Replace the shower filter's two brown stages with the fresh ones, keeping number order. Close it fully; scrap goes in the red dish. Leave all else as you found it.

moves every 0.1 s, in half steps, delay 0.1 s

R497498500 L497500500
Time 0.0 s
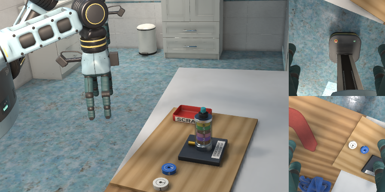C525 R463596449500600500496500600112t519434631i519566631m481566631r481434631e396560419 L453591552500600500504500400112t519566631i519434631m481434631r481566631e397551602

hold
R496494495500500497500
R494490485501502496500
R490484470502502491500e478500486
R486478456503504490500e466500479 L496498502
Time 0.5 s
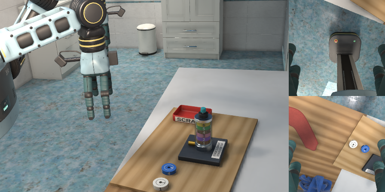C525 R463594447502600501497499600112t519434631i519566631m481566631r481434631e394560417 L453591552500600500504500400112t519566631i519434631m481434631r481566631e397551602

R481472443505504486500e455502473
R477470432507504485500e447508467
R471472425509504482500e441514462
R468474420511504478500e434522457
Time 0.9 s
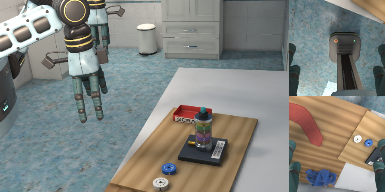C525 R460590436512599505499495600112t519434631i519566631m481566631r481434631e385562411 L453591552500600500504500400112t519566631i519434631m481434631r481566631e397551602

R463478419513502477500e431534455
R462486421514498475500e432546453
R463494429517494475500e435558453
R466504442519488472500e444568455
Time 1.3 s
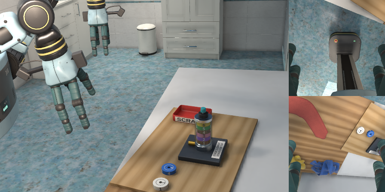C525 R454587421526595515497486599112t519434631i519566631m481566631r481434631e372569402 L453591552500600500504500400112t519566631i519434631m481434631r481566631e397551602

R476512459520482470500e454580458
R486518479520476467500e469592461
R499520504520468467500e491592468
R513516530518462466500e514594475
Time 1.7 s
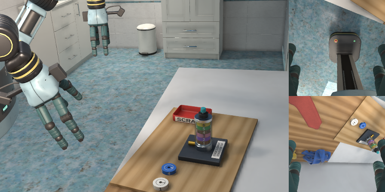C525 R452589416541586531480475595112t519434631i519566631m481566631r481434631e366585395 L453591552500600500504500400112t519566631i519434631m481434631r481566631e397551602

R525512557517456465500e535592481
R536506585517452465500e560586493
R545498612516450469500e585576504 Le501500498
R552492640515450477500e609558518 Le501500498
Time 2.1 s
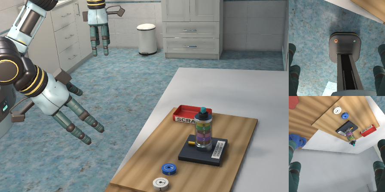C525 R458591429546572552449473582112t519434631i519566631m481566631r481434631e375601393 L453591552500600500504500400112t519566631i519434631m481434631r481566631e397551602

R551482667512448481500e627534531
R546476691504448488500e636504549 Le503498500
R538480708497452500500e639476568 Le503502500
R533500711489464517500e633450583
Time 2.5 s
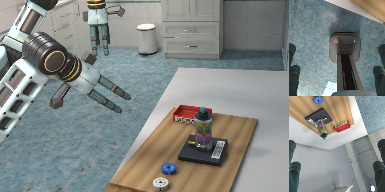C525 R466588461531567567425474560112t519434631i519566631m481566631r481434631e398604401 L453591552500600500504500400112t519566631i519434631m481434631r481566631e397551602

R532532695482484537500e620438597
R534566667473506552500e602434603
R535590632464526561500e582440603
R535600599456540557500e567442604
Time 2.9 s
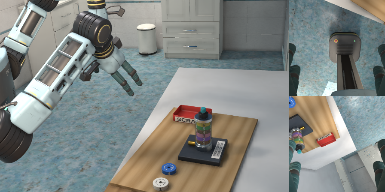C525 R472598492508582557432463563112t519434631i519566631m481566631r481434631e418593419 L453590552500600500504500400112t519566631i519434631m481434631r481566631e397552602

R532600570452548549500e550448599
R530590546451552538500e537452594
R528574526452554526500e527456586
R526558509453552515500e521462579
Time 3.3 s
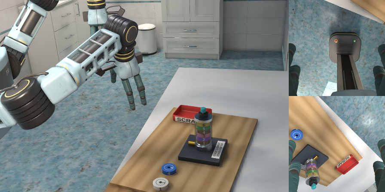C525 R478615502497596529463472588112t519434631i519566631m481566631r481434631e425583436 L453591552500600500504500400112t519566631i519434631m481434631r481566631e397551602

R524542498457546507500e512466570
R522530494463540502500e507470560
R519518492471534498500e504474551
R514510491478526496500
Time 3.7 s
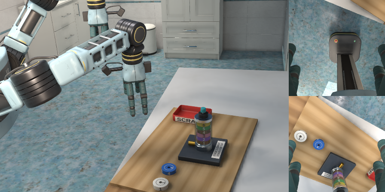C525 R482621501498600507488493599112t519434631i519566631m481566631r481434631e427578446 L453591552500600500504500400112t519566631i519434631m481434631r481566631e397551602

R509504492485516496500
R502502494491508498500
hold
hold
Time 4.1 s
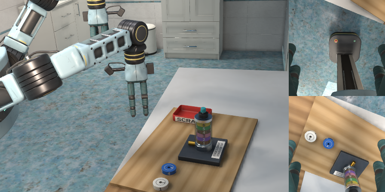C525 R483622500500600500495500600112t519434631i519566631m481566631r481434631e427577449 L453591552500600500504500400112t519566631i519434631m481434631r481566631e397551602

hold
hold
hold
R497498500
R496498499
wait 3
R497500500
Re502494501 L498500499e503494500
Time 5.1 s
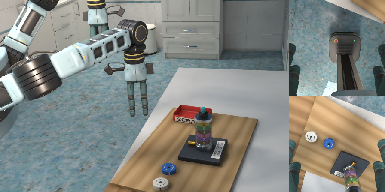C525 R483622500500600500495500600112t519434631i519566631m481566631r481434631e427576449 L453591552500600500504500400112t519566631i519434631m481434631r481566631e397551602

Re503488500 Le503486502
Re504482495 L497502500e504478508
Re505480494 Le506472509
Re505476494 Le507468510
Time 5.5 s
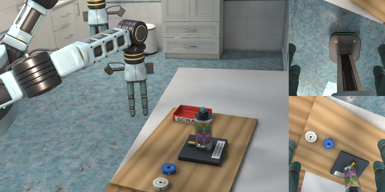C525 R483622500500600500495500600112t519434631i519566631m481566631r481434631e427573448 L453591552500600500504500400112t519566631i519434631m481434631r481566631e397548603

Re506472495 Le507464510
Re506472495 Le507462510
Re506472495 L497498500e508464509
Re505476496 Le510468507
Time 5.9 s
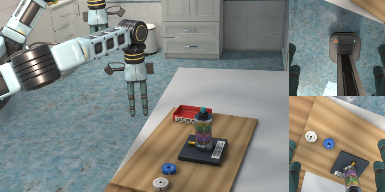C525 R483622500500600500495500600112t519434631i519566631m481566631r481434631e428568447 L453591552500600500504500400112t519566631i519434631m481434631r481566631e398541605

Re504478498 Le508472506
R497498500e504484498 Le508478503
Re503488500 L498498499
hold
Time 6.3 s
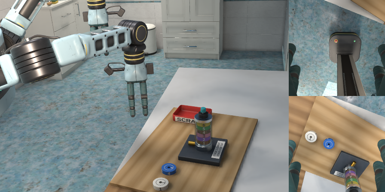C525 R483622500500600500495500600112t519434631i519566631m481566631r481434631e429565446 L453591552500600500504500400112t519566631i519434631m481434631r481566631e399537606

hold
hold
hold
B502502499
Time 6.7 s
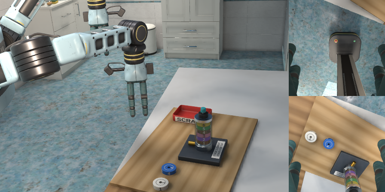C525 R483622500500600500495500600112t519434631i519566631m481566631r481434631e429564446 L454591552500600500504500400112t519566631i519434631m481434631r481566631e399536606

B506508495
B513516489
B520525483
L503502510 B526532478
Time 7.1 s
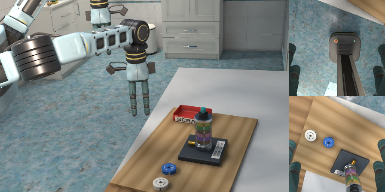C525 R487622502500600500498500600112t519434631i519566631m481566631r481434631e431564450 L459590554500600500501500400112t519566631i519434631m481434631r481566631e407536611

B531538473
B536544469
B540548467
B542550465
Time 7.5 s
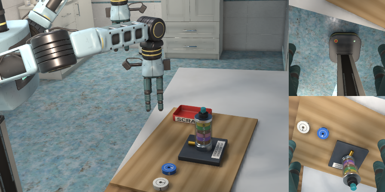C525 R500622508500600500507500600112t519434631i519566631m481566631r481434631e439564462 L476591564500600500492500400112t519566631i519434631m481434631r481566631e429536624

B543551464
B542551464
B541550465
B539547468
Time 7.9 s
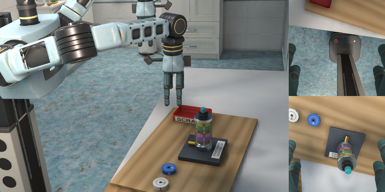C525 R516622515500600500518500598112t519434631i519566631m481566631r481434631e450564474 L499591572500600500482500402112t519566631i519434631m481434631r481566631e458536637

B535542471
B530536474
B525530478
B519523484
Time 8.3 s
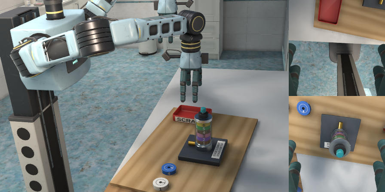C525 R528622518500600500526501597112t519434631i519566631m481566631r481434631e459564482 L516591577500600500474500403112t519566631i519434631m481434631r481566631e480536644

B512515490
hold
hold
hold
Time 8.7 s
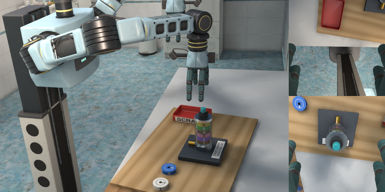C525 R531622518500600500527500596112t519434631i519566631m481566631r481434631e461564484 L519591577500600500472500404112t519566631i519434631m481434631r481566631e485536646

hold
hold
hold
hold
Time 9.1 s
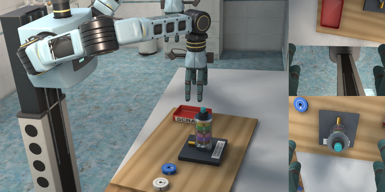C525 R531622518500600500527500596112t519434631i519566631m481566631r481434631e462564484 L519591577500600500472500404112t519566631i519434631m481434631r481566631e485536646

hold
hold
hold
hold
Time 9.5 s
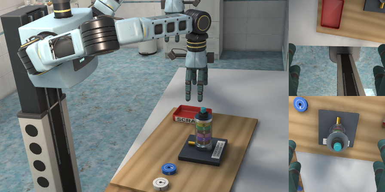C525 R531622518500600500527500596112t519434631i519566631m481566631r481434631e462564484 L519591577500600500472500404112t519566631i519434631m481434631r481566631e485536646

hold
R507510498t500511500i500490500m500490500r500510500
R515524497t500512500i500488500m500488500r500512500
R529544492t500511500i500489500m500489500r500511500
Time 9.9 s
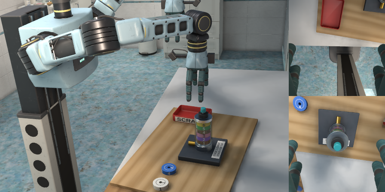C525 R532623518500600500527500596100t519443632i519559632m481559632r481441632e463565485 L519591577500600500472500404112t519566631i519434631m481434631r481566631e485536646

R537560491t500511499i500490499m500490499r500510499
R537564491t500511500i500489500m500489500r500511500
R529562495t500511500i500489500m500489500r500511500
R517548498t500512500i500489500m500488500r500511500
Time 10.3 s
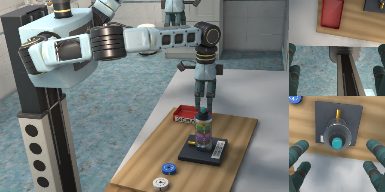C525 R539634516499600500527500596074t519456631i519546631m481546631r481454631e467572490 L519591577500600500472500404112t519566631i519434631m481434631r481566631e485536646

R507534498t500512500i500489500m500489500r500511500
Rt500512500i500489500m500489500r500511500
R498506499t500512500i500489500m500489500r500511500
Rt500512500i500488500m500488500r500512500
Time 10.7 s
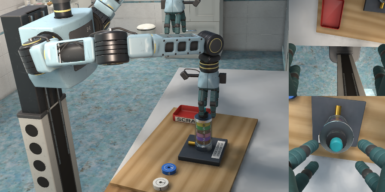C525 R540639516500600500527500596047t519470631i519534631m481534631r481466631e468574491 L519591577500600500472500404112t519566631i519434631m481434631r481566631e485536646

Rt500505500i500488500m500488500r500512500
Rt500504500i500494500m500494500r500506500
Ri500494500m500495500r500506500
Rt500509497i500488496m500488496r500511496
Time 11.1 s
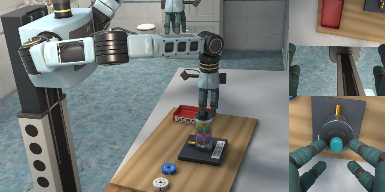C525 R540639516500600500527500596030t519478631i519524632m481524632r481476632e468574491 L519591577500600500472500404112t519566631i519434631m481434631r481566631e485536646

Rt500506500i500494500m500494500r500506500 L495498506
Ri500495500m500495500r500505500 L496498512
Rt500502501i500498501m500498501r500502501 L496498525
Rt500504500i500496500m500496500r500504500 L495500536
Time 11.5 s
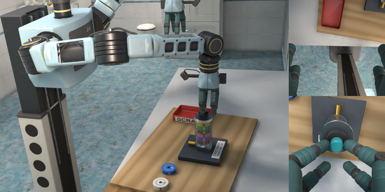C525 R540639516500600500527500596017t519484631i519517631m481517631r481483631e468574491 L519591579500600500472500404112t519566631i519434631m481434631r481566631e485536648

Rt500505500i500496500m500496500r500504500 L493500545
Rt500499500i500501500m500496500r500504500 L492500550
Rt500499500i500501500m500496501r500504501 L493498552e501524548
R497500500501500498500m500496500r500504500 L492498554
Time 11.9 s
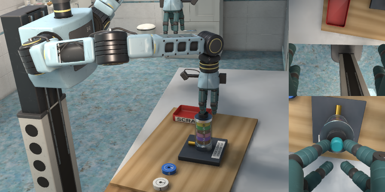C525 R540639516500600500527500596017t519484632i519517631m481512631r481487631e468574491 L518591587500600500472500404112t519566631i519434631m481434631r481566631e483538656

Rm500495500r500505500 L494498551
R497498500m500495500r500505500 L493500545
Rm500495500r500505500 L495500534
Rt500505498i500494498m500495498r500505498 L495498524
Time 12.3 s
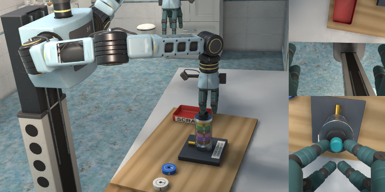C525 R540639516500600500527500596017t519483632i519517631m481507631r481492631e468574490 L517591595500600500472500404112t519566631i519434631m481434631r481566631e482542663

Rt500520491i500472486m500474484r500526484
Rt500533480i500456467m500460464r500540464 L496498505
Rt500537473i500453456m500456452r500544452
Rt500536474m500457453r500543453
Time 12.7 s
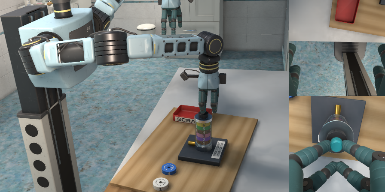C525 R540639516500600500527500596010t518487630i519513630m481504630r481495630e468574490 L517591597500600500472500404112t519566631i519434631m481434631r481566631e482542665

Rt500535475i500453456r500543454
Rt500534476
hold
L496500502
L495498504
hold
L496498502
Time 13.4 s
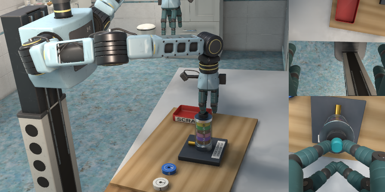C525 R540639516501600500527499596010t518487630i519513630m481504630r481496630e467574490 L517590597500600500472500404112t519566631i519434631m481434631r481566631e481542665

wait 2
R497488500
R497480500
R497468500
R496458502
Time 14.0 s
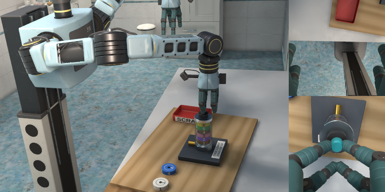C525 R540637516501600500527499596009t518488629i519513630m481504630r481496630e467573490 L517590597500600500472500404112t519566631i519434631m481434631r481566631e481542665

R496464502
R497474500
R498484499
hold
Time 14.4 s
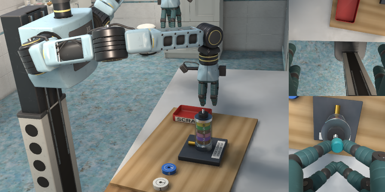C525 R540632516501600500527500596009t518488629i519513630m481504630r481496630e467571490 L517590597500600500472500404112t519566631i519434631m481434631r481566631e482542665

Rt500533478i500453455
hold
hold
hold
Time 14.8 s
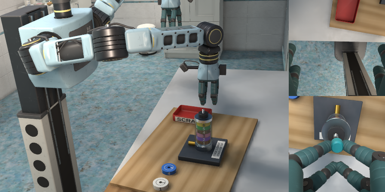C525 R540632516500600500527500596009t518488629i519513630m481504630r481496630e467571490 L517590597500600500472500404112t519566631i519434631m481434631r481566631e482542665

hold
hold
R497498498
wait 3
R479500504t500531480i500454458m500458457r500542458
R460504510t500527485i500458467m500462467r500538467
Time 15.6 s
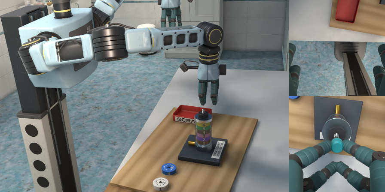C525 R540631516500600500527500596009t518488629i519513630m481504630r481496630e467571490 L517590597500600500472500404112t519566631i519434631m481434631r481566631e482542665

R428514518499498502500t500522489i500464475m500468475r500532475
R403526524499496502500t500516494i500471483m500474483r500525483
R391548528500494500500t500514495i499474486m500478486r500522486
R391570528502494501500t500513495i499477488m500480488r500520488
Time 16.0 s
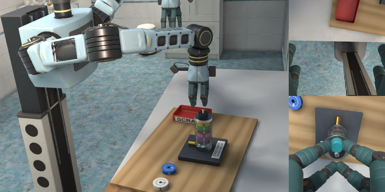C525 R527635519501600499526501597011t518486630i519513630m481505630r481495630e460569480 L517590597500600500472500404112t519566631i519434631m481434631r481566631e482542665

R403592524502492501500t500513495i499479489m500482489r500518489
R417606523t500512496i499480491m500483491r500517491e488530476
R433616519500494503500t500511496i499481491m500484491r500516491e500534490
R445614516502494501500i499482491m500485492r500515492
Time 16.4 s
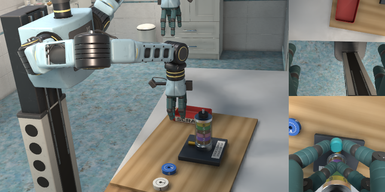C525 R511651523501600499522500598012t518485631i519513630m481505630r481495630e457573474 L517590597500600500472500404112t519566631i519434631m481434631r481566631e482542665

R459602511502494501500t500511496i499483492
R472586507t500510496i499483492m500486492r500514492
R485562503i499484492
R493542502i499484493m500486493r500514493
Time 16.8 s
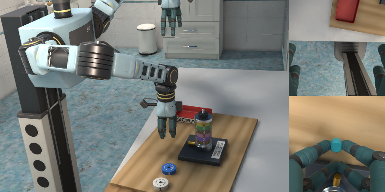C525 R505669525500600500519500598012t518485631i519513630m481505630r481494630e459580475 L517590597500600500472500404112t519566631i519434631m481434631r481566631e482542665

R497522500i499484493
R497508500t500510497i499484493
Ri499484493
hold
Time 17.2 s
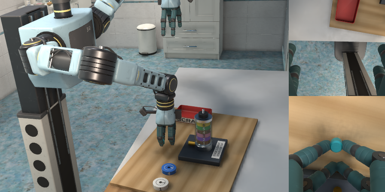C525 R504673525500600500519500598012t518485631i519513630m481505630r481494630e459582475 L517590597500600500472500404112t519566631i519434631m481434631r481566631e482542665

hold
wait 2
R500498500
hold
hold
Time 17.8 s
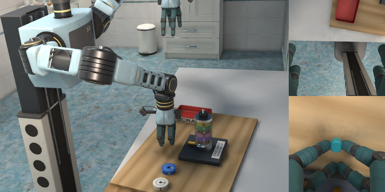C525 R505673525500600500519500598012t518485631i519513630m481505630r481494630e459582475 L517590597500600500472500404112t519566631i519434631m481434631r481566631e482542665

hold
R497508500
R497514500
R497520500
R498520499
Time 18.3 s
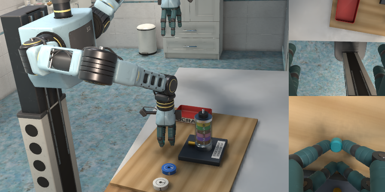C525 R505675526500600500519500598012t518485631i519513630m481505630r481494630e460583476 L517590597500600500472500404112t519566631i519434631m481434631r481566631e482542665

R498516499
R498512499
hold
hold
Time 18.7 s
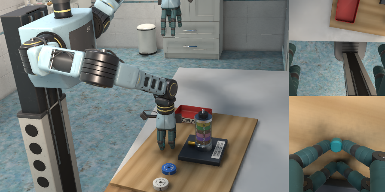C525 R505677525500600500519500598012t518485631i519513630m481505630r481494630e460584476 L517590597500600500472500404112t519566631i519434631m481434631r481566631e482542665

Rt500510496i499485493m500487493
hold
hold
R499500502500498500500t500505498i499492497m500493497r500507497
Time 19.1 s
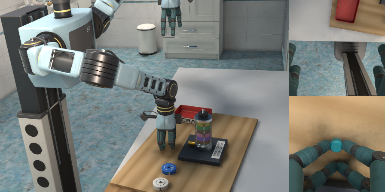C525 R505678525500600500519500598012t518485631i519513630m481505630r481494630e460584476 L517590597500600500472500404112t519566631i519434631m481434631r481566631e482542665

Rt500499500i500499500m500499500r500499500
Rt500498500i500502500m500502500r500498500
R497496500t500496500i500504500m500504500r500496500
R498482499500502500500t500490500i500510500m500515500r500486500
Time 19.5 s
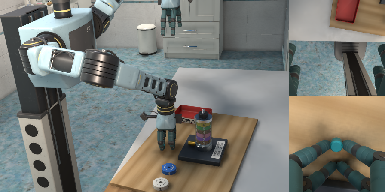C525 R505678526500600500518500598017t518483631i519516631m481507630r481492630e460584476 L517590597500600500472500404112t519566631i519434631m481434631r481566631e482542665

R498460499500504500500t500484500i500517500m500521501r500481501
R501430498500512500500t500490500i500511500r500483500
R507404498500522500500t500496500m500511500r500489500
R519388495500532500500e488446496
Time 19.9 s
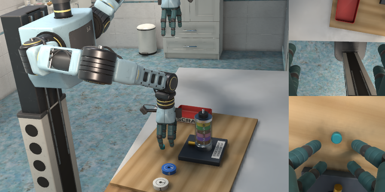C525 R505667525500600500525500597043t518470631i519529631m481527631r481474631e458579474 L517590597500600500472500404112t519566631i519434631m481434631r481566631e482542665

R533380493500538500500
R547382491500544500500m500501500
R558388489500546500500
R571398486499544502500
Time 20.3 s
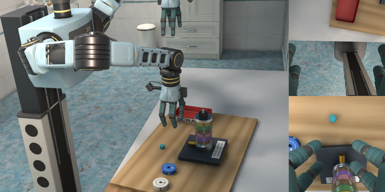C525 R513647524500600500548500588042t518471631i519529631m481528631r481471631e457570475 L517590597500600500472500404112t519566631i519434631m481434631r481566631e482542665

R578410484500540500500
R581434483500532500500
R572456485498524499500
R557478488498514499500
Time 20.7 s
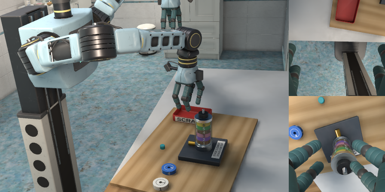C525 R527634521499600500566500576042t518471631i519529631m481528631r481471631e462568483 L517590597500600500472500404112t519566631i519434631m481434631r481566631e482542665

R537490491
R519496495
hold
hold
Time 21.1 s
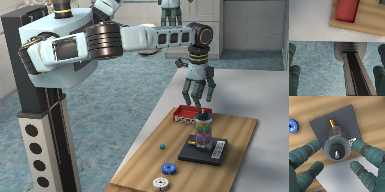C525 R532632520499600500568501574042t518471631i519529631m481528631r481471631e464568486 L517590597500600500472500404112t519566631i519434631m481434631r481566631e481542665

hold
R502512494t500505500i500496500m500495500r500505500
R508524489501500498500
R513540487t500505500i500496500m500495500
R513548487t500505500i500496500m500495500r500505500
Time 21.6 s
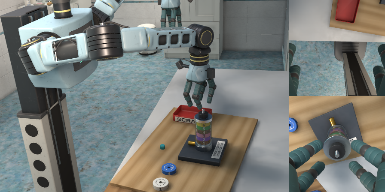C525 R534635519500600500568500574035t518475631i519526631m481525631r481475631e465571486 L517590597500600500472500404112t519566631i519434631m481434631r481566631e482543665

R507542490i500496500
R502532494i500496500
Rt500504499i500495499m500495499r500505499
Rt500501500i500498500m500499500r500501500
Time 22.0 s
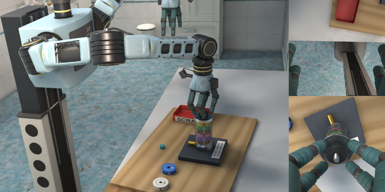C525 R535642517500600500568500574027t518479631i519522631m481521631r481479631e466574487 L517590597500600500472500404112t519566631i519434631m481434631r481566631e481542665

Rm500501500
hold
Rt500499500
Rt500505500i500495500m500494500r500505500
Ri500489500m500489500r500510500
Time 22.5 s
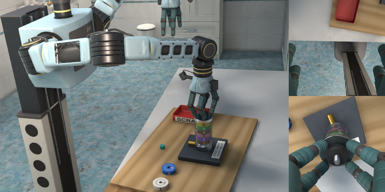C525 R535642517500600500568500574023t518481631i519520631m481520631r481481631e466574487 L517590597500600500472500404112t519566631i519434631m481434631r481566631e482542665

Rt500501500i500499500m500498500r500502500
R497500500500498500500t500507498i500492497m500491497r500509497
Rt500505500i500496500m500496500r500504500
R497500500500496500500i500497501r500503501
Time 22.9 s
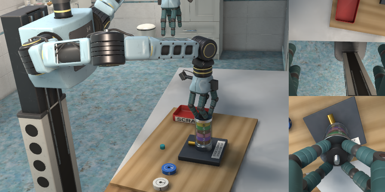C525 R535643517500600500567500574009t518488630i519512630m481512630r481488630e466574487 L517590597500600500472500404112t519566631i519434631m481434631r481566631e482542665

R497498500500492500500t500499500i500502501m500501500r500499500
R497500500500480500500t500504498i500493497m500492496r500508496
R497500500500462500500t500510495i500484492m500484492r500517492
R497500500498426499500t500512494i500480490m500480490r500521490
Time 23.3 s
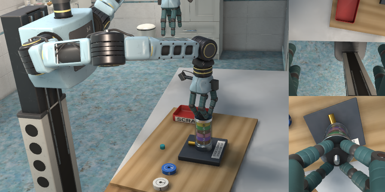C525 R535643517500600500558500581005t519490630i519511630m481510630r481488630e466574487 L517590597500600500472500404112t519566631i519434631m481434631r481566631e482543665

R497498500498392499500i500482491m500482491
R497496500500370500500t500507497i500486493m500486493r500516492
R496496499500362500500t499509496i500484492m500484492r500517491
R497496498500360500500
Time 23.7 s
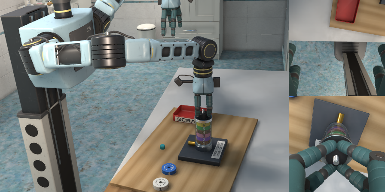C525 R535643517500600500491500600000t520493628i519508629m481506628r481492629e466576486 L517590597500600500472500404112t519566631i519434631m481434631r481566631e481543665

R497496498500358500500
R497496498500358500500t499509496e503506502
R497496498500358500500
R498496499498358499500
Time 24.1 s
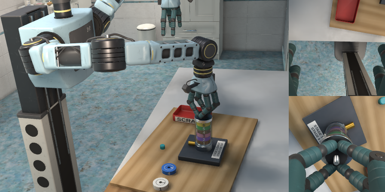C525 R535643517500600500418500558000t520493628i519508629m481506629r481492629e466577486 L517590597500600500472500404112t519566631i519434631m481434631r481566631e481542665

R498496499501358498500
R498496499501358498500
R498496499500360500500
R498496499498360499500
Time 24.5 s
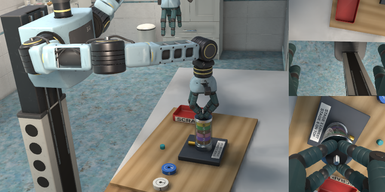C525 R535643517500600501403500476000t520494628i519508629m481506629r481493629e466579485 L517590597500600500472500404112t519566631i519434631m481434631r481566631e482542665

R498496499500358500500
R498496499501358498500
R497496500501358498500
R497496500501358498500
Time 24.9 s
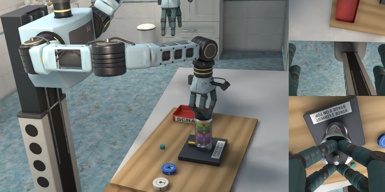C525 R535643517500600500455500410000t520493628i519508629m481506629r481492629e466580485 L517590597500600500472500404112t519566631i519434631m481434631r481566631e482542665

R499496502500358500500e502498507
R499496502500358500500
R497496500500358500500
R497496500500358500500
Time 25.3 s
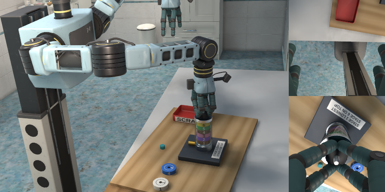C525 R535643517499600500539500408000t520493628i519508629m481506629r481493629e466580485 L517590597500600500472500404112t519566631i519434631m481434631r481566631e481543665

R497496500500358500500
R496496502500360500500
R496496502500360500500
R496496502500358500500
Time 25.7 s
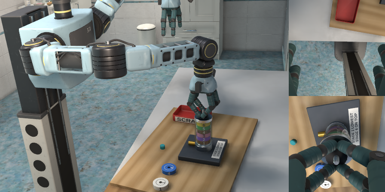C525 R535643517500600499595500470000t520494628i519508629m481506629r481493629e466582485 L517590597500600500472500404112t519566631i519434631m481434631r481566631e481543665

R497496500500366500500
R497496500500406500500
R497496500500452500500
hold
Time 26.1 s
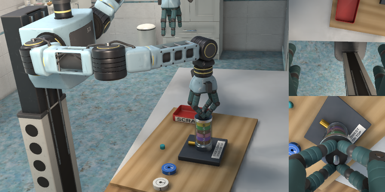C525 R536643517500600499595500531000t520493628i519508629m481506629r481492629e466582485 L517590597500600500472500404112t519566631i519434631m481434631r481566631e481543665

Rt499505498i500490495m500490495r500511495
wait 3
R494496501
R493494500
hold
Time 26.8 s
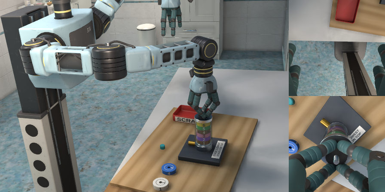C525 R536643517500600499595500532000t520493629i519508629m481506629r481492629e466582485 L517591597500600500472500404112t519566631i519434631m481434631r481566631e481543665

Rt499507497i500487494m500487493r500514493
Rt499508496i500484492m500485492r500516492
Rt499509496i500482492m500483491r500518491
Rt499509496i500482491
R496498499
Rt499510496
hold
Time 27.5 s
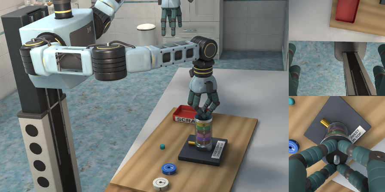C525 R535643517500600500595500532000t520494629i519508629m481506629r481494629e466582485 L517590597500600500472500404112t519566631i519434631m481434631r481566631e481543665

hold
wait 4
R496496499500510500500i500482491
R494496501500528500500t499503498i500489495m500492495r500509495
R494494501500568500500t499493501i500502500m500506500r500495500
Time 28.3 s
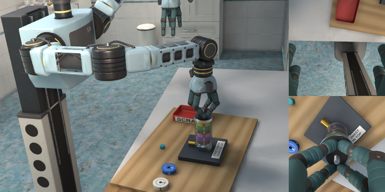C525 R535642517500600500596500529000t520494629i519508629m481506629r481494629e466582485 L517591597500600500472500404112t519566631i519434631m481434631r481566631e481543665

R494494501500606500500t499487502i500511502m500514502r500486502
R494496501500634500500t499487502i500512502m500515502r500485502
R494496501500644500500t499489502i500512502m500513502r500486502
R498500499500646500500t499496501i500508501m500506501r500493501
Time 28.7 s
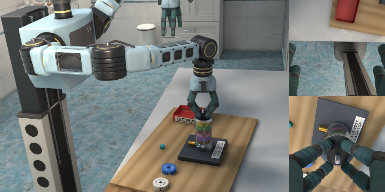C525 R535642517499600500594500466019t519482631i519517631m481518631r481482631e466582485 L517590597500600500472500404112t519566631i519434631m481434631r481566631e481543665

R498500499500646500500t499500500i500502500m500501500r500499500
R498500499500646500500i500499500m500498500r500502500
R497498500498646499500
R497498500498646499500r500502500e504492505
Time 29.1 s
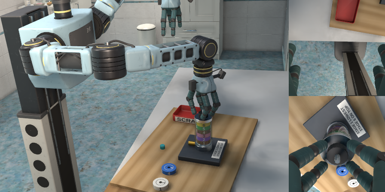C525 R535642517499600500533501406025t518480631i519521631m481521631r481479631e466582485 L517591597500600500472500404112t519566631i519434631m481434631r481566631e481543665

R497498500500646500500t501500500
R497498500500646500500
R498500499500646500500
R497500500500646500500
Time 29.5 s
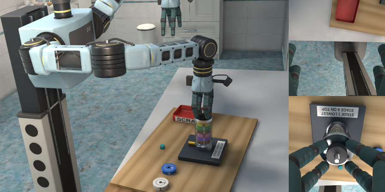C525 R535642517499600500447500415024t519480631i519520632m481520631r481480631e466580485 L517590597500600500472500404112t519566631i519434631m481434631r481566631e481543665

R497498500500646500500
R497498500500646500500e499488504
R497498500500646500500
R497498500500646500500
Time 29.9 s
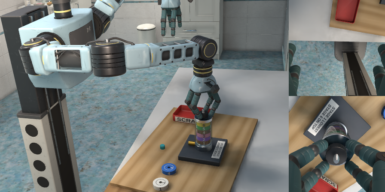C525 R535642517500600501401500488024t519480631i519520632m481520631r481480631e465579485 L517591597500600500472500404112t519566631i519434631m481434631r481566631e481543665

R496498499500646500500
R497498498500646500500
R497500498500646500500
R497500500500644500500
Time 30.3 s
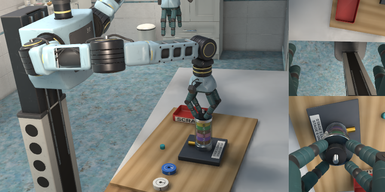C525 R535642517500600500428500569024t519480631i519520632m481520631r481480631e465577485 L517590597500600500472500404112t519566631i519434631m481434631r481566631e481543665

R499500502500644500500
R497498500500646500500
R498498499500646500500
R498498499500646500500
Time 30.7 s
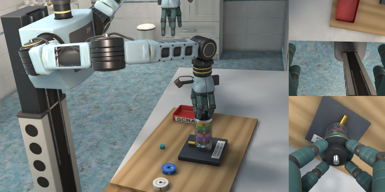C525 R535642517500600500508500600024t519480631i519520632m481520631r481480631e465576486 L517590597500600500472500404112t519566631i519434631m481434631r481566631e481543665

R498500499500638500500
R496500499500596500500
R497498500500550500500
hold
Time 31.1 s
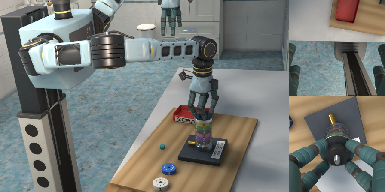C525 R535642517500600499573501569024t519480631i519520632m481520631r481480631e466575486 L517590597500600500472500404112t519566631i519434631m481434631r481566631e481543665

R497498500
hold
Rt500505500i500494500m500495500r500505500
R497498500501498498500
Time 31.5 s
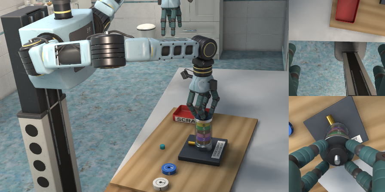C525 R535642517500600499575501566022t519481631i519519632m481519631r481481631e466575486 L517590597500600500472500404112t519566631i519434631m481434631r481566631e481543665

Rt500505500i500494500m500495500r500505500
R498498499500496500500t500505500i500494500m500495500r500505500
R497500498500496500500t500502499i500496499m500497499r500503499
R497500500500488500500t500504498i500493497m500493497r500507497
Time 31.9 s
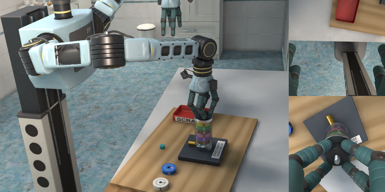C525 R535642517500600500574500567009t519487631i519513632m481514631r481486631e466575486 L517590597500600500472500404112t519566631i519434631m481434631r481566631e481543665

R497500500500476500500t500508496i500487494m500486494r500514494e502498504
R497498500500436500500t500508497i500487494m500486495
R496496499500396500500i500491496m500489496r500510496
R496496499500366500500t499503499i500493497m500493497r500507497
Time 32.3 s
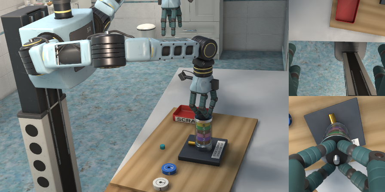C525 R535642517500600500548500588000t519492629i519508629m481509630r481490629e466575486 L517591597500600500472500404112t519566631i519434631m481434631r481566631e481543665

R496496499500356500500t499503499i500492497m500492497r500509497
R496496499500354500500t499504499i500490496m500491496r500510496
R496496499500354500500
R496498499500354500500
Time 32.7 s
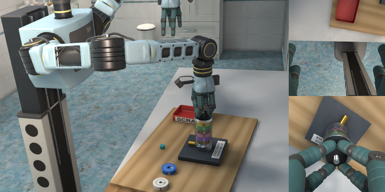C525 R535642517500600500463500593000t519492629i519508630m481509630r481490630e466577485 L517590597500600500472500404112t519566631i519434631m481434631r481566631e481543665

R496498499500354500500t500505498m500490496
R496498499500354500500
R496496499500354500500
R497498500501354498500
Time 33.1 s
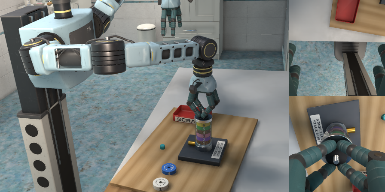C525 R535642517500600500404500529000t519492629i519508630m481508630r481490630e466579485 L517590597500600500472500404112t519566631i519434631m481434631r481566631e481543665

R497498500501352498500
R497498500501352498500e500500503
R497498500500354500500
R497498500500354500500
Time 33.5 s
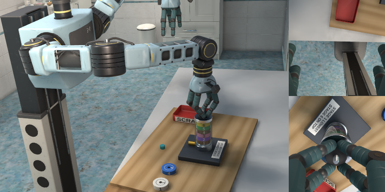C525 R535642517500600501417500444000t520492629i519508630m481508630r481490630e465579485 L517590597500600500472500404112t519566631i519434631m481434631r481566631e481543665

R497498500500354500500
R496498502500352500500
R496498502500352500500
R496496502500354500500
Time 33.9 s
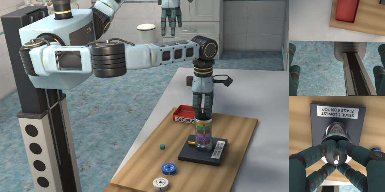C525 R535642517499600500492500400000t520492629i519508630m481508630r481491630e466581485 L517590597500600500472500404112t519566631i519434631m481434631r481566631e481543665

R496496502501354498500
R494498501501354498500
R494498501500354500500t499504499i500491497m500493497r500509497
R494498501500354500500t499503499
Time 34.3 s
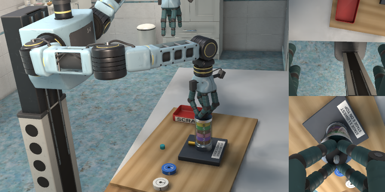C525 R535642517500600500573500431000t520493629i519508630m481508630r481491630e466582485 L517590597500600500472500404112t519566631i519434631m481434631r481566631e481543665

R494498501500352500500i500492496r500508497
R494498501500352500500t499502499i500494497m500494498r500506498
R496498499500362500500t499501500i500495498m500496499r500504499e502496504
R496498499500404500500t499500500i500497499m500497499r500503499
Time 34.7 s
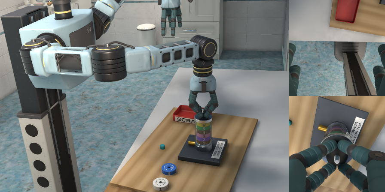C525 R535642517500600500599500513000t519493629i519509630m481509630r481491630e465582484 L517590597500600500472500404112t519566631i519434631m481434631r481566631e481543665

R496498499500450500500t499499500m500498499r500502499
Rt499499500i500498499r500501499
Rm500499500r500501500
Rt500499501i500499500
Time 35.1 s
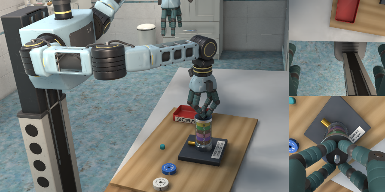C525 R535642517500600500594500534002t519492630i519510631m481510631r481491630e465582484 L517590597500600500472500404112t519566631i519434631m481434631r481566631e481543665

R496498499500504500500i500498499m500498499
R496498499500512500500t500497501i500501500m500501500r500499500
R497500500500528500500t499493501i500506500m500506500r500493500
R497500500500568500500t499490500i500509500m500509500r500490500
R497500500500608500500t499491500i500510500m500509500r500490500
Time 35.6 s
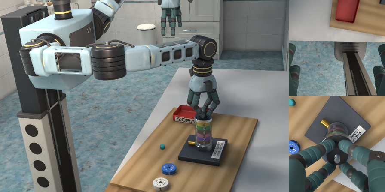C525 R535642517500600500597500524009t519487631i519512631m481512631r481488631e465582485 L517590597500600500472500404112t519566631i519434631m481434631r481566631e481543665

R497498500500634500500t500495500i500508500m500507500r500492500
R497498500500644500500i500504500m500503500r500497500
R497498500500646500500i500501500
R496500499500646500500
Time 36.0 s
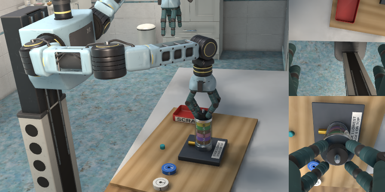C525 R535642517500600500585500448024t518480631i519521631m481520631r481480631e466581485 L517590597500600500472500404112t519566631i519434631m481434631r481566631e481543665

R496500499500646500500i500499500
R497500498500646500500
R498498499500648500500
R498498499500648500500
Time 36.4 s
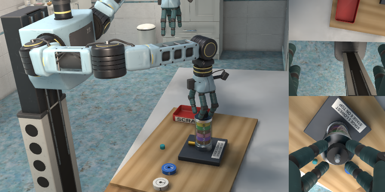C525 R535642517499600500513500401023t519480631i519520631m481520631r481480631e466581485 L517590597500600500472500404112t519566631i519434631m481434631r481566631e481543665

R497498500500646500500
R497498500498646499500
R497498500498646499500
R497498500500646500500e502490504
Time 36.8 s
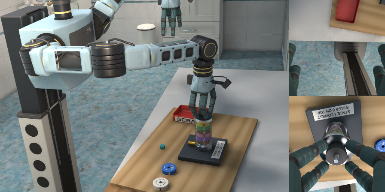C525 R535642517500600500430500428023t519480631i519520631m481520631r481480631e465580485 L517590597500600500472500404112t519566631i519434631m481434631r481566631e481543665

R497500500500646500500
R497500500500646500500
R497500500500648500500
R497498500500648500500
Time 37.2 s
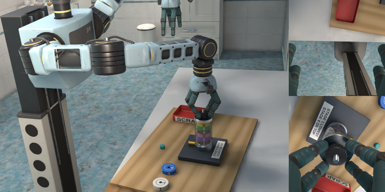C525 R535642517500600500400500509023t519480631i519520631m481520631r481480631e465579485 L517590597500600500472500404112t519566631i519434631m481434631r481566631e481543665

R497498500500646500500
R497498500500646500500
R498498499500646500500
R497500498500646500500e502488507
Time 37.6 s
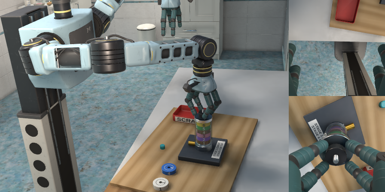C525 R535642517500600500445500584023t519480631i519520631m481520631r481480631e465578485 L517590597500600500472500404112t519566631i519434631m481434631r481566631e481543665

R497500498500646500500
R497498500500646500500
R497498500500648500500
R497498500500640500500
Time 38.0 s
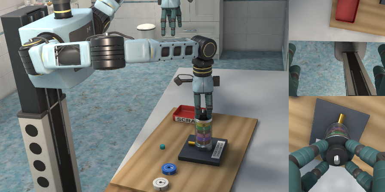C525 R535642517500600500531500595023t519480631i519520631m481520631r481480631e466575486 L517590597500600500472500404112t519566631i519434631m481434631r481566631e481543665

R497500500500598500500
R497498500
hold
hold
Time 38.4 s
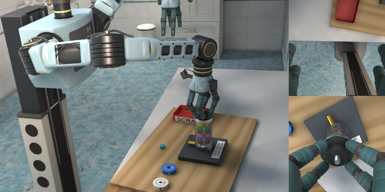C525 R535642517500600499575501566023t519480631i519520631m481520631r481480631e466575487 L517590597500600500472500404112t519566631i519434631m481434631r481566631e481543665

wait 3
R498500499
R498502499
hold
hold
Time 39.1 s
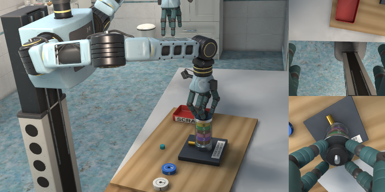C525 R535642517500600500575501566023t519480631i519520631m481520631r481480631e466575487 L517590597500600500472500404112t519566631i519434631m481434631r481566631e481543665

hold
Rt500504500i500496500m500496500r500505500
Rr500509500
R497498500501498498500t500505500i500496500m500496500r500504500
R497498500501496498500t500505500i500496500m500496500r500504500
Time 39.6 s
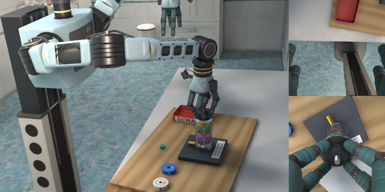C525 R535642517500600500575500566016t519484631i519516631m481517631r481486631e466575486 L517590597500600500472500404112t519566631i519434631m481434631r481566631e481543665

R497498500500488500500t500505500i500496500m500496500r500503500
R498498499500476500500i500496500m500496500
R497500500500436500500t500501500i500499500m500499500r500502500
R497500500500396500500t500503499i500495498m500495498r500506498
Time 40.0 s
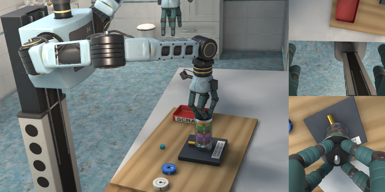C525 R535642517500600500563500577009t519489631i519514631m481513631r481486631e466575486 L517590597500600500472500404112t519566631i519434631m481434631r481566631e481543665

R497500500500366500500t500504498i500492497m500493497r500509496
R497498500500356500500t500506497i500490496m500490496r500511495
R496498499500354500500t500506498i500491497m500490497r500511496
R496496499500354500500t500506498i500491496m500490496r500511496
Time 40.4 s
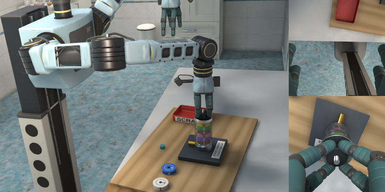C525 R535642517500600500485500599002t519491630i519509629m481510630r481490630e466577486 L517590597500600500472500404112t519566631i519434631m481434631r481566631e481543665

R496496499500354500500
R496498499501354498500t499506498i500491497m500490496
R496498499501354498500
R497496500498354499500e502502504
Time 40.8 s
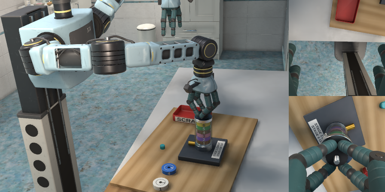C525 R535642517500600501414500551000t519493630i519509630m481509630r481491630e465579485 L517590597500600500472500404112t519566631i519434631m481434631r481566631e481543665

R497498500498354499500t499503498i500493497m500493497r500509496
R497498500500354500500t499502499i500496498m500495498r500506498
R497498500500354500500t499501500i500497499m500497499r500505499
R497498500500352500500i500498499r500504499
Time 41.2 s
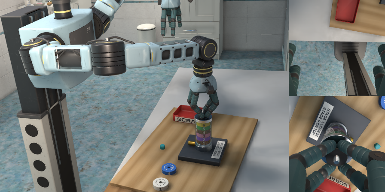C525 R535642517500600500406500465001t519492630i519509630m481509630r481490630e466580485 L517590597500600500472500404112t519566631i519434631m481434631r481566631e481543665

R497498500501352498500
R497498500500354500500t500501499i500498499m500498499
R497498500500354500500t499500500i500499500r500503499
R497498500500354500500m500499500r500502499
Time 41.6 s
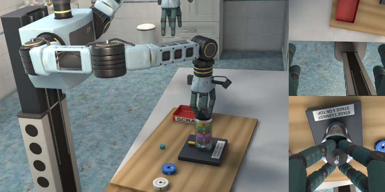C525 R535642517499600500469500405002t519492630i519510630m481510630r481490631e466581485 L517590597500600500472500404112t519566631i519434631m481434631r481566631e481543665

R496498499500354500500t499499500i500499500
R496498499500354500500m500499500r500501500
R496498499500352500500i500499500e502502501
R496498499500352500500i500500499m500499500
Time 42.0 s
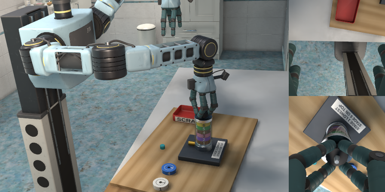C525 R535642517500600500555500416003t519491630i519510630m481510631r481490631e466582485 L517590597500600500472500404112t519566631i519434631m481434631r481566631e481543665

R496498499500354500500r500502499
R496500499500354500500i500499500
R497498500500354500500t500501500i500498500m500498499r500503499
R497498500500362500500t500502500i500495499m500495498r500505498
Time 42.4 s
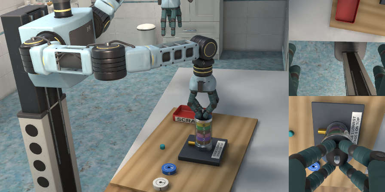C525 R535642517500600499600500490003t519491630i519510630m481511631r481490631e466582485 L517590597500600500472500404112t519566631i519434631m481434631r481566631e482542665

R497498500500402500500t500502499
Rt499501500i500497499m500496499r500504499
Rt499500500i500498499m500497499r500503499
Rm500498499r500502499
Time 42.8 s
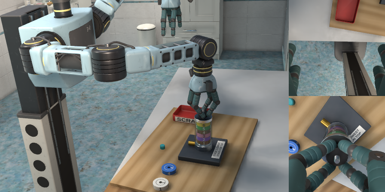C525 R535642517500600499595500532002t519491630i519510630m481510631r481490631e466583484 L517590597500600500472500404112t519566631i519434631m481434631r481566631e482542665

Ri500499499
Rt500499500i500499500m500499499r500501499
R496500499500510500500t500497500i500502500m500501500r500499500
R496500499500526500500t500493500i500506500m500506500r500494500
R497498500500568500500t499490501i500509501m500508501r500491501
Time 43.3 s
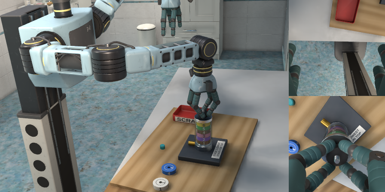C525 R535642517500600499596500527007t519489630i519511630m481512631r481489631e466583484 L517590597500600500472500404112t519566631i519434631m481434631r481566631e482542665

R497498500500606500500t499491501i500509501m500508501r500490501
R498498499500634500500i500508500m500506500r500493500e501492506
R498500499500642500500t500498500i500503500m500503500r500497500
R498500499500646500500
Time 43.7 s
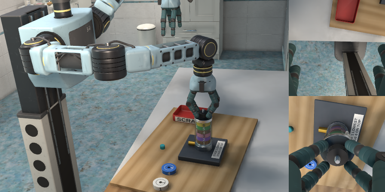C525 R535642517499600500590500457024t518480631i519520631m481520631r481480631e466582485 L517591597500600500472500404112t519566631i519434631m481434631r481566631e481543665

R497498500500646500500
R496498499501646498500
R496498499501646498500
R496498499500646500500
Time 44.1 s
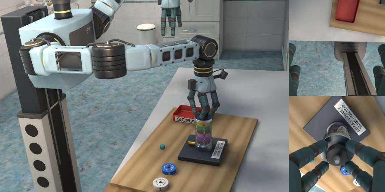C525 R535642517500600500523500403024t518480631i519520631m481520631r481480631e466581485 L517590597500600500472500404112t519566631i519434631m481434631r481566631e481543665

R497500500500646500500
R497500500500646500500
R497500500500646500500
R498498499500646500500e504492505
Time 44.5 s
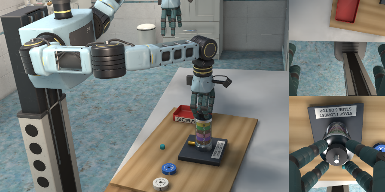C525 R535642517500600501439501421024t518480631i519520631m481520631r481480631e465581485 L517590597500600500472500404112t519566631i519434631m481434631r481566631e481543665

R498498499500646500500
R497498500500646500500
R497498500500646500500
R497498500500646500500
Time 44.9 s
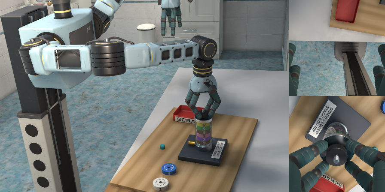C525 R535642517500600501400500498024t518480631i519520631m481520631r481480631e465579485 L517590597500600500472500404112t519566631i519434631m481434631r481566631e481543665

R497500500500646500500
R497500500500646500500e504490508
R497500500500646500500
R497498500500646500500
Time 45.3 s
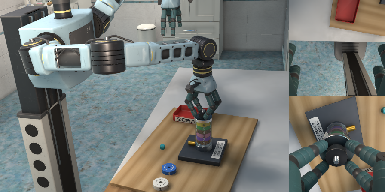C525 R535642517501600500436501577024t518480631i519520631m481520631r481480631e465578485 L517590597500600500472500404112t519566631i519434631m481434631r481566631e481543665

R497498500502646501500
R498498499502646501500
R497498498500646500500
R497498498500646500500
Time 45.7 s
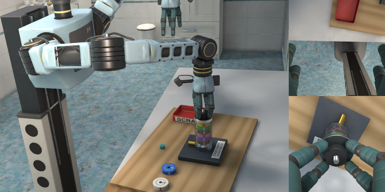C525 R535642517500600500519500598024t518480631i519520631m481520631r481480631e466576486 L517590597500600500472500404112t519566631i519434631m481434631r481566631e481543665

R497498500500638500500
R497500500500596500500
R497500500500548500500
hold
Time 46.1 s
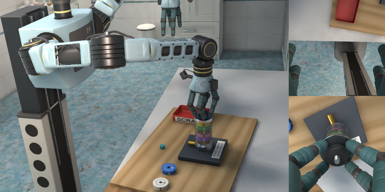C525 R535642517500600499574501567024t518480631i519520631m481520631r481480631e466575486 L517590597500600500472500404112t519566631i519434631m481434631r481566631e481543665

hold
hold
Rt500505500i500495500m500495500r500505500
hold
R497498500500498500500t500505500m500495500r500505500
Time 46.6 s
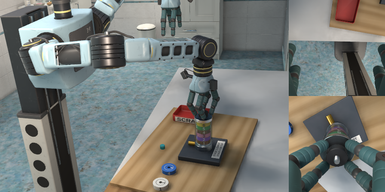C525 R535642517500600500575500567017t518484631i519517631m481517631r481483631e466575486 L517590597500600500472500404112t519566631i519434631m481434631r481566631e481543665

R498498499500496500500t500505500i500495500m500495500r500505500
R497498500500488500500t500504500i500495500m500495500r500505500
R496500499500474500500t500501499i500498499m500498499r500502499
R496500499500436500500t500504498i500494497m500493497r500507497
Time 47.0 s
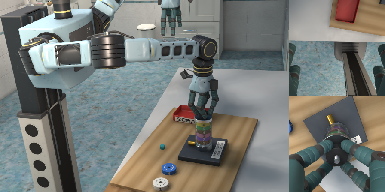C525 R535642517500600500570500572009t518488631i519513631m481512631r481486631e466576486 L517590597500600500472500404112t519566631i519434631m481434631r481566631e481543665

R497500500500396500500t500507497i500490495m500489495r500512495
R497498500500368500500t500505498i500492497m500492497r500509496e502506501
R497498500500356500500t500504499i500493498m500493497r500508497
R496496499501354498500t500504499i500492498m500492497r500508497
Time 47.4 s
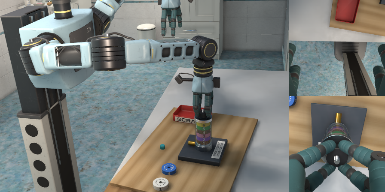C525 R535642517500600500506500600003t519491629i519510629m481509629r481491630e466577486 L517590597500600500472500404112t519566631i519434631m481434631r481566631e481543665

R496496499501354498500t500505498i500491496m500491496r500510496
R496498499500354500500i500490496m500491496
R496498499500354500500t499505498m500491496r500510496
R496496499500354500500
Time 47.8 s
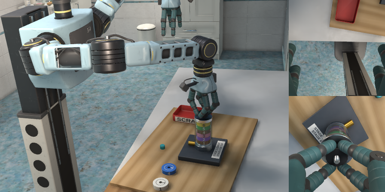C525 R535642517500600500426500568001t519492629i519509629m481508629r481491630e466578485 L517590597500600500472500404112t519566631i519434631m481434631r481566631e481543665

R496496499501354498500
R497496500501354498500
R497498500501354498500
R497498500498354499500e502504504
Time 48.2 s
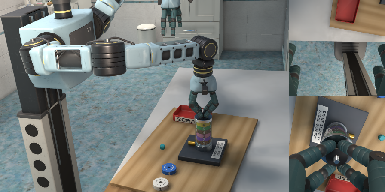C525 R535642517500600501401500485001t519492629i519509629m481508629r481492630e466580485 L517590597500600500472500404112t519566631i519434631m481434631r481566631e481543665

R497498500498352499500
R497496500500352500500
R497496500500354500500
R497498500500354500500
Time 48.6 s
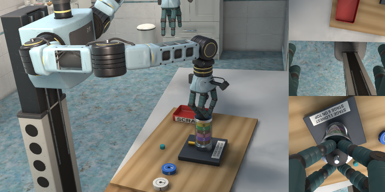C525 R535642517499600500450500414001t519492629i519509629m481508629r481492630e466581485 L517590597500600500472500404112t519566631i519434631m481434631r481566631e481543665

R496498499501354498500
R496498499500354500500
R497498500500354500500
R497496500500354500500
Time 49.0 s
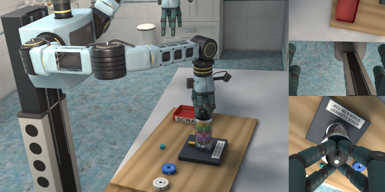C525 R535642517500600500535500406001t519492629i519509629m481508629r481492630e466582485 L517590597500600500472500404112t519566631i519434631m481434631r481566631e481543665

R497496500500354500500
R497498500500354500500e502498504
R497498500500352500500
R497496500500352500500
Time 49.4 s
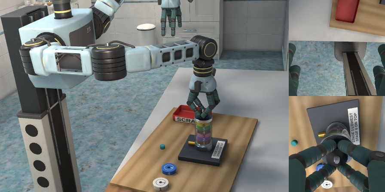C525 R535642517500600500595500469001t519492629i519509629m481508629r481492630e466582485 L517590597500600500472500404112t519566631i519434631m481434631r481566631e481543665

R497496500499362502500
R496498499499404502500
R496498499500450500500
hold
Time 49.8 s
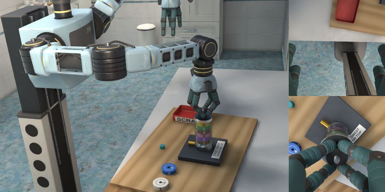C525 R535642517500600499595500532001t519492629i519509629m481508629r481492630e466582485 L517590597500600500472500404112t519566631i519434631m481434631r481566631e481543665

Rt500503499i500495498m500495498r500506498
hold
R497498500500502500500
R497498500500512500500t499499500i500498499m500498499r500502499
R497498500500528500500t499493501i500505500m500506500r500494500
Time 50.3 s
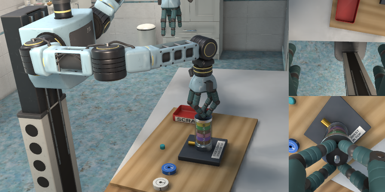C525 R535642517500600500594500533002t519492630i519510630m481508630r481492630e466582485 L517590597500600500472500404112t519566631i519434631m481434631r481566631e481543665

R497498500500568500500t499489501i500509501m500510501r500489501
R497498500500606500500t500490501i500510501m500511501r500489501
R497498500500634500500i500509502m500510501r500490501
R497498500500642500500i500505501m500504501r500495501
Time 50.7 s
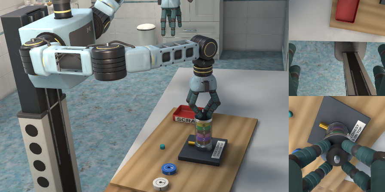C525 R535642517500600500599500488020t519481631i519518630m481518631r481482631e466582485 L517590597500600500472500404112t519566631i519434631m481434631r481566631e481543665

R497498500500646500500i500501500r500499500
R496498499500646500500m500499500
R497500498498646499500i500499500e500490503
R497500498498646499500
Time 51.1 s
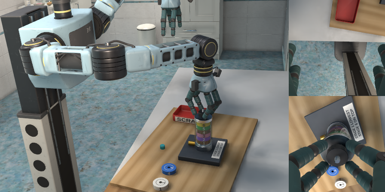C525 R535642517499600500554501416024t519480631i519520631m481520631r481480631e466582485 L517590597500600500472500404112t519566631i519434631m481434631r481566631e481543665

R497498500500646500500
R497498500500646500500
R497498500500646500500
R497500500500646500500
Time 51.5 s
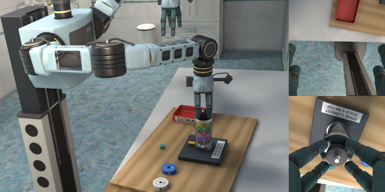C525 R535642517499600500468500405024t519480631i519520631m481520631r481480631e466580485 L517590597500600500472500404112t519566631i519434631m481434631r481566631e481543665

R497498500500648500500
R497498500500648500500
R497498500500646500500
R498500499500646500500
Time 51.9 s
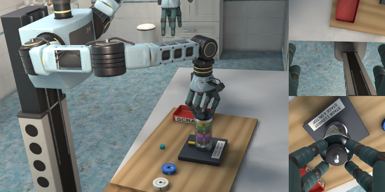C525 R535642517500600501406500466024t519480631i519520631m481520631r481480631e466580485 L517590597500600500472500404112t519566631i519434631m481434631r481566631e481543665

R497500498500646500500e502490504
R498498499500646500500
R497498500500646500500
R497498500500646500500
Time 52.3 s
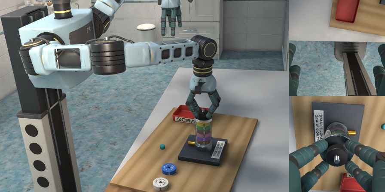C525 R535642517500600501414500551024t519480631i519520631m481520631r481480631e465578485 L517590597500600500472500404112t519566631i519434631m481434631r481566631e481543665

R497498500500646500500
R497500500500646500500
R497500500500646500500
R497498500500648500500
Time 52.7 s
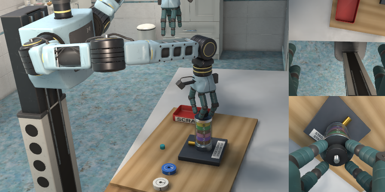C525 R535642517501600500486500599024t519480631i519520631m481520631r481480631e466577486 L517590597500600500472500404112t519566631i519434631m481434631r481566631e481543665

R497498498500648500500
R497498498500638500500e503486510
R497498500500596500500
R497498500500550500500
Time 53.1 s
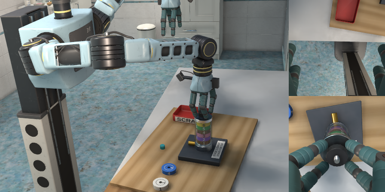C525 R535642517500600499566501575024t519480631i519520631m481520631r481480631e466575487 L517590597500600500472500404112t519566631i519434631m481434631r481566631e481543665

hold
hold
hold
R497500500500498500500t500504500i500495500m500495500r500505500
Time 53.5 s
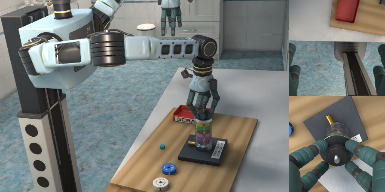C525 R535642517500600499576501565024t519480631i519520631m481520631r481480631e466574487 L517590597500600500472500404112t519566631i519434631m481434631r481566631e481543665

hold
R497500500500496500500t500504500i500495500m500495500
R497498498501494498500t500504500i500495500m500495500r500505500
R497498498501488498500t500504500i500496500m500495500r500505500
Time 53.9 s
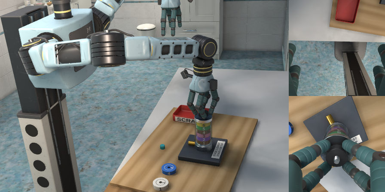C525 R535642517500600499574500567013t519485631i519514631m481515631r481485631e466574487 L517590597500600500472500404112t519566631i519434631m481434631r481566631e481543665

R498498499500476500500t500504500i500497500
R497500500500438500500t500501499i500496498m500496498r500503498
R497500500500398500500t500503498i500491496m500492496r500508496
R496498499500370500500t500505497i500487494m500489494r500512494
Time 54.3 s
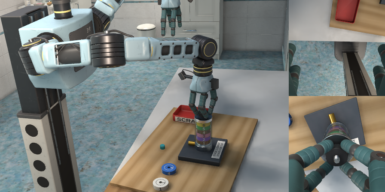C525 R535642517500600500549500587007t519488630i519511630m481510630r481488630e466575486 L517590597500600500472500404112t519566631i519434631m481434631r481566631e481543665

R496498499500360500500t500507498i500487495m500489496r500512496
R496496499500358500500m500490496
R496496499500358500500
R496496499500358500500
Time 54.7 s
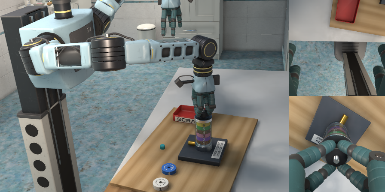C525 R535642517500600500466500594001t519491629i519508630m481508629r481491630e466577485 L517590597500600500472500404112t519566631i519434631m481434631r481566631e481543665

R496496499500358500500t499505498i500489496m500490496r500510496
R497498498500358500500
R497498498501358498500
R498498499501358498500
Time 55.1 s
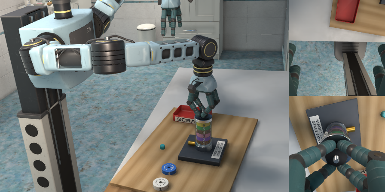C525 R535642517500600500406500535001t519491629i519508630m481508630r481491630e466579485 L517590597500600500472500404112t519566631i519434631m481434631r481566631e481543665

R498498499501358498500
R498498499498358499500
R497498500498356499500
R497498500500356500500i500491495m500492496r500509496e502500504
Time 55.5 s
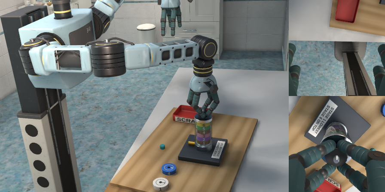C525 R535642517500600500413500451001t519491629i519508630m481507630r481491630e466580485 L517590597500600500472500404112t519566631i519434631m481434631r481566631e481543665

R497498500500356500500t500504499i500491496
R497498500500358500500
R497498500500358500500
R497498500500358500500
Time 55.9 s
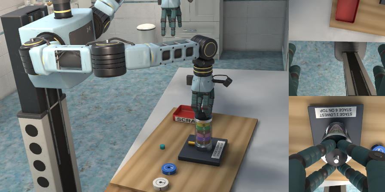C525 R535642517499600500481500402001t519491630i519508630m481507630r481491630e466581485 L517590597500600500472500404112t519566631i519434631m481434631r481566631e481543665

R497498500500358500500t499503499i500493497m500494498r500507498
R497498500500358500500i500495497m500495498r500506498
R497498500502366501500t499502499i500495498m500496498r500505498
R497496500502406501500t499501500i500496499m500497499r500504499
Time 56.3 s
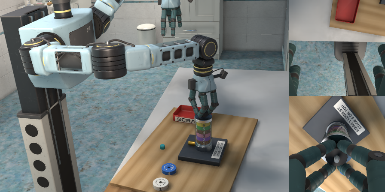C525 R535642517500600500562500421002t519491630i519509630m481508630r481491630e466582485 L517590597500600500472500404112t519566631i519434631m481434631r481566631e481543665

R497494500500452500500i500497499m500498499r500503499
R497494500
Rt500501500i500498499m500498499r500502499
Rm500499499
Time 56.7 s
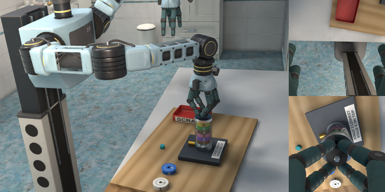C525 R535641517500600499577500436003t519490630i519509631m481509630r481491630e466582485 L517590597500600500472500404112t519566631i519434631m481434631r481566631e481543665

Rt499500500m500499500r500501500
Rt499500500i500499500
Rt499499500m500499500r500501500
Rt500493501i500506501m500507501r500494501
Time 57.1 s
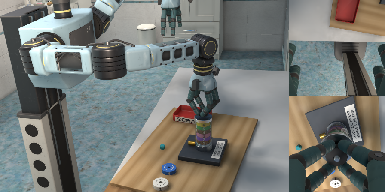C525 R535641517500600500577500436003t519490631i519510631m481509631r481491631e466582485 L517590597500600500472500404112t519566631i519434631m481434631r481566631e481543665

R496498499500502500500t500481501i500519501m500520501r500481501
R496498499500510500500t500474500i500527500m500528500r500472500
R497498500500526500500t500478500i500524500m500524500r500476500
R497502500500562500500t500488499i500515499
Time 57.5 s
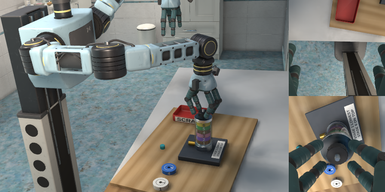C525 R535641517499600500573500431050t519466631i519532632m481532632r481468632e466581485 L517590597500600500472500404112t519566631i519434631m481434631r481566631e481543665

R498506499501596498500
R498518499501620498500
R498528499500628500500e504508505
R496540499500630500500e502508504
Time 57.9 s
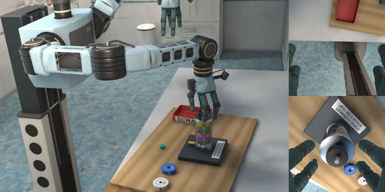C525 R535644517500600500516500401061t519462631i519539631m481539631r481461631e466582485 L517590597500600500472500404112t519566631i519434631m481434631r481566631e481543665

R497546500500630500500
R496544499500630500500
R497534500500622500500
R497520500500586500500
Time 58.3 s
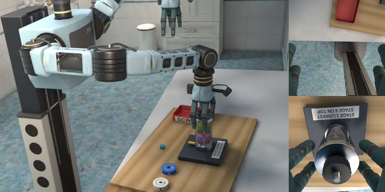C525 R535651517499600501442500419061t519462631i519539631m481539631r481461631e466584485 L517590597500600500472500404112t519566631i519434631m481434631r481566631e481543665

hold
hold
hold
hold
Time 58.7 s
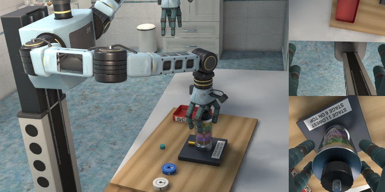C525 R535652517499600501428500431061t519462631i519539631m481539631r481461631e466585486 L517590597500600500472500404112t519566631i519434631m481434631r481566631e481543665

Rt500505500i500495500m500495500r500505500
hold
Rt500505500i500495500
Rt500505500i500495500m500495500r500505500
Rt500505500i500495500m500495500r500505500
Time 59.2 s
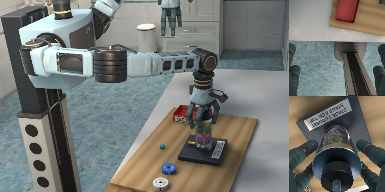C525 R535652517499600501428500431050t519467631i519534631m481534631r481466632e466585486 L517590597500600500472500404112t519566631i519434631m481434631r481566631e481543665

Rt500505500i500495500m500495500r500505500
Rt500502500i500495500m500494500r500506500
Rt500499500i500500499m500499500r500506500
Rt500502500i500497499m500497499r500504499
Rt500506499i500491498m500491498r500508498
Rt500510498i500485497m500486496r500513496
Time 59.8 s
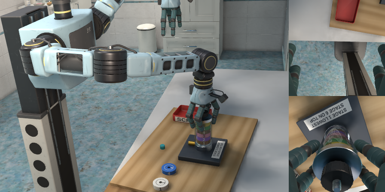C525 R535652517499600501428500431043t519471631i519530631m481530631r481471631e466585486 L517590597500600500472500404112t519566631i519434631m481434631r481566631e481543665

Ri500485497m500485496r500514496
Rm500486497
Rr500513497
R497492500
R497488500
R497486498
R497488498
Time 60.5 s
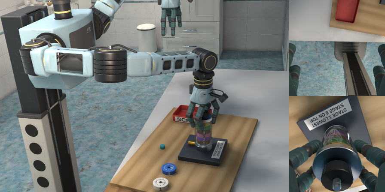C525 R535651517499600501428500431043t519471631i519530631m481529631r481472631e466584485 L517590597500600500472500404112t519566631i519434631m481434631r481566631e481543665

R497490500
R497490500
R497490500
R497488500
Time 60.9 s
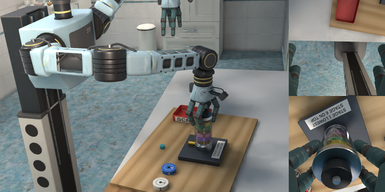C525 R535650517499600501428500431043t519471631i519530631m481529631r481472631e466584485 L517590597500600500472500404112t519566631i519434631m481434631r481566631e481543665

R497484500
R497476500
R497464500
R497450500
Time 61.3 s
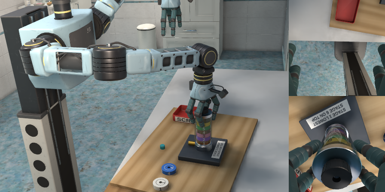C525 R535647517499600501428500431043t519471631i519530631m481529631r481472631e466582485 L517590597500600500472500404112t519566631i519434631m481434631r481566631e481543665

R497434500
R497420500
R497410500
R496408499
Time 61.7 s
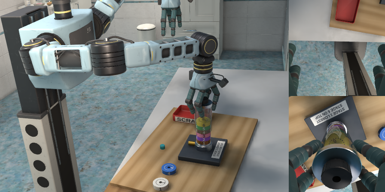C525 R535635517500600501428500431043t519471631i519530631m481529631r481472631e465577485 L517590597500600500472500404112t519566631i519434631m481434631r481566631e481543665

R496410499
R497412498
R496424492
R496440482
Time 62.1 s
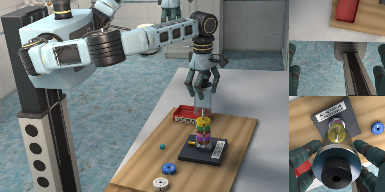C525 R535620517500600501428500431043t519471631i519530631m481529631r481472631e465570487 L517590597500600500472500404112t519566631i519434631m481434631r481566631e481543665

R494468458
R491496436
R490528414498502499500
R489552406
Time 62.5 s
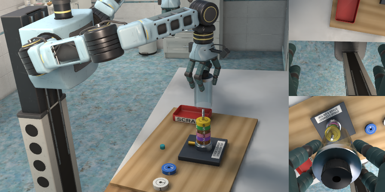C525 R535615509500600501428500431043t519471631i519530631m481529631r481472631e462570482 L517590597500600500472500404112t519566631i519434631m481434631r481566631e481543665

R489574409
R487588417
R489600429
R492604438
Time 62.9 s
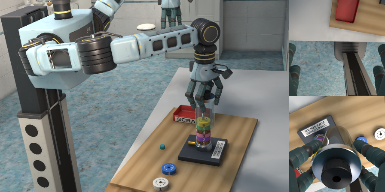C525 R533629493500600500427500431043t519471631i519530631m481529631r481472631e458577475 L517590597500600500472500404112t519566631i519434631m481434631r481566631e481543665

R493602447e489540484
R492596454e494534491
R494582462498500499500e496534495
R493568470e500532497
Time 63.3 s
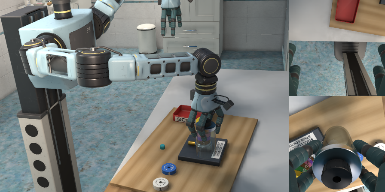C525 R532647484500600500427500431043t519471631i519530631m481529631r481472631e457584472 L517590597500600500472500404112t519566631i519434631m481434631r481566631e481543665

R496546479e502524501
R497530488
R496514495
hold
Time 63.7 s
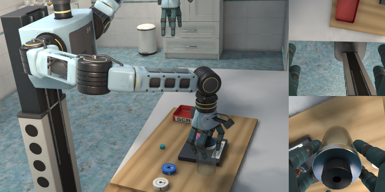C525 R532656480500600500427500431043t519471631i519530631m481529631r481472631e457587472 L517590597500600500472500404112t519566631i519434631m481434631r481566631e481543665

hold
R497498500
hold
Ri500488498m500488498r500511498
R497506500t499506499i501490498m501491498r501509498
R497516500t499505499i501492499m501492499r501507499
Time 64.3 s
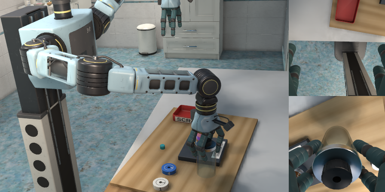C525 R532656480500600500427500431043t519471631i519530631m481529631r481472631e456587472 L517590597500600500472500404112t519566631i519434631m481434631r481566631e481543665

R497524500t499504499i501493499m501493499r501506499
R497524500i501494499m501494499r501505499
R499520502t500503499
R499512502i500495499m500495499r500505499
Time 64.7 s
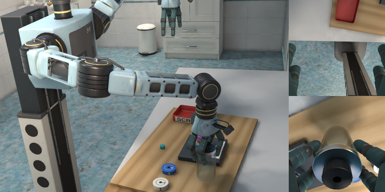C525 R532660480500600500427500431044t518471631i519531631m481530631r481471631e457589473 L517590597500600500472500404112t519566631i519434631m481434631r481566631e481543665

R496506502r500504499
R496502502t500503500
Rm500496499
Ri500496500
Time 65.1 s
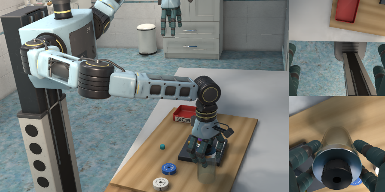C525 R532661480500600500427500431044t519470631i519531631m481530631r481471631e457590473 L517590597500600500472500404112t519566631i519434631m481434631r481566631e481543665

hold
R497498500
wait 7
Rm500496500r500504500
R497500500t500501500i500498500m500498500r500502500
Rt500499500i500501500m500501500r500499500
R496502502t500498500i500503500m500502500r500498500
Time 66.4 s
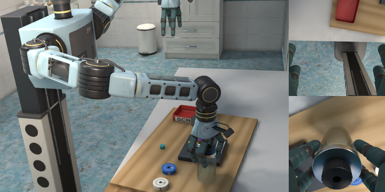C525 R532661480500600500427500431045t519470631i519531631m481530631r481470631e457590473 L517590597500600500472500404112t519566631i519434631m481434631r481566631e481543665

R496500502t500496500i500505500m500505500r500496500
R497490500t500488500i500512500m500512500r500487500
R497476500t500487500i500510500r500488500
R497458500t500492500
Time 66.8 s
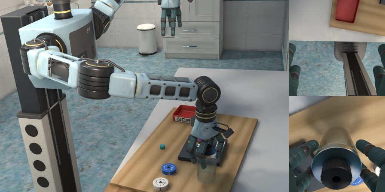C525 R532661480500600500427500431060t519462631i519539631m481538631r481463631e457589473 L517590597500600500472500404112t519566631i519434631m481434631r481566631e481543665

R498444503503504500500
R500438513509530504500i500501500r500499500
R499440527519562512500
R496454548531592516500
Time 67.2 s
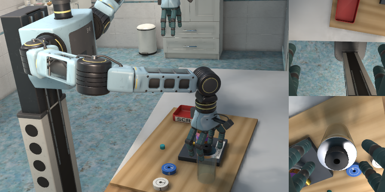C525 R532652481499600503421501439070t519457631i519543631m481543631r481457631e457586473 L517590597500600500472500404112t519566631i519434631m481434631r481566631e481543665

R490470566536608515500
R484480573541616509500
R480484575544620501500
R475486572546620492500e418504430
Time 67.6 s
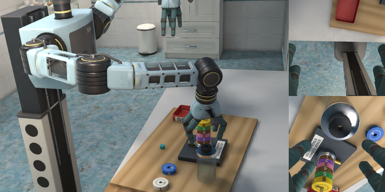C525 R531646493501597525400501500070t519457631i519543631m481543631r481457631e452586468 L517591597500600500472500404112t519566631i519434631m481434631r481566631e481543665

R474486571545620484500
R472488567539612479500
R473488562533598477500
R477490550525570481500
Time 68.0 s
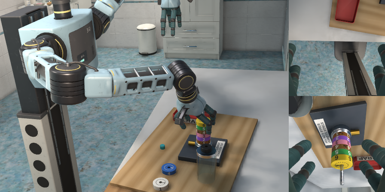C525 R528644504534587535425502566070t519457631i519543631m481543631r481457631e436586457 L517590597500600500472500404112t519566631i519434631m481434631r481566631e481543665

R482492537517542488500
R489494522
hold
hold
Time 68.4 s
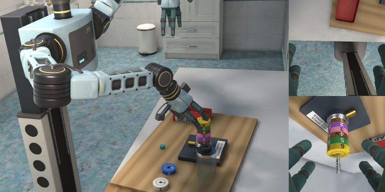C525 R525643510548581532444500583070t519457631i519543631m481543631r481457631e433586456 L517590597500600500472500404112t519566631i519434631m481434631r481566631e482543665

R499500502500500500500
hold
hold
R507504508t500505500i500495500m500495500r500505500
R516512515
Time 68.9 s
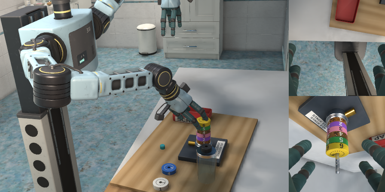C525 R526643511548581532444500583069t519458631i519542631m481542631r481458631e433586456 L517590597500600500472500404112t519566631i519434631m481434631r481566631e481543665

R532522524t500505500m500495500
R544528531500500497500i500497500m500497500r500503500
R547528534t500503500i500495500m500495500r500505500
R543524533i500497500m500497500r500503500
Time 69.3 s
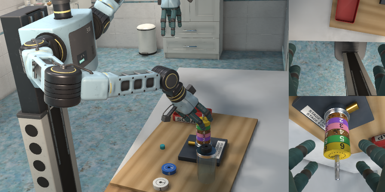C525 R533648515549581533444500583059t519463631i519537631m481537631r481463631e441588460 L517590597500600500472500404112t519566631i519434631m481434631r481566631e481543665

R532518524t500501500i500499500m500499500r500500499
R521512516t500499500i500501500m500501500r500499500
R510504507
Rr500499500
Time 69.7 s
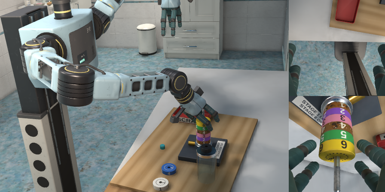C525 R538651519549581533444500583057t519463631i519536631m481536631r481463631e446589463 L517590597500600500472500404112t519566631i519434631m481434631r481566631e481543665

Rm500501500
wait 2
Rt500512500i500488500m500488500r500512500
R499500502502500501500
Rt500512500i500488500m500488500r500512500
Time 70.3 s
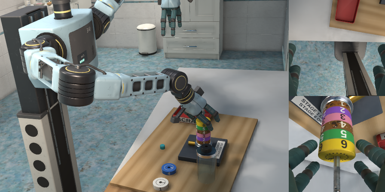C525 R538651519549581533444500583043t519471631i519530632m481529631r481470631e446589463 L517590597500600500472500404112t519566631i519434631m481434631r481566631e481543665

Rt500503500i500498500m500488500r500512500
Rt500502499i500495498m500498499r500502499
Rt500505498i500489497m500495498r500504498
Rt500508498i500485496m500494497r500506497
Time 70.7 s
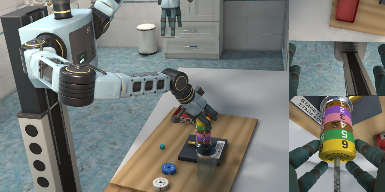C525 R538651519549581533444500583042t519472631i519529631m481522631r481478630e446589463 L517590597500600500472500404112t519566631i519434631m481434631r481566631e481543665

R497498500
Rt500509499i500485497m500494499r500506499
R497496500t500509498m500497499
R497486500
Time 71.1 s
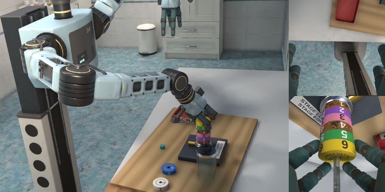C525 R538651519549581533444500583040t519472631i519529631m481515628r481485628e446589463 L517590597500600500472500404112t519566631i519434631m481434631r481566631e481543665

R497472500
R497448500
R497428500e497468498 Le501500498
R499414502
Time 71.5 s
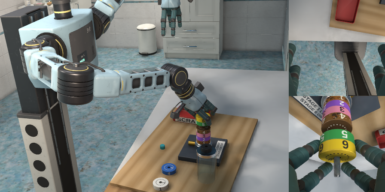C525 R538643519549581533444500583040t519472631i519529631m481514628r481485628e445586462 L517590597500600500472500404112t519566631i519434631m481434631r481566631e481543665

R496412502
R491422498498502499500
R480440493500506500500
R462464484500510500500
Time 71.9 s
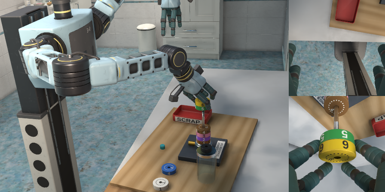C525 R537630518550581532446500584040t519472631i519529631m481514628r481485628e443581461 L517590597500600500472500404112t519566631i519434631m481434631r481566631e481543665

R441490475500514500500
R423518466500518500500
R409538461500524500500
R408560460500528500500
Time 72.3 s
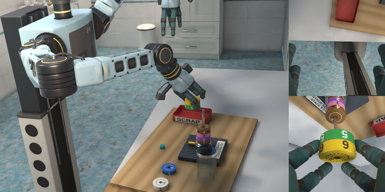C525 R525631513553581526455500589040t519472631i519529631m481514628r481485628e432581456 L517590597500600500472500404112t519566631i519434631m481434631r481566631e481543665

R412574463500530500500
R420586467502530501500
R427590470502528501500
R437592474500526503500e460524492
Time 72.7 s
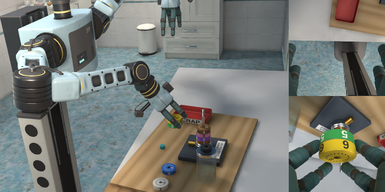C525 R511645506557580517472500596040t519472631i519529631m481514628r481485628e419587451 L517590597500600500472500404112t519566631i519434631m481434631r481566631e481543665

R446586479499522502500
R455574483499516502500
R463560486500512500500
R474542491
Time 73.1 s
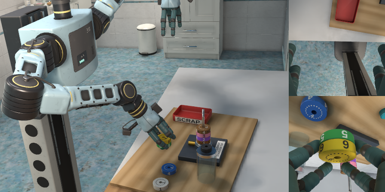C525 R502659502558581510483500599040t519472631i519529631m481514628r481485628e414590451 L517590597500600500472500404112t519566631i519434631m481434631r481566631e481543665

R482528494500504500500
hold
R494506501
hold
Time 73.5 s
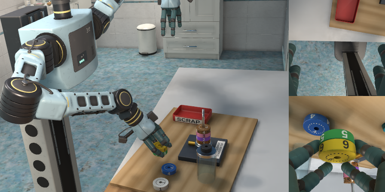C525 R500663501558581509485500599040t519472631i519529631m481514628r481485628e413592451 L517590597500600500472500404112t519566631i519434631m481434631r481566631e481543665

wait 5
R499498502
hold
hold
R508502489
R519508475
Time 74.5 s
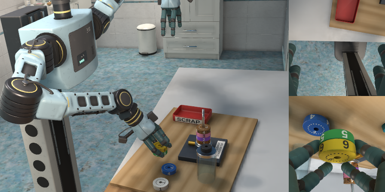C525 R501663501558581509485500599040t519472631i519529631m481514628r481485628e413592451 L517590597500600500472500404112t519566631i519434631m481434631r481566631e481543665

R528518461
R528524456
R522530464
R514532478
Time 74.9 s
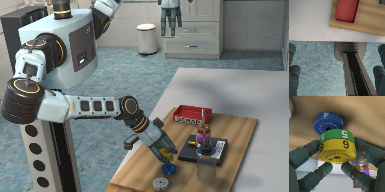C525 R506667494558581509484500599040t519472631i519529631m481514628r481485628e414592451 L517590597500600500472500404112t519566631i519434631m481434631r481566631e481543665

R504530491
R500522497
hold
hold
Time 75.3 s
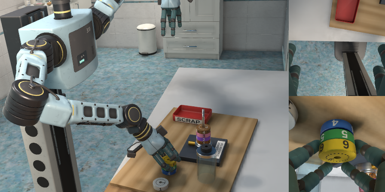C525 R507672492558581509485500599040t519472631i519529631m481514628r481485628e416594451 L517590597500600500472500404112t519566631i519434631m481434631r481566631e481543665

hold
R499500502t500506499i500489498
Rt500502500i500496499
Rt500499500i500501500m500501500r500499500
R499496502t500497500i500503500m500503500r500497500
R499484502t500495500i500505500m500506501r500494501
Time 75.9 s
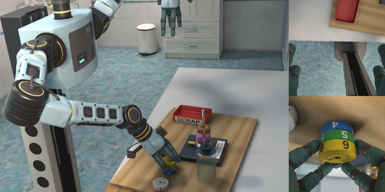C525 R507672493558581509485500599044t519471631i519531631m481515628r481485629e416594451 L517590597500600500472500404112t519566631i519434631m481434631r481566631e481543665

R500468503498500499500t500484500i500516500m500523503r500477502e497484498
R506446512498498499500t500488500i500512500m500523503r500477502
R516428525t500493500i500507500m500519502r500481502
R533424545500494497500m500510500r500490500
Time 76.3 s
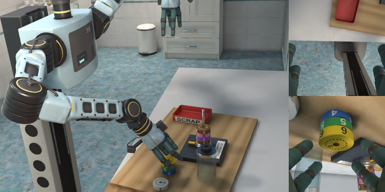C525 R508664494559580509484501599069t519458631i519542632m481536631r481464631e416591451 L517590597500600500472500404112t519566631i519434631m481434631r481566631e481543665

R549430565501492496500m500505500r500495500
R556440575502490494500m500503500
R556446575502490494500e574482519
R547454566501492496500
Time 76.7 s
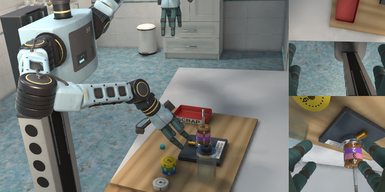C525 R517653506560579513479500598068t519458631i519542632m481541631r481459631e426589453 L517590597500600500472500404112t519566631i519434631m481434631r481566631e482543665

R537460554501494496500
R526472538
R516480525
R507490513
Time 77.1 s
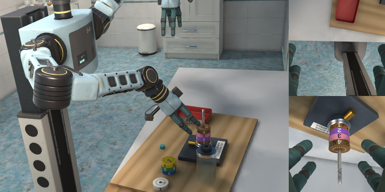C525 R523647514561578514476501597068t519458631i519542632m481541631r481459631e434586456 L517590597500600500472500404112t519566631i519434631m481434631r481566631e481543665

hold
R499498502
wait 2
R510504503t500505500i500496499m500496500r500504500
R522512507
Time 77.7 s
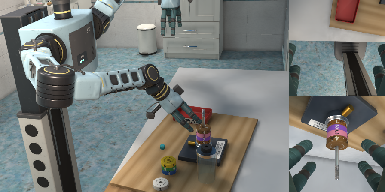C525 R524647514561578514476500597067t519459631i519542631m481541631r481459631e435586456 L517590597500600500472500404112t519566631i519434631m481434631r481566631e481543665

R540522510i500496500
R550528513t500502500i500496500m500496500r500504500
R553528513t500506499i500491499m500490499r500510499
R549524512t499500500i500499500m500499500r500501500
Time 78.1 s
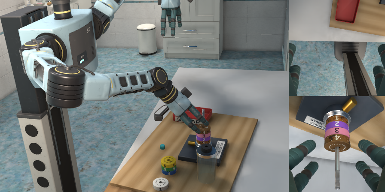C525 R532651516561578515476500597056t519464631i519536631m481535631r481465631e442589460 L517590597500600500472500404112t519566631i519434631m481434631r481566631e481543665

R537518511t500499500m500502500r500498500e535506524
R524510508e525500517 Le503500500
R512504504
hold
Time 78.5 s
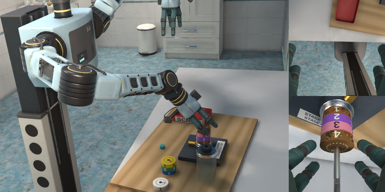C525 R538654518561578515476500597057t519463631i519537631m481536631r481464631e447589464 L517591597500600500472500404112t519566631i519434631m481434631r481566631e482543665

R500498500
hold
hold
Rt500512500i500488500m500488500r500512500
R497498500503498500500
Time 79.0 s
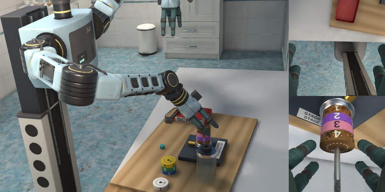C525 R538654518561578515476500597053t519466631i519535631m481535631r481465631e447589464 L517590597500600500472500404112t519566631i519434631m481434631r481566631e482543665

Rt500512500i500488500m500488500r500512500
R498498499500500500500t500499500i500500499m500488500r500512500
Rt500502499i500495499m500498499r500502499
R499500502t500506498i500489497m500495498r500504498
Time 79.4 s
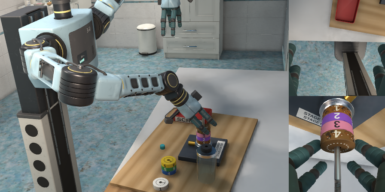C525 R538654518561578515476500597043t519471631i519530631m481522631r481479631e447589464 L517590597500600500472500404112t519566631i519434631m481434631r481566631e482543665

Rt500510498i500486497m500494497r500506497
Rt500509498
Rt500510498i500486497m500495498
R497496500t500509498
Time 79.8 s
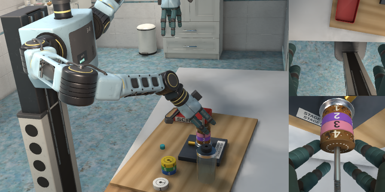C525 R538654518561578515476500597041t519473631i519529631m481516628r481484628e447589464 L517590597500600500472500404112t519566631i519434631m481434631r481566631e482543665

R497482500m500498500
R497464500
R497438500
R497416500
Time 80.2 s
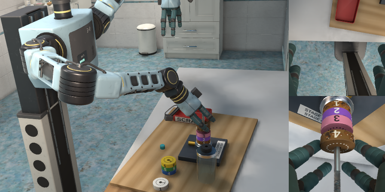C525 R538649518561578515476500597040t519473631i519529631m481515628r481484628e446587463 L517590597500600500472500404112t519566631i519434631m481434631r481566631e482543665

R497402500e492456497
R499400502
R498412509500496500500
R497430518500492500500
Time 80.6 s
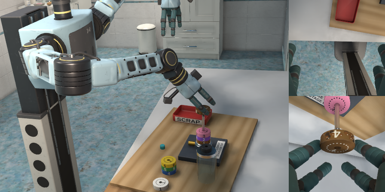C525 R538632518561578515476500597040t519473631i519529631m481514628r481484628e445580462 L517590597500600500472500404112t519566631i519434631m481434631r481566631e481543665

R495462534500486500500
R491494551502482501500
R490524573500474500500
R488544589500468500500e535514524
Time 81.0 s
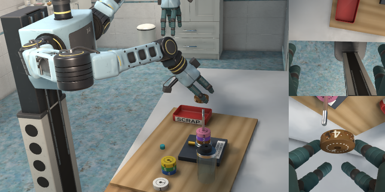C525 R537629526559578522466500594040t519473631i519529631m481514628r481484628e447580464 L517590597500600500472500404112t519566631i519434631m481434631r481566631e481543665

R487554596500462500500
R486554595501460498500
R485554592501458498500
R485552589500458500500
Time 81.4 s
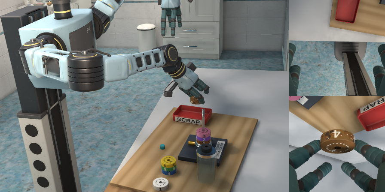C525 R535639543552578535445500583040t519473631i519529631m481514628r481484628e454583469 L517590597500600500472500404112t519566631i519434631m481434631r481566631e482543665

R486552587500458500500
R486552587502458501500
R486554590502458501500e540536550
R485556592501458498500e539536555
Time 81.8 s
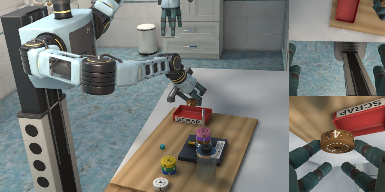C525 R533648559541578547425499566040t519473631i519529631m481514628r481484628e460589477 L517590597500600500472500404112t519566631i519434631m481434631r481566631e482543665

R485560589501462498500
R486560585501468498500
R487556570500474500500
R489550554500482500500
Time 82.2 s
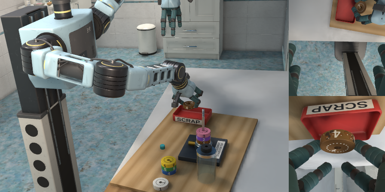C525 R530659575530578555413499549040t519473631i519529631m481514628r481484628e466597487 L517590597500600500472500404112t519566631i519434631m481434631r481566631e482543665

R492538534500490500500
R494526518501494498500
R498514506
hold
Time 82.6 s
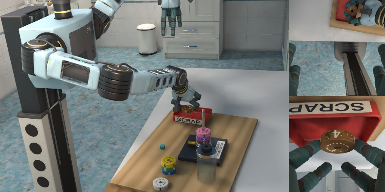C525 R530665579527578557410499544040t519473631i519529631m481514628r481484628e468601491 L517590597500600500472500404112t519566631i519434631m481434631r481566631e482543665

hold
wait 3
R497498498
R495498496
hold
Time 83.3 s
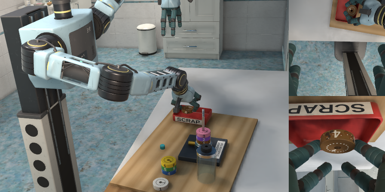C525 R530665579528577557410499544040t519473631i519529631m481514628r481484628e467601491 L517590597500600500472500404112t519566631i519434631m481434631r481566631e482543665

hold
hold
R497514500
R498528499498500499500
R498540499
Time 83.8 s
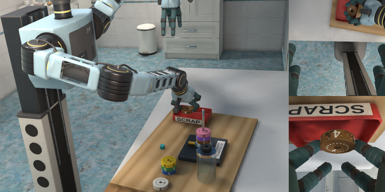C525 R529666579527577557410499544040t519473631i519529631m481514628r481484628e467602492 L517590597500600500472500404112t519566631i519434631m481434631r481566631e482543665

R498540499
R497532500
R497522500
hold
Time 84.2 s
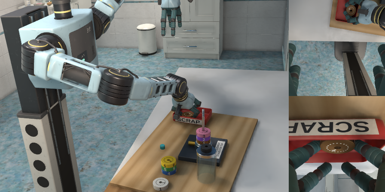C525 R530673579528578557410500544040t519473631i519529631m481514628r481484628e467605493 L517590597500600500472500404112t519566631i519434631m481434631r481566631e482543665

hold
R498500499
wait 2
Rt500507499i500489498
Rt500502500i500496500
Rt500499500i500501500m500501500r500499500
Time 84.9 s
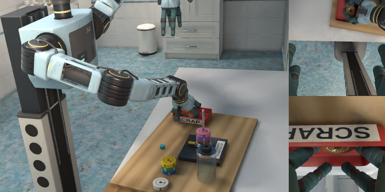C525 R530674579528578556410500544042t519472631i519530631m481514628r481484628e467605493 L517590597500600500472500404112t519566631i519434631m481434631r481566631e482543665

R497498498t500497500i500503500m500503500r500497500
R493490490t500495500i500505500m500506501r500494501
R487476477t500492500i500508500m500516502r500486502
R478454460t500495500i500505500m500516502r500486502
R468436440t500499500i500501500r500488502
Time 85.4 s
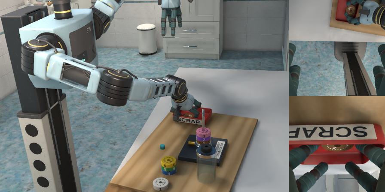C525 R528670576528578556410500544055t519465631i519536631m481527630r481473630e466603489 L517591597500600500472500404112t519566631i519434631m481434631r481566631e482543665

R461422425500502500500i500498500m500507501
R456418416500506500500r500496501e451446415
R452422411499512502500e441444415
R449430408499518502500
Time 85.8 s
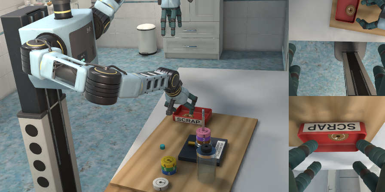C525 R521657562531578555412501548053t519466631i519535631m481533631r481467631e458594474 L517590597500600500472500404112t519566631i519434631m481434631r481566631e481543665

R447446402499524504500m500501500
R446462396498530503500
R455478388498534503500
R471490383498536503500
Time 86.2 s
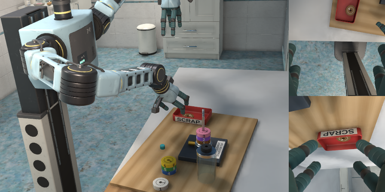C525 R513649544539579548422501562053t519466631i519535631m481534631r481466631e443589461 L517590597500600500472500404112t519566631i519434631m481434631r481566631e481544665

R500496382498534503500e431488462
R527500385498534503500
R548502394498530503500
R557506405498526503500
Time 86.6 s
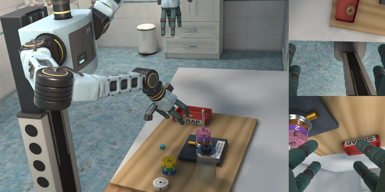C525 R516649523546580539436500577053t519466631i519535631m481534631r481466631e432587455 L517590597500600500472500404112t519566631i519434631m481434631r481566631e482543665

R552512422498520503500
R542518442499516502500
R526522462
R513520480498506499500
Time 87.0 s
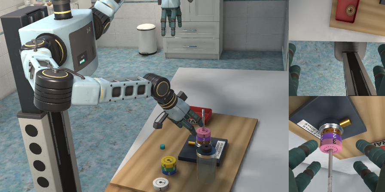C525 R525652511548581534444499583053t519466631i519535631m481534631r481466631e433588456 L517590597500600500472500404112t519566631i519434631m481434631r481566631e482543665

R503514492
hold
hold
hold
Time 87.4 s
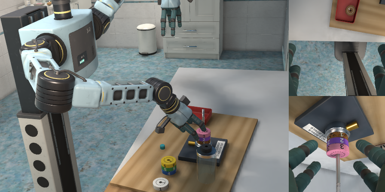C525 R525654510549581533445500583053t519466631i519535631m481534631r481466631e434589456 L517590597500600500472500404112t519566631i519434631m481434631r481566631e481543665

hold
hold
R499498502
R499498504
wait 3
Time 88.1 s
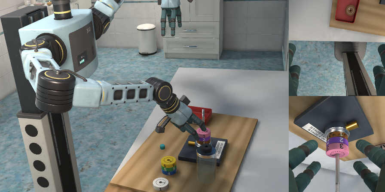C525 R526654510549581533445500583053t519466631i519535631m481534631r481466631e434589456 L517590597500600500472500404112t519566631i519434631m481434631r481566631e482543665

hold
R507504508t500497500i500502500m500503500r500497500
R517512513
R532520524r500497500
R544526531
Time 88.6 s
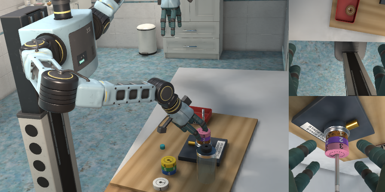C525 R528656512549581533445500583057t519463631i519536631m481536631r481464631e437590458 L517590597500600500472500404112t519566631i519434631m481434631r481566631e482543665

R547528534i500501500
R543524530
R530516523
R521510516
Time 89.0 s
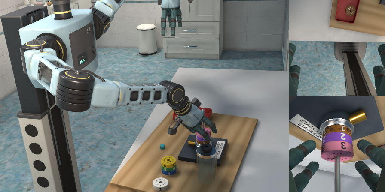C525 R536660518549581533445500583057t519463631i519536631m481536631r481463631e446593463 L517590597500600500472500404112t519566631i519434631m481434631r481566631e481543665

hold
hold
R499498502500500500500
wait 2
Rt500506500i500494500m500494500r500506500
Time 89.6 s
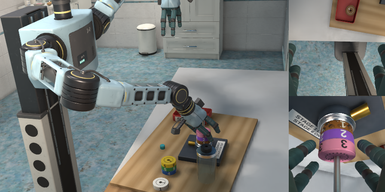C525 R538661519549581533445500583057t519463631i519537631m481536631r481463631e447593464 L517590597500600500472500404112t519566631i519434631m481434631r481566631e481543665

Rt500512500i500488500m500488500r500512500
Rt500512500i500488500m500488500r500512500
Rt500512500i500488500m500488500r500512500
Rt500501500i500498500m500494500r500506500
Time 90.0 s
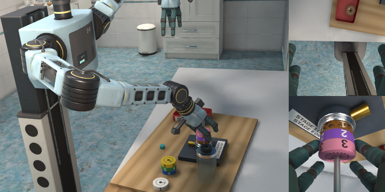C525 R538661519549581533445500583041t519472632i519530632m481525631r481475631e447593464 L517590597500600500472500404112t519566631i519434631m481434631r481566631e481543665

Rt500503499i500492498m500497499r500504499
Rt500507497i500486496m500494497r500506497
Rt500508497i500486496m500493497r500507497
Rt500511498i500485497m500492498r500508498
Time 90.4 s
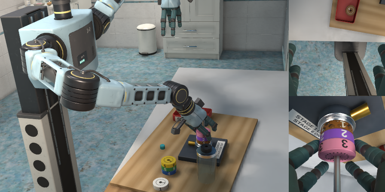C525 R538661519549581533445500583040t519472631i519529631m481518629r481482629e447593464 L517590597500600500472500404112t519566631i519434631m481434631r481566631e481543665

Rm500495499r500505499
R497484500
R497468500t500509498i500485496e503478500
R499440502e498470496
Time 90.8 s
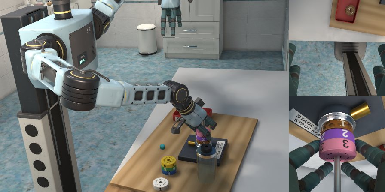C525 R538659519549581533445500583040t519473631i519529632m481514628r481486628e447592464 L517590597500600500472500404112t519566631i519434631m481434631r481566631e481543665

R499418502
R497404500
R497398500
R497402500
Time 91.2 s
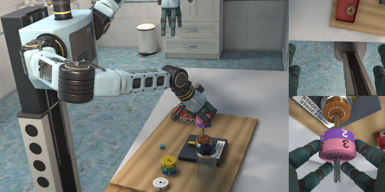C525 R538644519549581532445500583040t519473631i519529631m481514628r481486628e445586463 L517590597500600500472500404112t519566631i519434631m481434631r481566631e481544665

R496410502500500500500
R491428496500504500500
R483450489500508500500
R465482476500514500500
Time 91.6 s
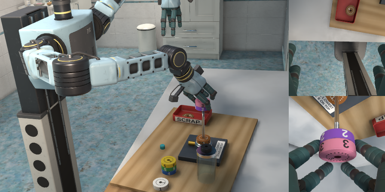C525 R537630518550581531447500585040t519473631i519529631m481514628r481486628e443581461 L517590597500600500472500404112t519566631i519434631m481434631r481566631e481544665

R448510463500520500500
R432532451500530500500
R424544445500536500500e430510467
R421546445500540500500e429512471
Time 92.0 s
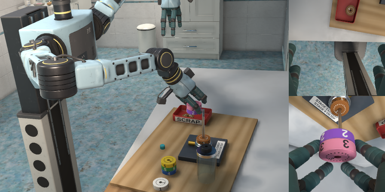C525 R527634510554581523461500592040t519473631i519529631m481514628r481486628e433582456 L517590597500600500472500404112t519566631i519434631m481434631r481566631e481543665

R423544446500540500500e428510475
R426544449500542500500
R429542448500542500500
R427544447500542503500
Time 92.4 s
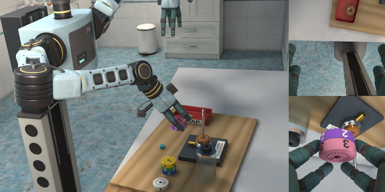C525 R514642500559580508485500599040t519473631i519529631m481514628r481486628e420584452 L517590597500600500472500404112t519566631i519434631m481434631r481566631e482543665

R426546446500542503500
R424550447499538502500
R428552450500536500500
R437550457500528500500
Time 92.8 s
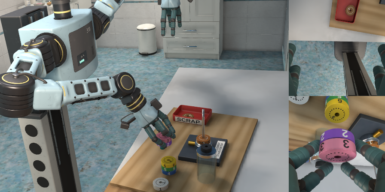C525 R501651490559581494509500600040t519473631i519529631m481514628r481486628e407588450 L517590597500600500472500404112t519566631i519434631m481434631r481566631e482543665

R450544467500520500500
R469536479499512502500
R483526489
R492516497
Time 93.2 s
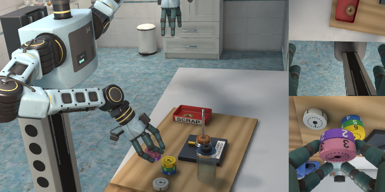C525 R494658485558581489519500598040t519473631i519529631m481514628r481486628e402590451 L517590597500600500472500404112t519566631i519434631m481434631r481566631e482543665

hold
hold
hold
R503504490
R510512477
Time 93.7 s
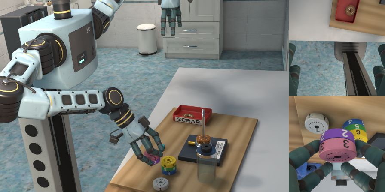C525 R494659484557581489519500598040t519473631i519529631m481514628r481486628e402590451 L517590597500600500472500404112t519566631i519434631m481434631r481566631e482543665

R516520462
R519528452
R519532452
R516534459
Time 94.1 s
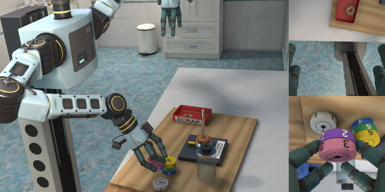C525 R497663478557581489519500598040t519473631i519529631m481514628r481486628e403591451 L517590597500600500472500404112t519566631i519434631m481434631r481566631e482543665

R509534474
R503532487
R501524496
R500516500500502500500
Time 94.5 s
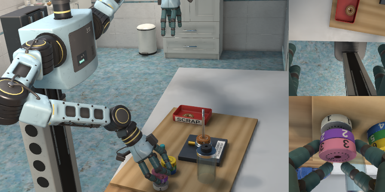C525 R499670473557581489519500598040t519473631i519529631m481514628r481486628e405592451 L517590597500600500472500404112t519566631i519434631m481434631r481566631e482543665

R499508502
hold
hold
hold
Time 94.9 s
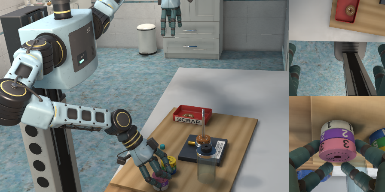C525 R499671473557581488520500598040t519473631i519529631m481514628r481486628e405592451 L517590597500600500472500404112t519566631i519434631m481434631r481566631e482543665

Rt500507499i500488498
R499498502500498500500t500502500i500496500
Rt500499500i500501500m500501500r500499500
R499496502500500500500t500497500i500503500m500503500r500497500
R499482502t500495500i500505500m500506501r500494501
R499464504t500483499i500517499m500524502r500476502
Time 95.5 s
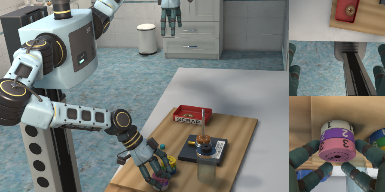C525 R499671473557581489519500598046t519470631i519532632m481516628r481484629e405592451 L517590597500600500472500404112t519566631i519434631m481434631r481566631e482543665

R508448516498496499500t500488499i500512499m500524502r500476502
R519442535500490497500t500493500i500506500m500520502r500480502e511486498
R535452562500482497500e538488499
R552468587500472497500i500499500r500495500e567490501
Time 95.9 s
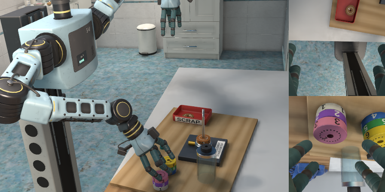C525 R502662478559580491514500599068t519458631i519543631m481539631r481461631e406590450 L517590597500600500472500404112t519566631i519434631m481434631r481566631e482543665

R561482605501466496500m500503500e582496505
R563486611499460494500e592496512
R562484613500460493500m500501500
R560484609502462494500
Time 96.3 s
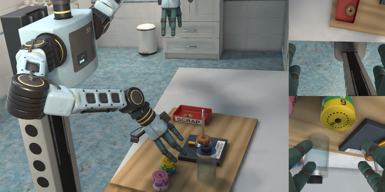C525 R514659497561579504492500600068t519458631i519542631m481541631r481459631e422589452 L517590597500600500472500404112t519566631i519434631m481434631r481566631e482543665

R551488594501470496500
R543490578501478496500
R530492556501486498500
R519494537e536494515
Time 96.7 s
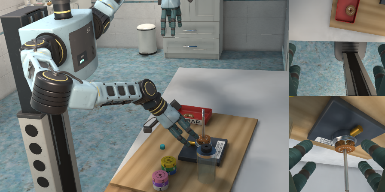C525 R522657512561578514477500597068t519458631i519542631m481542631r481459631e434590456 L517590597500600500472500404112t519566631i519434631m481434631r481566631e482543665

R508496519
hold
hold
hold
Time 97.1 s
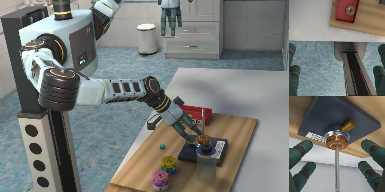C525 R523657514561578515476500597068t519458631i519542631m481542631r481459631e436589457 L517590597500600500472500404112t519566631i519434631m481434631r481566631e481544665

hold
hold
hold
R498500499
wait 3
R509506504t500504500i500495500m500496500r500504500
R522512507498500499500
R539522512t500500499i500499500m500499500r500501500
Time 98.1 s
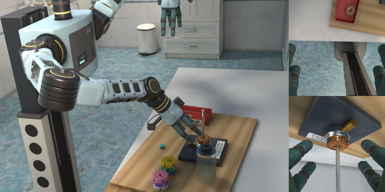C525 R524658514561578515476500597064t519460631i519540631m481540631r481460631e438589458 L517590597500600500472500404112t519566631i519434631m481434631r481566631e481544665

R551526516t500504500i500494500m500493500r500507500
R553528516t500501500i500499500m500499500r500501500
R550524513t500504500i500494500m500494500r500506500
R537518511t499500500i500501500m500501500r500499500
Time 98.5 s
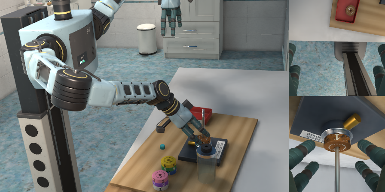C525 R533662517561578515476500597058t519463631i519537631m481536631r481464631e446592463 L517590597500600500472500404112t519566631i519434631m481434631r481566631e481544665

R524510508t499500500i500501500
R512504504t500499500
hold
hold
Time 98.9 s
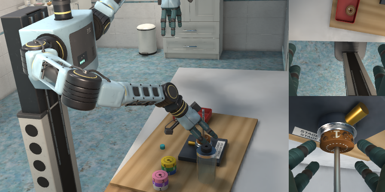C525 R538664518561578515476500597057t518463631i519537631m481536631r481464631e448593465 L517590597500600500472500404112t519566631i519434631m481434631r481566631e481544665

hold
Rt500506500i500494500m500494500r500506500
R497500500501498498500t500512500i500488500m500488500r500512500
Rt500512500i500488500m500488500r500512500
R497498500500500500500t500512500i500487500m500488500r500512500
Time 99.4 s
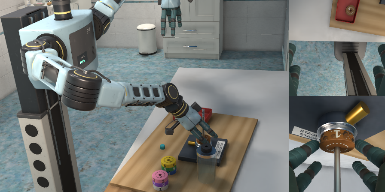C525 R538664518561577516475500597042t519471631i519530632m481528631r481472631e448593465 L517590597500600500472500404112t519566631i519434631m481434631r481566631e481544665

Rt500501500i500498499m500494500r500506500
Rt500504499i500492498m500496499r500503499
Rt500507497i500486496m500494497r500506497
Rt500509497i500486496m500493497r500507497
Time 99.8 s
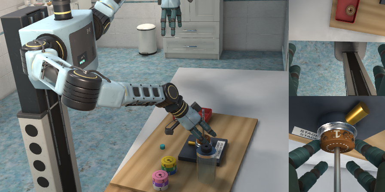C525 R538664518561578515476500597041t519472631i519529631m481521630r481479630e448593465 L517590597500600500472500404112t519566631i519434631m481434631r481566631e481544665

Rt500511497i500484496m500492497r500508497
R499496502r500505499
R499482502e502488501
R499464502503500500500t500510498m500499500e500474497
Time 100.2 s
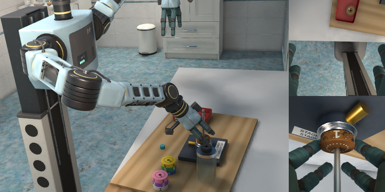C525 R538664518561578515476500597040t519472631i519529631m481514628r481486628e448593465 L517590597500600500472500404112t519566631i519434631m481434631r481566631e481543665

R497436500 Le501496498
R497412500
R498394499
R497392500
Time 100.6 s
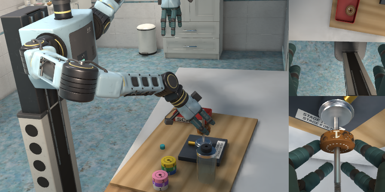C525 R538650518562577516476499597040t519472631i519529631m481513628r481487628e447585463 L517590597500600500472500404112t519566631i519434631m481434631r481566631e481543665

R497392500
R499396502
R498410509
R498430519
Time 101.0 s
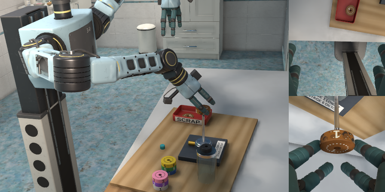C525 R538632518561577516476499597040t519472631i519529631m481513628r481487628e444578462 L517590597500600500472500404112t519566631i519434631m481434631r481566631e481543665

R502464537
R505496556500498500500
R508528579500496500500e549504538
R509550597500496500500e563510553
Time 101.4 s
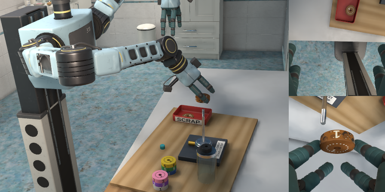C525 R539629527561578516475499597040t519472631i519529631m481513628r481487628e449577466 L517590597500600500472500404112t519566631i519434631m481434631r481566631e481543665

R508562609500496500500
R508566612500496500500
R507564613501494498500
R508566612501494498500e559534578
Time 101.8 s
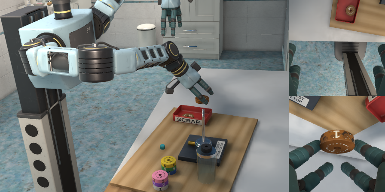C525 R541641546560578518473499596040t519472631i519529631m481513628r481487628e461581478 L517590597500600500472500404112t519566631i519434631m481434631r481566631e481543665

R508566612501494498500
R508568609
R506568605500496500500
R506566595498496499500
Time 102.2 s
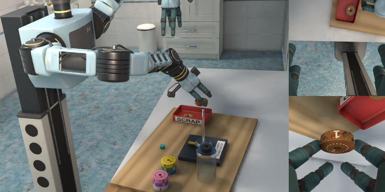C525 R543653565560578520470499595040t519472631i519529631m481513628r481487628e470588493 L517590597500600500472500404112t519566631i519434631m481434631r481566631e481543665

R503562578
R502554560501498498500e514534561
R501542538501498498500
R500530520
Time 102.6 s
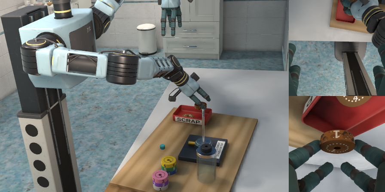C525 R544663578560578520468500595040t519472631i519529631m481513628r481487628e473595504 L517590597500600500472500404112t519566631i519434631m481434631r481566631e481543665

R497516508
R497506500
hold
hold
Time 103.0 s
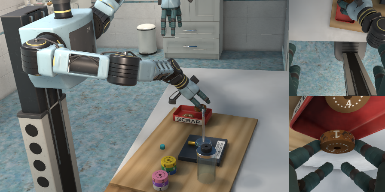C525 R544665579560577521468500595040t519472631i519529631m481513628r481487628e473596506 L517590597500600500472500404112t519566631i519434631m481434631r481566631e481543665

hold
hold
R497498498
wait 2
R497512498
R496528499
R497538500
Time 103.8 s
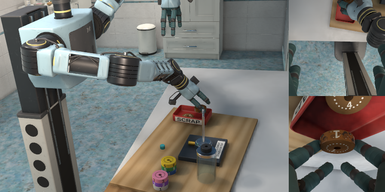C525 R544667579560578521468500595040t519472631i519529631m481513628r481487628e473598506 L517590597500600500472500404112t519566631i519434631m481434631r481566631e481543665

R497538500
R497532500
R496522499
hold
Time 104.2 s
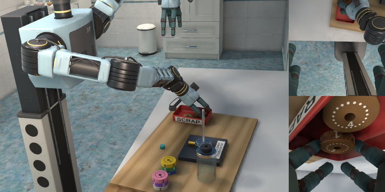C525 R544673579560577521468500595040t519472631i519529631m481513628r481487628e472601508 L517590597500600500472500404112t519566631i519434631m481434631r481566631e481543665

R497504498
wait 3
Rt500505499i500492499
R498498499498500499500t500501500i500501500
Rt500498500i500502500m500502500r500498500
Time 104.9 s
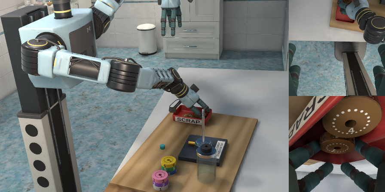C525 R544674579560577520468500595042t519472631i519530631m481513628r481487628e472602508 L517590597500600500472500404112t519566631i519434631m481434631r481566631e481543665

R496496499t500496500i500504500m500505500r500495500
R488486496t500491500i500507500m500515502r500485502
R480472490t500493500m500516502r500484502
R466460472500498500500t500498500i500501500m500514502r500486502e497468455
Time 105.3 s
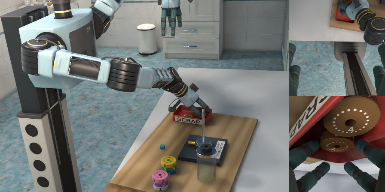C525 R542672578560577520468501595055t519465631i519536631m481524629r481476630e472601506 L517590597500600500472500404112t519566631i519434631m481434631r481566631e481543665

R455454450500494500500m500509501r500491501e489462432
R449462421500490503500m500505501r500495501e471472400
R448476397500488503500m500503501r500497501e453490384
R447484384499484502500e441490382
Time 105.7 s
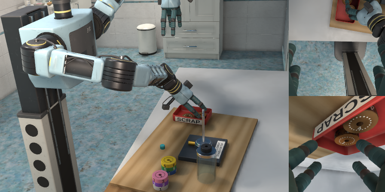C525 R534665566559578523463500593053t519466631i519535631m481533631r481467631e468596490 L517590597500600500472500404112t519566631i519434631m481434631r481566631e481543665

R447488379499482502500e430478384
R447488379499480502500e426464396
R447490379500478503500e415458400
R447490379500476503500e413456413
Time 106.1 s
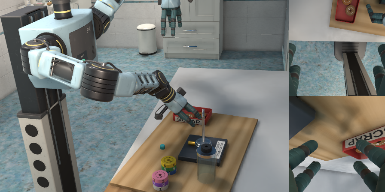C525 R525663545555578529453501588053t519466631i519535631m481534631r481466631e455591471 L517590597500600500472500404112t519566631i519434631m481434631r481566631e481543665

R448490377499476502500e407454424 Le504502495
R446488376498476503500e406456436 Le502500497
R447488379498476503500e396476441
R447488379498476503500
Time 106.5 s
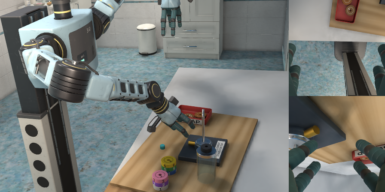C525 R516661524549579536440501580053t519466631i519535631m481534631r481466631e438584458 L517590597500600500472500404112t519566631i519434631m481434631r481566631e481543665

R447490379499474502500
R448488380499474502500
R448488380499474502500
R447488382499476502500
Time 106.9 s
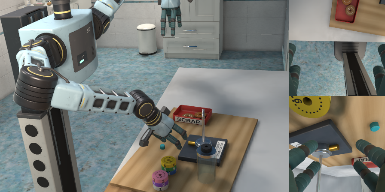C525 R507660503543580542429501570053t519466631i519535631m481534631r481466631e419585452 L517590597500600500472500404112t519566631i519434631m481434631r481566631e481543665

R445490380499476502500
R445492378499478502500
R447496379499480502500
R449508383499482502500
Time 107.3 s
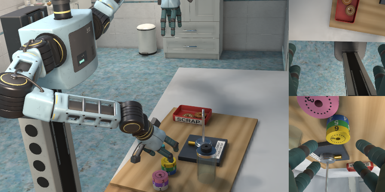C525 R498658482536580547420501560053t519466631i519535631m481534631r481466631e406588450 L517590597500600500472500404112t519566631i519434631m481434631r481566631e481543665

R453518394499484502500
R461532412499488502500
R473538437499492502500
R482538464499494502500
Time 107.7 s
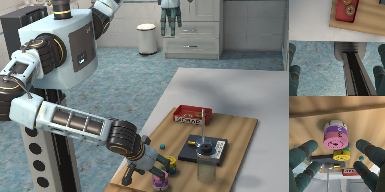C525 R491663465532581550415500553053t519466631i519535631m481534631r481466631e404589450 L517590597500600500472500404112t519566631i519434631m481434631r481566631e481543665

R489532484
R496518495
R497508500498500499500
R499500502
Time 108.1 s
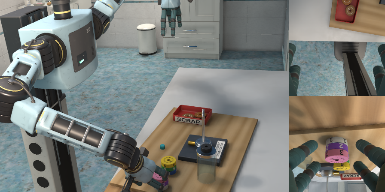C525 R490667463530581550415500552053t519466631i519535631m481534631r481466631e405590450 L517590597500600500472500404112t519566631i519434631m481434631r481566631e481543665

hold
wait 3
R501498506
hold
hold
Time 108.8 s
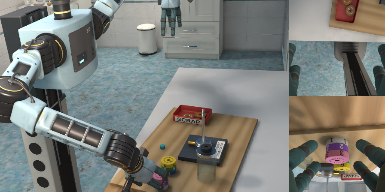C525 R490668463531581550415500552053t519466631i519535631m481534631r481466631e405590450 L517590597500600500472500404112t519566631i519434631m481434631r481566631e481543665

hold
hold
R504504511t500497500i500503500m500503500r500497500e514494498
R511510521502500501500
R522520537
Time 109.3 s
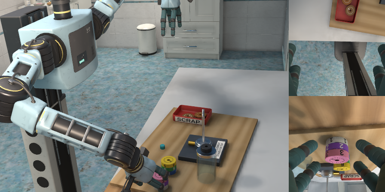C525 R491668464531581550415500552055t519464631i519535631m481535631r481465631e407589450 L517590597500600500472500404112t519566631i519434631m481434631r481566631e481543665

R528528549
R528528552
R525524547
R519518537
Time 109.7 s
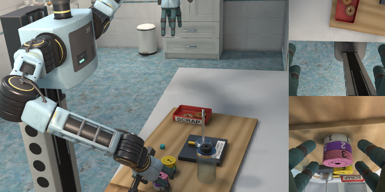C525 R496673472530581551415499552058t519463631i519537631m481537631r481464631e413590451 L517590597500600500472500404112t519566631i519434631m481434631r481566631e481543665

R512510527
R506504515
hold
hold
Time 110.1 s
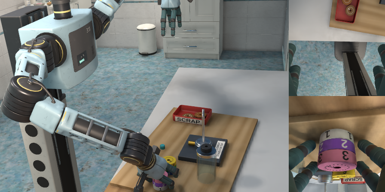C525 R498675476530581551414499552058t519463631i519537631m481537631r481464631e415591451 L517590597500600500472500404112t519566631i519434631m481434631r481566631e481543665

hold
Rt500506500i500494500m500494500r500506500
R499500502498500499500t500512500i500488500m500488500r500512500
Rt500512500i500488500m500488500r500512500
Rt500512500i500488500m500488500r500512500
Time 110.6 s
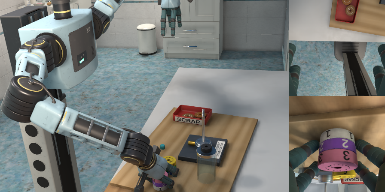C525 R498675476530581550415500552043t519472631i519531632m481528631r481472631e415591451 L517590597500600500472500404112t519566631i519434631m481434631r481566631e481543665

Rt500501500i500497499m500497500r500503500
R499500502t500503499i500492498m500496499r500504499
Rt500504498i500490497m500496498r500504498
Rt500508498i500487497m500493498r500507498
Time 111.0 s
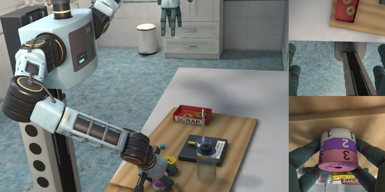C525 R498675476530581550415500552042t519473631i519530631m481522631r481478631e415591451 L517590597500600500472500404112t519566631i519434631m481434631r481566631e482543665

hold
Ri500488498
hold
R499490502
R499472502500502500500
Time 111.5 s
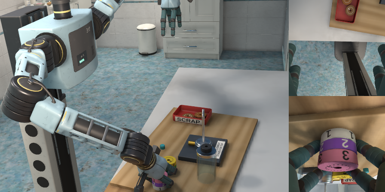C525 R498675476530581550415500552041t519473631i519530631m481517629r481483629e415591451 L517590597500600500472500404112t519566631i519434631m481434631r481566631e481543665

R507446510500504500500t500506499i500489498m500501500r500499500
R518416526500508500500t500505500i500492499m500504501r500497501
R530396540500514500500
R540384550500518500500t500505499
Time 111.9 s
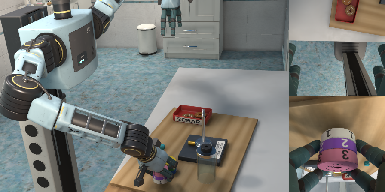C525 R500665478532581549416500555041t519473632i519530631m481518630r481482630e412588451 L517590597500600500472500404112t519566631i519434631m481434631r481566631e481543665

R545384557500522500500i500490499m500501500r500499500
R548386559500524500500t500506498i500489498m500498499r500501499e522464504
R553390566500524500500t500507498i500488498r500502499e535458507
R557394571501524498500m500497499e547454511
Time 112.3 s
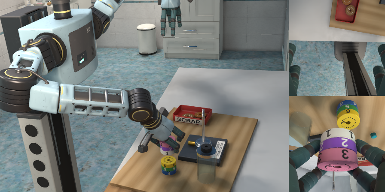C525 R508645488538581544425500566041t519473631i519530632m481519630r481482630e415582451 L517590597500600500472500404112t519566631i519434631m481434631r481566631e481543665

R562410580501524498500
R570430586500524500500r500501500
R574458591500524500500
R580480593500522500500
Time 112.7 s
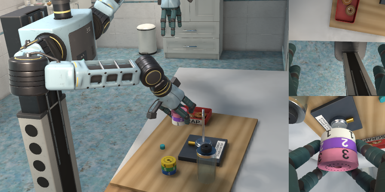C525 R520630501544582537435500576041t519473631i519530632m481517629r481483629e427573455 L517590597500600500472500404112t519566631i519434631m481434631r481566631e481543665

R576498585501518498500
R568508572501512498500
R554510551501508498500
R537508534
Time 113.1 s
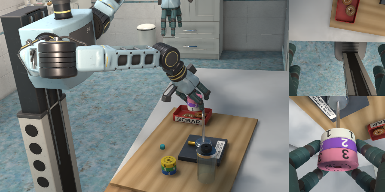C525 R534630516547582533443500582041t519473631i519530632m481517629r481483629e442570463 L517590597500600500472500404112t519566631i519434631m481434631r481566631e481543665

R521506519
R508504509
hold
hold
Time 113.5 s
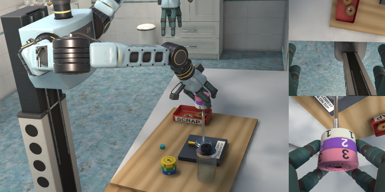C525 R538631519548581533444500583041t519473631i519530632m481517629r481483629e445570465 L517590597500600500472500404112t519566631i519434631m481434631r481566631e481543665

hold
hold
hold
R497498498
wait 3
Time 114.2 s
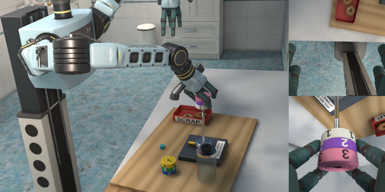C525 R538631519548581533444500583041t519473631i519530632m481517629r481483629e445570465 L517590597500600500472500404112t519566631i519434631m481434631r481566631e481543665

R498504499e505498504
R498510499e505498504
R498516499
R497520500
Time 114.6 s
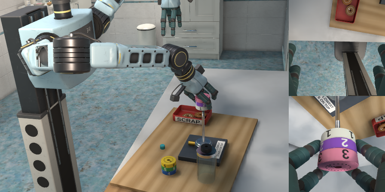C525 R538633518548581533444500583041t519473631i519530632m481517629r481483629e446570465 L517590597500600500472500404112t519566631i519434631m481434631r481566631e481543665

R497524500
R499528502
R499530502
R499532502
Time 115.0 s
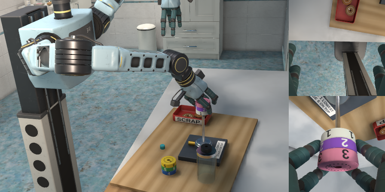C525 R538638519548581533444500583041t519473631i519530632m481517629r481483629e447572465 L517590597500600500472500404112t519566631i519434631m481434631r481566631e481543665

R497534500
R497540500
R496552499500502500500
R497566500
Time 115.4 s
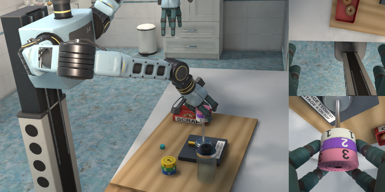C525 R538645519548581533444500583041t519473631i519530632m481517629r481483629e448574466 L517590597500600500472500404112t519566631i519434631m481434631r481566631e481543665

R497576500
R497576500
R497568500
R496556499
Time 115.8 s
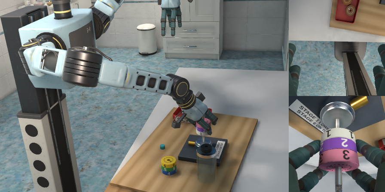C525 R538658518548581533444500583041t519473631i519530632m481517629r481483629e451580467 L517590597500600500472500404112t519566631i519434631m481434631r481566631e481543665

R496540499
R496526499
R497512500
hold
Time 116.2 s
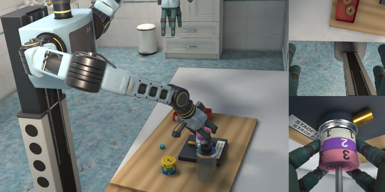C525 R538664518548581532445500583041t519473631i519530632m481517629r481483629e452583468 L517590597500600500472500404112t519566631i519434631m481434631r481566631e481543665

hold
Rt500505499i500491498
R499500502498498499500t500502500i500497500
Rt500499500i500501500m500501500r500499500
R497498500500500500500t500497500i500503500m500503500r500496500
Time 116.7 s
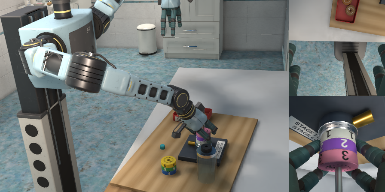C525 R538664518548581532444500583042t519473631i519531632m481517629r481483629e452583468 L517590597500600500472500404112t519566631i519434631m481434631r481566631e481543665

R491486496t500495500i500505500m500506500r500494500
R480474490500502500500t500484499i500516499m500521501r500478501
R463462479500506500500t500488500i500511500m500521502r500479502
R445458470500512500500i500506499r500483501e446480462
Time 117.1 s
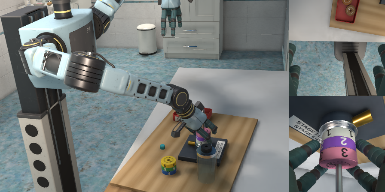C525 R536662517549581532445500583061t519462631i519540632m481528630r481471630e449581466 L517590597500600500472500404112t519566631i519434631m481434631r481566631e481543665

R425468460500522500500m500509500e425494450
R410484454500530500500i500499500m500504500e408514445
R403498449500536500500i500499500r500498500
R400504449500540500500m500501500
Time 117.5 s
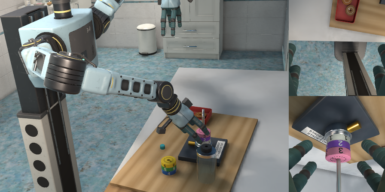C525 R523657510553581525457500590068t519458631i519542631m481540631r481459631e434581456 L517590597500600500472500404112t519566631i519434631m481434631r481566631e481543665

R402510450500544500500
R402514450500544500500m500501500
R402520450500542500500
R405526453500540500500
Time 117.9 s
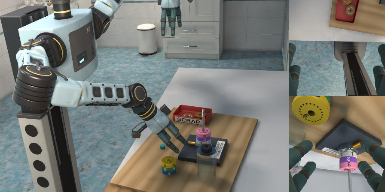C525 R507659500558581511481500598068t519458631i519542631m481541631r481459631e416586451 L517590597500600500472500404112t519566631i519434631m481434631r481566631e481543665

R418532460500532500500
R434536467500524500500e439524501
R457534480499514502500e466520502
R477528490499508502500
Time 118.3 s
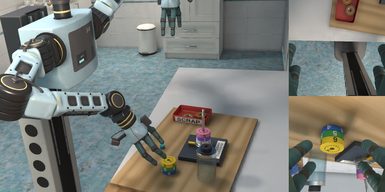C525 R493665493559581500500500600068t519458631i519542631m481541631r481459631e404590450 L517590597500600500472500404112t519566631i519434631m481434631r481566631e482543665

R491518498
R497508500
hold
hold
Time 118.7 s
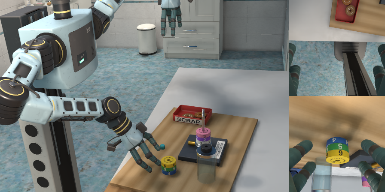C525 R491668492558581499502500600068t519458631i519542631m481541631r481459631e404591451 L517590597500600500472500404112t519566631i519434631m481434631r481566631e482543665

hold
hold
hold
R500498503
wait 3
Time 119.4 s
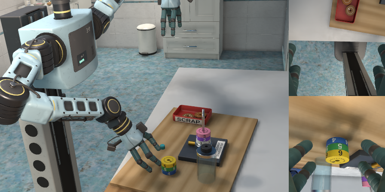C525 R492668492558581499502500600068t519458631i519542631m481541631r481459631e404591450 L517590597500600500472500404112t519566631i519434631m481434631r481566631e482543665

R510504500t500505500i500495500m500496500r500504500
R523512500501500498500t500503500m500495500r500505500
R541522499t500504500m500496500r500504500
R554528501t500503500i500495500m500495500r500505500
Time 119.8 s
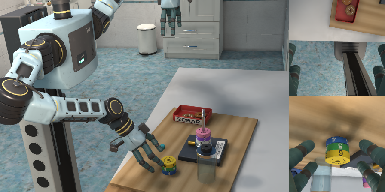C525 R495670492559581499502500600060t519461631i519538631m481538631r481462631e408592451 L517590597500600500472500404112t519566631i519434631m481434631r481566631e482543665

R557528501t500501500i500499500m500499500r500501500
R553522500
R540516500r500499500
R527510501
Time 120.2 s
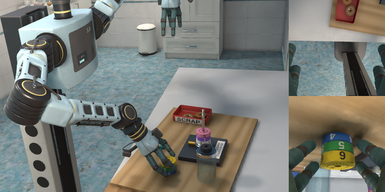C525 R505674492559581499502500600057t519463631i519536631m481536631r481464631e418594452 L517590597500600500472500404112t519566631i519434631m481434631r481566631e481543665

hold
hold
hold
hold
Rt500512500i500488500m500488500r500512500
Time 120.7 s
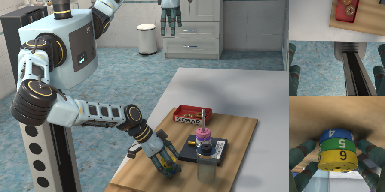C525 R507675492559581499502500600058t519463631i519536631m481536631r481463631e420594452 L517590597500600500472500404112t519566631i519434631m481434631r481566631e481543665

hold
Rt500512500i500488500m500488500r500512500
R499500502i500495500m500488500r500512500
Rt500503499i500495499m500498499r500502499
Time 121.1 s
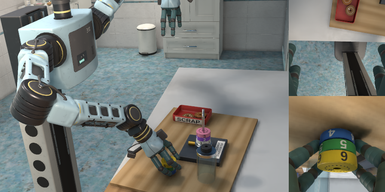C525 R507675492559581499502500600041t518472632i519529632m481523631r481477631e420594452 L517590597500600500472500404112t519566631i519434631m481434631r481566631e481543665

Rt500505498i500490497m500496498r500505498
hold
Rt500508498i500488497m500495498r500505498
Ri500488498m500496499r500504499
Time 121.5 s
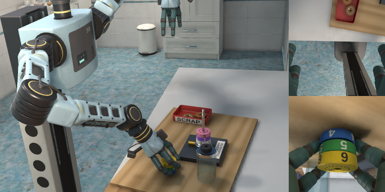C525 R507675492559581499502500600040t518472631i519529631m481520629r481481629e420594452 L517590597500600500472500404112t519566631i519434631m481434631r481566631e481543665

R497496500498500499500
R499484502
R500466503
R507436510500496500500
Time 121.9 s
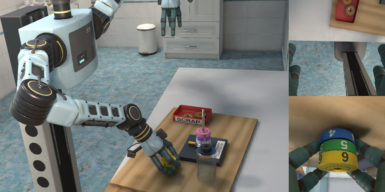C525 R507673492559581499502500600040t519473631i519529631m481517629r481484629e420594452 L517590597500600500472500404112t519566631i519434631m481434631r481566631e481543665

R514412518500494500500
R524392528500492500500
R530386533500492500500
R534382538500490500500
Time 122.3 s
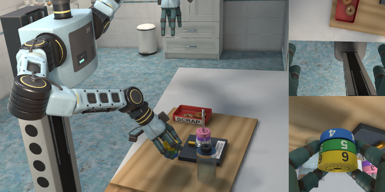C525 R511656496559581501498500600040t519473631i519529631m481517629r481484629e419589452 L517590597500600500472500404112t519566631i519434631m481434631r481566631e481543665

R537384541500490500500
R539388545500488500500e543458513
R544398548500488500500
R547418551500490500500
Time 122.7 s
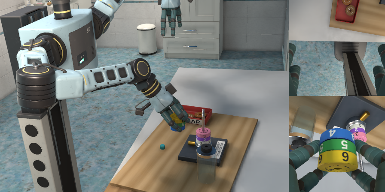C525 R518636503559581505491500600040t519473631i519529631m481517629r481484629e426582453 L517590597500600500472500404112t519566631i519434631m481434631r481566631e481543665

R550440553500492500500
R557468554500494500500
R564490554500494500500
R566504545500494500500
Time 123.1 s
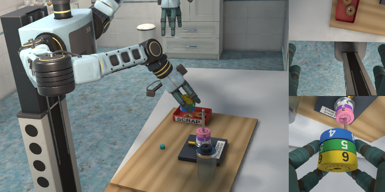C525 R528629513558581507487500599040t519473631i519529631m481517629r481484629e438579459 L517590597500600500472500404112t519566631i519434631m481434631r481566631e481543665

R560510533
R547510518e541502526
R531508509500498497500e525502517
R516504502e514498511
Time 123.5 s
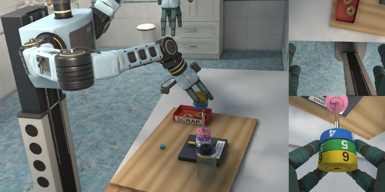C525 R538631517557581509485500599040t519473631i519529631m481517629r481484629e447579464 L517590597500600500472500404112t519566631i519434631m481434631r481566631e481542665

R504502501
hold
hold
hold
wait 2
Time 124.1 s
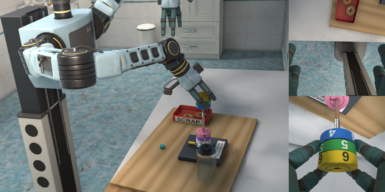C525 R538631517558581509484501599040t519473631i519529631m481517629r481484629e447579464 L517590597500600500472500404112t519566631i519434631m481434631r481566631e481543665

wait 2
R496504499
R497510498502500501500
R498516499
R498520499
R497524500
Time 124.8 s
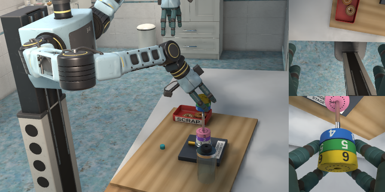C525 R538634517557581509484500599040t519473631i519529631m481517629r481484629e447580464 L517590597500600500472500404112t519566631i519434631m481434631r481566631e481543665

R497524500
R497526500
R497528500
R497530500
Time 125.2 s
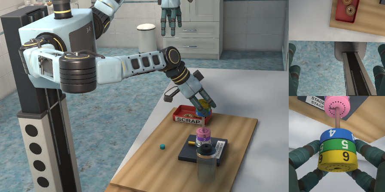C525 R538639517557581509484500599040t519473631i519529631m481517629r481484629e448582464 L517590597500600500472500404112t519566631i519434631m481434631r481566631e481543665

R497532500
R497544500
R497552500
R497554500
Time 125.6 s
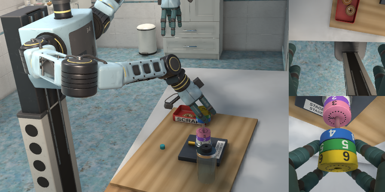C525 R538646517557581509484500599040t519473631i519529632m481517629r481484629e448585465 L517590597500600500472500404112t519566631i519434631m481434631r481566631e481543665

R497546500e508516506
R497536500
R497524500
hold
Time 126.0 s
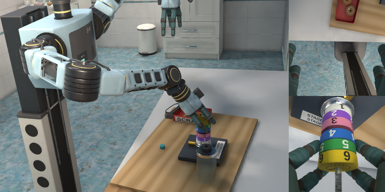C525 R538654517558581509484500599040t519473631i519529632m481517629r481484629e449588465 L517590597500600500472500404112t519566631i519434631m481434631r481566631e481543665

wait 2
Rt500505499i500490498
Rt500502500i500497499
Rt500499500i500501500m500501500r500499500
R497498500t500497500i500503500m500503500r500497500
R490486500t500495500i500505500m500506500r500494500
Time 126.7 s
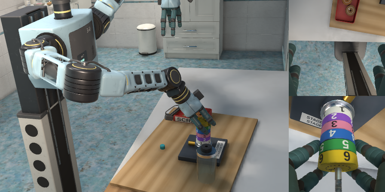C525 R538654517557581509484500599043t518471631i519531631m481518629r481483629e449588466 L517590597500600500472500404112t519566631i519434631m481434631r481566631e481543665

R481474495500498500500t500484500i500516500m500521502r500478502
R473462482497480508500t500488500i500511500m500521502r500479502
R471458468495460516500m500517502r500483502
R480468444489436527500t500499500i500501500r500491501
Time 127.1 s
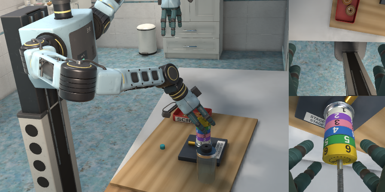C525 R534649515553584513475501597068t518458631i519542632m481537631r481463631e445585463 L517590597500600500472500404112t519566631i519434631m481434631r481566631e481543665

R491482423486416532500m500504500r500495500
R498494403478398536500
R500496394471386535500m500502500
R498500393463380529500
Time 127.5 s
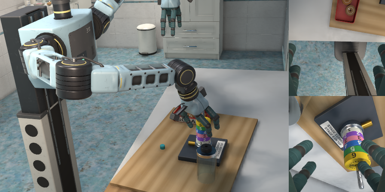C525 R533647499523594523427501568067t518458631i519542632m481541631r481459631e448585464 L517590597500600500472500404112t519566631i519434631m481434631r481566631e481543665

R496500396459382524500i500500499
R495502408458396516500
R494502422463414509500
R495502441472440504500
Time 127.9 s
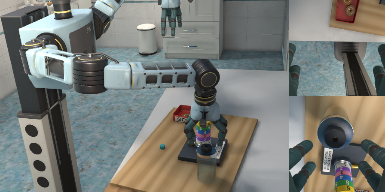C525 R532648482501600509400500509067t518458631i519542631m481542631r481458631e455584471 L517590597500600500472500404112t519566631i519434631m481434631r481566631e481543665

R496502459482462501500
R497500478
hold
hold
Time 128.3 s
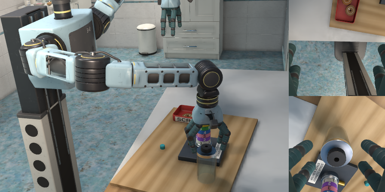C525 R532648476500600501400500493067t518458631i519542631m481542631r481458631e456584472 L517590597500600500472500404112t519566631i519434631m481434631r481566631e481543665

hold
R497516508498500499500t500504500i500496500m500496500r500504500
R496534515i500494500m500495500r500506500
R495552519497500500500i500496500m500496500r500504500
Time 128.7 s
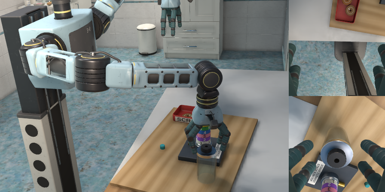C525 R532651477500600501400500493062t518461631i519539631m481539631r481461631e456585472 L517590597500600500472500404112t519566631i519434631m481434631r481566631e481543665

R497560520t500503500i500494500m500495500r500505500
R496554515498500499500t500501500i500500501m500499500r500499500
R498538509498500499500i500501500r500499500
R498520503t500499500i500502500m500501500
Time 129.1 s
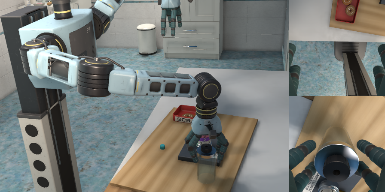C525 R532660480500600499400500493057t518463631i519537631m481536631r481463631e457589473 L517590597500600500472500404112t519566631i519434631m481434631r481566631e481543665

hold
Rm500501500
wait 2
Rt500505500i500495500m500495500r500505500
hold
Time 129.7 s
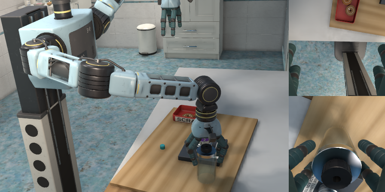C525 R532661480500600499400500493058t518463631i519537631m481537631r481463631e457589473 L517590597500600500472500404112t519566631i519434631m481434631r481566631e481543665

Rt500505500i500495500m500495500r500505500
Rt500505500i500495500m500495500r500505500
Rt500505500i500495500m500495500r500505500
Rt500500499i500495500m500495500r500505500
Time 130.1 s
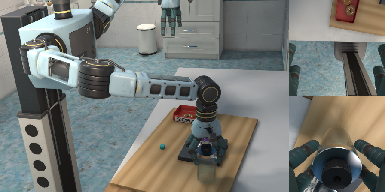C525 R532661480500600499400500493046t519469631i519531631m481531631r481469631e457589473 L517590597500600500472500404112t519566631i519434631m481434631r481566631e481543665

Rt500499500i500499500m500499500r500505500
Rt500504499i500496499m500495499r500504499
Rt500509499i500491498m500491498r500509498
Rt500511498i500486497m500486497r500514497
Rm500486497
hold
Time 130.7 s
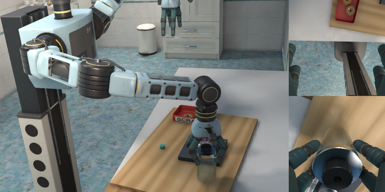C525 R532661480500600499400500493043t519471631i519530631m481529631r481471631e457589473 L517590597500600500472500404112t519566631i519434631m481434631r481566631e481543665

hold
R498482503501494498500
R498460506501488498500
R499426517500472500500e498462499 Le501500498
R499398532498458499500
R500380546498446499500
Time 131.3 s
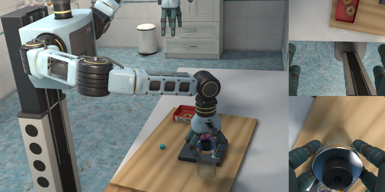C525 R532654481501600499402501482043t519471631i519530631m481529631r481471631e456584472 L517590597500600500472500404112t519566631i519434631m481434631r481566631e481543665

R502374554500440500500
R502374560502438501500
R501378564502438501500
R503384572500440500500
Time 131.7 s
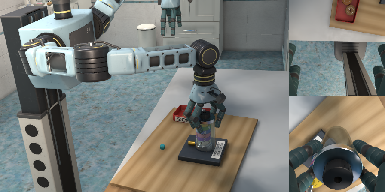C525 R533632491501600500414501448043t519471631i519530631m481529631r481471631e457575474 L517590597500600500472500404112t519566631i519434631m481434631r481566631e481543665

R504394581500440500500
R503420588499446502500
R504450591499452502500
R503486585500458500500
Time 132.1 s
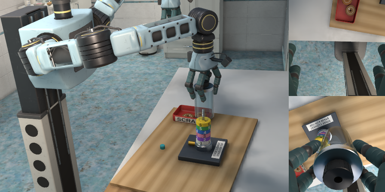C525 R534615505501600499438500422043t519471631i519530631m481529631r481471631e461569482 L517590597500600500472500404112t519566631i519434631m481434631r481566631e481543665

R504510574503464500500
R502522550503474500500
R499524527500484500500
R497516510500492500500
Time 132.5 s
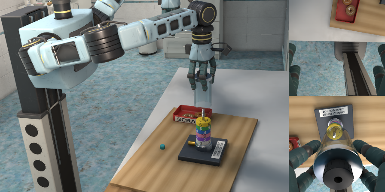C525 R535616517501600500455501411043t519471631i519530631m481529631r481471631e464570486 L517590597500600500472500404112t519566631i519434631m481434631r481566631e481543665

hold
hold
hold
R497502498
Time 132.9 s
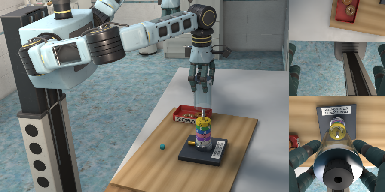C525 R535618518501600500457500410043t519471631i519530631m481529631r481471631e465571486 L517590597500600500472500404112t519566631i519434631m481434631r481566631e481543665

R498510496
R498528496
R497544498
R496552499
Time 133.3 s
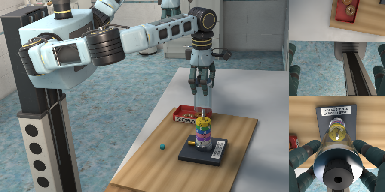C525 R535622517501600500457500410043t519471631i519530631m481529631r481471631e465573485 L517590597500600500472500404112t519566631i519434631m481434631r481566631e481543665

R496554499
R497548500
R497546500
R498548499
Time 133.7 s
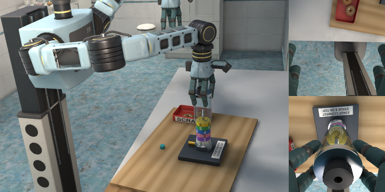C525 R535632517501600500457500410043t519471631i519530631m481529631r481471631e465577484 L517590597500600500472500404112t519566631i519434631m481434631r481566631e481543665

R498554499
R498550499e505516504
R497540500
R497532500
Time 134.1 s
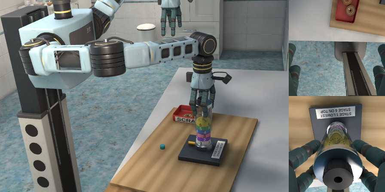C525 R535641517501600500457500410043t519471631i519530631m481529631r481471631e465580484 L517590597500600500472500404112t519566631i519434631m481434631r481566631e481543665

R497528500
R497528500
R497530500
R496532499
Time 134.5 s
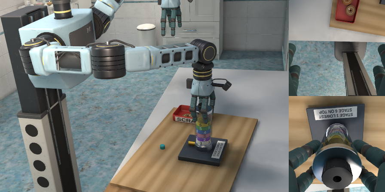C525 R535646517501600500457500410043t519471631i519530631m481529631r481471631e466582485 L517590597500600500472500404112t519566631i519434631m481434631r481566631e481543665

R496532499
R496528499
R496522499
R497512500
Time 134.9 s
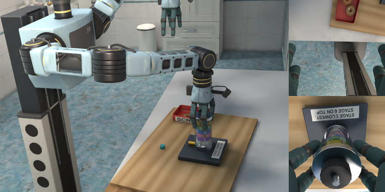C525 R535652517501600500457500410043t519471631i519530631m481529631r481471631e466585484 L517590597500600500472500404112t519566631i519434631m481434631r481566631e481543665

hold
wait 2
Rt500504500i500493499m500493499r500506499
R497498500499498502500t500501500i500501500m500501500r500500501
R497484500499488502500t500498500i500502500m500502500r500498500
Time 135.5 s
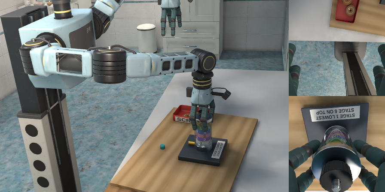C525 R535652517501600500457500410044t519470631i519530631m481530631r481470631e466585485 L517590597500600500472500404112t519566631i519434631m481434631r481566631e481543665

R498468499500470500500t500496500i500504500m500504500r500496500
R498452499500434500500t500493500i500507500m500507500r500492499
R498448499500396500500t500493500m500507500
R497460500500372500500t500496500i500504500m500505500
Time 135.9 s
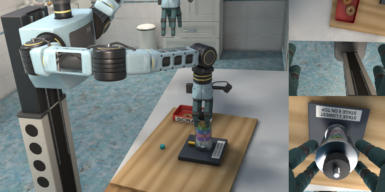C525 R535646517500600500491500400056t519463631i519536631m481536631r481464631e466582485 L517590597500600500472500404112t519566631i519434631m481434631r481566631e481543665

R497474500500370500500m500502500r500498500
R498486499500408500500
hold
R498498499500486500500
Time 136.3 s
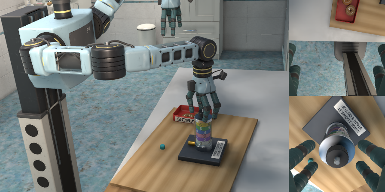C525 R535643517501600500548500413059t519462631i519537631m481538631r481462631e465582484 L517590597500600500472500404112t519566631i519434631m481434631r481566631e481543665

hold
hold
R497498500500454500500t500506500i500494500m500494500r500506500
R497496500500406500500t500512500i500488500m500488500r500512500
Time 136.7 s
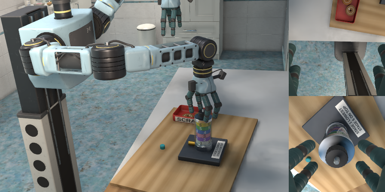C525 R535643517500600500555500416057t519463631i519537631m481537631r481463631e465582484 L517590597500600500472500404112t519566631i519434631m481434631r481566631e481543665

R497494500500372500500t500512500i500488500m500488500r500512500
R497494500499364502500t500512500i500488500m500488500r500512500
R496496499499362502500t500502500i500498500m500497500r500502500
R497498500500370500500t500505499i500492498m500492498r500507498
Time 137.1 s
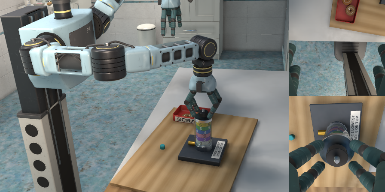C525 R535642517500600500598500481031t519477631i519524631m481524631r481475631e466582485 L517590597500600500472500404112t519566631i519434631m481434631r481566631e481543665

R497498500500408500500t500503500i500496500m500495500r500505500
Rt500504500m500496500r500504500
Rt499500500i500500501m500499500r500500501
Rt500504499i500494499m500494499r500505499
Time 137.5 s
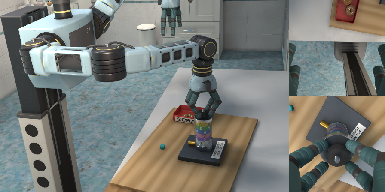C525 R535642517500600500598500521025t519480631i519520631m481520631r481479631e466583484 L517590597500600500472500404112t519566631i519434631m481434631r481566631e481543665

Rt499500500i500499500m500499500r500499500
Rt500503500i500495499m500495499r500505499
Rt500503501i500496501m500496501r500503501
R498498499502502501500r500509501
Rt500504500i500496500m500496500r500503500
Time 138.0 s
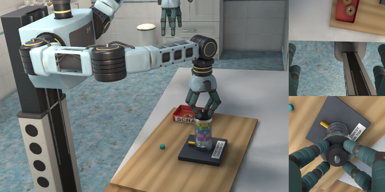C525 R535642517500600500598500521016t518483631i519516631m481515631r481483631e466583485 L517590597500600500472500404112t519566631i519434631m481434631r481566631e481543665

R497500500500504500500t500505500i500496500m500497500r500505500
R496500499500510500500t500503499i500495498m500496498r500503498
R496500499500524500500t500504498i500491497m500492497r500508497
R496498499501564498500t500505497i500489495m500490495r500510495
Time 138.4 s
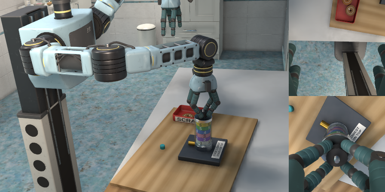C525 R535642517499600500599501517009t518487631i519513631m481512631r481487631e466583485 L517590597500600500472500404112t519566631i519434631m481434631r481566631e481543665

R497498500500604500500t500503498i500492496m500493497r500507497e502494504
R496498499500630500500i500492497m500493497r500507497
R496498499500640500500t500503499i500492496m500492497r500508497
R496498499498642499500t500504499i500490496m500491496r500509496
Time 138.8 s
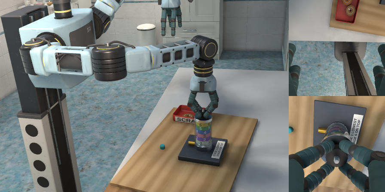C525 R535642517500600500590501457006t518489629i519511630m481510630r481489630e466582485 L517590597500600500472500404112t519566631i519434631m481434631r481566631e481542665

R496498499498644499500
R496496499500644500500
R496496499501644498500e500490503
R497498500500642500500r500509496
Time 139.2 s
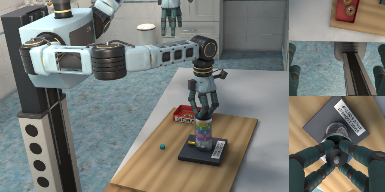C525 R535642517500600500525500403005t519489629i519511630m481510629r481489630e465581484 L517590597500600500472500404112t519566631i519434631m481434631r481566631e481543665

R497496500500642500500i500491496
R497496500500644500500
R497498500500644500500
R497498500500644500500
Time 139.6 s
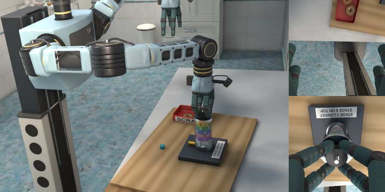C525 R535642517500600500442500419005t519489630i519510630m481509629r481489630e465580485 L517590597500600500472500404112t519566631i519434631m481434631r481566631e481543665

R497496500500644500500r500510496
R497496500500644500500
R497498500500642500500
R497498500500642500500
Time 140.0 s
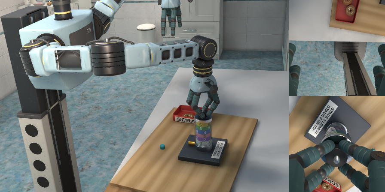C525 R535642517500600500400500493005t519489630i519511630m481509629r481489630e465579485 L517590597500600500472500404112t519566631i519434631m481434631r481566631e481543665

R497496500500644500500
R497496500500644500500
R497498500500644500500e506486509
R496498499500642500500
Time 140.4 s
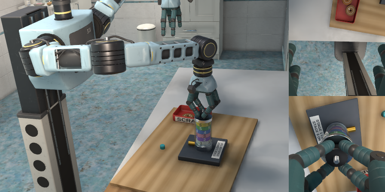C525 R535642517500600500430500572005t519489630i519511630m481509629r481489630e466578485 L517590597500600500472500404112t519566631i519434631m481434631r481566631e481543665

R496498499500644500500
R497498498500644500500
R497496498502644501500
R496496499502642501500
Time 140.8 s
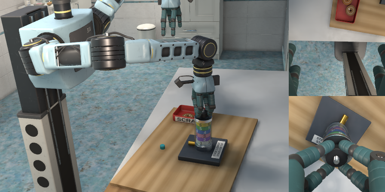C525 R535642517500600500510500599005t519489630i519510630m481509629r481489630e466576486 L517591597500600500472500404112t519566631i519434631m481434631r481566631e481543665

R496498499500634500500
R496496499500594500500
R496496499500550500500
hold
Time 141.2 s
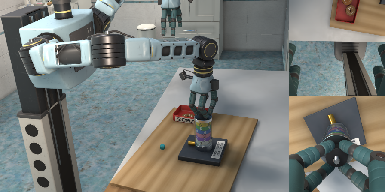C525 R535642517499600500573500569005t519490629i519511630m481509629r481489630e466575486 L517591597500600500472500404112t519566631i519434631m481434631r481566631e481543665

hold
hold
R496496499501488498500t500502499i500493497m500494498r500507497
R496496499501470498500t500501500i500498499m500498499r500503499
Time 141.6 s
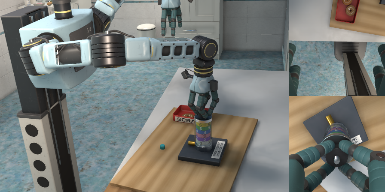C525 R535642517499600500575500566005t519490629i519511630m481509629r481489630e466575486 L517590597500600500472500404112t519566631i519434631m481434631r481566631e481543665

R496496499500430500500t500499500i500501500m500501500r500499500
R496498499500392500500t500496500i500503500m500503500r500497500
R497498500500366500500t500494500i500504500m500505500r500495500
R497498500500358500500
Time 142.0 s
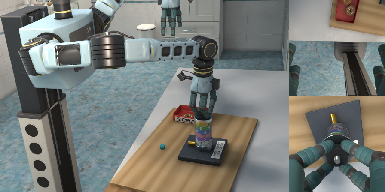C525 R535642517500600500538500592011t519487629i519514631m481511630r481486630e466576486 L517590597500600500472500404112t519566631i519434631m481434631r481566631e481543665

R497500500500354500500r500498500
R496500502500354500500m500503500
R496500499500354500500i500502500m500503500r500499500
R496498499500354500500t500498501i500502500m500503501r500498501
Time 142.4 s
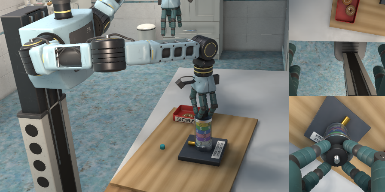C525 R535642517499600500453500588017t519484630i519517631m481515630r481484630e466578486 L517590597500600500472500404112t519566631i519434631m481434631r481566631e481543665

R498498499501354498500t500497501i500502500m500503501
R498498499501354498500i500502500r500498501e500502500
R497500500501354498500m500502501
R497500500498354499500
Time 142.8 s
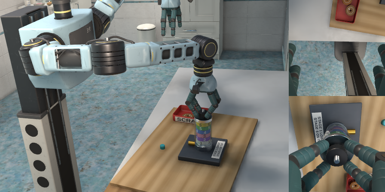C525 R535642517500600500402500519022t519481631i519519631m481518631r481482631e466579485 L517590597500600500472500404112t519566631i519434631m481434631r481566631e481543665

R497500500498354499500r500499500
R497498500500354500500
R497498500500354500500
R496498499500354500500
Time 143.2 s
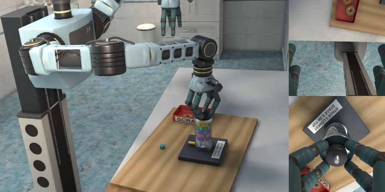C525 R535642517500600500424500435022t519481631i519519631m481519631r481481631e466580485 L517590597500600500472500404112t519566631i519434631m481434631r481566631e481543665

R496498499500354500500
R498498499501354498500
R498500499501354498500
R498500499500354500500
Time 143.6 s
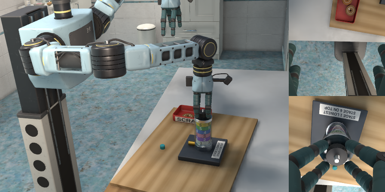C525 R535642517500600500502500400022t519481631i519519631m481519631r481481631e465581484 L517590597500600500472500404112t519566631i519434631m481434631r481566631e481543665

R497498500500354500500
R497498500500354500500
R497500500500354500500
R497500500500354500500
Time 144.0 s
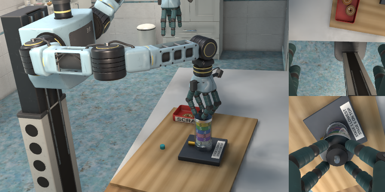C525 R535642517500600500579500439022t519481631i519519631m481519631r481481631e465583484 L517590597500600500472500404112t519566631i519434631m481434631r481566631e481543665

R497500500500354500500e504500505
R497498500500362500500
R498498499500402500500
hold
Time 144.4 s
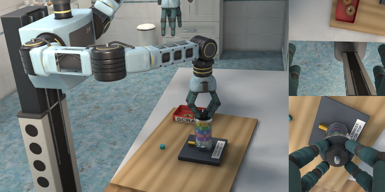C525 R535642517500600500598500520022t519481631i519519631m481519631r481481631e466583484 L517590597500600500472500404112t519566631i519434631m481434631r481566631e481543665

R497500500500484500500
hold
hold
R496498499t500504501i500496501m500495500r500505500
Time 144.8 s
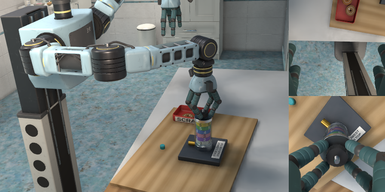C525 R535642517500600500594500533022t519481631i519519631m481519631r481481631e466583485 L517590597500600500472500404112t519566631i519434631m481434631r481566631e481543665

R497498498500502500500
R498498499500504500500t500504500i500496500m500495500r500505500
R498498499500506500500t500506500i500494500m500495500r500505500
R497498500500510500500t500503499i500496499m500496499r500503499
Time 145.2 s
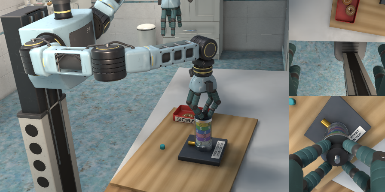C525 R535642517500600500595500531013t519486631i519515631m481514631r481486631e466583485 L517590597500600500472500404112t519566631i519434631m481434631r481566631e481543665

R497498500500524500500t500506498i500491497m500492497r500508497
R497500500500564500500t500506497i500489495m500490495r500511495
R497500500500606500500m500491496r500510496
R496498499500632500500t500505498i500491496m500491496
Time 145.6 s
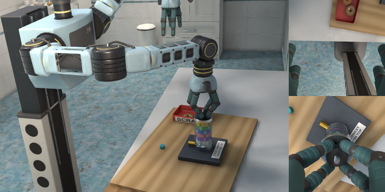C525 R535642517500600500600500498005t519490630i519511630m481510630r481489630e466583485 L517590597500600500472500404112t519566631i519434631m481434631r481566631e481543665

R496498499500642500500t500505498i500490496r500509496
R497498500498646499500
R497498500498648499500
R497498500498646499500i500491496e499488504
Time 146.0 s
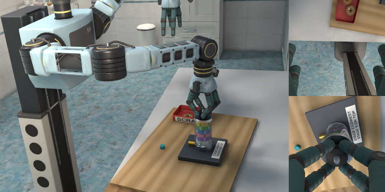C525 R535642517500600500563500422005t519490630i519511630m481510630r481489630e466582485 L517590597500600500472500404112t519566631i519434631m481434631r481566631e481543665

R497498500501646498500
R497498500501646498500
R497498500500648500500
R497498500500646500500
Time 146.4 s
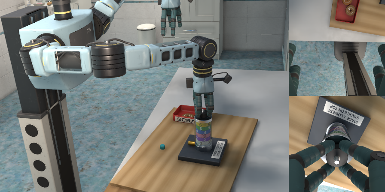C525 R535642517500600500479500402005t519490630i519511630m481510630r481490630e465581485 L517590597500600500472500404112t519566631i519434631m481434631r481566631e481543665

R497498500500646500500
R496498499500646500500
R496498499500648500500
R497498500500648500500
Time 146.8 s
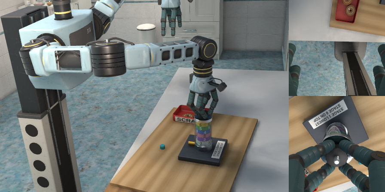C525 R535642517500600500411500455005t519490630i519511630m481510630r481489630e465580485 L517590597500600500472500404112t519566631i519434631m481434631r481566631e481543665

R497498500500646500500
R497498500500646500500
R496498499500646500500
R496498499500646500500
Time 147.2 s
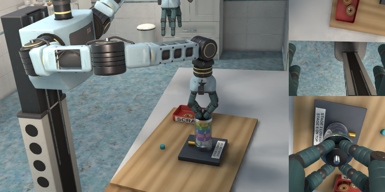C525 R535642517500600500409500542005t519490630i519511630m481510630r481489630e466579485 L517590597500600500472500404112t519566631i519434631m481434631r481566631e481543665

R496498499500646500500e501486506
R496498499500648500500
R496498499500648500500
R496498499500646500500
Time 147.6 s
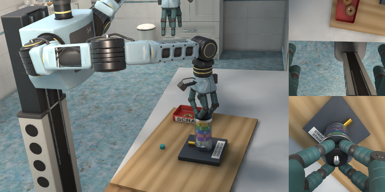C525 R535642517500600500476500597005t519490630i519511630m481510630r481489630e466577486 L517590597500600500472500404112t519566631i519434631m481434631r481566631e481543665

R496498499502646501500
R496498499502646501500
R496498499500638500500
R496498499500598500500
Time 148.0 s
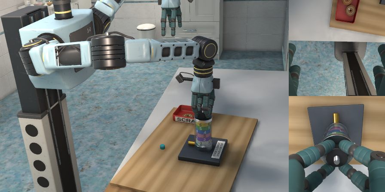C525 R535643517500600500559500580005t519490630i519511630m481510630r481489630e466576486 L517590597500600500472500404112t519566631i519434631m481434631r481566631e481543665

hold
hold
hold
hold
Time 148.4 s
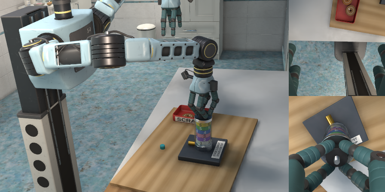C525 R535643517500600500576500565005t519490630i519511630m481510630r481490630e466575486 L517590597500600500472500404112t519566631i519434631m481434631r481566631e481543665

R496496499500490500500t499504498i500493497m500493497r500507497
R496496499500472500500t500501499i500498499m500498499r500502499
R496498499500432500500t500499500i500501500m500501500r500499500
R497498500500392500500t500496500i500503500m500503500r500497500
R497498500500366500500t500494501i500504500m500505500r500495500
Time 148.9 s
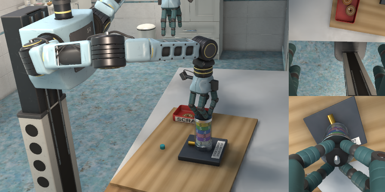C525 R535642517499600500557500582008t519489629i519513630m481511630r481488630e466576486 L517590597500600500472500404112t519566631i519434631m481434631r481566631e481543665

R497498500500356500500t500492501i500505500m500508501r500494500
R496500499500354500500m500508501r500494500
R497498500500354500500m500507501r500496501
R497498500500354500500m500503501
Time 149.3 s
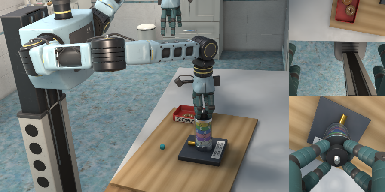C525 R535642517499600500474500597021t519481630i519518630m481518630r481482630e466578486 L517590597500600500472500404112t519566631i519434631m481434631r481566631e481543665

R497498500500354500500m500500501
R496500499500354500500m500499500
R498500499501354498500t499500501e502500501
R497500500501354498500
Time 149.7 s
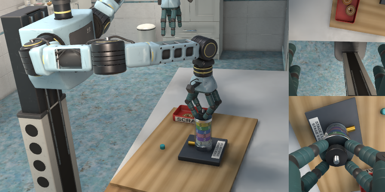C525 R535642517500600500409500541022t519481630i519519631m481520631r481480631e466579485 L517590597500600500472500404112t519566631i519434631m481434631r481566631e481543665

R497498500500354500500
R497498500500354500500
R497498500500354500500
R498500499500354500500
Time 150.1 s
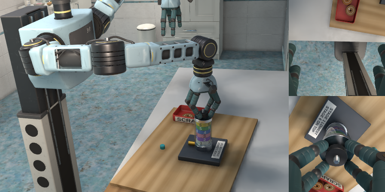C525 R535642517500600500411500454022t518481631i519519631m481519631r481480631e466580485 L517590597500600500472500404112t519566631i519434631m481434631r481566631e481543665

R497498498501354498500
R497498498501354498500
R496498499501352498500
R497500500500352500500
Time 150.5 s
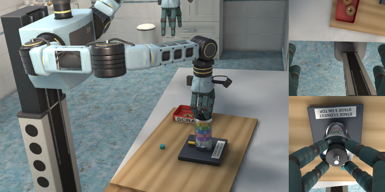C525 R535642517500600500480500402022t518481631i519519631m481519631r481480631e465581484 L517590597500600500472500404112t519566631i519434631m481434631r481566631e481543665

R497500500500354500500
R497500500500354500500
R497498500500354500500
R498498499500354500500
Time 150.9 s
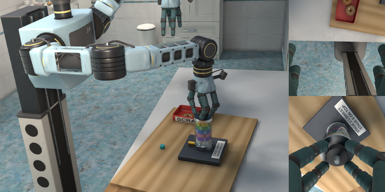C525 R535642517500600500564500423022t518481631i519519631m481519631r481480631e466582484 L517590597500600500472500404112t519566631i519434631m481434631r481566631e481543665

R498498499500354500500
R497498500500354500500
R497500500500362500500
R497500500500404500500
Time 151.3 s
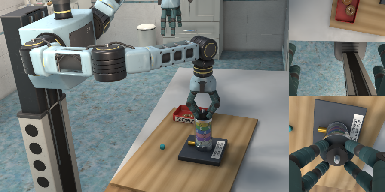C525 R535642517500600500600500501022t518481631i519519631m481519631r481480631e466583485 L517590597500600500472500404112t519566631i519434631m481434631r481566631e481543665

R497500500500450500500
R497498500
hold
hold
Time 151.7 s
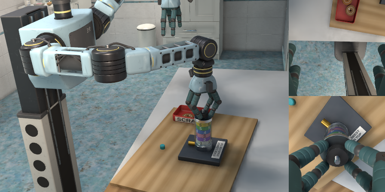C525 R535642517500600500594500533022t518481631i519519631m481519631r481480631e466584485 L517590597500600500472500404112t519566631i519434631m481434631r481566631e481543665

Rt500506499i500496500m500496500r500505500e502496504
R498498499500502500500
R498498499500504500500t500506500m500496500
R497500500501506498500t500504500i500496500m500496500r500505500
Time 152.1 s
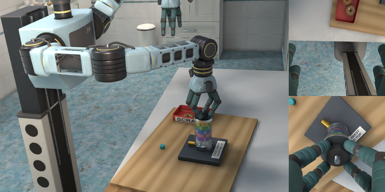C525 R535642517500600500595500532014t518486631i519516631m481516631r481484631e466583485 L517590597500600500472500404112t519566631i519434631m481434631r481566631e481543665

R497500500501512498500m500496500r500505500
R496500499500524500500t501500500i500496500m500496500
R497498500500564500500t500502499i500498499m500498499r500502499
R497500500500604500500t500505498i500494497m500494497r500507497
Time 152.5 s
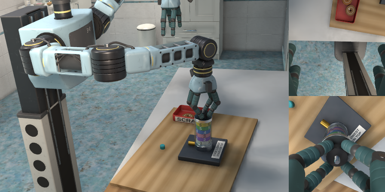C525 R535642517500600500598500522010t519488631i519514631m481513631r481488631e466583485 L517590597500600500472500404112t519566631i519434631m481434631r481566631e481543665

R497500500500632500500t500508497i500489495m500489495r500511495
R496498499500642500500t500508497
R497498500500646500500e502494504
R498498499500648500500
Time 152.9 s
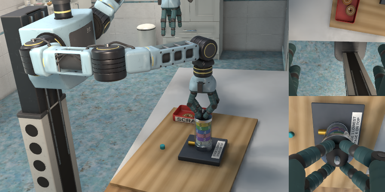C525 R535642517500600500585500447005t519490630i519511629m481512630r481490630e466583485 L517590597500600500472500404112t519566631i519434631m481434631r481566631e481543665

R497498498500648500500
R497498498498646499500i500492497
R496498499498646499500
R496498499498646499500
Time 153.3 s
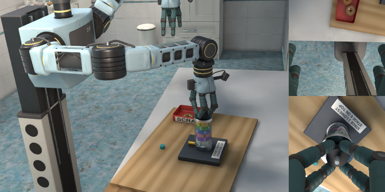C525 R535643517500600500512500401005t519490630i519511629m481511630r481490630e466582485 L517590597500600500472500404112t519566631i519434631m481434631r481566631e481542665

R496498499500646500500e501488506
R496498499500646500500
R496498499500646500500
R496498499500648500500
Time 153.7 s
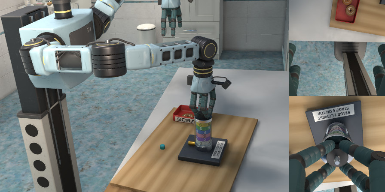C525 R535643517500600500430500429005t519490630i519511629m481511630r481490630e466580485 L517591597500600500472500404112t519566631i519434631m481434631r481566631e481543665

R496498499500648500500
R496498499500646500500
R496498499500646500500
R496498499500646500500
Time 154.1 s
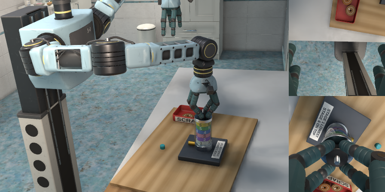C525 R535643517500600500400500510005t519490630i519511629m481511630r481490630e466579485 L517590597500600500472500404112t519566631i519434631m481434631r481566631e481543665

R496498499500646500500
R496498499500646500500
R496498499500646500500
R496498499500646500500
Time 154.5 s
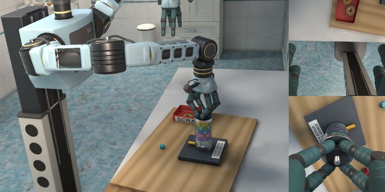C525 R535643517500600500445500584005t519490630i519511629m481511630r481490630e466578485 L517590597500600500472500404112t519566631i519434631m481434631r481566631e481543665

R497498500500646500500
R497498500500648500500e503486510
R497498500500648500500
R497498500500638500500
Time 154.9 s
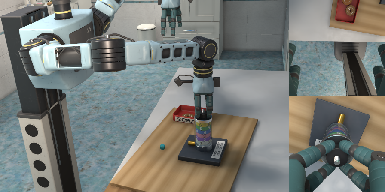C525 R535643517500600500531500595005t519490630i519511629m481511630r481490630e466576486 L517590597500600500472500404112t519566631i519434631m481434631r481566631e481543665

R497498500500596500500
R497498500501550498500
hold
hold
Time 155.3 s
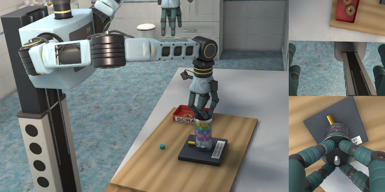C525 R535643517500600500575500566005t519490630i519511630m481511630r481490630e466575486 L517590597500600500472500404112t519566631i519434631m481434631r481566631e481543665

hold
R497498500500488500500t500505498i500494498m500493497r500506497
R497498500500472500500t500502499i500498499m500498499r500502499
R497498500500432500500t500499500i500501500m500501500r500499500
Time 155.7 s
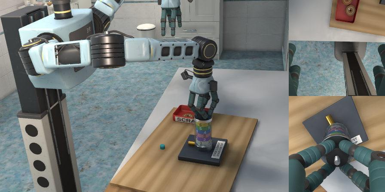C525 R535643517500600500573500568005t519490630i519511630m481511630r481489630e466575486 L517590597500600500472500404112t519566631i519434631m481434631r481566631e481543665

R497498500500394500500t500496500i500503500m500504500r500497500
R497498500500366500500t500495500i500504500m500505500r500496500
R497498500500356500500t500491500i500507500m500508500r500494500
R496500499500354500500t500494501i500506501m500505501r500494500
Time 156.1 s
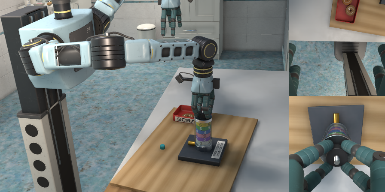C525 R535643517500600500518500598013t519486630i519515630m481515630r481485630e466577486 L517590597500600500472500404112t519566631i519434631m481434631r481566631e481543665

R497498500500354500500i500503501
R497500500498354499500r500498501
R498498499498354499500
R496500499500354500500
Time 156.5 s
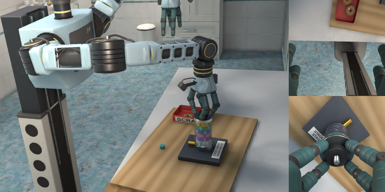C525 R535643517500600500435500576022t519481631i519519631m481519631r481480631e466579485 L517590597500600500472500404112t519566631i519434631m481434631r481566631e481543665

R497498498500354500500
R497498500500354500500
R497498500500352500500
R497498500500352500500
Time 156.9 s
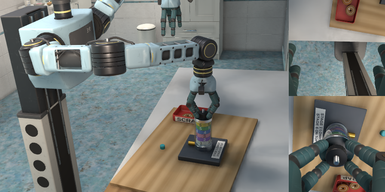C525 R535642517500600500400500497022t519481631i519519631m481519631r481480631e466580485 L517590597500600500472500404112t519566631i519434631m481434631r481566631e481543665

R497500500500354500500
R497500500501354498500e502500501
R497500500501354498500
R498498499500354500500
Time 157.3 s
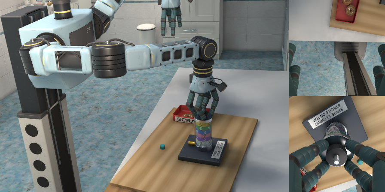C525 R535643517500600500440500420022t519481631i519519631m481519631r481480631e466581485 L517590597500600500472500404112t519566631i519434631m481434631r481566631e481543665

R498498499500354500500
R498498499500354500500
R497498500500354500500
R496500499500354500500
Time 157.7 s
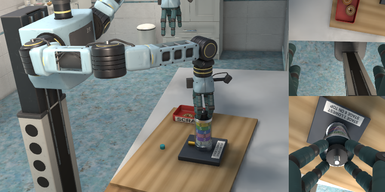C525 R535642517500600500524500403022t519481631i519519631m481519631r481480631e466582485 L517590597500600500472500404112t519566631i519434631m481434631r481566631e481543665

R496500499500354500500
R497498500500354500500
R498498499500354500500
R497498500500354500500
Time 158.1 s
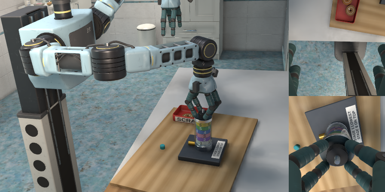C525 R535642517500600500591500458022t519481631i519519631m481519631r481480631e466583485 L517590597500600500472500404112t519566631i519434631m481434631r481566631e481543665

R497500500502362501500
R497500500500402500500
R498500499500450500500
hold
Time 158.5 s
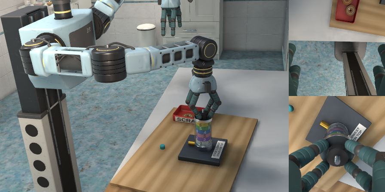C525 R535643517500600500595500530022t519481631i519519631m481519631r481480631e466584484 L517590597500600500472500404112t519566631i519434631m481434631r481566631e481543665

hold
R497498500
Rt500505500i500495500m500495500r500506500
hold
R497498500500502500500t500505500i500495500r500506500
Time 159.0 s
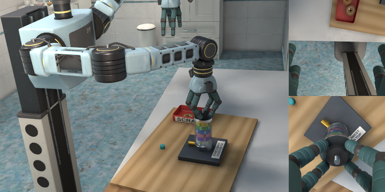C525 R535642517500600500594500533018t519483631i519517631m481517631r481483631e466583485 L517590597500600500472500404112t519566631i519434631m481434631r481566631e481543665

Rt500505500i500495500m500495500r500505500
R497498500500504500500t499502499i500498499m500498499r500503499
R497500500500510500500t499504498i500493497m500493497r500508496
R496500499500526500500t500506497i500489495m500490495r500512494
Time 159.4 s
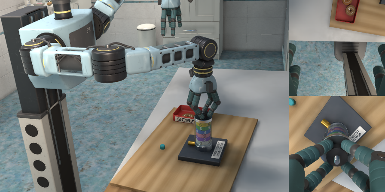C525 R535642517500600500595500531009t519488631i519514631m481513631r481487631e466583485 L517590597500600500472500404112t519566631i519434631m481434631r481566631e481543665

R496498499500564500500i500490496m500491496r500511495
R497498500500604500500e502494504
R497498500500632500500t500503499i500493498m500494498r500507498
R497496500501644498500i500492497m500492497r500508497
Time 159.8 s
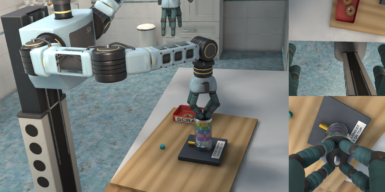C525 R535643517499600500599501488005t519490630i519511630m481511629r481489630e466583485 L517590597500600500472500404112t519566631i519434631m481434631r481566631e481543665

R496498499501646498500t500504498i500491496m500491496r500510496
R496498499500646500500t500505498m500490496
R496498499500646500500
R496498499500648500500
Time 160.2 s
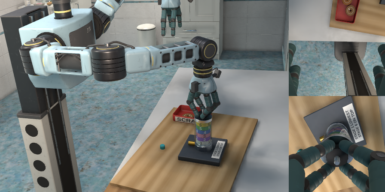C525 R535643517500600501554501416004t519490629i519511630m481511629r481490630e465582484 L517590597500600500472500404112t519566631i519434631m481434631r481566631e481543665

R496498499498648499500m500491497e504492505
R496498499500646500500t499505498
R497496500500646500500
R497498500500646500500
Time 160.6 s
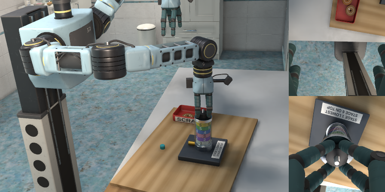C525 R535643517500600500468500405004t519490629i519510630m481511630r481490630e465581484 L517590597500600500472500404112t519566631i519434631m481434631r481566631e481543665

R496498499500646500500
R496498499500646500500
R496498499500648500500e501488506
R497498500500648500500
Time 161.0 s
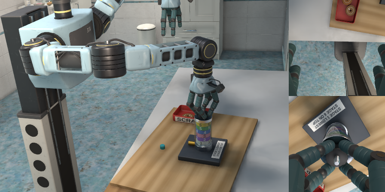C525 R535643517500600500406500465004t519490630i519510630m481510630r481490630e465580485 L517590597500600500472500404112t519566631i519434631m481434631r481566631e481543665

R497496500500646500500
R497498500500646500500
R497498500500646500500
R496498499500646500500
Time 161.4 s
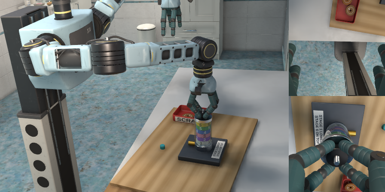C525 R535643517500600500414500552004t519490630i519510630m481511630r481490630e466578485 L517590597500600500472500404112t519566631i519434631m481434631r481566631e481543665

R496498499500646500500
R497498500500648500500
R497498500500648500500
R497498500500646500500
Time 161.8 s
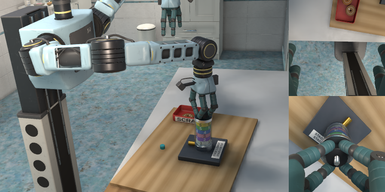C525 R535643517500600500487500599004t519490630i519510630m481511630r481490630e466577486 L517590597500600500472500404112t519566631i519434631m481434631r481566631e481543665

R497498500500646500500
R497498500502638501500
R496498499502598501500
R496498499500550500500
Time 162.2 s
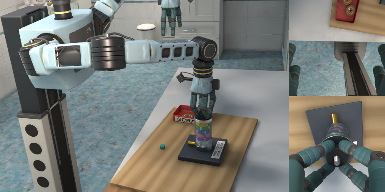C525 R535643517500600500566500575004t519490630i519510630m481511630r481490630e466576486 L517590597500600500472500404112t519566631i519434631m481434631r481566631e481543665

hold
Rt500502500i500496499m500495498r500506498
hold
R497498500500498500500t500502499i500497499m500496498r500504498
R497498500500490500500t500501499i500498499m500498499r500502499
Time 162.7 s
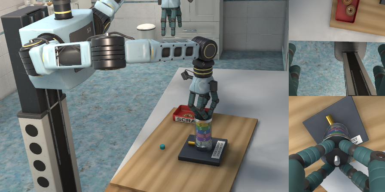C525 R535643517500600500575500566005t519490630i519511630m481511630r481489630e466576486 L517590597500600500472500404112t519566631i519434631m481434631r481566631e481543665

R497498500500472500500t500499500i500500499m500501500r500499500
R497498500500432500500t500497500i500503500m500503500r500497500
R496498499500392500500t500495500i500504500m500505500r500496500
R496498499500366500500t500492501i500506500m500507501r500494500e502502501
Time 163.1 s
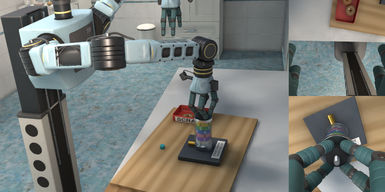C525 R535643517500600500556500583010t519488630i519514630m481513630r481486631e466577486 L517590597500600500472500404112t519566631i519434631m481434631r481566631e481543665

R497498500500358500500t500494501i500506500m500508501r500494500
R497498500500354500500i500504501r500496500
R497498500500354500500m500502500
R498500499500354500500
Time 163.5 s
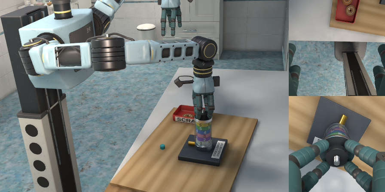C525 R535643517500600500474500597022t519481631i519519631m481520631r481481631e466578486 L517590597500600500472500404112t519566631i519434631m481434631r481566631e481543665

R498500499500354500500m500499500
R498500499500354500500
R496498499500354500500
R497498500500354500500
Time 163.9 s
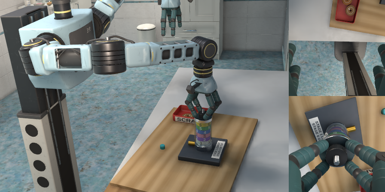C525 R535643517500600500408500540023t519481631i519520631m481520631r481480631e466579485 L517590597500600500472500404112t519566631i519434631m481434631r481566631e481543665

R497498500500354500500
R498498499500354500500
R497498500500352500500
R496500499500352500500
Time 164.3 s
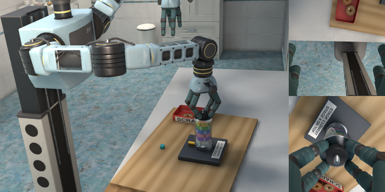C525 R535643517500600500411500454023t519481631i519520631m481520631r481480631e466581485 L517590597500600500472500404112t519566631i519434631m481434631r481566631e481543665

R497500500501354498500
R497500500501354498500
R497498500500354500500e500498503
R498498499500354500500
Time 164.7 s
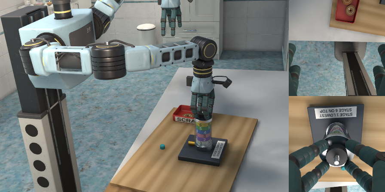C525 R535643517500600500481500402023t519481631i519520631m481520631r481480631e465582485 L517590597500600500472500404112t519566631i519434631m481434631r481566631e481543665

R498498499500354500500
R497498500500354500500
R497498500500354500500
R497498500500354500500
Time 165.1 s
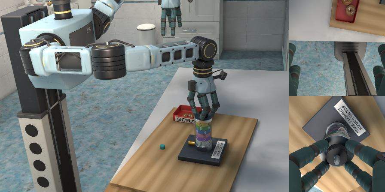C525 R535643517500600500564500423023t519481631i519520631m481520631r481480631e466582485 L517590597500600500472500404112t519566631i519434631m481434631r481566631e481543665

R498500499500354500500
R497500498500354500500
R497500498500362500500
R497498500500402500500
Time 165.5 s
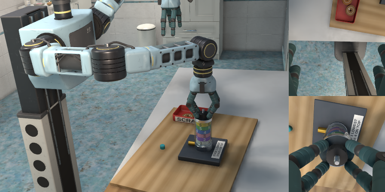C525 R535643517500600500600500502023t519481631i519520631m481520631r481480631e465583484 L517590597500600500472500404112t519566631i519434631m481434631r481566631e481543665

R497498500500450500500
hold
hold
hold
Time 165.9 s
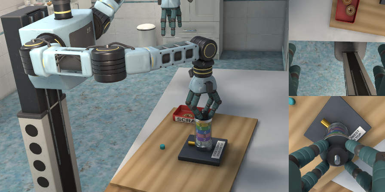C525 R535643517500600500594500533023t519481631i519520631m481520631r481480631e466583484 L517590597500600500472500404112t519566631i519434631m481434631r481566631e481543665

Rt500504500i500495500m500495500r500505500
R497500500500502500500m500491500r500510500
Rt500504500i500495500m500496500r500504500
R497498500500504500500t500504500i500495500m500496500r500505500
R497498500500512500500t500504500i500495500m500496500r500503500
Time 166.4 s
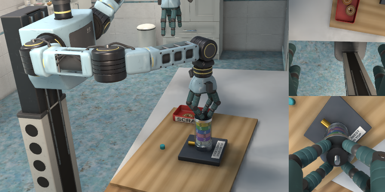C525 R535643517500600500595500532013t519486631i519514631m481514631r481487631e466583484 L517590597500600500472500404112t519566631i519434631m481434631r481566631e481543665

R497498500500524500500t500504500
R497498500500560500500t500503499i500493498m500494498r500506498
R497498500500598500500t500507497i500487494m500488495r500513495
R496500499500624500500t500510496i500483492m500484493r500517493
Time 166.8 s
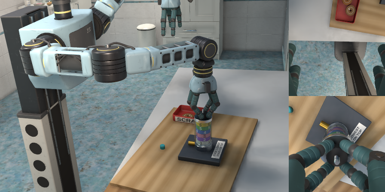C525 R535643517500600500600500501004t519490630i519511631m481510630r481490631e466583485 L517590597500600500472500404112t519566631i519434631m481434631r481566631e481543665

R496498499501634498500t500510495i500482491m500483492r500518491e500490500
R496498499501636498500t499510495i500481490m500482491r500518490
R497496500500636500500t499510495i500480490m500482490r500519490
R497496500500636500500t499509496i500481490m500483491r500517491
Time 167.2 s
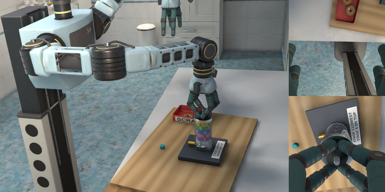C525 R535643517500600500569500428000t519493629i519508630m481507630r481493630e465582484 L517590597500600500472500404112t519566631i519434631m481434631r481566631e481543665

R497496500500636500500i500482491
R497496500500636500500
R497496500500636500500
R497496500498636499500t499508496i500483491m500485492
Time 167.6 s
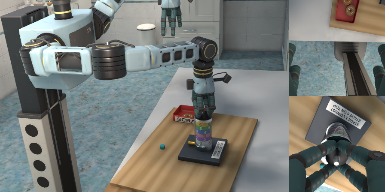C525 R535643517500600500493500400000t519493629i519508630m481507630r481493630e466582485 L517590597500600500472500404112t519566631i519434631m481434631r481566631e481543665

R497496500498636499500i500484492r500516492
R497496500500636500500t499508497
R497496500500636500500m500485493
R497496500500636500500r500515492
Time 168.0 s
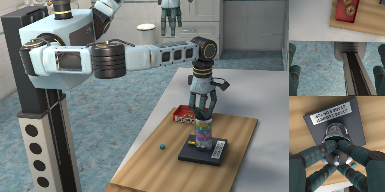C525 R535643517500600500422500438000t519492629i519508630m481507630r481493630e466581485 L517590597500600500472500404112t519566631i519434631m481434631r481566631e481543665

R497496500500636500500i500485492m500486493e502488507
R497496500500636500500t499507497i500486493m500487493r500514493
R497496500500636500500t499506497i500487494m500488494r500512494
R497496500500636500500t499505498i500488495m500489495r500511495
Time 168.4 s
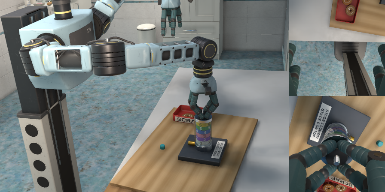C525 R535643517500600500401500516000t519492629i519508630m481507630r481493630e466579485 L517590597500600500472500404112t519566631i519434631m481434631r481566631e481543665

R497496500500636500500i500489495m500490495
R497496498500636500500t499504498i500491496m500492496r500509496
R497496498500636500500t499503499i500493497m500494497r500506497
R496496499500638500500m500492497r500507497
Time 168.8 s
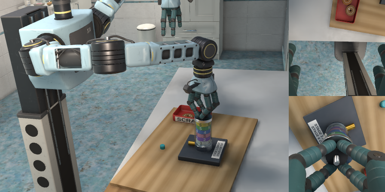C525 R535643517500600500444500583000t519491630i519507630m481509630r481493630e466578485 L517590597500600500472500404112t519566631i519434631m481434631r481566631e481543665

R496496499500632500500t500506498i500491496m500489496r500508497
R496498499500466500500t500508497i500490495m500487494r500509496
Ri500491496
hold
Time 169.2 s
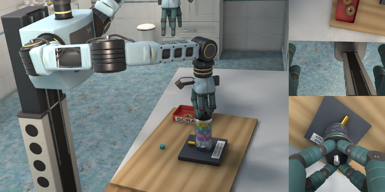C525 R535643517500600500458500591000t520494629i519508630m481506629r481492630e466578485 L517590597500600500472500404112t519566631i519434631m481434631r481566631e481543665

Ri500488495m500491496r500511495
hold
Rt499502499i500489495m500494497r500510495
Rt499494501i500499498m500504500r500500498
Rt499483502i500512500m500517502r500487500
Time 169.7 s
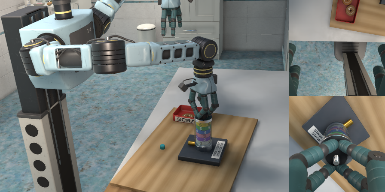C525 R535643517500600500450500586000t520494629i519509631m481505629r481491630e466579486 L517590597500600500472500404112t519566631i519434631m481434631r481566631e481543665

Rt499479502i500518501m500523502r500481501
R496492499t499480501i500519501m500524502r500481501
R496478499t499490500i500512500r500489500
R492462501t499497500i500505500m500506500
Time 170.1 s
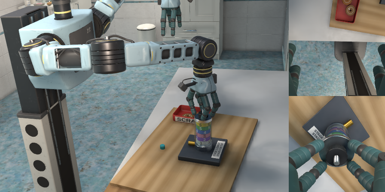C525 R535642517500600500449500586040t519471631i519527631m481528631r481473631e466578485 L517590597500600500472500404112t519566631i519434631m481434631r481566631e481543665

R479450504m500501500r500499500
R458450508t500501500m500498500
R429462514
R405486518500502500500
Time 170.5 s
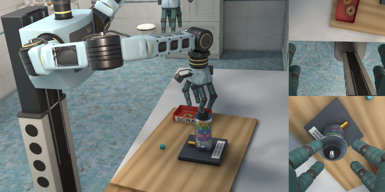C525 R529634518500600500449500586040t519472631i519528631m481528631r481472631e462573481 L517590597500600500472500404112t519566631i519434631m481434631r481566631e481543665

R396522521
R396558521e462508454
R407588520e472520464
R421604518
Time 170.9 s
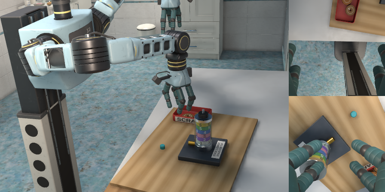C525 R512641522501600499450501587040t519472631i519528631m481528631r481472631e455574472 L517590597500600500472500404112t519566631i519434631m481434631r481566631e481543665

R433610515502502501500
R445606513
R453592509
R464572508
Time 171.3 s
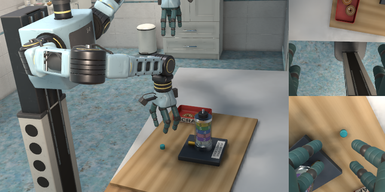C525 R502660524500600500451500587040t519472631i519528631m481528631r481472631e454581470 L517590597500600500472500404112t519566631i519434631m481434631r481566631e481543665

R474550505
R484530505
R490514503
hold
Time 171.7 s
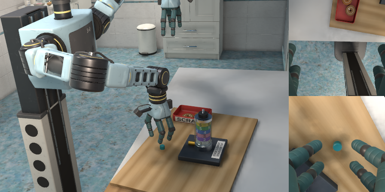C525 R498667525500600500451500587040t519472631i519528631m481528631r481472631e454584469 L517590597500600500472500404112t519566631i519434631m481434631r481566631e481543665

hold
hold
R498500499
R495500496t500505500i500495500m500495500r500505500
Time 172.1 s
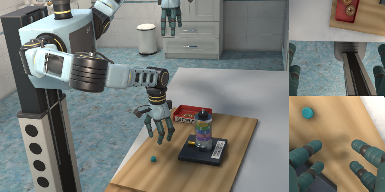C525 R498667525500600500451500587040t519472631i519528631m481528631r481472631e454584469 L517590597500600500472500404112t519566631i519434631m481434631r481566631e481543665

R488500489
R477500477t500505500i500495500m500495500r500505500
R464500462t500501500r500502500
R456500452500502500500t500506499i500491498m500491498r500509498
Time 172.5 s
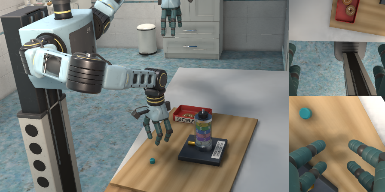C525 R495667522500600500451500587030t519477631i519523631m481523631r481477631e450584466 L517590597500600500472500404112t519566631i519434631m481434631r481566631e481543665

R456500452t500502499i500496499m500496499r500503499
R463500459t500508498i500489497m500489497r500511497
R473500472t500499501i500503501m500503501r500498501
R483500482i500504501e481494488
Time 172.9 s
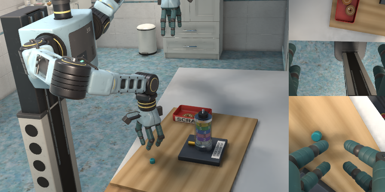C525 R489668514501600500451500587017t519483630i519516629m481515629r481484629e442584460 L517590597500600500472500404112t519566631i519434631m481434631r481566631e481543665

Re496496499
R495498496r500497501
Rt500499500
R497498500
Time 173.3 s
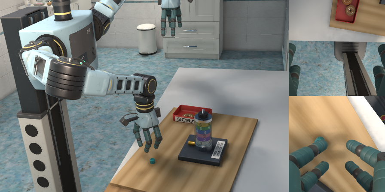C525 R488668513500600500452500587026t519479631i519521631m481521631r481479631e441583460 L517590597500600500472500404112t519566631i519434631m481434631r481566631e481544664

hold
R500500497
R500500487
R502500474
R504498462
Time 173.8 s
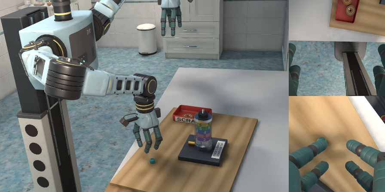C525 R488668511500600500451500587026t519479631i519521631m481521631r481479631e440583459 L517590597500600500472500404112t519566631i519434631m481434631r481566631e481544664

R505498461500502500500
R504498468
R501500478
hold
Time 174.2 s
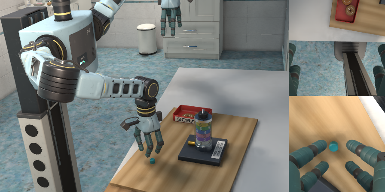C525 R489668505500600500452500588026t519479631i519521631m481521631r481479631e436583457 L517590597500600500472500404112t519566631i519434631m481434631r481566631e481544664

hold
hold
R508508506
R519520512
R528536516
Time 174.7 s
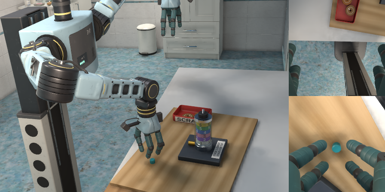C525 R490668505500600500452500588026t519479631i519521631m481521631r481479631e438584458 L517590597500600500472500404112t519566631i519434631m481434631r481566631e481544664

R529546517
R522542511500500500500
R510532507
hold
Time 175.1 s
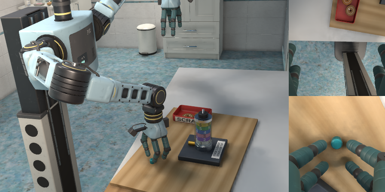C525 R495676507499600500452500588026t519479631i519521631m481521631r481479631e444587461 L517590597500600500472500404112t519566631i519434631m481434631r481566631e481544664

R499506502
hold
hold
hold
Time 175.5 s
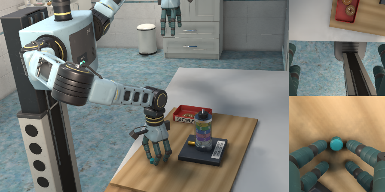C525 R495677507500600500452500588026t519479631i519521631m481521631r481479631e444588462 L517590597500600500472500404112t519566631i519434631m481434631r481566631e481544664

hold
Rt500505500i500496500m500495500r500505500
hold
Rt500505500i500496500m500495500r500505500
Rt500505500i500496500m500495500r500505500
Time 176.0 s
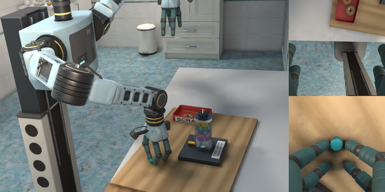C525 R495677507500600500452500588018t519483631i519518631m481517631r481483631e444588462 L517590597500600500472500404112t519566631i519434631m481434631r481566631e481544664

Rt500505500i500496500m500495500r500505500
Rt500505500i500496500m500495500r500505500
Rt500500499i500501500m500495500r500505500
Rt500499499m500495500r500505500
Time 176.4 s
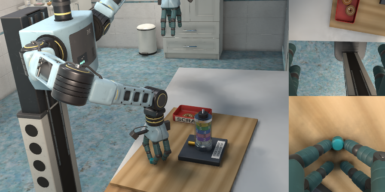C525 R495677507500600500452500588015t519486632i519517632m481511631r481489631e444588462 L517590597500600500472500404112t519566631i519434631m481434631r481566631e481544664

Rm500495500r500505500
Rm500495500r500505500
Rt500502500i500496499m500497499r500503499
Rt500506498i500489497m500492496r500508496
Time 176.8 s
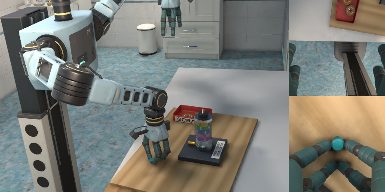C525 R495677507500600500452500588016t519485631i519518631m481507631r481493631e444588462 L517590597500600500472500404112t519566631i519434631m481434631r481566631e481544664

Rt500510496i500484494m500486492r500514492
Rt500511495i500483493m500485492r500515492
hold
R497498500498498499500
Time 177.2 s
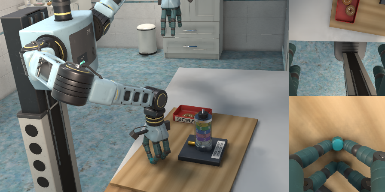C525 R495677507500600500452500588012t519487630i519516631m481506630r481495630e444588462 L517590597500600500472500404112t519566631i519434631m481434631r481566631e481544664

Rt500509497
hold
hold
R499484502502496501500
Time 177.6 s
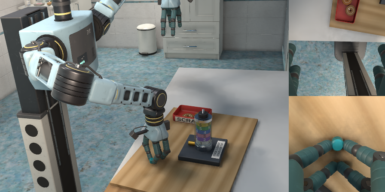C525 R495677507500600499451501587012t519487630i519515631m481506630r481495630e444588462 L517590597500600500472500404112t519566631i519434631m481434631r481566631e481544664

R502466504502490501500
R512438507500476500500
R523414513500462500500e510458510
R537398518500452500500e516454515
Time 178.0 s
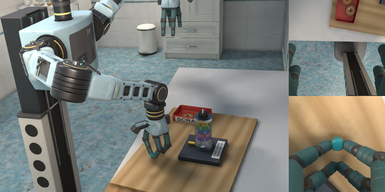C525 R497668508500600500441500581012t519487630i519515631m481506630r481495630e444584462 L517590597500600500472500404112t519566631i519434631m481434631r481566631e481544664

R546390522499446502500
R552388524499444502500
R555390524500444500500
R557394524500444500500
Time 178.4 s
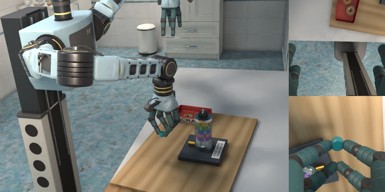C525 R506649512499600499418500557012t519487630i519515631m481506630r481495630e448576466 L517590597500600500472500404112t519566631i519434631m481434631r481566631e481544664

R562398525500444500500
R571408526500444500500
R579424528500446500500
R585452530501448498500
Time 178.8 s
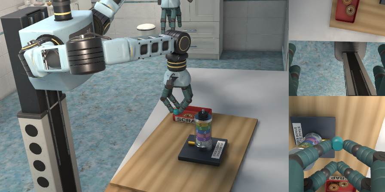C525 R518632517499600500403499526012t519487630i519515631m481506630r481495630e455572474 L517590597500600500472500404112t519566631i519434631m481434631r481566631e481544664

R585478530501452498500
R575504524500458497500
R559518518500466497500
R538526509500478497500
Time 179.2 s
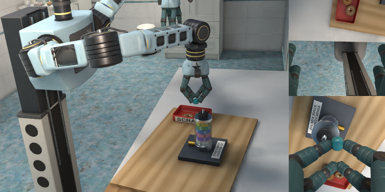C525 R532631521499600500400499499012t519487630i519515631m481506630r481495630e465574486 L517590597500600500472500404112t519566631i519434631m481434631r481566631e481544664

R519524505500488497500
R504518501500494497500
hold
R498502499
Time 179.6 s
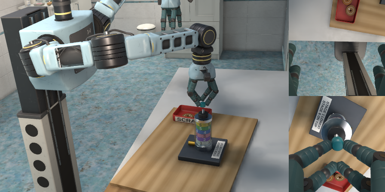C525 R535634522500600500400500493012t519487630i519515631m481506630r481495630e466576488 L517590597500600500472500404112t519566631i519434631m481434631r481566631e481544664

hold
hold
R498504499
R497508498
R497512498
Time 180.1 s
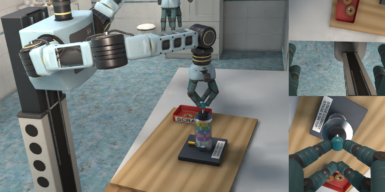C525 R535635522500600500400500493012t519487630i519515631m481506630r481495630e466576488 L517590597500600500472500404112t519566631i519434631m481434631r481566631e481544664

R497514498
R498516499
R498514499
hold
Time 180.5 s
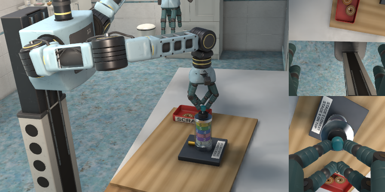C525 R535637522500600500400500493012t519487630i519515631m481506630r481495630e466577488 L517590597500600500472500404112t519566631i519434631m481434631r481566631e481544664

hold
hold
Rt500508498i500488496m500489495r500510495
Rt500503499i500496498m500496498r500504498
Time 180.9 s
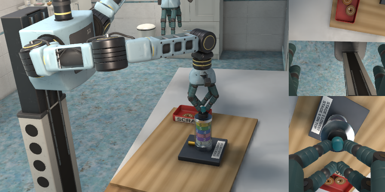C525 R535638522500600500400500493013t519487631i519515631m481506630r481494630e467577488 L517590597500600500472500404112t519566631i519434631m481434631r481566631e481544664

Rt500499500i500501500m500501500r500499500
Rt500497500i500503500m500503500r500497500
R496490499t500495500i500505500m500505500r500495500
R493482500t500493500i500506500m500511500r500489500
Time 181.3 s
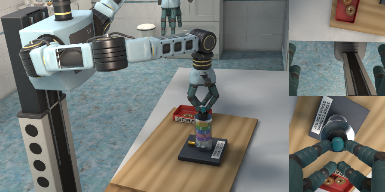C525 R535638522500600500400500493019t519484631i519519631m481508631r481491630e466577488 L517590597500600500472500404112t519566631i519434631m481434631r481566631e481544664

R493478500t500497500i500503500
R493480500i500499500m500508500
R496486499r500496500
hold
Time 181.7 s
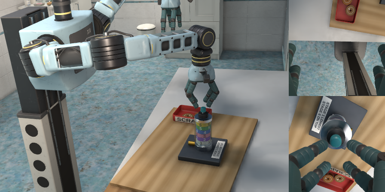C525 R534634522500600500400500493024t519480631i519521631m481518631r481482631e466576487 L517590597500600500472500404112t519566631i519434631m481434631r481566631e481544664

hold
hold
Rt500504500i500495500m500496500r500504500
hold
Rt500504500
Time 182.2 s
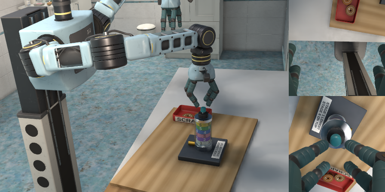C525 R535634522500600500400500493017t519483631i519517631m481517631r481483631e466576487 L517590597500600500472500404112t519566631i519434631m481434631r481566631e481544664

Rt500504500i500495500m500496500r500504500
Rt500504500i500495500m500496500r500504500
Rt500504500m500496500r500504500
Rt500504500i500495500m500496500r500504500
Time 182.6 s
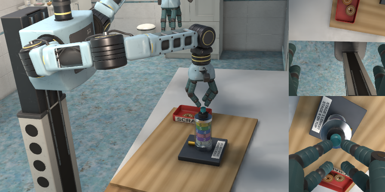C525 R535634522500600500400500493008t519488631i519512631m481512631r481488631e466576487 L517590597500600500472500404112t519566631i519434631m481434631r481566631e481544664

R497500500t500504500i500495500m500496500r500504500
R497504500t500504500i500495500m500496500r500504500
R497510500t500504500i500495500m500496500r500504500
R497514500t500504500m500496500r500504500
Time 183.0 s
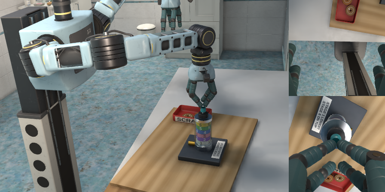C525 R535635522500600500400500493000t519492631i519507631m481508631r481492631e466576487 L517590597500600500472500404112t519566631i519434631m481434631r481566631e481544664

R497516500t500501500m500496500r500504500
R497520500t500504498i500494497m500496498r500504498
R498524499t500506497i500491496m500493496r500507496
hold
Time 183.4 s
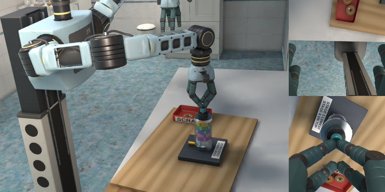C525 R535635522501600499400501493000t519492631i519507631m481506631r481494631e466576488 L516590598500600500472500404112t519566631i519434631m481434631r481566631e481544664

R498522496502500501500m500494497
hold
hold
hold
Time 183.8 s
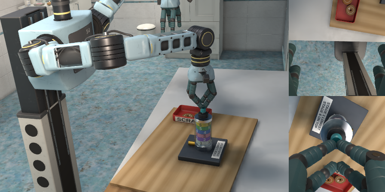C525 R535636522501600498400501493000t519492631i519507631m481506630r481494630e466576488 L517590598500600500472500404112t519566631i519434631m481434631r481566631e481544664

R498508496t500501500i500497499m500499500r500501500
R498490496t500478505i500521505m500523506r500477506
R498462496t500453503i500549503m500550504r500450504
R495432494t500446499i500557500m500556500r500444500
R482418484t500463495m500541495
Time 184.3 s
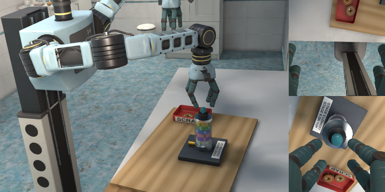C525 R535631522500600500400500493077t519451635i519544636m481545636r481455636e466574487 L518591597500600500472500404112t519566631i519434631m481434631r481566631e481544664

R470424470i500522495r500478495
R459440451m500509497e465468461
R455458438
R455472438r500499499
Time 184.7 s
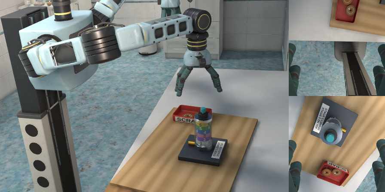C525 R529619514501600500400501493112t519434631i519565631m481566631r481434632e460568481 L517590597500600500472500404112t519566631i519434631m481434631r481566631e481544664

R458478446
R468484460
R478490476
R487494487
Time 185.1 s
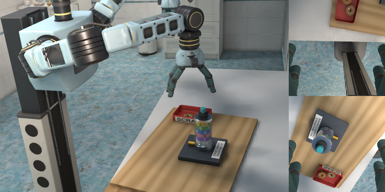C525 R524616506501600500400501493112t519434631i519565631m481566631r481434631e454567474 L517590597500600500472500404112t519566631i519434631m481434631r481566631e481544664

hold
hold
hold
hold
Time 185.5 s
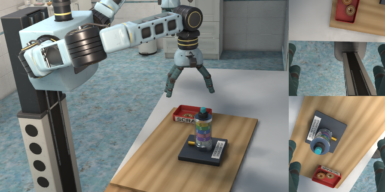C525 R523616506500600500400500493112t519434631i519565631m481566631r481434631e453567474 L517590597500600500472500404112t519566631i519434631m481434631r481566631e481544664

hold
hold
hold
hold
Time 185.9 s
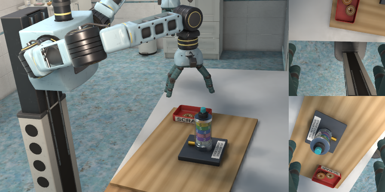C525 R523616506500600500400500493112t519434631i519565631m481566631r481434631e453567474 L517590597500600500472500404112t519566631i519434631m481434631r481566631e481544664

hold
hold
hold
hold
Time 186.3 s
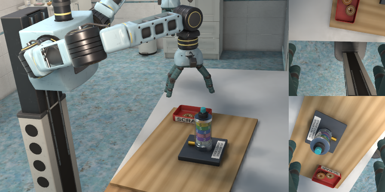C525 R523616506500600500400500493112t519434631i519565631m481566631r481434631e453567474 L517590597500600500472500404112t519566631i519434631m481434631r481566631e481544664

done
